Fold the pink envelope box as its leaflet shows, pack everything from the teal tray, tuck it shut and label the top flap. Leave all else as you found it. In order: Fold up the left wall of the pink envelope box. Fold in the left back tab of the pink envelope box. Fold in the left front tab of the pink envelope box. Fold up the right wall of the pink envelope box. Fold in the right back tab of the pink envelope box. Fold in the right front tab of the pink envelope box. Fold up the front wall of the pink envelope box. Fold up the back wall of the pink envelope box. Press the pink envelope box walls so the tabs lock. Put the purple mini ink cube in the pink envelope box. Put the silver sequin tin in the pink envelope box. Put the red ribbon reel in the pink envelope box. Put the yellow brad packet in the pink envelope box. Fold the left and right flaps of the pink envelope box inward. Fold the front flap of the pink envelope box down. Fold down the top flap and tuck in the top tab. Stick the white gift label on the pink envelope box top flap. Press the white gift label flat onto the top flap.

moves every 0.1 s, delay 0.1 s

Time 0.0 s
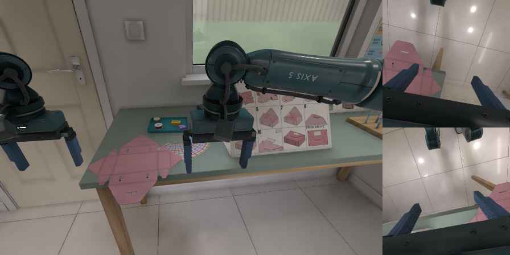C530 R513568324499600500401499487110e586522308 L417572331499600499401499488110e378527267

hold
B503502500
B512507501
B524514502
B536520502
B544525502
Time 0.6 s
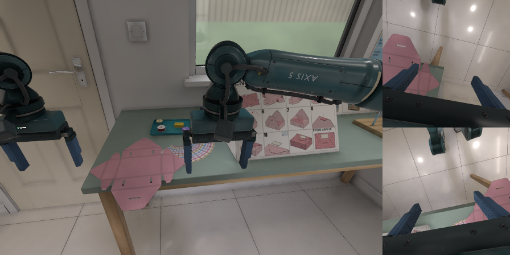C529 R513568324499600500401499487110e586522308 L417572331499600500401499488110e378527268

B550528503
B552530504
B552530504
B548527503
B542524502
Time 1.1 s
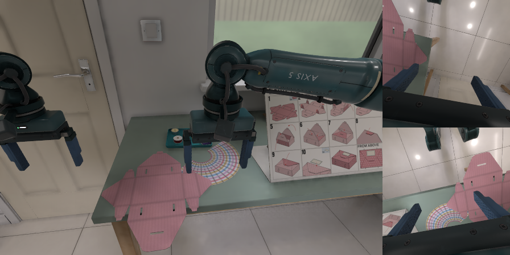C530 R513568324499600500401499487110e588522305 L417572331499600499401499488110e380527265

B533519502
B522513502
B510506501
hold
hold
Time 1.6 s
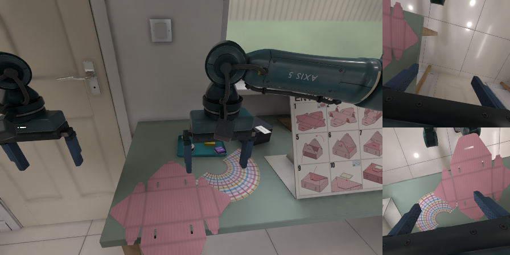C530 R513568324499600500401499487110e586522308 L417572331500600499401499488110e378527267

hold
hold
hold
R502513515500500498500 L517508506500500500460
R504527530500500497500 L533517512500500500460
R505533535500500497500 L539521515500500500460
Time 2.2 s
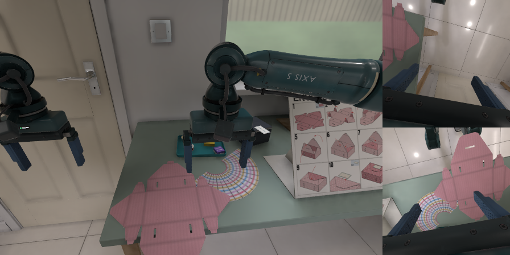C529 R513572329501600500401501487110e584525310 L423575333499600499401499488103e382527272

R505531534501500496500 L539520513500500500460
R505530534501500496500 L538519513501500499460
R505529533501500497500 L538519514501500499460
R503518520501500498500 L538519514500500500460e526502523
R501505506 L536518512500500500460
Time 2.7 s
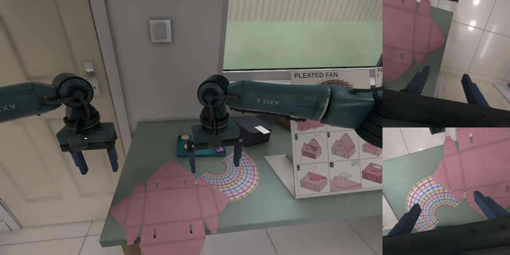C530 R516587345507600500401507487110e580532313 L442585339500600500401500488062e391530283

L522511507501500500460
L507504502501500499460
L500500500500500499465
R500500500
hold
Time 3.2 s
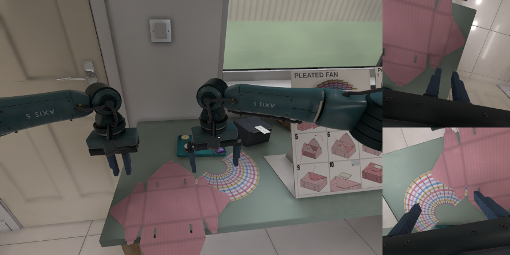C530 R516588347508600501401508487110e579532313 L452590342500600500401500487017e398530289

hold
hold
R499519499 L500519500
R499537499e500513502 L501537500
R500538500 L501539500
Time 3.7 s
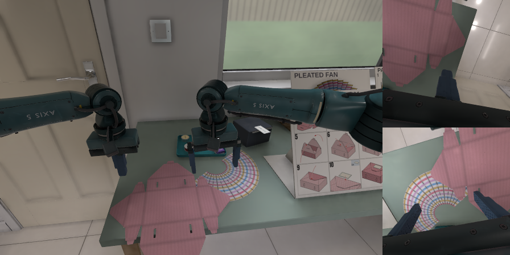C529 R516591347508600501401508487110e579534314 L452593343500600500401500488000e398532290

R500528500 L500529500501500500500
R500521499 L500519500
R500515500 L500511500
R500513500 L500505500
R501517500
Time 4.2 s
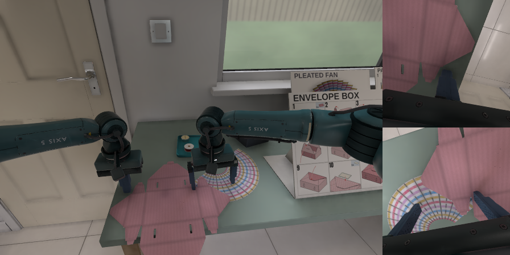C530 R516606347507600501401507487110e579540314 L452607342500600501401500488000e398539291

R501517500
R501517500
hold
hold
L503501501
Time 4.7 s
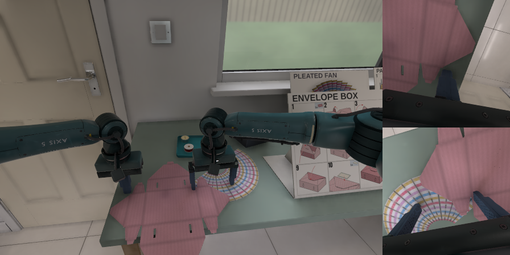C529 R515606347503600501401503487109e580541314 L452608343500600501401500488000e398539291

L505501501
R501516500500501494500 L505501501
L502500502
L501498502
L501495502
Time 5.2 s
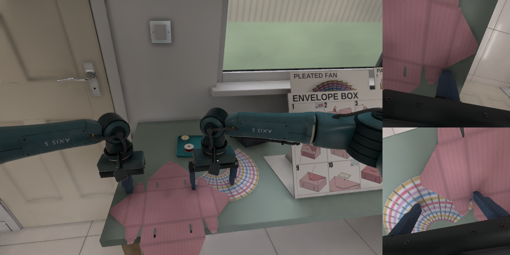C529 R515606347503600501401503487109e580541314 L453607342500600501401500488000e399539292

L502493502
L503492502
L505491502
L507490502
L509490502
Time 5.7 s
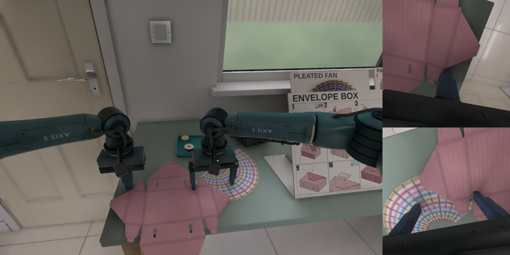C529 R515606347503600501401503487109e580541314 L454603343500600501401500488000e400537292

L511492502
L513496503
L515499503
L516502503
L515503502
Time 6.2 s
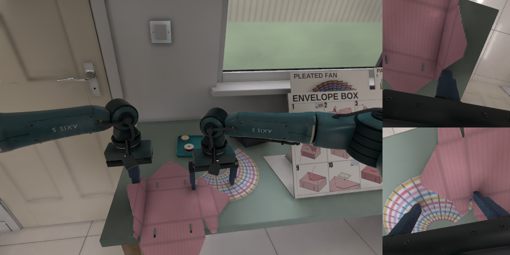C529 R515606347503600501401503487109e580541314 L461599343500600501401500488000e404535294

L515504498
L515506494
L514510493
L512513495
L509518498
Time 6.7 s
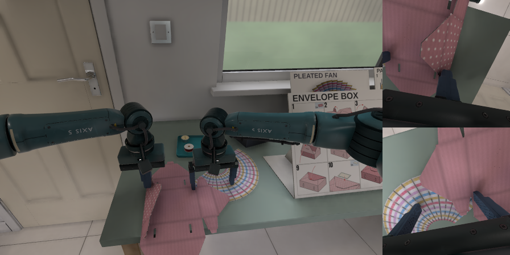C529 R515606347503600501401503487109e580541314 L469601341500600501401500488000e408536297

L504521500
L501517501
hold
hold
hold
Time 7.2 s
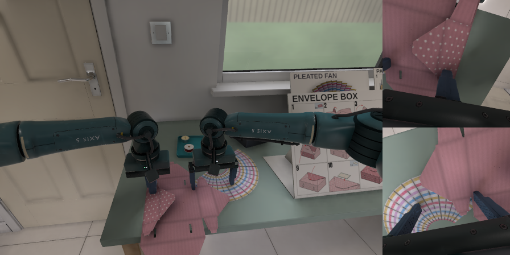C529 R515606348503600502401503487109e580541315 L472605341500600502401501488000e410539298

hold
hold
hold
hold
hold
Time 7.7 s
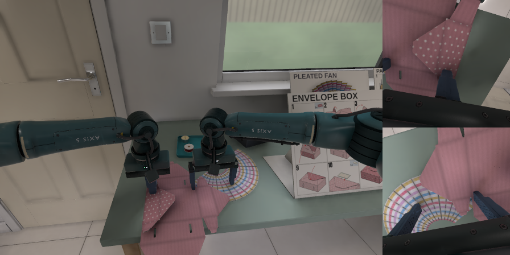C529 R515606348503600502401503487109e580541315 L472605341500600502401500488000e410539298

hold
hold
L499512501
L498504501
L496494502498501500522e498492498
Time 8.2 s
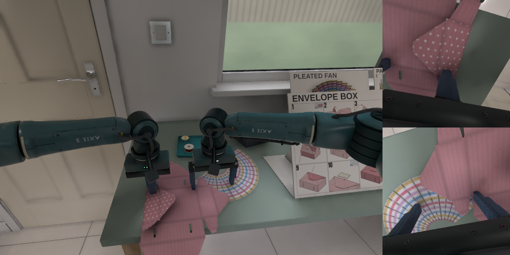C529 R515606348503600502401503487109e580541315 L471605341500600502401501488000e410538298

L488485509
L481479519500499500500
L482483528500497500500
L488489533500495500500
L495495522
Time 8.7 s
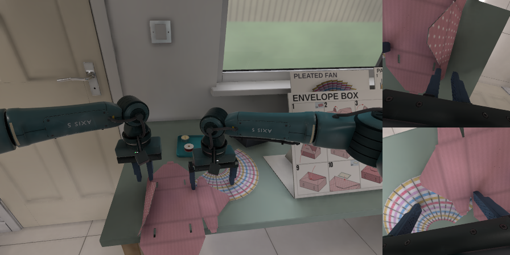C529 R515606347503600501401503487109e580541314 L465597347500600501401500486022e409534297

hold
L499502502
hold
hold
hold
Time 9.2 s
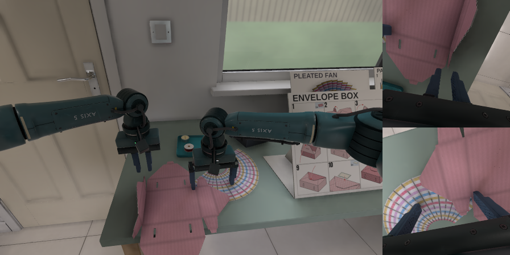C529 R515606347503600501401503487109e580541314 L464596353500600501401500483022e412534298

L500503502
L500503503
L500503502
hold
hold
L498517502499498500500
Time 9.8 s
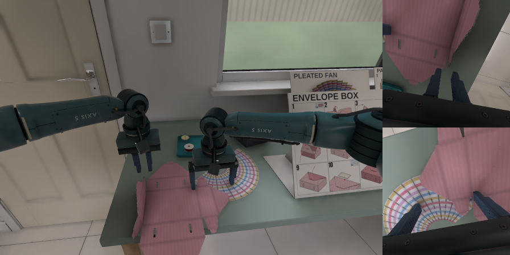C529 R515606347503600501401503487109e580541314 L464596353500600501401500483022e412535298

L496529502498496500478
L497522502
L499508502500499500500
hold
hold
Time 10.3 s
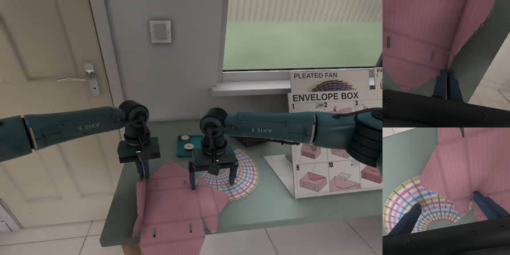C529 R515606347503600501401503487109e580541314 L463604353500600500402500479001e412539299

hold
L501502501
L508502502500503500500
L515502502499507500500
L518502499499509500500
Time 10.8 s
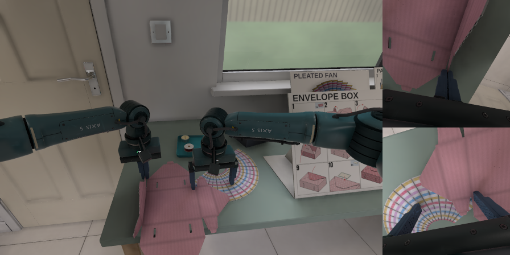C529 R515606347503600501401503487109e580541314 L464604353500600500402500481000e413539299

L517501496500510500500
L515501493500510500500
L513502490500510500500
L510502487500511499500
L507502485500510499500
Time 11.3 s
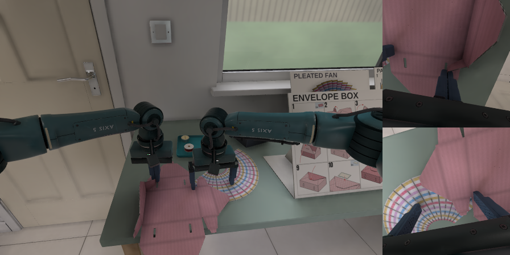C529 R515606347503600501401503487109e580541314 L473604349499600500400499500000e417539301

L503502485499510499500
L500502486499509499500
L497502488500508499500
L496502491500507499500
L498502495
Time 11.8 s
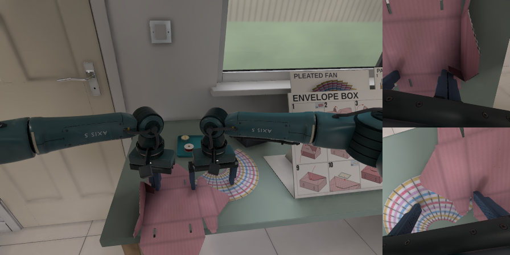C529 R515606347503600501401503487109e580541314 L474604341499600500402499518000e413538299

L500502500
L504502506499497500500
L506502513499494500522
L504502518499493499500
L501499519500493499500
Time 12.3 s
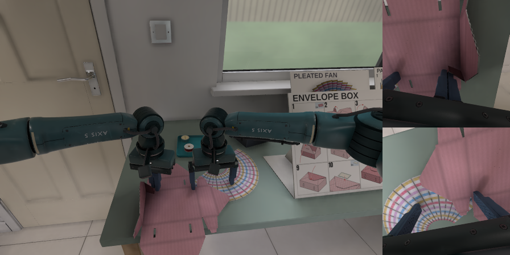C529 R515606347502600501401503487109e580541314 L474604343499600500402499518001e414538299

L497486510500493500500
L497475496500493500500e494484496
L500482475500492500500e485483492
L504495457500491500500e480488490
L505501449499491500500
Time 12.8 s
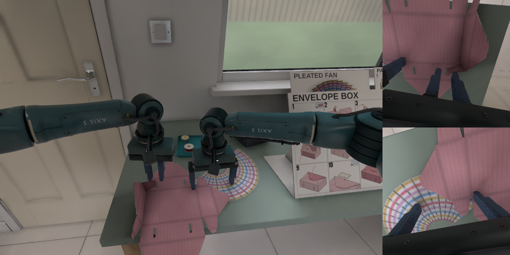C529 R515606347502600501401503487109e580541314 L474596342500600500400500504022e413533298

L504501448499491500500
L500501451499493500500
L494503455
L485504460499502500500
L479504467499507500500
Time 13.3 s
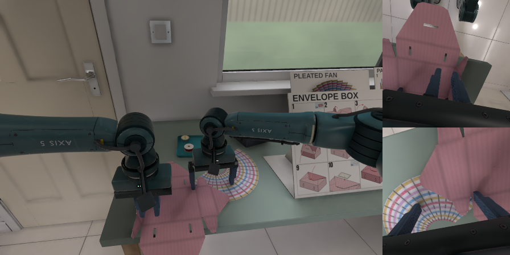C529 R515606347502600501401503487109e580541314 L475596314499600500400499491022e403531293

L485503481
hold
R502516499
hold
L499502502500502500500
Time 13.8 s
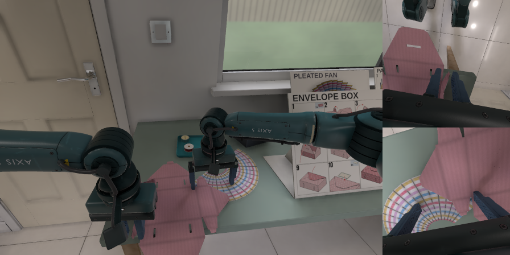C529 R515606347502600501401503487109e580541314 L469597304499600500400499497022e396531288

L495504502500510499500e495500496
L491508502500517499500e492502494
L493516503500513500500
L497521502499505500478
L499515501
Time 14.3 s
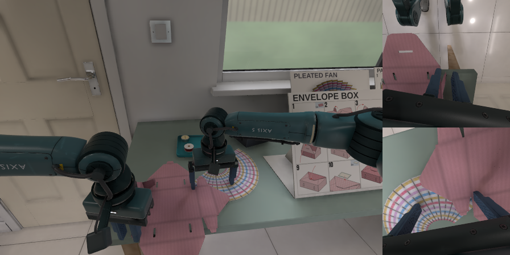C529 R515606347502600502401503487109e580541314 L466600305500600500401500515022e394532287

hold
hold
L500501501
hold
L501501501500499500500
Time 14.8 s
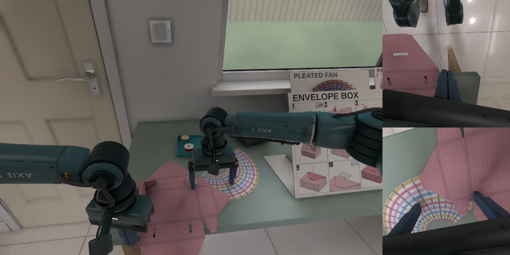C529 R515606347502600502401503487109e580541314 L466604305500600499401501515000e394534287

L509501502500494500500
L518501503500490500500
L520501507500487500500
L518501510500486500500
L515501513500485500500
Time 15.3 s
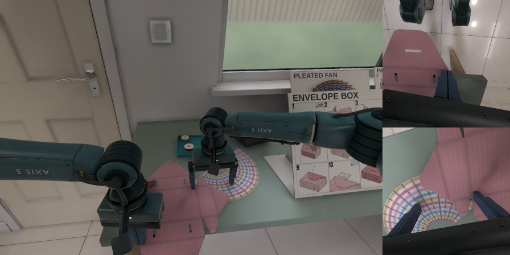C529 R515606347502600502401503487109e580541314 L473603306500600499400500502000e400534291

L512501516500485499500
L508501519500485499500
L505501520500485499500
L500501519500486499500
L497501518501487499500
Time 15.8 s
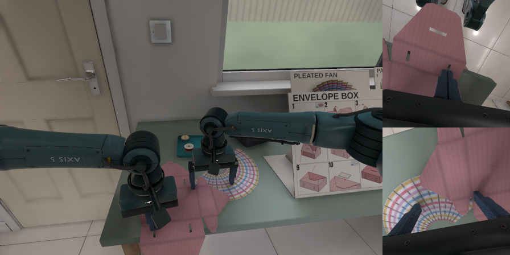C529 R515606347502600502401503487109e580541314 L478604315500600499405500470000e406535295

L495501515501488499500
L495501512500490499500
L497501508
L500501504
L505501499501503499500
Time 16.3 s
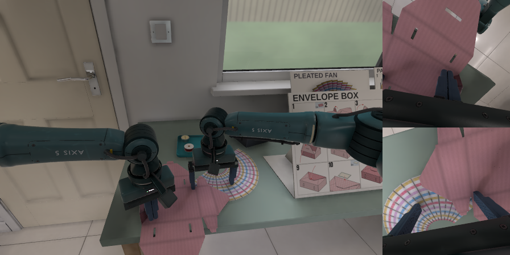C529 R515606347503600502401503487109e580541314 L475604319499600499411499455000e406535295

L509501493501506499540
L509501487501507499540e503497501
R502514499 L505499484500508499540e500494499
R502507500 L497486488500509499540
R502498500 L489475494500510500540
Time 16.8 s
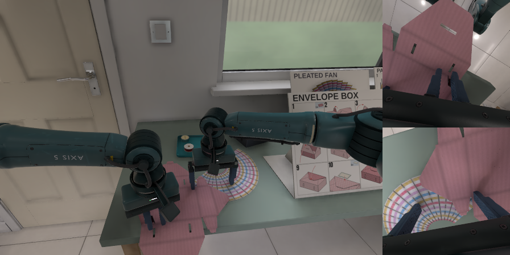C529 R515606347502600501401503487109e580541314 L479603314500600500407500464024e407534295

R501489501 L480480498500514500540
R500483501500500497460 L474493502499518500540
R499487501500500498460 L476499511499513500540
R500496501500500499460 L484500521500504500540
R501500501500500500460 L489500527500500501540
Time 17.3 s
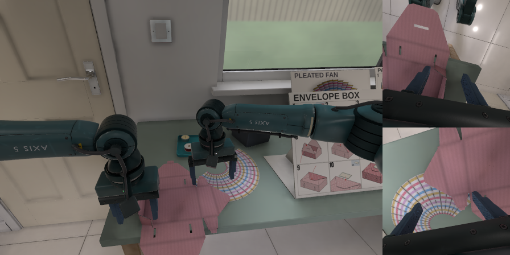C530 R515601347507600501401507487099e579538314 L468595314501600499401501488069e398531289

R501501502500500501460 L491501529500500501500
R501501503500500501460 L492501529
R501501503500500502460 L491502528
R500501503500500502460 L489503523500500502500
R500501503500500502460 L487506518500500504500
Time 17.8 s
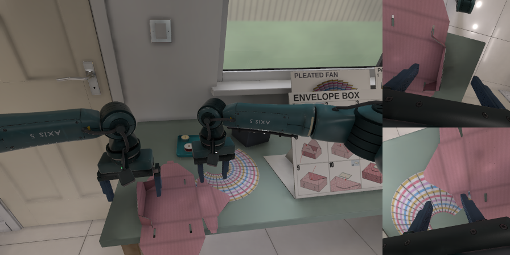C530 R516601348505600501401505487054e579538314 L463596329500600499401500488109e399533290

R500501503500500502460 L486508514500500505500
R500501503499500502464 L486510511500500505500
R500501502 L488516506e501502501
R500501503500500501500 L490521502
R500501503500500502500 L494519501
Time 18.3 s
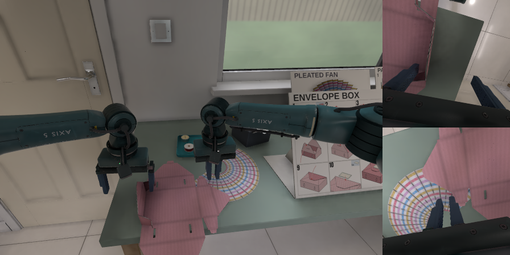C530 R516601350502600500401502487009e580539314 L456601336493600498401493488109e401534291

R501502503 L498517500
R501509501 L500514500
R500516501 L500517500
R500515501 L499518499
R500510501 L499517499
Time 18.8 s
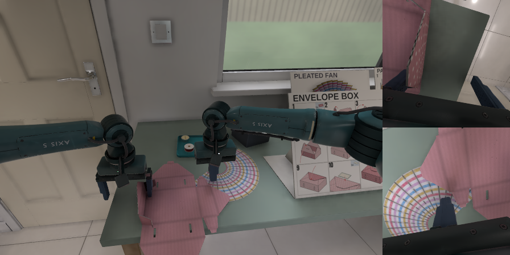C529 R516605351500600500401500487000e580541314 L455607337496600500401496488108e399538292

R500506502
hold
hold
R497501500 L499516499498499506500
R495501499
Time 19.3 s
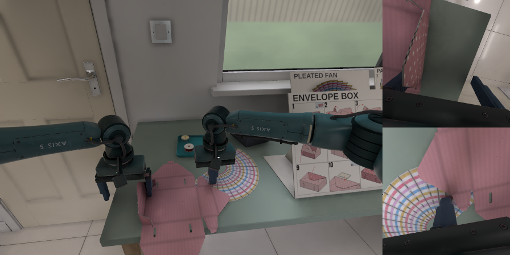C529 R516607351500600500401500487000e580542315 L455607337498600500401498489108e398538291

R495501499
hold
R498498501
R498495501
R497492501
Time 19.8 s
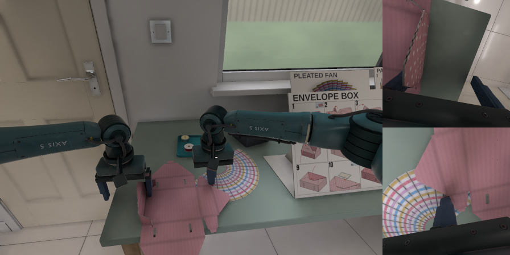C529 R514606350501600500401501487000e579542315 L454607337498600500401498489108e398538291

R496491500
R495491500
R493490500
R491491500
R489492499
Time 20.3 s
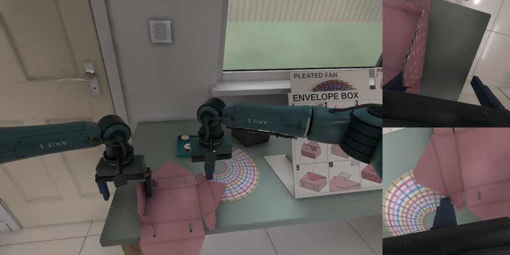C529 R512600350501600500401501487000e578540315 L455607337498600500401498489108e398538291

R487495499
R484499499
R484502499
R485503498
R486504495
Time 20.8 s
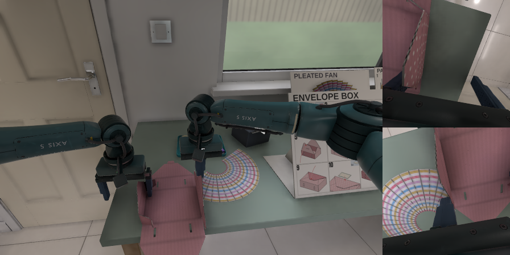C529 R505598349501600500401501487000e572538316 L455607337498600500401498489108e398538291

R487506490e494499501
R488509489e494499501
R490512492
R493519496
R496522499
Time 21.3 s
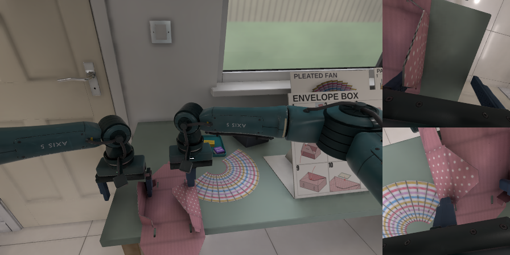C529 R498603344500600500401500487000e568539317 L455607337498600500401498489109e398538291

R498516501
R499515501499500500500
hold
hold
hold
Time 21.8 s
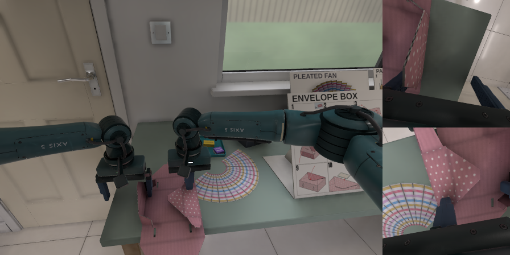C529 R497605344499600501401500488000e567541318 L454607338497600500401497488109e398538292

hold
hold
hold
hold
hold
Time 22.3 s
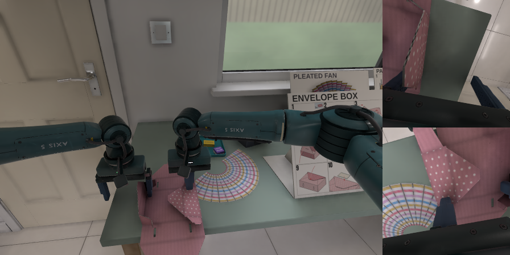C529 R497605344500600501401500488000e567541318 L454607338497600500401498488109e398538292

hold
R500512501
R501503501
R503494503499500500522
R509485512
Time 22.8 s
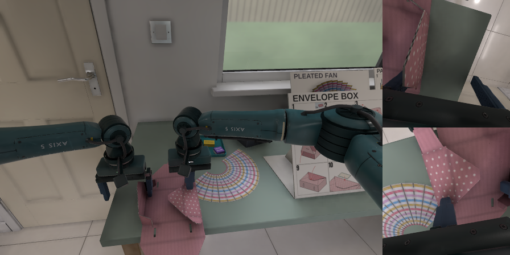C529 R498604344500600500401500488000e567540318 L455607337498600500401498488109e398538291

R513479523499501500500
R510482531499503500500
R503489533500505500500
R500496522
R500500509
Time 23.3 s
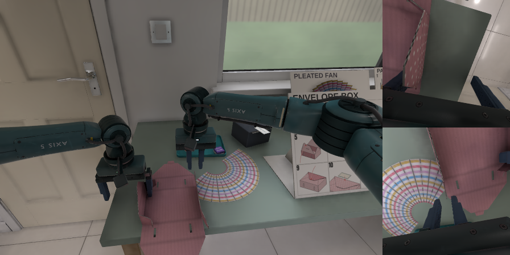C529 R502595357500600500400500493022e565537318 L455607337498600500401498488109e398538291

hold
hold
hold
hold
R500502502
R500503502
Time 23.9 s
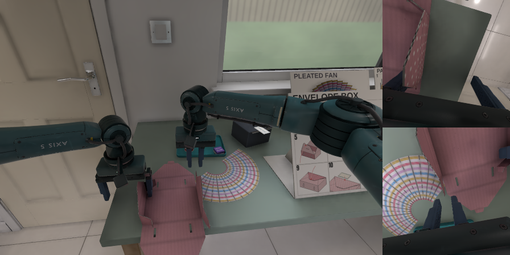C529 R502595358500600500400500493022e565537318 L455607337498600500401498488109e398538291

R500503502
hold
hold
R501517502499502500500
R503529503499504500478
R502522503
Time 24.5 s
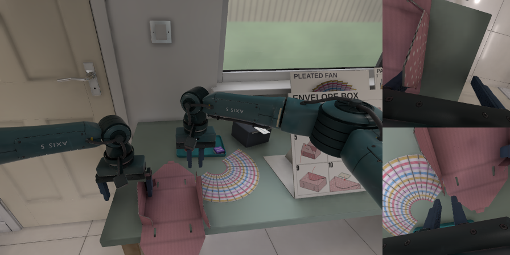C529 R502598358500600500400500494022e565539318 L455607338498600500401498488109e398538291

R501508502500501500500
hold
hold
hold
R499501501
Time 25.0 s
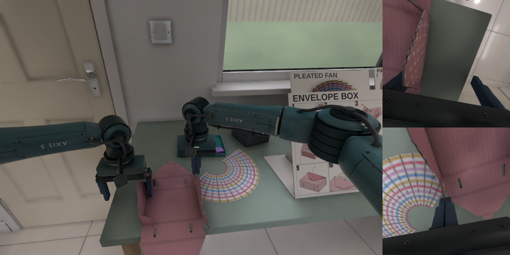C529 R503603358500600500400500497000e565541318 L455607338498600500401498488109e398538291

R492501500500497500500
R485501499500493500500
R483501495499490500500
R485501492500490500500
R487501489500490500500
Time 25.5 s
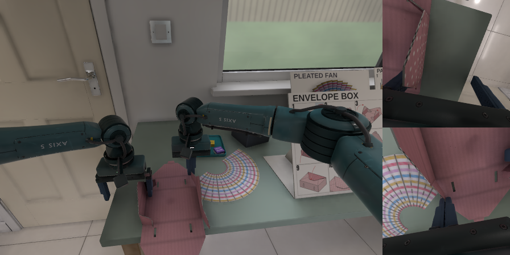C529 R498603357500600500401500487000e561542318 L455607338498600500401498488109e398538291

R490501486500489500500
R494501485500489500500
R497501485499490500500
R501501485499490500500
R504501486500490500500
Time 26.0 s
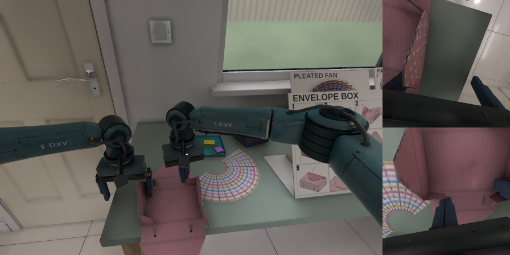C529 R494603349501600500405501468000e561541318 L455607337498600500401498488109e398538291

R506501490500492500500
R506501493499494500500
R504501496499496500500
R501501500499499500500
R495501506499503500500
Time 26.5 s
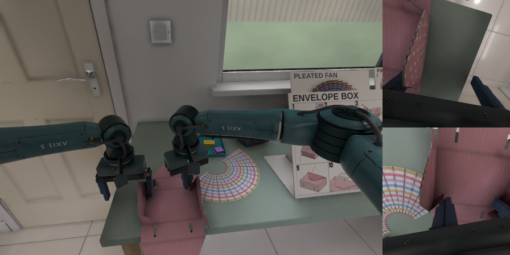C529 R496603343501600500411501454000e566541318 L455607337498600500401498488109e398538291

R491501512499506500522
R492501517499507500500
R496499518500508500500
R500487509500507500500
R503475496500507500500
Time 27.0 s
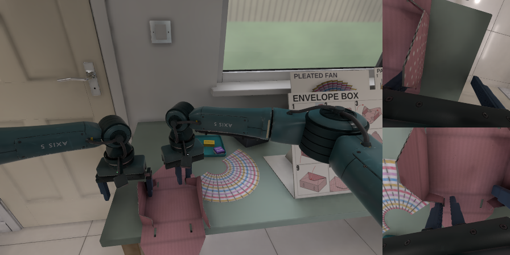C529 R493603349500600500407500464021e561541318 L455607338498600500401498488109e398538291

R506481475500508500500e517485497
R508495458500509500500e523489496
R508501451500509500500
R508501449499509500500
R512502452499507500500
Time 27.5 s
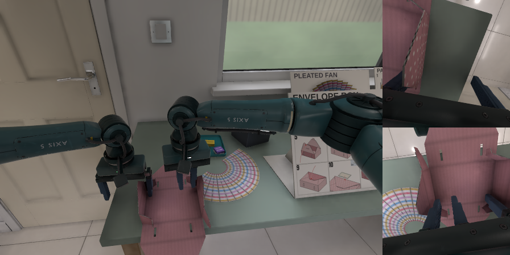C529 R496595333500600500402500479022e569535317 L455607338498600500401498488109e398538291

R517503458
R524503465499497500500
R528504473499493499500
R520504485499495499500
R507502496499498500500
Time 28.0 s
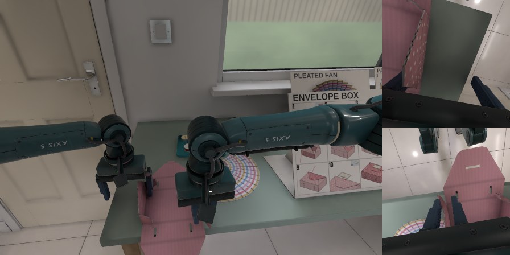C529 R508596310500600500402500479022e583534313 L455607338498600500401498488109e398538291

hold
hold
R503505502500491499500
R506509503500483499500
R505516502499488500500e503505499
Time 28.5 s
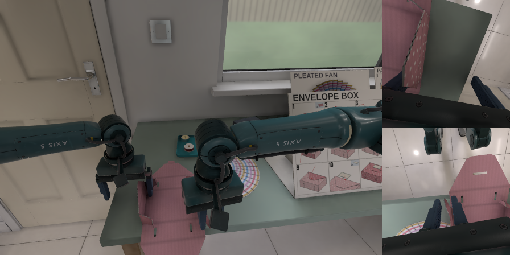C529 R510597310501600500405501469022e585536312 L455607338498600500401498488109e398538291

R502521502499496500478
R500515502
hold
R500501501
hold
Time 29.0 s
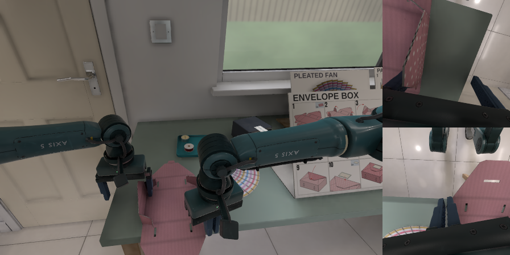C529 R511603310501600500407500462002e585538312 L455607338498600500401498488109e398538291

hold
R499501500500501500500
R491501499500505500500
R483501498500510500500
R480501501500513500500
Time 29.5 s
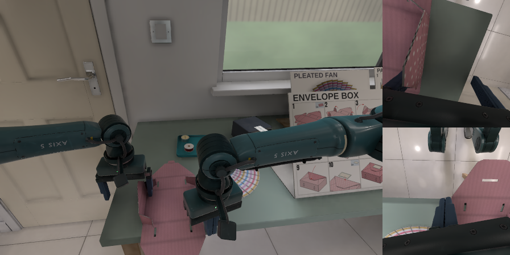C529 R509603310500600500406500466000e583538313 L455607338498600500401498488109e398538291

R481501505500514500500
R482501509500514500500
R484501512500514500500
R487501515500515501500
R491500517500514501500
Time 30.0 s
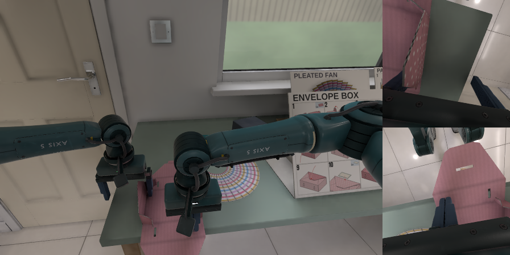C529 R500603312501600500400501492000e573538316 L455607338498600500401498488109e398538291

R495500518500513501500
R498500517500513501500
R501500515500512501500
R503500513500509501500
R502500508500505501500
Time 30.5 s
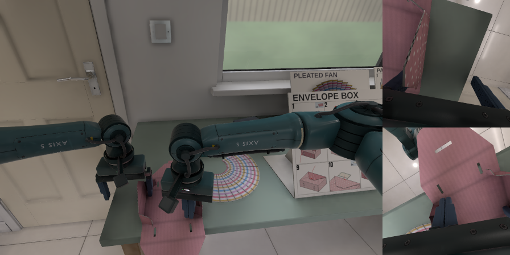C529 R498603321501600500402501519000e572539316 L455607338498600500401498488109e398538291

R499500504
R496501497500497501500
R493501490500493501512
R495500485500492500500
R498498483500492500500 L498514498
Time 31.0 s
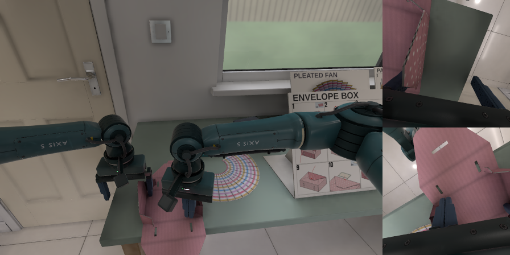C529 R498603320501600500402501518001e571539317 L455607338498600500401498488109e398538291

R505486487 L503504499
R511474491499499501488 L508494499498501506460
R520481490499506501500e520487493 L511493499499501505460
R527496486500513500500 L511496500500500503460
R527510487500514499500 L509500501500500501460
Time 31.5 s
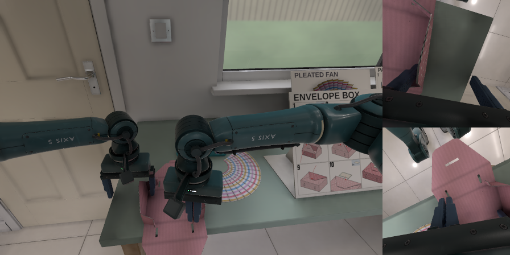C530 R502595312500600500401500515000e577534314 L458605337494600499401494489100e402536292

R523519490500512500500 L509501501500500500460
R513522495 L509500501500500500460
R504522499 L510500501500500500460
R499518500 L509501501500500500460
R499512500 L509501501500500499461
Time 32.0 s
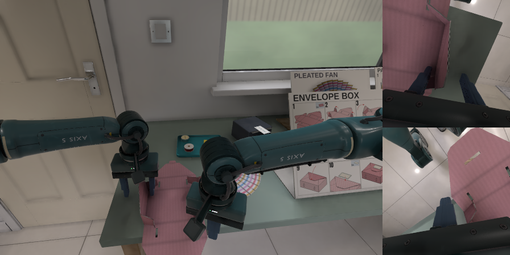C530 R511604307500600500405500531000e586538312 L463605337494600499401493489055e406537295

R500506500500501500500 L509501501
L509501501
hold
hold
L501502500
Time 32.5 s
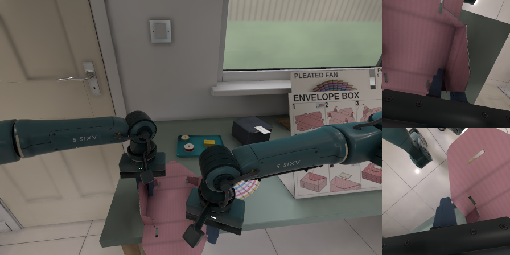C530 R511608307500600500405500532000e585540312 L467605338494600499401494489016e409537296

L501505500
L501508500
L500509500
L500511500
L500514500
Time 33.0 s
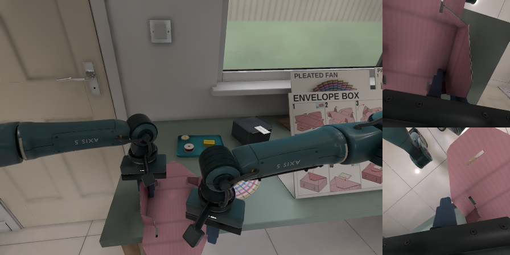C529 R511608307500600500405500532000e585540312 L468607338495600499401495489015e410538297

L499515500
hold
hold
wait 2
R500499501
hold
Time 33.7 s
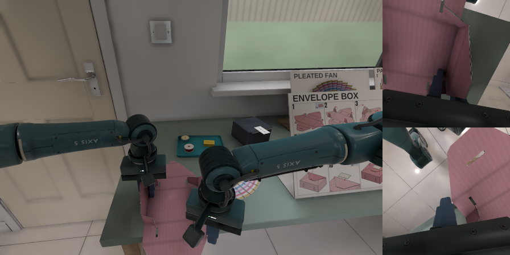C529 R511608308500600500405500532000e585540312 L468607338495600499401495489015e409539297

hold
hold
R498500502
R497500502499502500500
R497501501
R498500501
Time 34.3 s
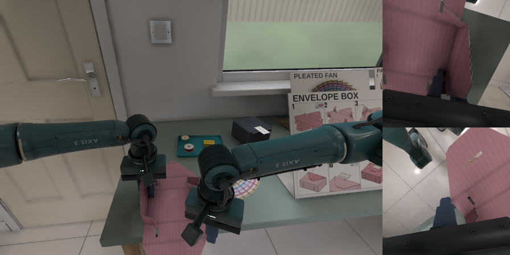C529 R511607308500600499406500533000e585540313 L468607338495600499401495489015e409539297

R498498501500500500500
R498495501
R498491502500502500500
R497489503500505501500
R497490505500507501500
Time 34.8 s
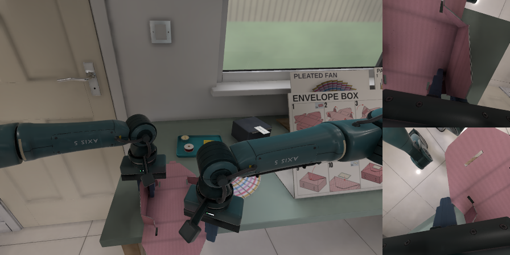C529 R510605308501600499406501535000e584539313 L468607338495600499401495489015e409539297

R498491505500508501500
R498494505500506500500
R499498503500502500500
R506504498501497501500
R513508494501496501540
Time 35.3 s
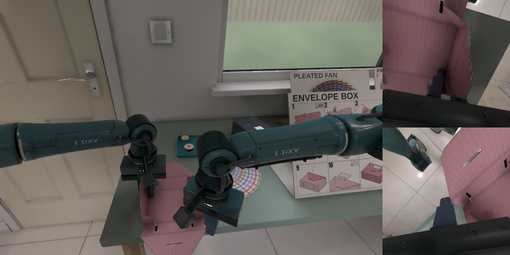C529 R510601309501600499410501544000e584537313 L468607339495600500401495489015e409539297

R511507498500511500540e512499495
R505504504500528500540
R502502507501535501535
R502502507501536501500
R502502507501536501500
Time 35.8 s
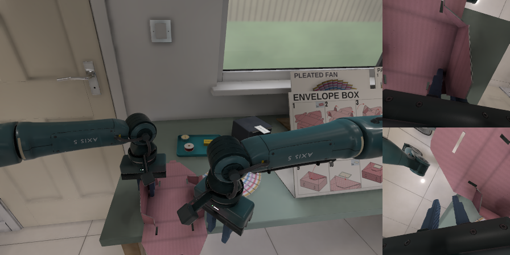C529 R515603309499600501433499575036e589537310 L468606338495600499401495489015e409538297

R502503507501536500500
R502503507501536500500
R501502507501535501500
R497503505501527501500
R492505503501517500500e490498505
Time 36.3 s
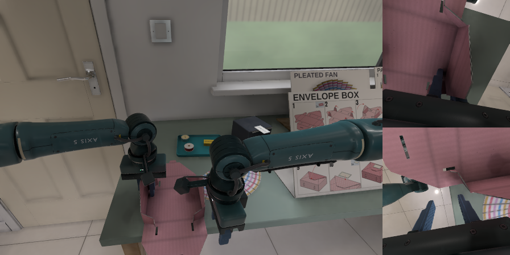C529 R516604312499600502489498599048e590538310 L468607338495600500401495489015e409538297

R491506501501508500500
R492507500500502500500
hold
hold
hold
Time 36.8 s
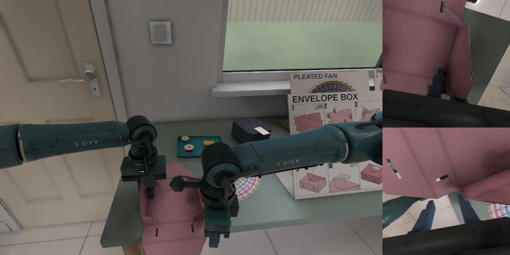C529 R512608312500600503505497600048e586540312 L468608338495600500401495489015e409539297

R495500503
R492499504500501500500
R494500503500502500500
R497500502500502500500
R497497503501501501500
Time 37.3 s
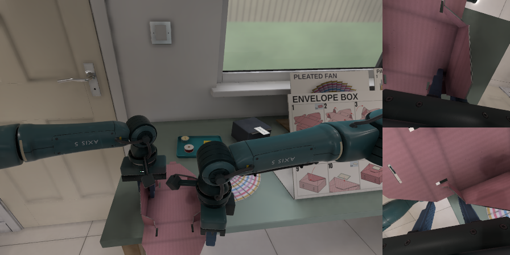C529 R510607312500600503507497600048e584540313 L468608339495600500401495489015e409539297

R496493504501498501500
R496489506501496501500
R496487507502495501500
R496487509502496501500
R496487511501497501500
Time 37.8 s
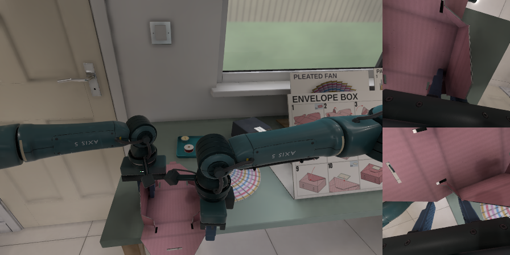C529 R510603314500600505502495600048e584537313 L468608339495600500401495489015e409539297

R497488513501498501500
R497490514501498501500
R497491515
R498493515
R498499516500502500500
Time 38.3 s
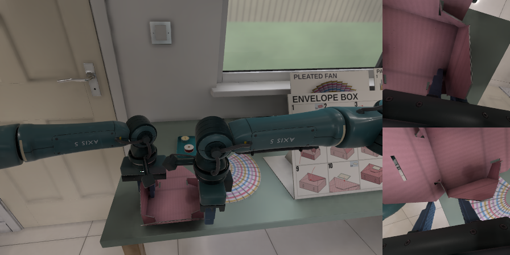C529 R509597320500600507497493600048e583535313 L468608339495600500401495489015e409539297

R498503515500505500500
R498504509
R501503504
R510502502496502501500
R518503503493505501460
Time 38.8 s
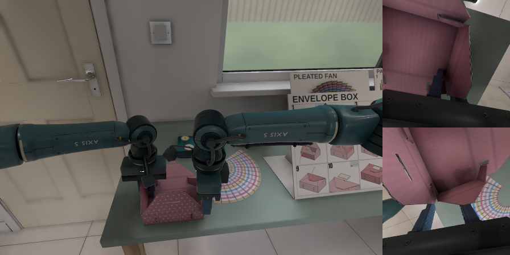C529 R508597325500600507502493600048e583535313 L468608339496600500401496489015e409539297

R514503512495512500460
R505503523498518500460
R500503529499521500466
R499504531500521500500
R498504532500521500500
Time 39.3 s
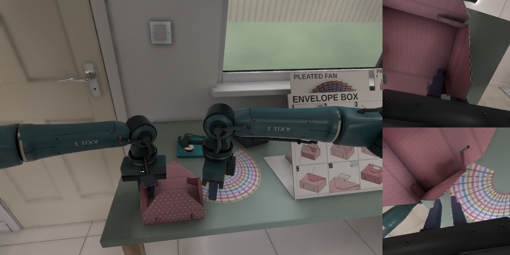C529 R513598333499600500527501596016e585537312 L468608339496600500401496489015e409539297

R497504532500522500500e488499504
R495506531500521500500
R492508530501519500500
R489511529501518500500
R487513527500516500500
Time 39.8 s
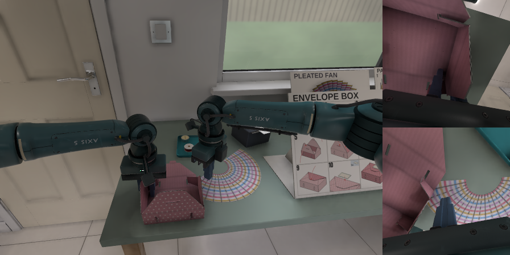C529 R511600350499600500563501578000e577538315 L468607339495600500401495489015e409539297

R488513522500513500500
R490513517501510500500
R494512510501505500500
R498510504
R500506502500500500500
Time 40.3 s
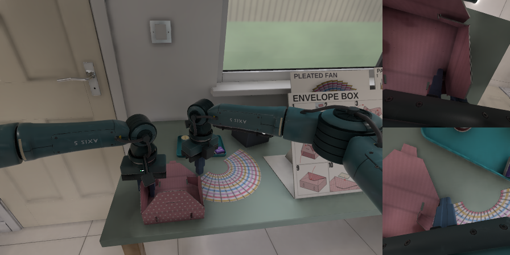C529 R506606360499600500578500562000e567542318 L468607339496600500401496489015e409539297

hold
hold
hold
hold
R497501500
R494501499
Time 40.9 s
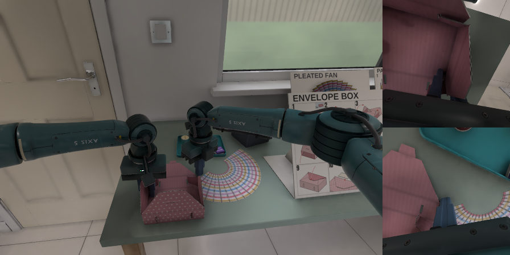C529 R506607360499600501578500562000e567542318 L468607339496600500401496489015e409539297

R495501499
R497501500
R497498500
R497494499499499500500
R497490498499495500500
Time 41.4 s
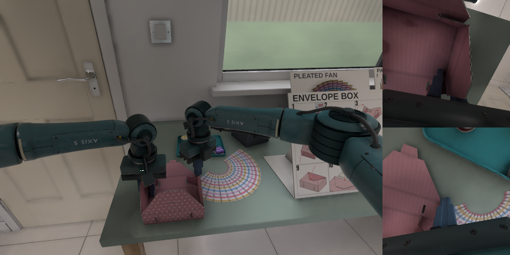C529 R504606360500600501578500562000e566542318 L468607339495600500401495489015e409539297

R497487496500491501500
R497486494500488501500
R497488492499486501500
R498489491498483501500
R498491491498482500500
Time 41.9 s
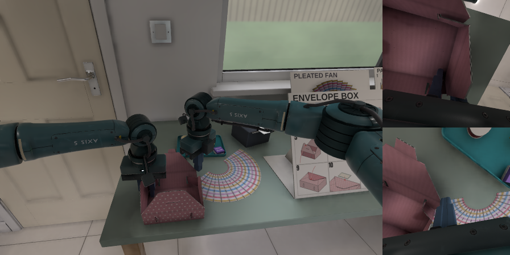C529 R504599358500600501564499576000e567539317 L468607339495600500401495489015e409539297

R498494492499481500500
R499496492499481501500
R499498492499481501500
R499500492499482500500
R499502490499488500500
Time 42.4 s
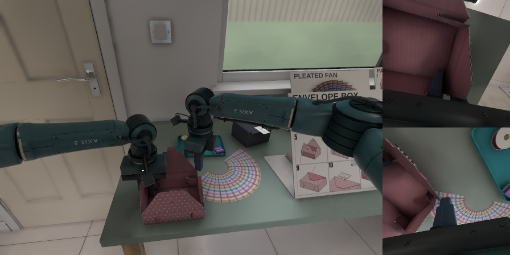C529 R505595354499600501535500594000e570537317 L468607339496600500401495489015e409539297

R499504488499494500500
R499504492
R499504499498499500500
R498504505492498499500
R497504510487496499500
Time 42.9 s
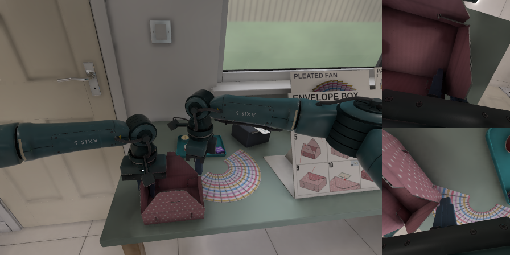C529 R504596351500600496525504597000e570538317 L468607339495600500401495489015e409539297

R498503509491497500500
hold
hold
hold
L501503499
L502491499
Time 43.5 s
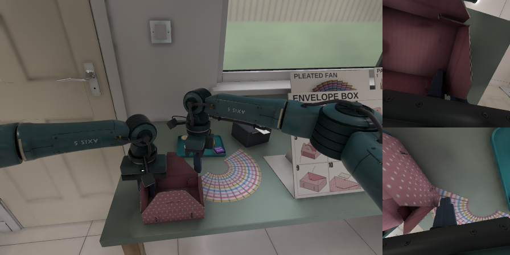C529 R504597353500599488523512597000e566539318 L468607339496600500401496489015e409539297

L503475498500500500500
L502463497501500498500
R496500499500495500500 L500457495500500497500
R492501500500490501500 L501458491500500496500
R491501499500489501500 L503469477e487482489
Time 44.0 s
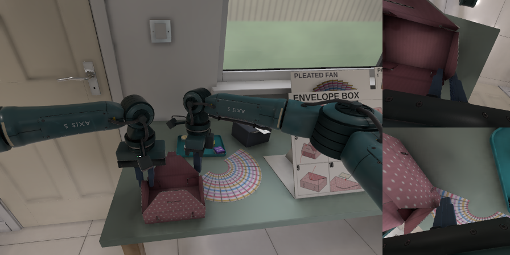C530 R503597352501599488520512597000e565539317 L469592337497600499401497489016e408532295

R491501499499489501500 L505484462500500499500e486487489
R491501500499489502500 L506494452e485492489
R490501499500489502500 L508500448e488494491
R491501499500489501500 L510504450e494496495
R492501499500490501500 L514507458500500500500e501497500
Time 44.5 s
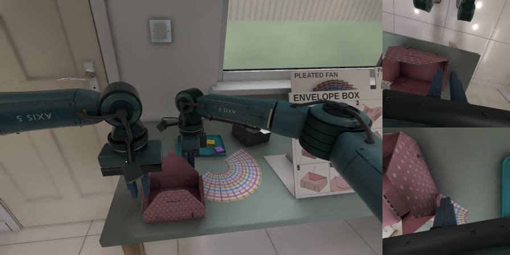C530 R498597352501599487496513599000e559540318 L472583313500600500401500489016e400525289

R495501497500494501500 L525516478503500500500
R498500495 L536525498506500501500
R499500497 L537527510507500501500
L532524515506500500500
L522518518504500500500
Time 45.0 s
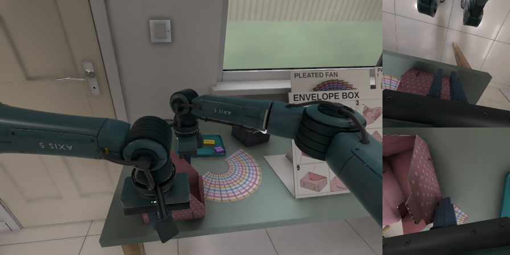C530 R496597350501599487488513599000e559540318 L486592307499600508401500489016e412526296

R500501499 L510510520
R501501497 L503504515
R501501494 L500501510
R501500493 L499500508
R501500493 L499500507
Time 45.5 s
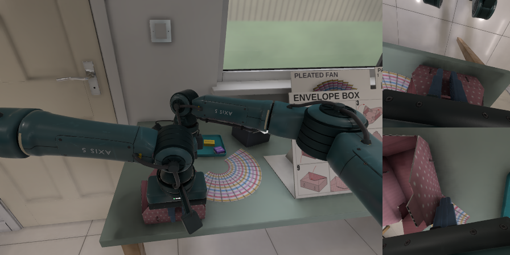C530 R496597349501599488489512599000e561540318 L492598315499599511401500489016e419529299

L499500506
hold
R499501497
hold
hold
R498500505 L500500495
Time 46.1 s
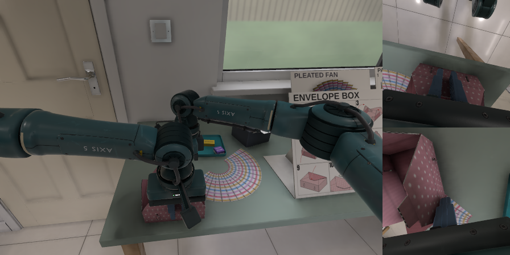C530 R496597348501599488489512599000e561540318 L492598316499599511401500489015e419530299

R500499514499498500500 L498499487
R512495517502493501500 L490497483499500500500
R526490515504487501500 L479493483497500500500
R536486514506482502500 L466489484495500499500e466495484
R540485513507478502540 L456487487493500499500e456494477
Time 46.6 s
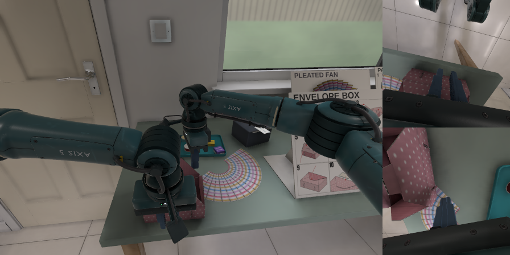C530 R504594355501600492475508596000e563539317 L485595309499600509401500489016e414529297

R534489515506475501540 L453487491493500499500
R525494518505472500540 L454488497495500500500
R516499521504469499535 L454491508497500500500
R510503522504467499500 L455493517499500500540
R508505523504466499500 L458495524499500501540
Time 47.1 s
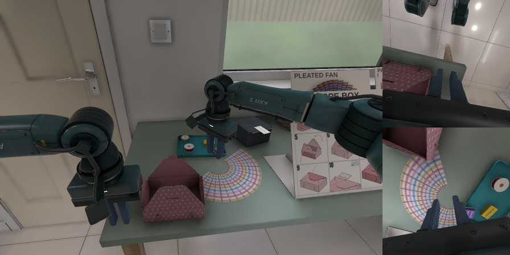C530 R518590365501600503429498570032e576537315 L460589309501600500401501489016e391528283

R508504523504466498500 L463496529499500501540
R508505523504466498500 L470498534500500500535e496500495
R507505523504466499500 L478499536
R507504523504466499500 L489500524
R507504523504466499500 L497500508
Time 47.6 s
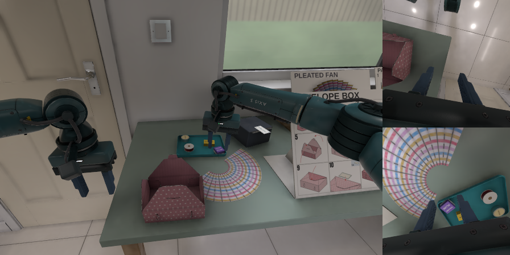C530 R523593378499599511401497512045e574539316 L443588325501600499401501489056e385530277

R507504522504466498500
R507504521504468498500 L500500500
R504503513503480499500
hold
hold
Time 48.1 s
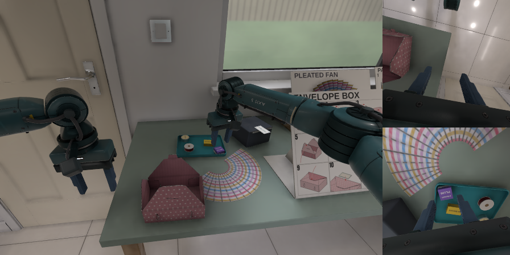C530 R526594387494599516407501463045e570541316 L443588326501600500401501489060e385530277

hold
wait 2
L501499499
R501499499 L501498498
hold
R500500499
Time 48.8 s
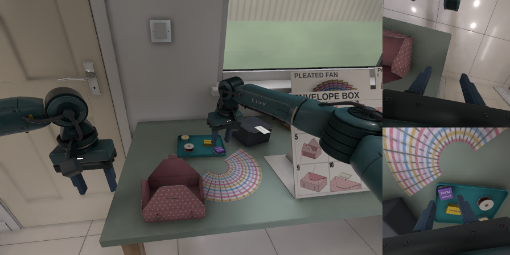C530 R526594387494599516407501463045e571541316 L443587326501600500401501489060e385530277

hold
R500500500
R501500500
R502500500 L502500501500501500500 B500500501
R505500499500501500500 L504500501 B500500503
R509500498 L506500502500501500500 B500501506
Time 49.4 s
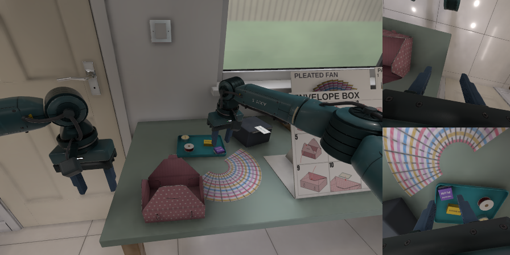C530 R526594387494599516407501463045e571541316 L444587326501600500401501489060e385530277

R512500498500502500500 L508500503500502500500 B501502508
R513500497500502500500 L510500503500502500500 B501503510
R516500497500502500500e515495495 L511501503500502500500 B501503512
R519500495500503500500e517497495 L513500503500503500500 B501503514
R521500495500503500500e519498493 L515500504500503500500 B502503516
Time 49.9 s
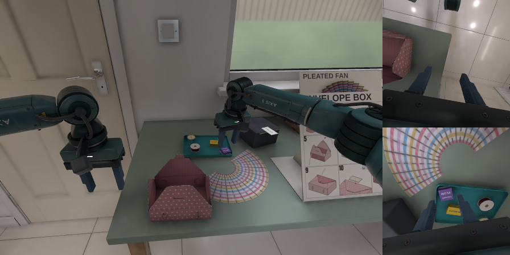C530 R533594386495599516406501466045e578540314 L448587327501600500400501492060e389529281

R524501494500503500500e521499492 L517500505500503500500 B502504517
R526500493500504500500 L518500505500504500500 B502504518
R527499492500504500500 L520499504500504500500 B502504520
R528500492500504500500 L521500504500504500500 B503505521
R529500491499505500500 L521500505500504500500 B503505522
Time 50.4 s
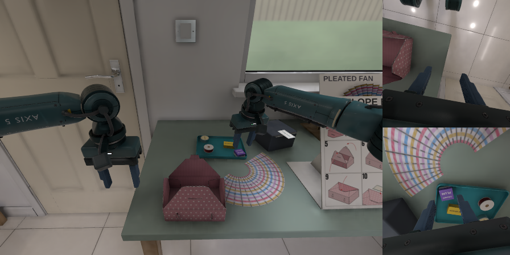C530 R548594381496598517404501474045e591540309 L459587330500600499400500500060e397529288

R529500490499505500500 L522500504501505500500 B502505523
R530500489500504500500 L523500503501505500500 B502505523
R531500488500504500500 L523500503500504500500 B503505523
R530500488500505500500 L523500503500504500500 B503505523
R530500488500505500500 L523500502500505500500 B503506523
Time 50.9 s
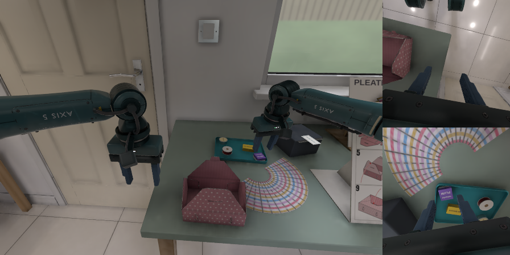C530 R563594376497599517402501481045e602540302 L470587332500600500400500508060e405529293

R529500487500504500500 L523500502500505500500 B502506523
R527500487499504500500 L522500502500504500500e518497507 B502505522
R527501487499504500500 L521500501500504500500e517497506 B502504521
R525501488500504500500 L520500501500504500500e515499505 B502504520
R523500488500504500500 L519500500500504499500 B502504519
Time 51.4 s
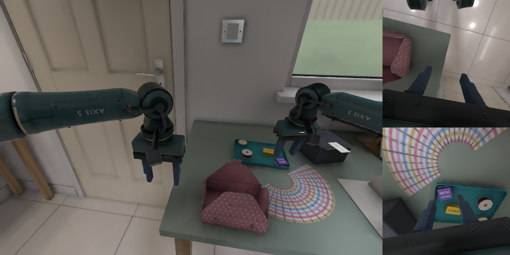C530 R579594369499599517401500490045e613541293 L483587333500600499401500516060e416528298

R521500488500503500500 L517500500500503499500 B502504517
R519500490500503500500 L515500500500503500500 B502504515
R517500491500503500500 L514500500500503500500 B502503514
R514500491499502500500 L512500500500502500500 B502503512
R512500493499502500500 L510500500500502500500 B501502510
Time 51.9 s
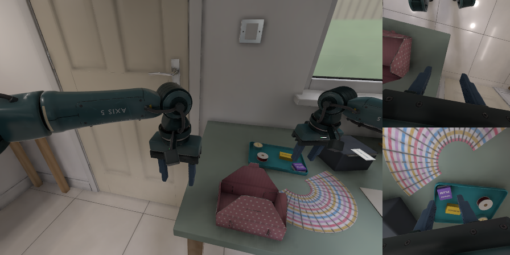C530 R590594363500598517400500496045e619541284 L492587333500600499403501523060e424529300

R509500495500502500500 L507500499 B501502508
R507500496 L505500499501501500500 B500501506
R504500497 L503500500 B500501503
L502500500
hold
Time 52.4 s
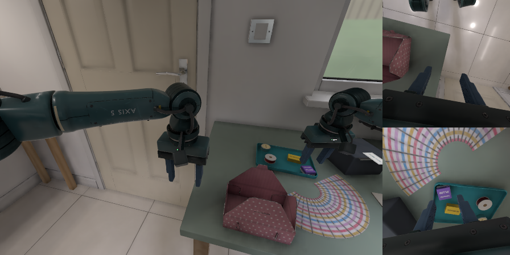C530 R595594360500599517400500498045e622542281 L496587332500600500403500525060e427529301

hold
hold
R501510501491501500500
R501520502484503500500
R500521502488502500500
R500515501495501500500
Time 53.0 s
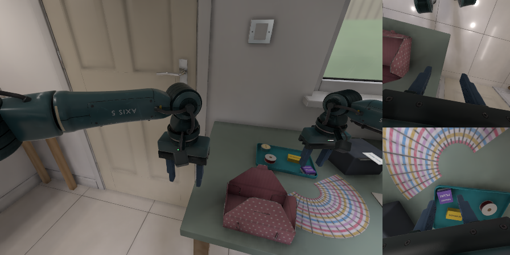C530 R595599360500600504400500501045e618542286 L496587332500600500403500525060e427529301

R498508502
R495502504
R493500504
R493500503
R493500503
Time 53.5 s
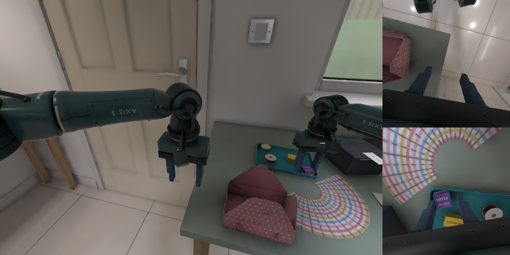C530 R593603362500600500400500501045e615543290 L496587332500600500403500525060e427529301

R494500504
R499500503
R503500501
hold
R501500499
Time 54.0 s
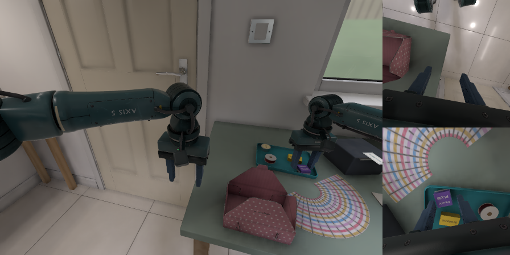C530 R592603363500600500400500501045e614544292 L496587332500600500403500525060e427529301

hold
R501500500
hold
R500504499
R499507497500499500482
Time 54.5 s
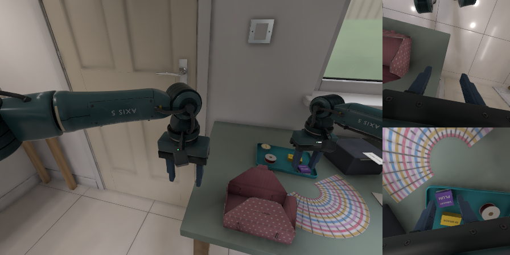C530 R592603363500600500400500501045e614544291 L496587332500600500403500525060e427529301

R500505498
hold
R500500500
hold
R500500500500500500493
R500500500500500500504
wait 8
R500491500
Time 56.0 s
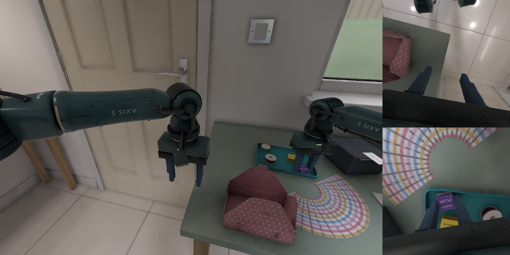C530 R592605362500600500400500501031e614544291 L496587332500600500403500525060e427529301

R499480500
R493470496500502501500
R487465490500504501500
R477465482500506502500
R467468476500507503500
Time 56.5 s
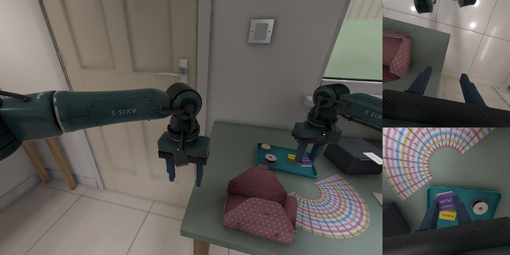C530 R589593360499600500400499504031e615541290 L496587332500600500403500525060e427529301

R463471473500508503500
R462472472500509503500e502490496
R461473471499509503500e500488498
R461475471499509503500
R460482471500506502500
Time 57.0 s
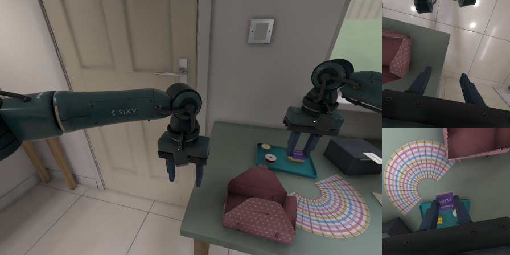C530 R569576346494600502402494519031e617535286 L496587332500600500403500525060e427529301

R458489470500503501500
R456495469
R456498468
R456500467e487491513
R458503469e484491515
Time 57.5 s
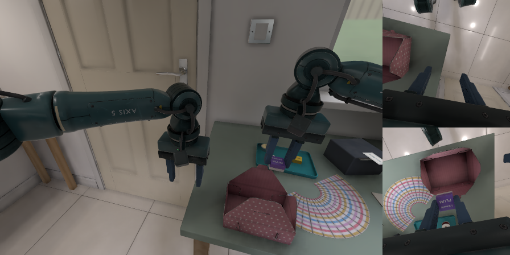C530 R546570329493600502404493525031e613532290 L496587332500600500403500525060e427529301

R468515477e486497513
R480529486
R490541493
R497548498500500500500
R500551501
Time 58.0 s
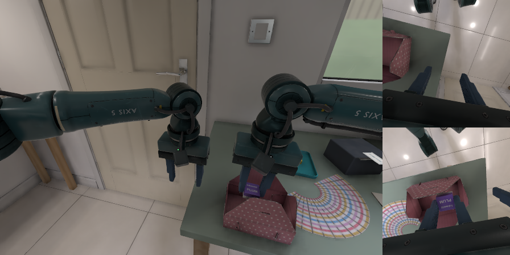C530 R531582317493600502404492525031e608533297 L496587332500600500403500525060e427529301

R501548501
R501536500
R500523500501500500510e499506501
R500511500501500500508
R500503500
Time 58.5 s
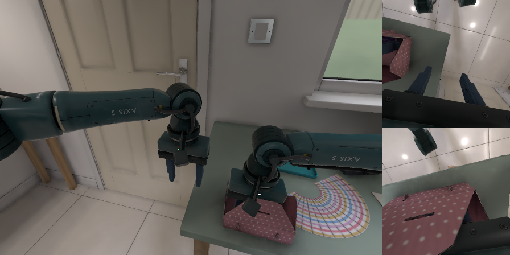C530 R531604317493600502404492525040e608542298 L496587332500600500403500525060e427529301

hold
hold
hold
R501479502
R501458504
R501449504
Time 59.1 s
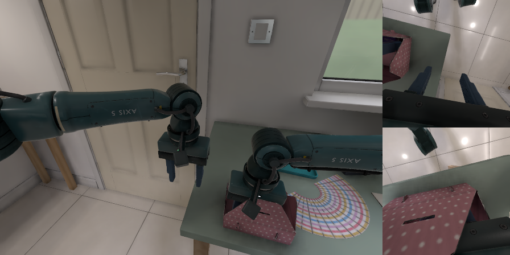C530 R532601318492600502404492525039e608541297 L496587332500600500403500525060e427529301

R501448503
R502450505
R506457511499500500500e498482498
R514474526e501490497
R521490539e502499498
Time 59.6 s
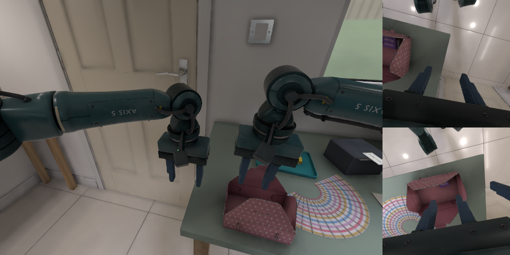C530 R533574321492600502404492525039e608531296 L496587332500600500403500525060e427529301

R526499545
R527503547500500500509
R526508547502501499500
R526513546503503497500
R525518545504504496500
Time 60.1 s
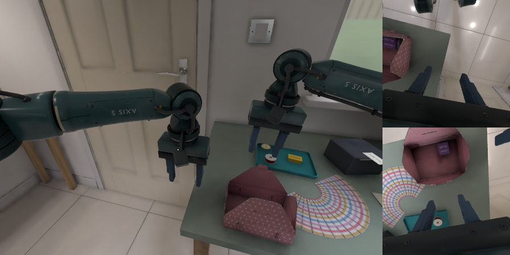C530 R547573346493600502404492526048e607532297 L496587332500600500403500525060e427529301

R524521546506505496500
R524523545506505496500
R525524545506505495500
R524523545506505495500e485505511
R524523544505505496500e480505515
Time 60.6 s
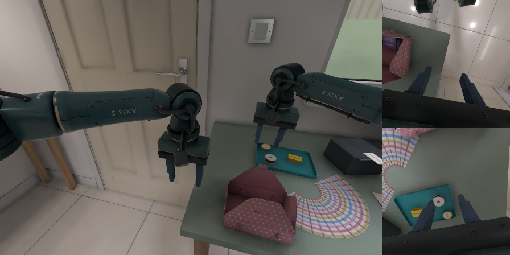C530 R560583370500599511406497534048e601536302 L496587332500600500403500525060e427529301

R524523545506505496500
R523522542506504496500
R514514525504503497500
R505505509502501498500
hold
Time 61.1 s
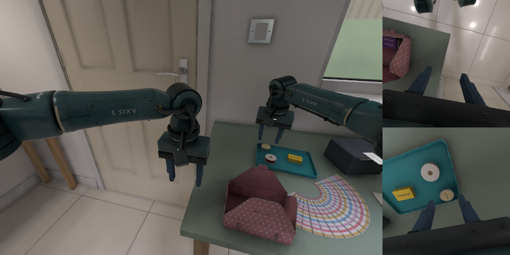C530 R572594391508598518409500541048e590540309 L496587332500600500403500525060e427529301

hold
hold
hold
R499507495499496501494
R499514489497492502500
R500517490497494501500
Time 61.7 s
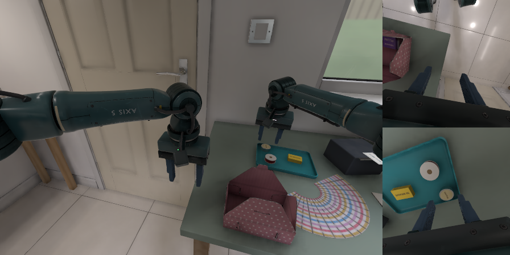C530 R572596390507598518407500537042e592541309 L496587332500600500403500525060e427529301

R499516494499498500500
R499514497500499500500
R500511499
R501508503
R501505507
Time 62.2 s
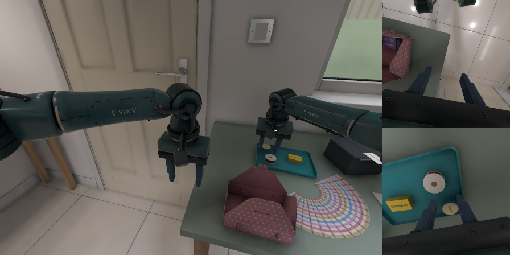C530 R572603388506598517406500533042e594544308 L496587332500600500403500525060e427529301

R501502508
R502500508
R502500507
R500500504
hold
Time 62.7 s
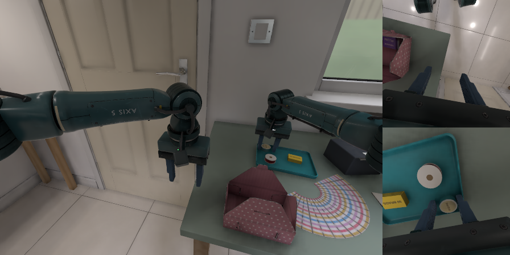C530 R573605392506598516406500533042e589545310 L496587332500600500403500525060e427529301

hold
R500500500500500500488
hold
hold
hold
hold
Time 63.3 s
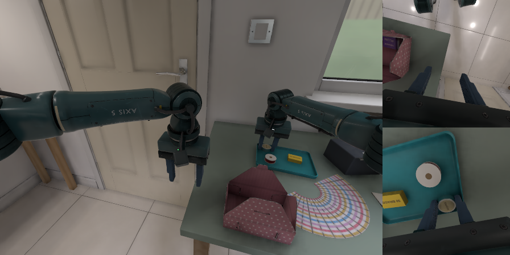C530 R573605392506598516406500533035e589545310 L496587332500600500403500525060e427529301

R500500500500500500494
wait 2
R500490500
R500480499
R496471493
R492467486500500501500
R485470474500499501500
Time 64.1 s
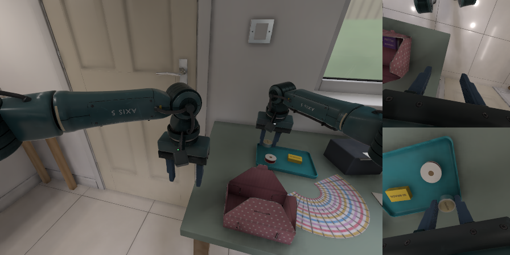C530 R572597391506598517406500533035e590541309 L496587332500600500403500525060e427529301

R478476463500498502500
R476478458500498502500
R475478457500499502500
R475478458500499502500
R475479458500498502500
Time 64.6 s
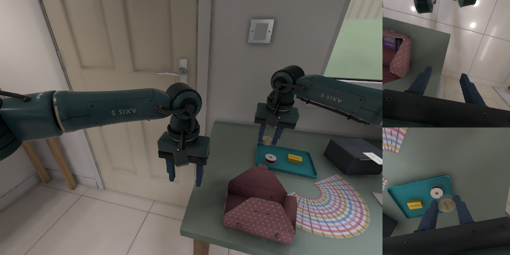C530 R561582371502598518405496531035e603535301 L496587332500600500403500525060e427529301

R475480457500498503500e510489489
R474480457
R474484457499499502500
R474489456
R473495455
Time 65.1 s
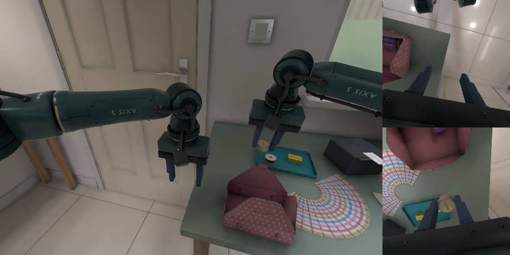C530 R547571348498598519404493528035e609530295 L496587332500600500403500525060e427529301

R474502457500500500500
R481516468
R489530482
R494542493
R498548498e501517502
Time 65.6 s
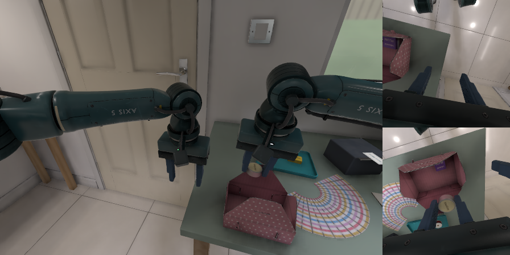C530 R535579328498598519404492528035e608533296 L496587332500600500403500525060e427529301

R500550500e502517501
R500547501e500517502
R500536500
R500522500501500500510
R500510500501500500508
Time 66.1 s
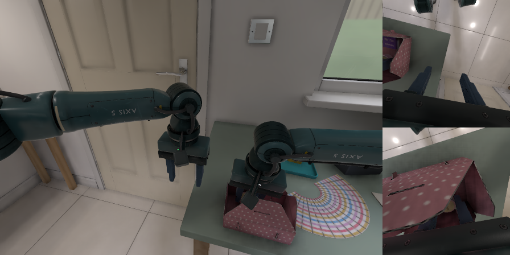C530 R535603328497598519404492528035e608541297 L496587332500600500403500525060e427529301

hold
hold
hold
hold
R500481500
R500461500
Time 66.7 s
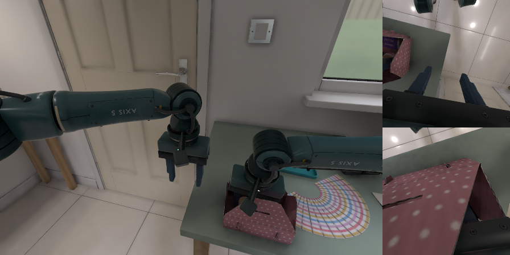C530 R535603328497598519404492528043e608542297 L496587332500600500403500525060e427529301

R499451499
R500449500
R502451502499500500500
R504456506e499481497
R513471519
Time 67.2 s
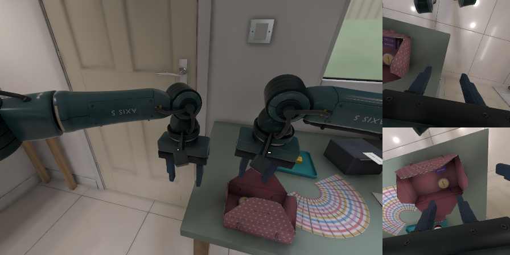C530 R536577328497598519404492528043e608532296 L496587332500600500403500525060e427529301

R522487532500500500509
R527500539
R528506540499500500500
R528513539497500500500
R528519537496500499500
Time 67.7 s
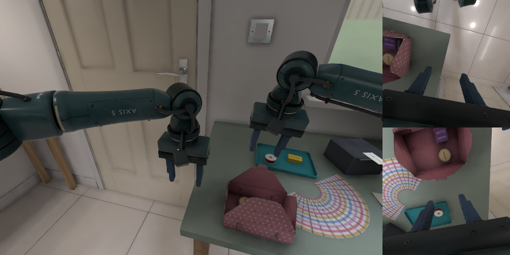C530 R550574349497599516404492528052e610533294 L496587332500600500403500525060e427529301

R526523535495499499500
R525525535494499499500
R525527535494500499500
R525527535495500499500
R525527535495500499500
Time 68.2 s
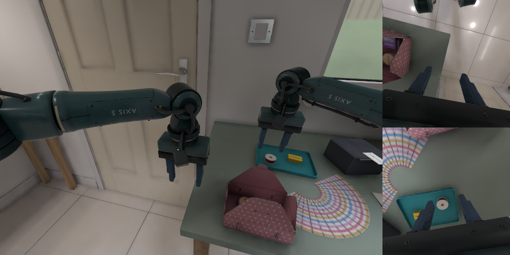C530 R563586367498600506404497528052e605537299 L496587332500600500403500525060e427529301

R523525532495500499500
R514515519497500499500
R504505506
hold
hold
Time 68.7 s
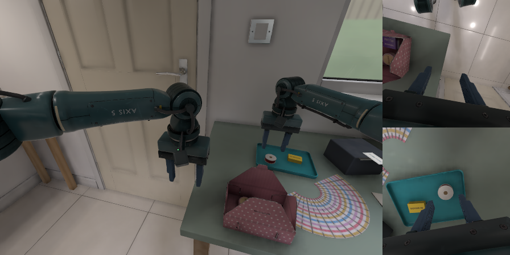C530 R571594378499600500404499528052e596540307 L496587332500600500403500525060e427529301

hold
hold
R500514500
R501526499500500499500
R501526499
R500518500e501504500
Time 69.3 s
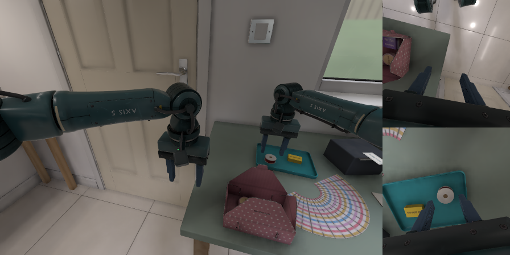C530 R571600377500600500404500528052e596543307 L496587332500600500403500525060e427529301

R500509500
hold
hold
R500500500500500500480
hold
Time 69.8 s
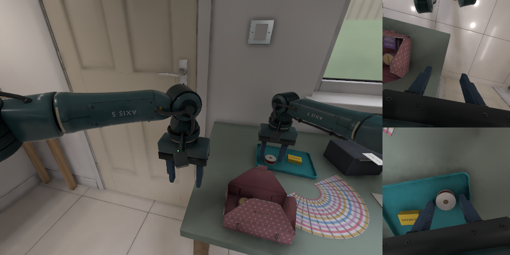C530 R571606377500600500404500528051e596545307 L496588332500600500403500525060e427529301

hold
hold
hold
hold
R500500500500500500494
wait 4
R500490500
R499479499
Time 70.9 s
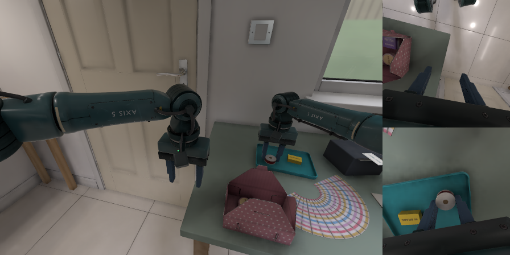C530 R571605377500600500404500528037e596545307 L496588332500600500403500525060e427529301

R497470494
R495466487500500499500
R490467475499500498500
R486471464499500498500
R484473460499500498500
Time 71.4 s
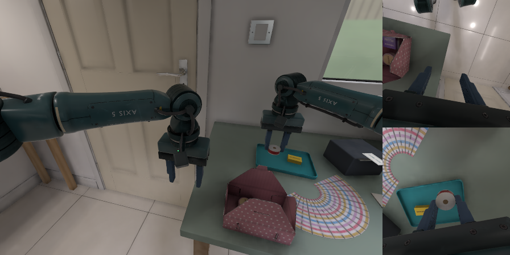C530 R568589369502600500404502528037e600538303 L496588332500600500403500525060e427529301

R483473459498500498500
R483474459498500497500
R483475458e508488490
R482480457499500498500e507488490
R481485456
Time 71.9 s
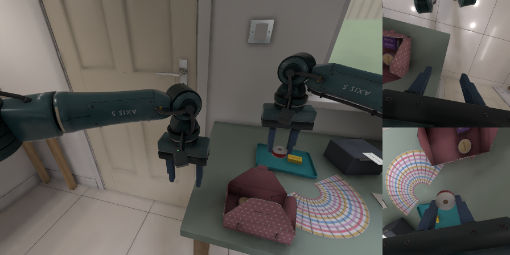C530 R558574346507600500404507528037e608532296 L496587332500600500403500525060e427529301

R480491455
R480497454498500500500
R480501454
R481505458499500500500
R486519470
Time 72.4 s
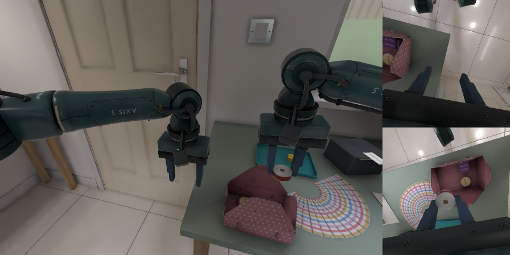C530 R547571319508600499404508528037e611529292 L496587332500600500403500525060e427529301

R492533484e503509500
R497543494e503513500
R499547499e503517501
R500548500e501518502
R500545500
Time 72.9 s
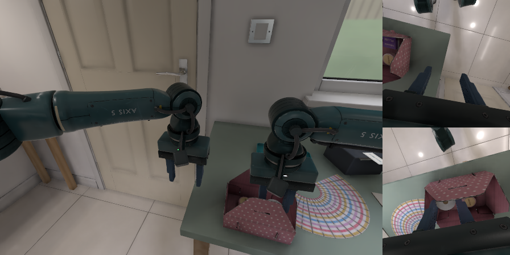C530 R545591315508600498404508528037e612535293 L496587332500600500403500525060e427529301

R500534500501500500500
R500521500501500500510
R500510500500500500508
R500503500500500500500
hold
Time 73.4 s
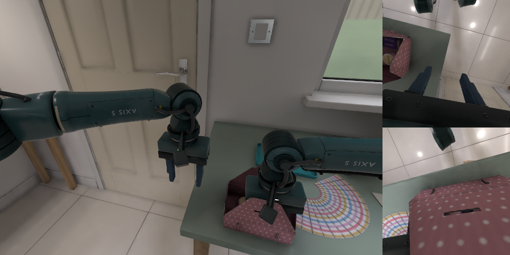C530 R545605314508600498404508528045e612541294 L496587332500600500403500525060e427529301

hold
hold
R500480502
R501461504
R501452503
R501450502
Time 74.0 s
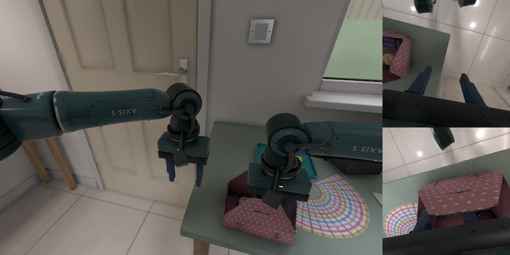C530 R545594316508600498404508528045e612538293 L496587332500600500403500525060e427529301

R502450504e498479498
R505455508e498482498
R515471518e502490495
R525487529
R531496536
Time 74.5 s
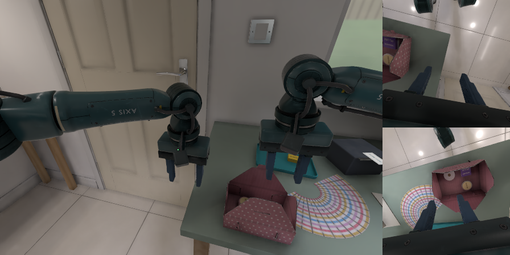C530 R550572322508600498404508528045e612529291 L496587332500600500403500525060e427529301

R533500539500500500511
R533505539
R532510539502501500500
R531516538504503500500
R530521538506505500500
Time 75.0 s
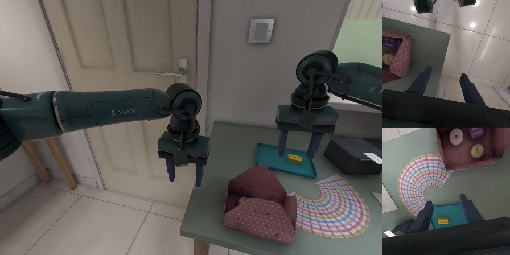C530 R568574343507600500405507529056e614532290 L496587332500600500403500525060e427529301

R529524538507505500500
R528525537506505500500
R528525537506505500500
R528525537507505500500e495506507
R529525538507505500500e493504508
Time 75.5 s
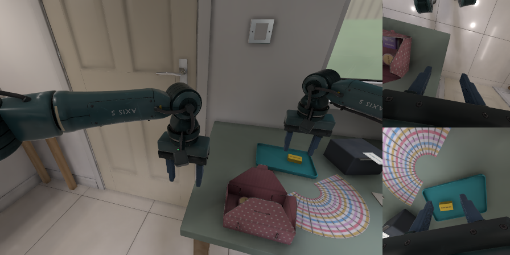C530 R584587364507599509408503539056e613537291 L496587332500600500403500525060e427529301

R527523535506505499500e491508510
R516515521504503499500e494508507
Re499503501
hold
R499500501501500500500
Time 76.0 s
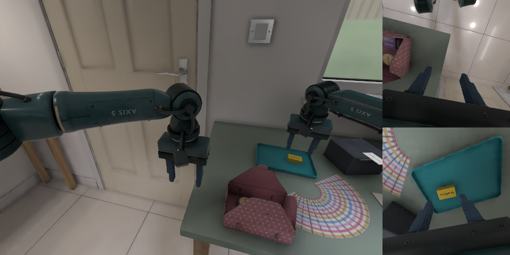C530 R593594375508598515410501544056e610540295 L496587332500600500403500525060e427529301

hold
R500503500
R500514500
R499525500
R499525501
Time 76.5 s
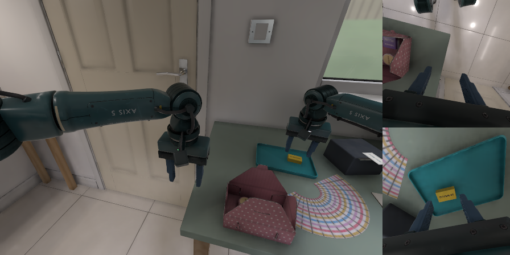C530 R593599376508598516410500544056e610541295 L496587332500600500403500525060e427529301

R499517501
R500508500
hold
hold
R500500500500500501482
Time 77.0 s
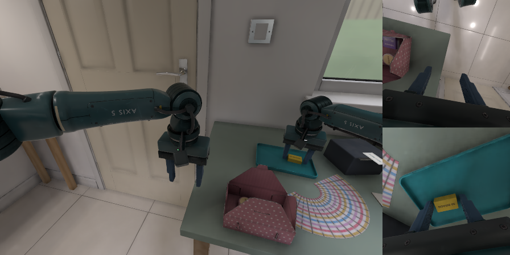C530 R593605376508598516410500544056e610544295 L496587332500600500403500525060e427529301

hold
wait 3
R500500500500500500492
hold
hold
R500490500
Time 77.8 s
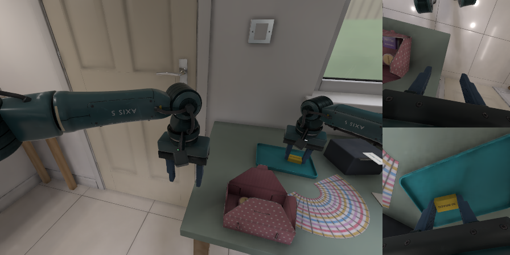C530 R593605376507598516410499544043e610544295 L496587332500600500403500525060e427529301

R499480499
R495471495500499499500
R491467489500498499500
R482470478499497499500
R475474469499496498500
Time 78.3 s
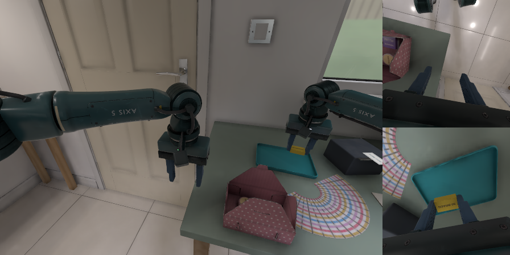C530 R589591372508598516409500542043e612540294 L496587332500600500403500525060e427529301

R471476466499495498500
R471476466498495498500e505488492
R471477466498495498500
R470477465498495498500
R469479465498495498500
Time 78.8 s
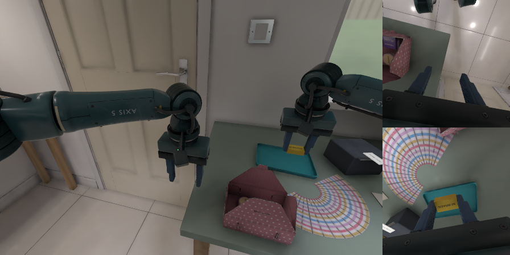C530 R573578353511598516406505534043e616535288 L496587332500600500403500525060e427529301

R469482464498495498500
R468487463499497499500
R467492463
R467498464
R470505466499500500500e492493507
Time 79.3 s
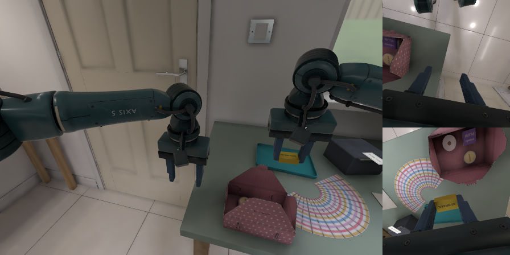C530 R556570333512598516404507528043e614531289 L496587332500600500403500525060e427529301

R479519476
R489533487
R495544496
R498548500
R500547500500500500504
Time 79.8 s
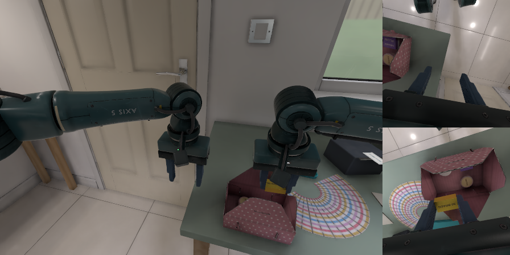C530 R548586324512598515404508528043e612533292 L496587332500600500403500525060e427529301

R501544500
R500533500e501511501
R500521500501500500510e499504501
R500510500501499500508
hold
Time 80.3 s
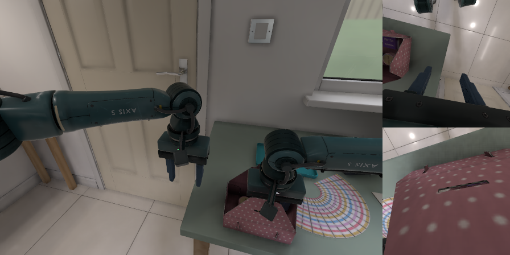C530 R548604324512598515404508528051e613540293 L496587332500600500403500525060e427529301

hold
hold
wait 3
R496481499498500502500 L482497498500495500500
R491462498495498504500 L463494496500489500500
R485456499490491507500 L456492495500488500500
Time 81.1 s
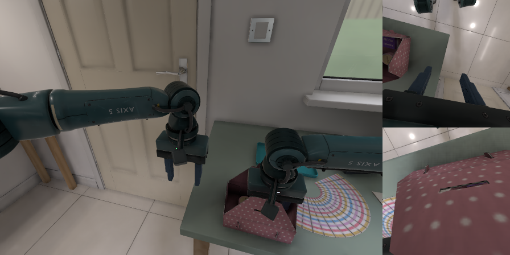C530 R548600324511598514404507527051e612539292 L493586332500600500402500522060e424528300

R482458501487484509500 L458493495500488500500
R483461503491476505500 L458493496500488500500e464494483
R485466503497473501500 L457493496499488500500e467494482
R491480502499482500500 L457493495499487500500
L460494496500488501500
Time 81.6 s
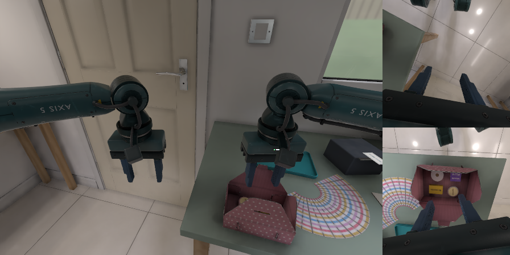C530 R539579325500600501400500493051e608532296 L469583330501600500400501499060e403526291

L476496498500493501500
hold
L500500500
R500500500
hold
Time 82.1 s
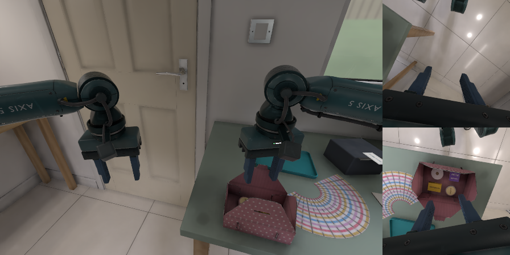C530 R539577325500600500401500488051e608531296 L458581328500600500401500487060e395526286

hold
hold
L499500501
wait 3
B500500496
B499499485
B497499469
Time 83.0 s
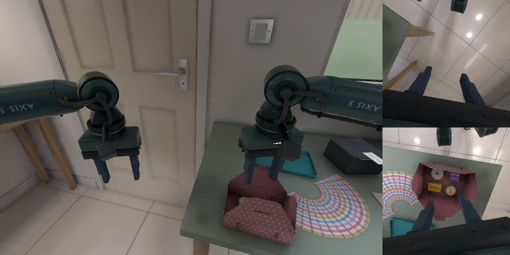C530 R539577325500600500401500488051e608531295 L458581329500600500401500487060e396526287

B495498454
B494498443
B494498436
B494497433
B494497434
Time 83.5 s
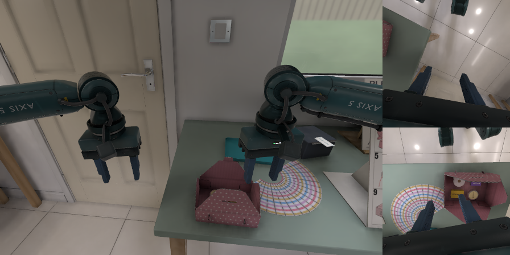C530 R539577325500600500401500488051e608531296 L458581329500600500401500487060e395526286

B494498441
B495498451
B497499465
B498499480
hold
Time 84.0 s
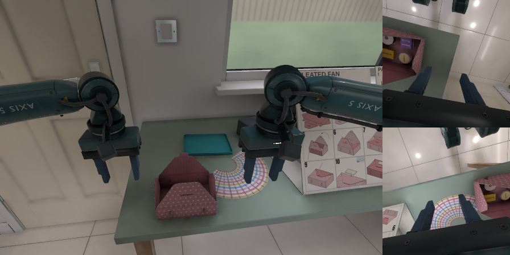C530 R539577325500600500401500488051e607532296 L458581329500600500401500487060e395526286

hold
hold
hold
hold
R486504513500500500509
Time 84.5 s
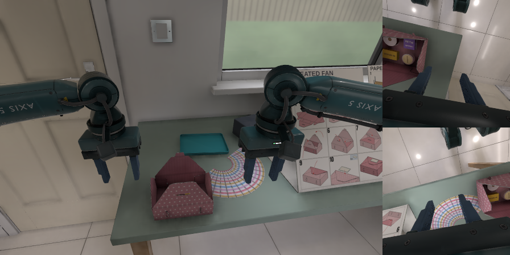C530 R539577325500600500401500488051e608531296 L458581329500600500401500487060e395526286

R473508526 L501501500
R468510530 L504507502
R471511527 L509512504
R478516516 L511514504
R485518505 L511513504500501500500
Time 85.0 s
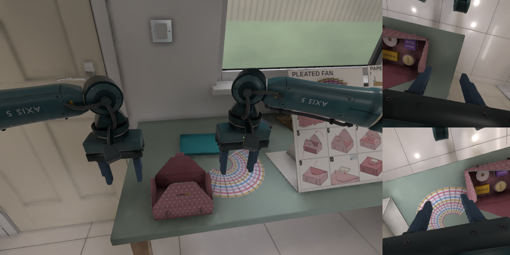C530 R526581336500600500401500488060e595532306 L460584330500600500401500487060e397527287

R486513499 L513508503
R485506498 L516504503
R484505498 L516504502
R485507498 L515507502
R487510499 L514511502
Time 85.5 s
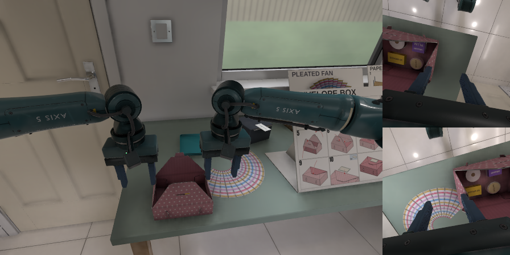C530 R517588337500600500401500488060e586535311 L468588331500600500401500488059e404530293

R490513499 L511513501
R493515500e493502503 L507515501
R496516500e496503502 L504516501
R501516500 L500517500
R504516500 L497516500
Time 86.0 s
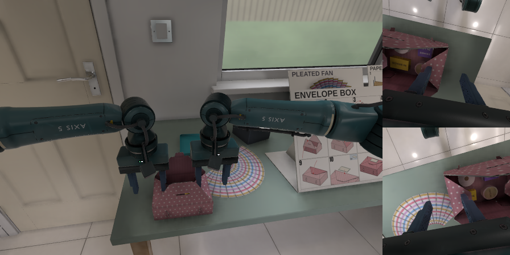C530 R513595337500600500401500488060e584537312 L473595332500600500401500488060e407533295

R503509500 L497510500
R501501500 L499500500
R500487501 L499486500
R502475502 L498475501
R507477502 L493477500
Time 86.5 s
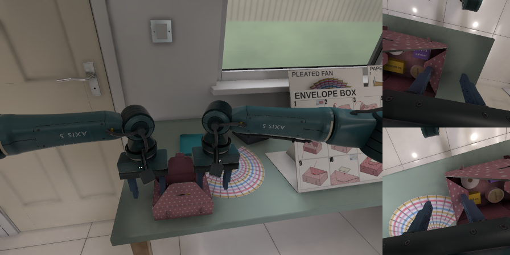C530 R514597337500600500401500488060e585538312 L472597332500600500401500488060e406534294

R512486502 L488486499
R509494501 L491494499
hold
hold
hold
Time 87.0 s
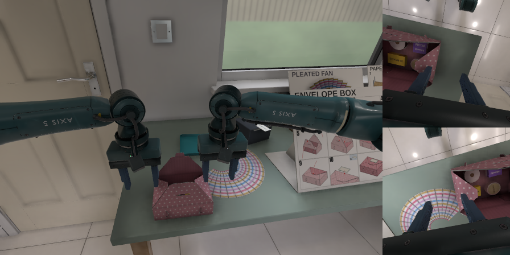C530 R517590337500600500401500488060e587535310 L468590332500600500401500488060e403531292

R503503501 L489493489506500501540
R506507501 L480486477512500501540
R505509500 L485486467515500501540e471484474
R502511500 L495490463515500502539
R501513500 L504494463515500503500
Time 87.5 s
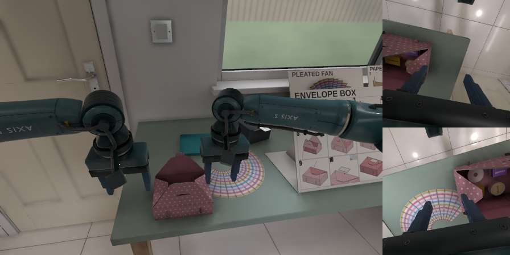C530 R519592338500600500401500488060e589536310 L462586323499599515401501488080e394526285

R500512499 L511497468514500502500
R500508500 L519501487510500501500
L524504509505500501500
L516504519502500501500
L504502519
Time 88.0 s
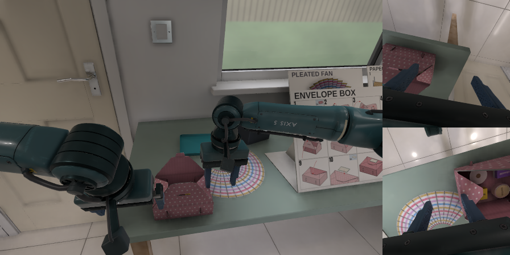C530 R519596338499600500401499488060e589538310 L470585314495593537401500488110e399522287

L498502517
L497504517
L497507517
L498510516
L499513514
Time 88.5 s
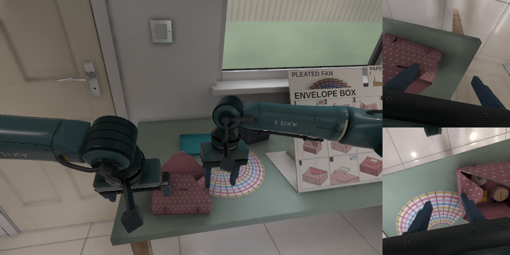C530 R519595338498600500401499488060e589538310 L470587322495593537401500488110e399524288

L498515511
L498516508
R502503500499501498464 L499514505
R501493500 L499509502
R500481502500505498500
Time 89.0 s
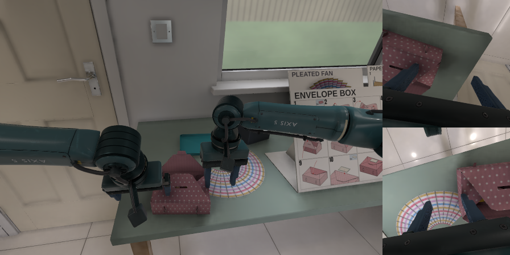C530 R519595338499600500401499488059e589538310 L469594328496592538401501488110e399529290

R497472506501516499500
R495470509500528500500
R491472510500533500500e487484503
R487477511500533500500e483483504
R482482511500533500500
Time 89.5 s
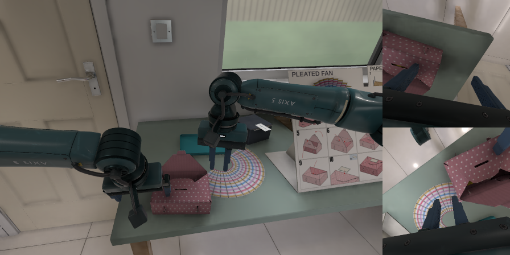C530 R517582341500600500403500525024e585531311 L469594328496593538401501488110e399529290

R478485510500533500500
R476487510501533500500
R476489509501533500500
R475492506500534500500
R474495503500533500500
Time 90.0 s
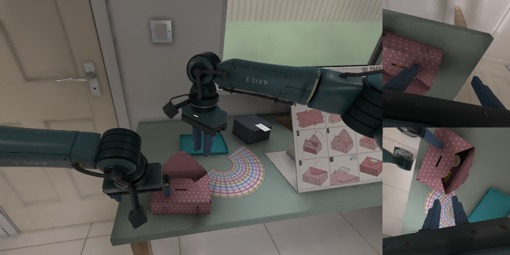C530 R505574347500600500437500578024e572526314 L469594328496593538401501488110e399529290

R473497500501533500500
R475499498501531500500
R485501498500519500500
R496501500500506500500
hold
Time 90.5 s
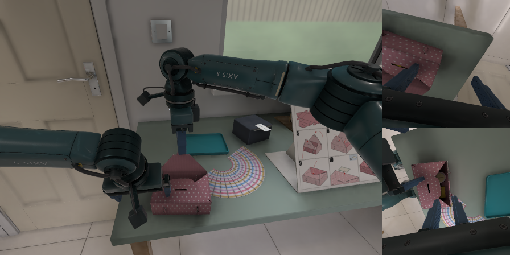C530 R492572347500600500487500599024e560523315 L469594328496593538401501488110e399529290

hold
R502507505501507500500
R505513508501512500500
R504513506500509501500
R501509503501503501483
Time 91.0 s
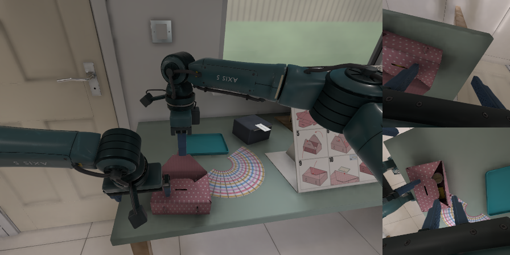C530 R493575349500600500497500600024e560525315 L469594328496593538401501488110e399529290

R500505504509500500500
R500502507517500499500e509489496
R500501510522500500500
R500502512524500500500
R500503513524500500497
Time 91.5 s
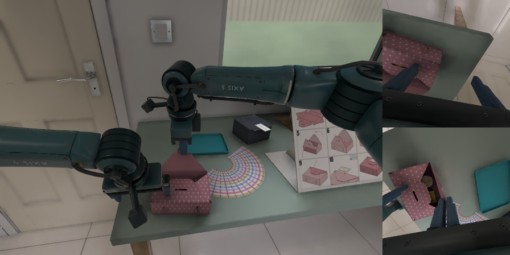C530 R494578352500597522500478597004e564522314 L469594328496593538401501488110e399529290

R500503512523500500500
R501503510520500500506
R501503508516500500500
R500502505509500499500
R500501502503500499512
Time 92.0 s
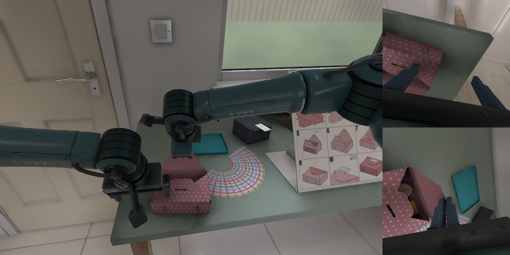C530 R494580357499581558500442581004e567520313 L469594328496592538401501488110e399529290

hold
hold
hold
R500500500498500500500
R500496496489501500500
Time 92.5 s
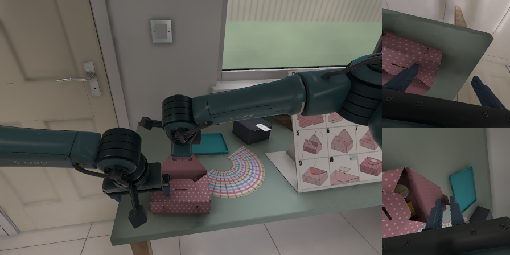C530 R494580358500580561499439580016e566520313 L469594328496592538401501488110e399529290

R500491492479501500500
R500487490473500500500
R499486489470500501500
R499488491470500501500
R499492494473499501500
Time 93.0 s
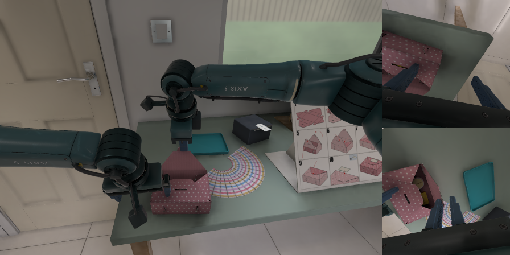C530 R494574354500597526501474597016e564520314 L469594328496593538401501488110e399529290

R499496497484499500500
R500499499495500500500
L500501499
hold
R500501501
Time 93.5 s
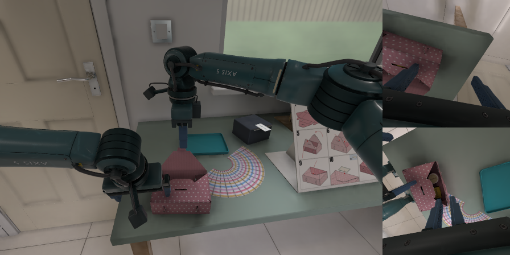C530 R494572352499600500500500600016e559523315 L469594328496593538401501488110e399529290

hold
hold
R500501501
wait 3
R499503505
R498505509499499499500
R498507507
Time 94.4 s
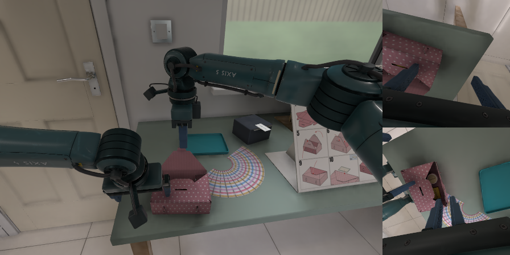C530 R494573354499600501500499600016e558523315 L469594328496593538401501488110e399529290

R499507502
R500506495
R501505490
R501506488
R500506488
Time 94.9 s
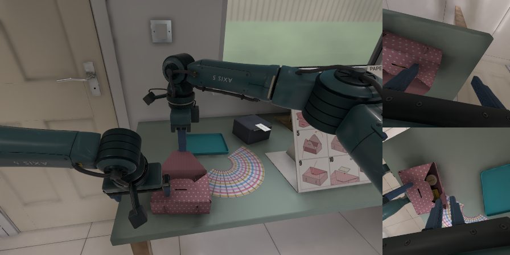C530 R493576353500600500499500600016e558525315 L469594328496593538401501488110e399529290

R500505492
R500504497
hold
hold
R501502500500500500494
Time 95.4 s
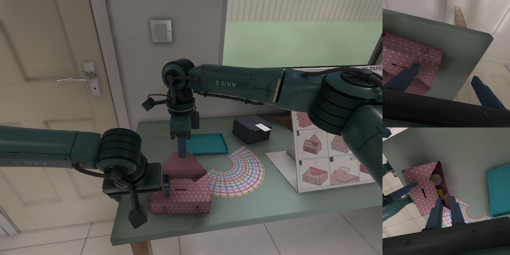C530 R493578349500600500499500600016e560525315 L469594328496593538401501488110e399529290

hold
hold
hold
hold
R500505500
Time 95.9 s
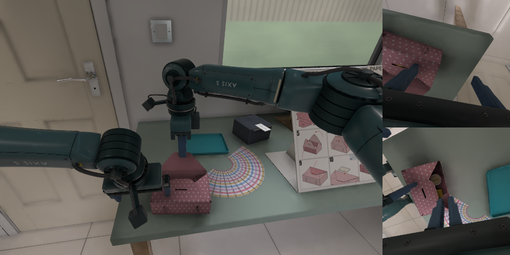C530 R493578349500600500499500600010e560525315 L469594328496593538401501488110e399529290

R500507500500500500490
hold
hold
R500507500
hold
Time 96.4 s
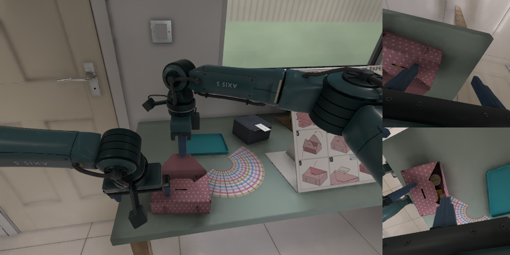C530 R493578350500600501499499600000e560526316 L469594328496592538401501488110e399529290

hold
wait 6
R500507500499500499520
hold
hold
hold
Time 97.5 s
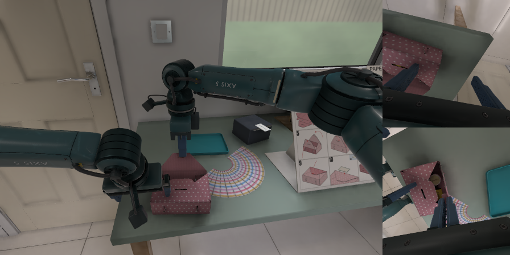C530 R493579350500600501499499600013e560526316 L469594328496592538401501488110e399529290

hold
hold
R501506498
R501506494
R501506490498500500500
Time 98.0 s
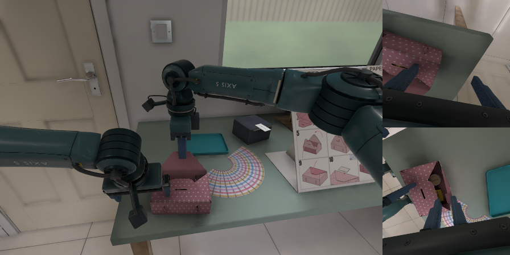C530 R493579349500600501499499600020e561525316 L469594328496592538401501488110e399529290

R501508485496500500500
R500510480494500499500
R501514479492500499500e502504501
R501518480492500500500
R500521484493500500500
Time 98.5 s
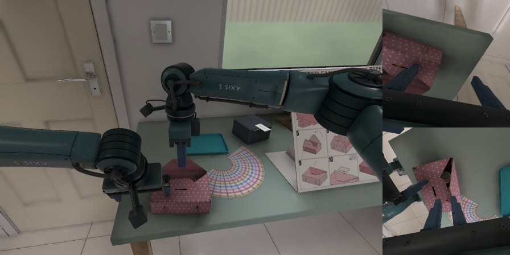C529 R493580341500600495499505600020e562526316 L469594328496592538401500488110e399529290

R500521487494500499500
R500520490496500499500
R500516494498500500500
R500509497
hold
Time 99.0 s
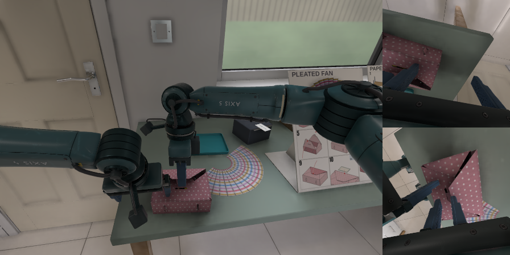C530 R493589334500599486499514599020e563530316 L469594328496593538401501488110e399529290

R500501500
hold
R500501500
R500502499500500501500
R500504498500500502500
R500504498500500503500
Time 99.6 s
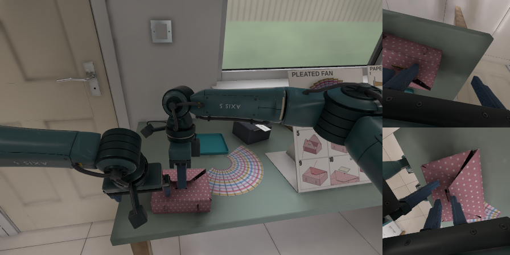C530 R493590333500599486499514599020e564531316 L469594327496593538401501488110e399529290

R500503498500500503500
R500503498
R500503499
hold
hold
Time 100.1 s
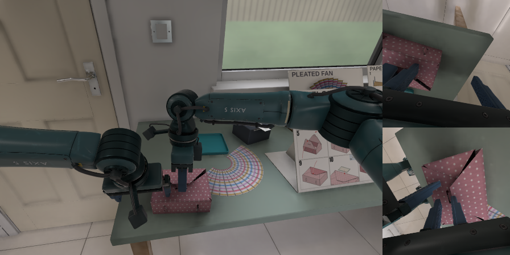C530 R493592332496599486499514599020e566532316 L469594327496593538401501488110e399529290

R500501500
hold
hold
hold
hold
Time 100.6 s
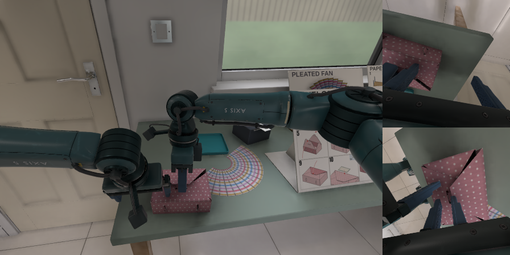C530 R493592332496599486499514599020e566532316 L469594327496593538401501488110e399529290

R500492502501498500500
R500482505503497500500
R499473509505498500500
R499468512506499500500
R498470519506500500500
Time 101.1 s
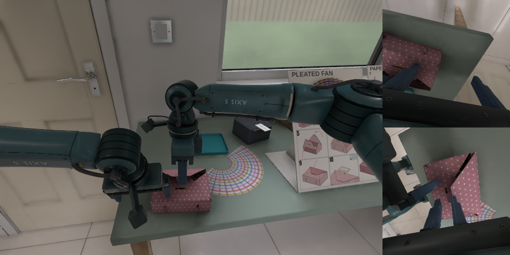C530 R493585334497599490496509599020e566529316 L469594327496593538401501488110e399529290

R498477528507500499500
R497487539507500498500
R497496548507501498500
R496502549507500499500
R496506545507500499500
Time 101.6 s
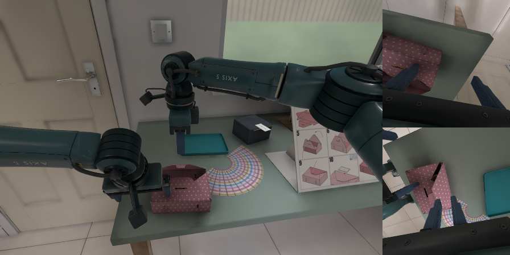C530 R492574352499600503496497600020e558524315 L469594328496593538401501488110e399529290

R497519530503500499500
R497534515498500500500
R497541506496500500500
R498541501496500499500
R498535499496500500500
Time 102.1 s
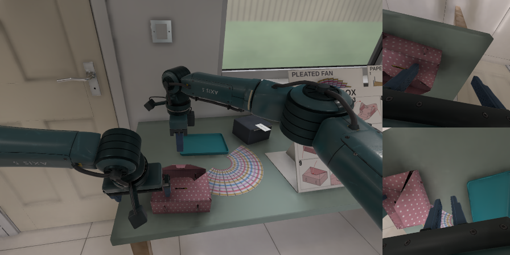C530 R490587366500600504496496600020e548532317 L469594327496593538401501488110e399529289

R498527498497500500500
R499516499
hold
hold
hold
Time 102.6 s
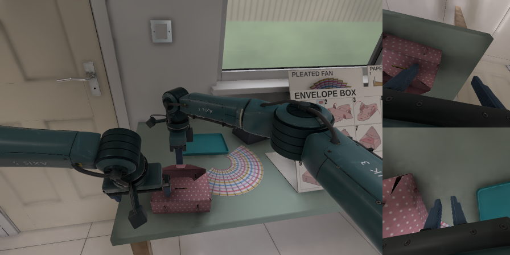C530 R489599366500600500496500600020e546539317 L469594327496593538401501488110e399529290

hold
hold
R500499500
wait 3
R500496489492500500500
R499493478485500500500
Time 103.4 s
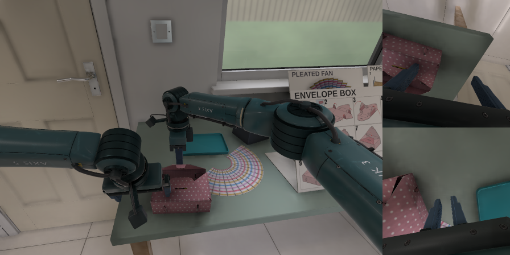C530 R489599366500600500496500600020e546539317 L469594327496593538401501488110e399529290

R499494479488500500500
R500498485493500499500
R501501491
R500503494
R500504494501500500500
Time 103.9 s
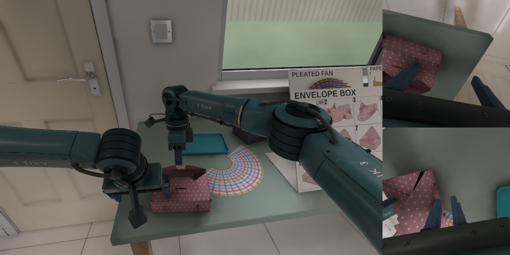C530 R489596357501599483496517599020e546539317 L469594327496593538401501488110e399529290

R500504495
R500504496
hold
hold
hold
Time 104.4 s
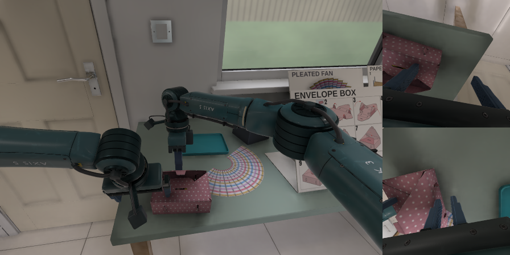C530 R490597355501599484496516599020e548539317 L469594327496593538401501489110e399529290

R501497502501500500500
R502488503502501500500
R504472499504501500500e511479498
R504461490506500501500
R506463479507500501500
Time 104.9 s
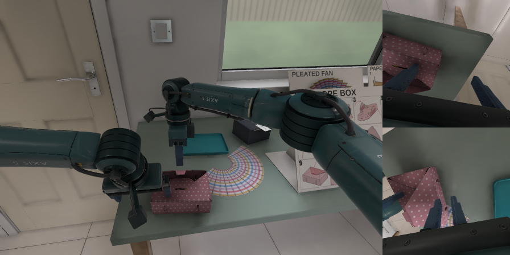C530 R491586354500600491497509600020e553531317 L469594327496593537401501489110e399529290

R507473469506500502512
R506487466505500502500
R504499467504500501500
R502508479502500500500
R501511494
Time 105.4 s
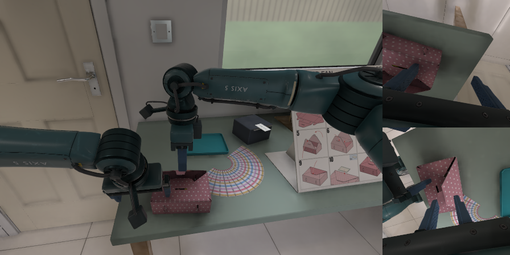C530 R494580338498600500497500600032e566525315 L469594327496593538401501489110e399529290

R500513500
R500512500
R500507500
hold
hold
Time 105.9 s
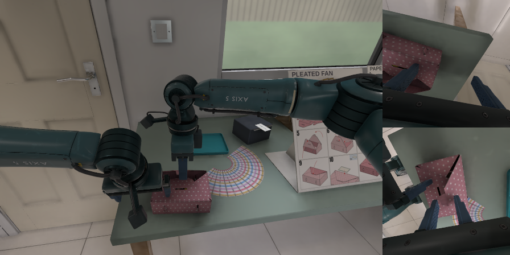C530 R494584338498600500497500600032e566527315 L469594327496593538401501489110e399529290

hold
R500500503
R500500506
R500501508
R499501509
R499500509
R500500509
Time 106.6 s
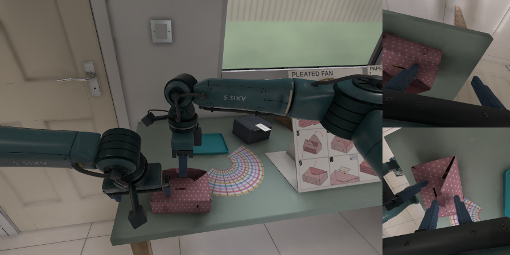C530 R493584341498600499497500600032e565528316 L469594327496593538401501488110e399529290

R500500506
R500500503500500500479
hold
hold
hold
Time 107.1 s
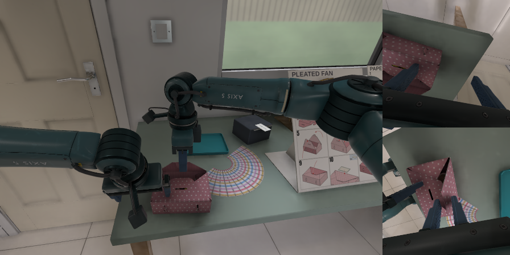C530 R493584343498600499497501600018e564528316 L469594327496593538401501488110e399529290

hold
hold
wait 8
R500501500502501500500
R500501502513501501500
R500500503524500501500
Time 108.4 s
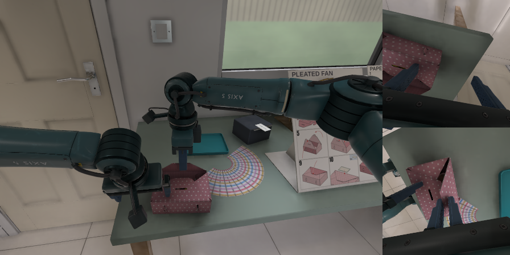C530 R493584343498600501497499600011e564528316 L469594327496593538401501488110e399529290

R500500503529501500500
R500500503528501501500
R500500502517500501500
R500500501505500500489
hold
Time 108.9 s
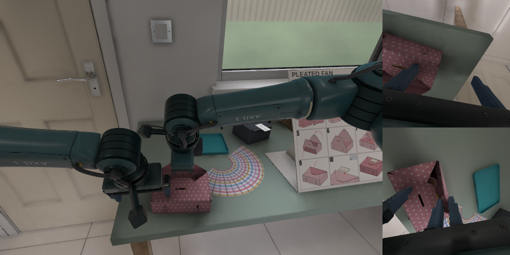C530 R493584344496590543498457590011e569522313 L469594328496593538401501488110e399529290

R500500500500500500500
hold
hold
hold
hold
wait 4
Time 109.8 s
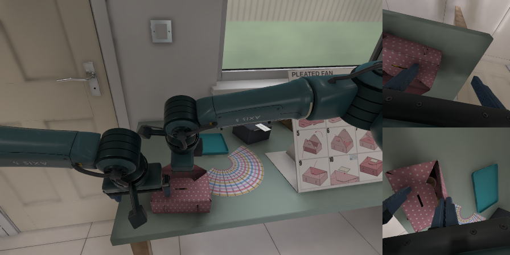C530 R493584344497590544498456590002e569522313 L469594327496593538401501488110e399529290

hold
R499500500500500501526
hold
hold
hold
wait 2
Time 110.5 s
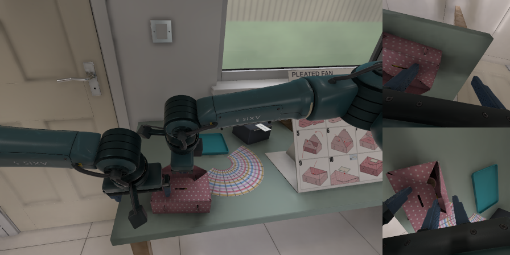C530 R493584344496590544498456590028e569522313 L469594328496593538401501488110e399529290

R501501498498500500500
R501502490492500500500
R501502482485500501500
R500501480480500501500
R500501484478499500500
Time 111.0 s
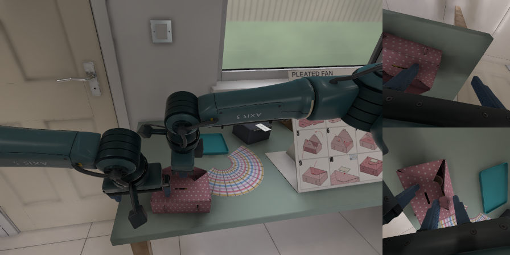C530 R494585340496594533498467594028e570523314 L469594328496593538401501488110e399529290

R500503488479498500500e497506502
R500505491481499500500e495508503
R500506494484500499500
R500508495486499499500
R500508496490499500500
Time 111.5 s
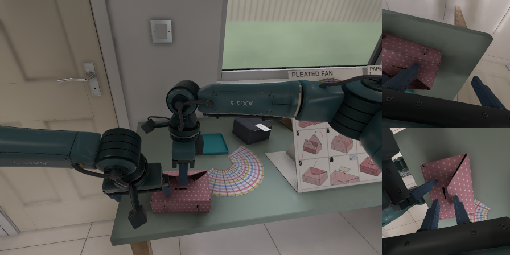C530 R494587334496600494497506600028e567529316 L469594328496593538401501488110e399529290

R500508497494500500500
hold
hold
hold
R500506499
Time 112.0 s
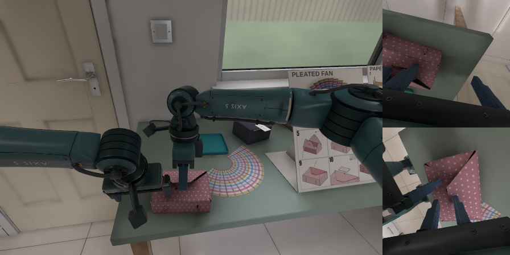C530 R494590332496599486497514599028e567531316 L469594328496593538401501488110e399529290

R500510498
R501511499
R501509500
R500506500
hold
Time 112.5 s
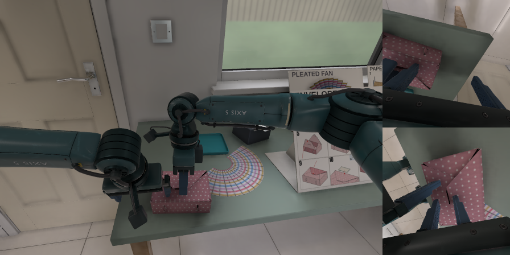C530 R494594332496599486496514599028e567533316 L469595328496593538401501488110e399529290

hold
R513489500 L493494499
R525477501501499501503 L486487500499500500500
R523476506505496504500 L487483503497499499500
R515484511511492508500 L490486506494497499500
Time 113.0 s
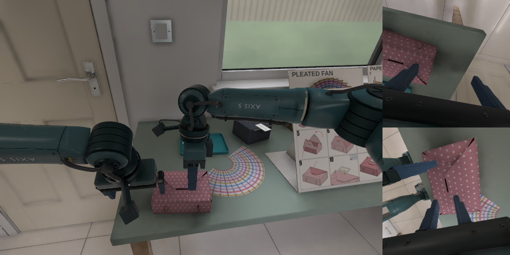C530 R501587333494599490494510599031e575530314 L465590328496593535401501488110e395528287

R505492517517487512500 L496491513488494498500
R498498521522483515500 L502495518482492497500
R495501522524482517500 L505496520479491496500
R495500522524482518500 L506496519480491495500
R495499521524482517500 L505497511488495497500e515502509
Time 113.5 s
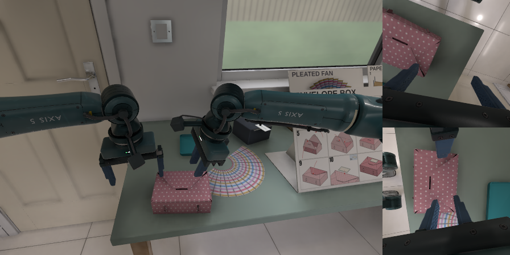C530 R501584344464590523468465588031e592535308 L465587337499600503404500473110e404529292

R494498520524482517500e528518485 L502500504496498499500e507497503
R494497519524482518500e526519484 Le501498500
R495497519524482518500
R495497517523483517500 L499500500
R495496515522484516500
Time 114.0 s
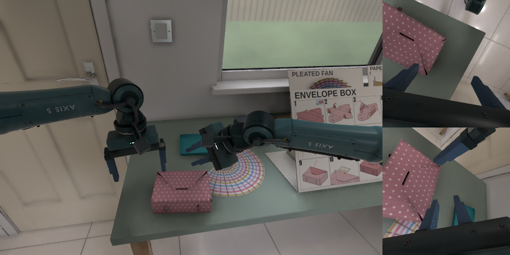C530 R498583353430561538462424553031e603544301 L466586338500600500404500471110e405528293

R496497512519486514500
R498497510515488511500
R499497509514489510500
R501497509514492509500
R512499516513503506500
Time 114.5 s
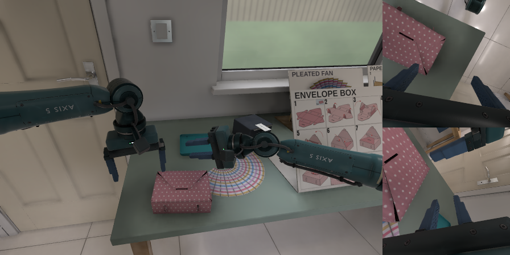C530 R497581360410528535476404515031e606562296 L466586338500600500404500471110e405528293

R521499523511514504500
R517499517507514502500e508469501
R512498510503510501500
R511498507501507500500
R511499507501507500500e496460506 Le500500500
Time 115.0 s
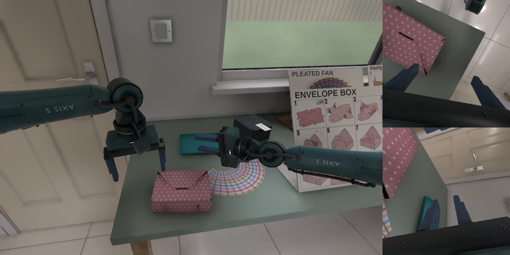C530 R505580368418520554482402508031e609552296 L466586338500600500404500471110e405528293

R512500508501508500500e494463505
R512499509501508499500
R511501508501508499500
R510501507501507500500
R510500507501508500500 L500500500
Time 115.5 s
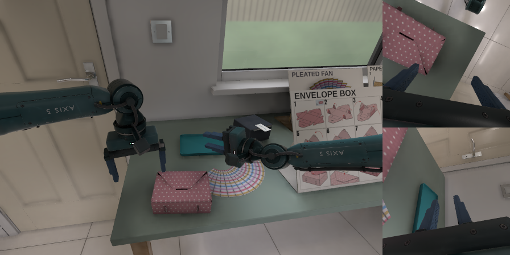C530 R511580372427519566483402509031e607536298 L466587338500600500404500471110e405528293

R521499514502516500500e496488501
R536498524503527500500e495490502
R546499529504533499500e494495504
R549499530504535499500e491503508
R550500529504535499500e488507511
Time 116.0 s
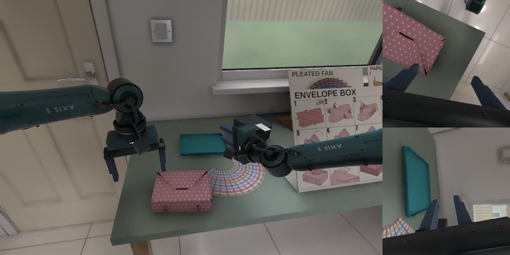C530 R529579383462515591486401510031e605531299 L466586338500600500404500471110e405528293

R550499527504535500500e483506514
R549501518503533500500e483505513
R547505506502529500500
R546509497501525500500
R545510491501523500500
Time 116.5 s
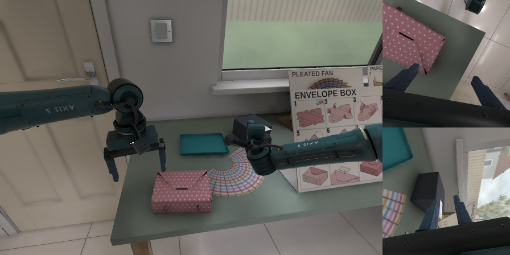C530 R557581392521510597492401512031e598534304 L466586338500600500404500471110e405528293

R532508491501516500500
hold
R502501500
hold
R500500500500500501487
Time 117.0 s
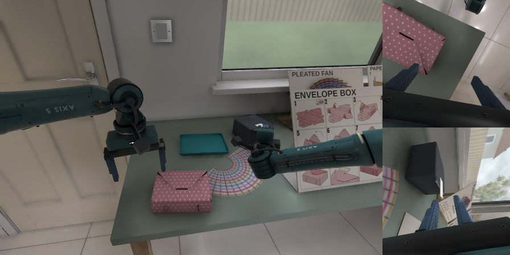C530 R567584389539509592494401513031e599537304 L466586338500600500404500471110e405528293

R502504505
R505509512
R507512515500501500500
R507510514
R506506513
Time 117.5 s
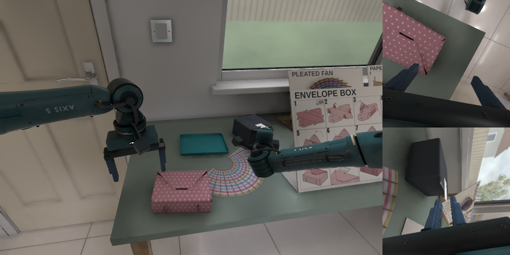C530 R570588394539510591495401513018e597539306 L466586338500600500404500471110e405528293

R505502512
R504500512
R505500511
R504500508
hold
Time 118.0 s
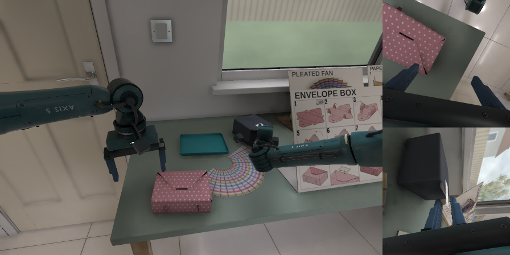C530 R573589401540510591495401513018e595541307 L466586338500600500404500471110e405528293

hold
R500500500500500500482
R500500500
hold
hold
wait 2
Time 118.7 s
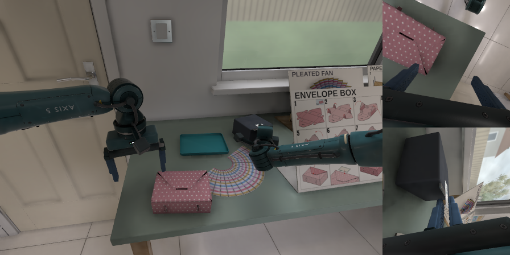C530 R573588401539510591495401513006e595541307 L466586338500600500404500471110e405528293

hold
hold
R499497497
R497493492
R493489483
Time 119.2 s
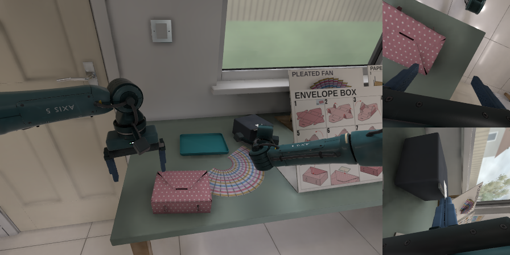C530 R572588400539510591494401513000e595541307 L466586338500600500404500471110e405528293

R490488477
R487489473
R484490471499498500500e504490496
R474493470497490499500
R464496468496483497500
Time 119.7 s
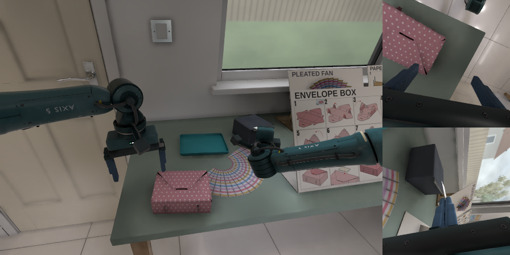C530 R565582386536511593494401514000e599536304 L466586338500600500404500471110e405528293

R459497466495479497500
R456497466495478497500
R456497465495478496500
R455498464495478496500
R456497464495478497500
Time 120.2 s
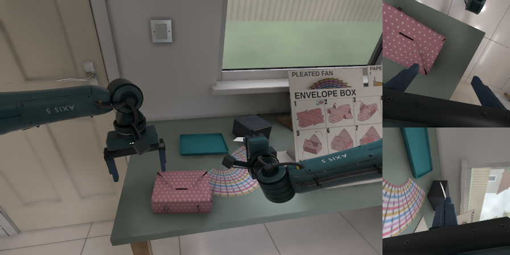C530 R542580367498519598482403518000e605531298 L466586338500600500404500471110e405528293

R456497464495478497500e501488496
R456498463495478497500
R456498463495478497500
R457497462494478497500
R458497463494479497500
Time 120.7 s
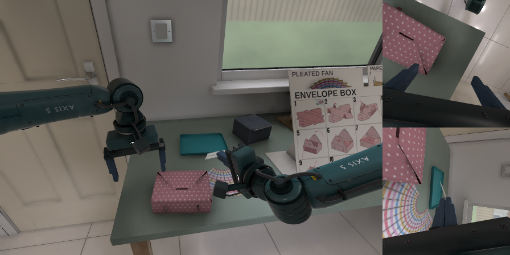C530 R517578347461529587469407517000e605525297 L466586338500600500404500471110e405528293

R461500469495481497500
R467504479497485498500
R476510493498491499500
R484514506
R488516513
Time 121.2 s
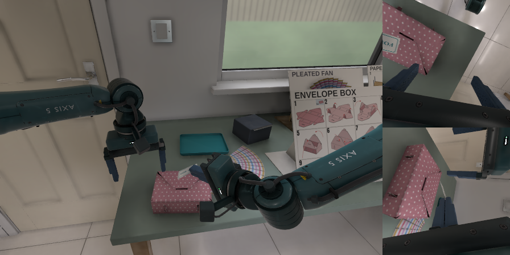C530 R500580336440537572461409514000e598521301 L466586338500600500404500471110e405528293

R489516513
R493510508
R498503503
hold
hold
R500503501500501500500 L507504500
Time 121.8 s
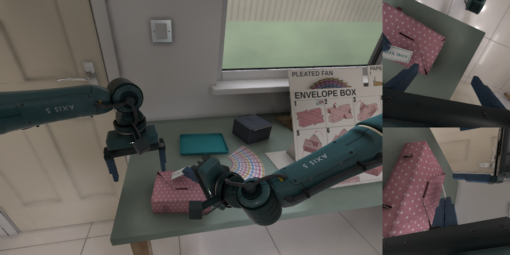C530 R496586340440537571461409514000e592525306 L466586338500600500404500471110e405528293

R500505502500502500500 L515507500500501500500
R500506502500503500500 L517508501
R500506502500503500500 L516509501
L510511500
R500501500500500500510 L504513500
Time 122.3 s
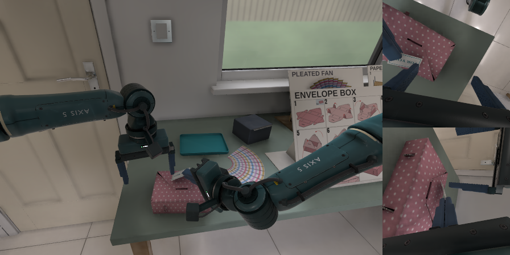C530 R496588341443537574461409515000e590527308 L473590338500600500404500472110e410530296

L501512500
L500510500
L498507500
L498506500
hold
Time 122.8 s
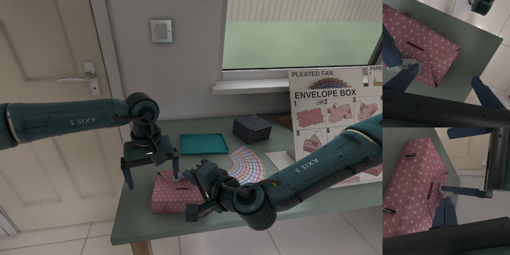C530 R496589341443537574461409515000e590528308 L474594338502600500404502472110e410532296

hold
L498502500500500502500
hold
hold
R507499500
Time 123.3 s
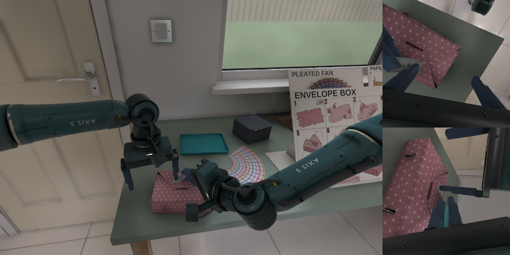C530 R496588341443537574461409515010e590528308 L474595338502600500404502472110e410532296

R513499500
R515499500
R516497501
R522490501
R528484502500501501540
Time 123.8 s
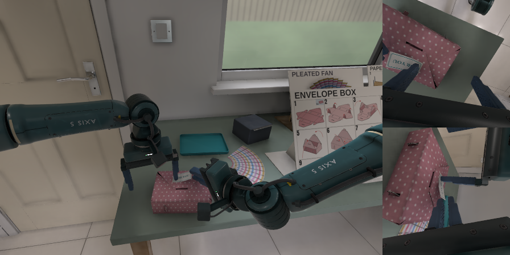C530 R502587341443536574461409515010e597527304 L474595338501600500404501472110e410532296

R527484507500502504500 L499498500
R522489512500502506500 L500494500
R519491515500502508500 L509495501
R519491516500503509500 L516498500
R520491515500503509500 L512504500
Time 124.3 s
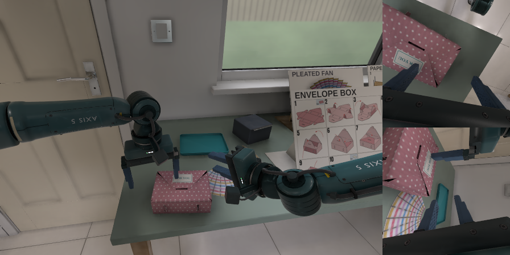C530 R515580346442531575470406516039e612528291 L475593338500600500404501472110e412532297

R520491515500503508500 L504508500
R519491515500503508500 L500506500
R518491514500503508500 L499502500
R511495508500502505500 L499498500
R503498503 L501495500
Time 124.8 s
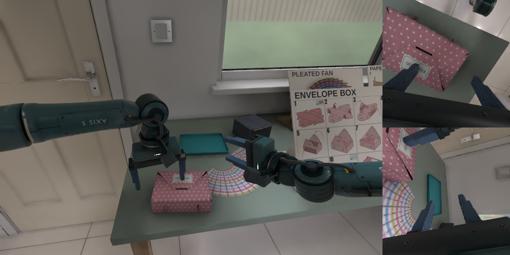C530 R526575354443522579486403518050e621534281 L478595338501600500404501472110e414532298

R500500500 L509495500
L516498500
L512503500
L504508500
hold
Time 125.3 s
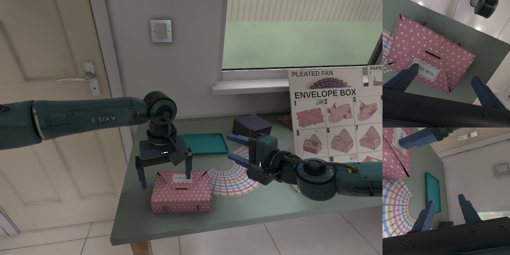C530 R527575355443521579488402517050e621535281 L483594338500600500404500472110e418532299

hold
hold
L498499501
L497496502
L495496502
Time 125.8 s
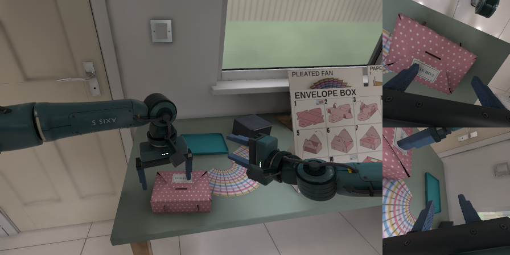C530 R527575354443521579488402518050e621535281 L483594339500600500404500472110e418532299

L494499502
L495504502
L498507501
L500505500
hold
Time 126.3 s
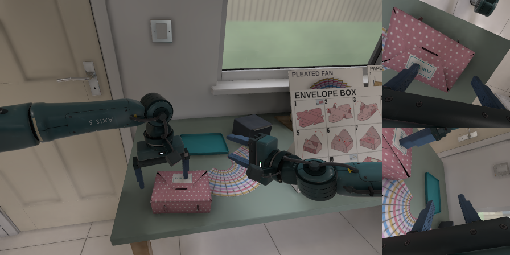C530 R527575355443521579488402517050e621535281 L481595340500600501404501472110e417533299

L499500499
L497496499
L490496500
L485498500
L489503500
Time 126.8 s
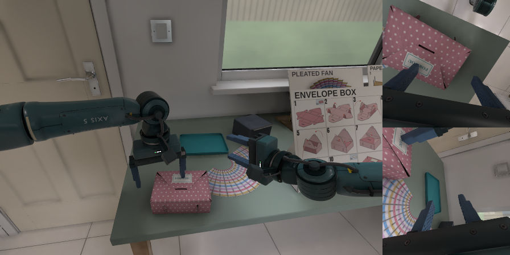C530 R527575354443521579488402517050e621535281 L478594339500600500404500472110e415532298

L497507500
hold
L500503499
hold
hold
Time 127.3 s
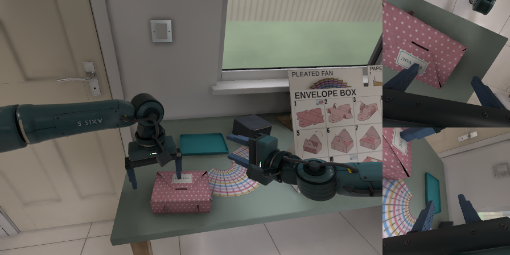C530 R527575355443521579488402517050e621535281 L476595339501600501404501472110e413533298

L500497499e502495500
L498489499e501491499
L487479497e491488494
L474472494
L469470493
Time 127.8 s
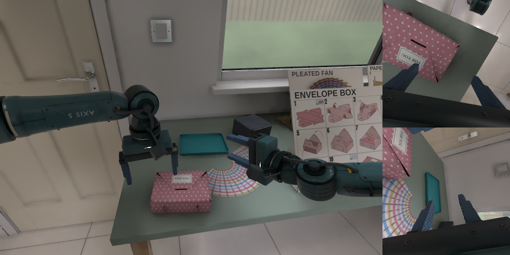C530 R527575354443521579488402517050e621535281 L470587338500600500404500472110e408528294

L468470493
L468470493
L470472494
L483483496
L495495499
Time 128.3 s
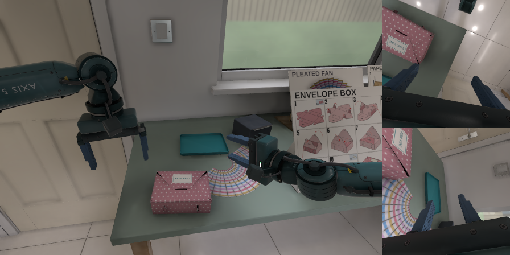C530 R527575355443521579488402517050e621535281 L455572335500600500404501472110e397523286

hold
hold
hold
hold
hold
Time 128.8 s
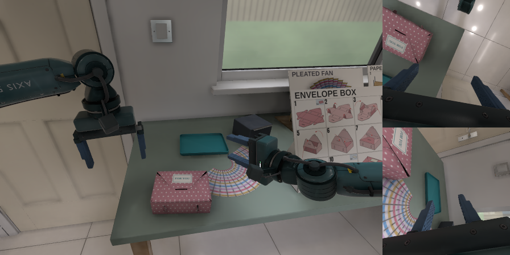C530 R527575354443521579488402517050e621535281 L455572335500600500404500472110e397523286

hold
hold
hold
hold
hold
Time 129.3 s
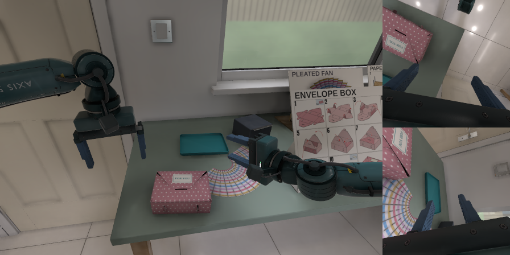C530 R527575354443521579488402517050e621535281 L455572335500600500404500472110e397523286

done
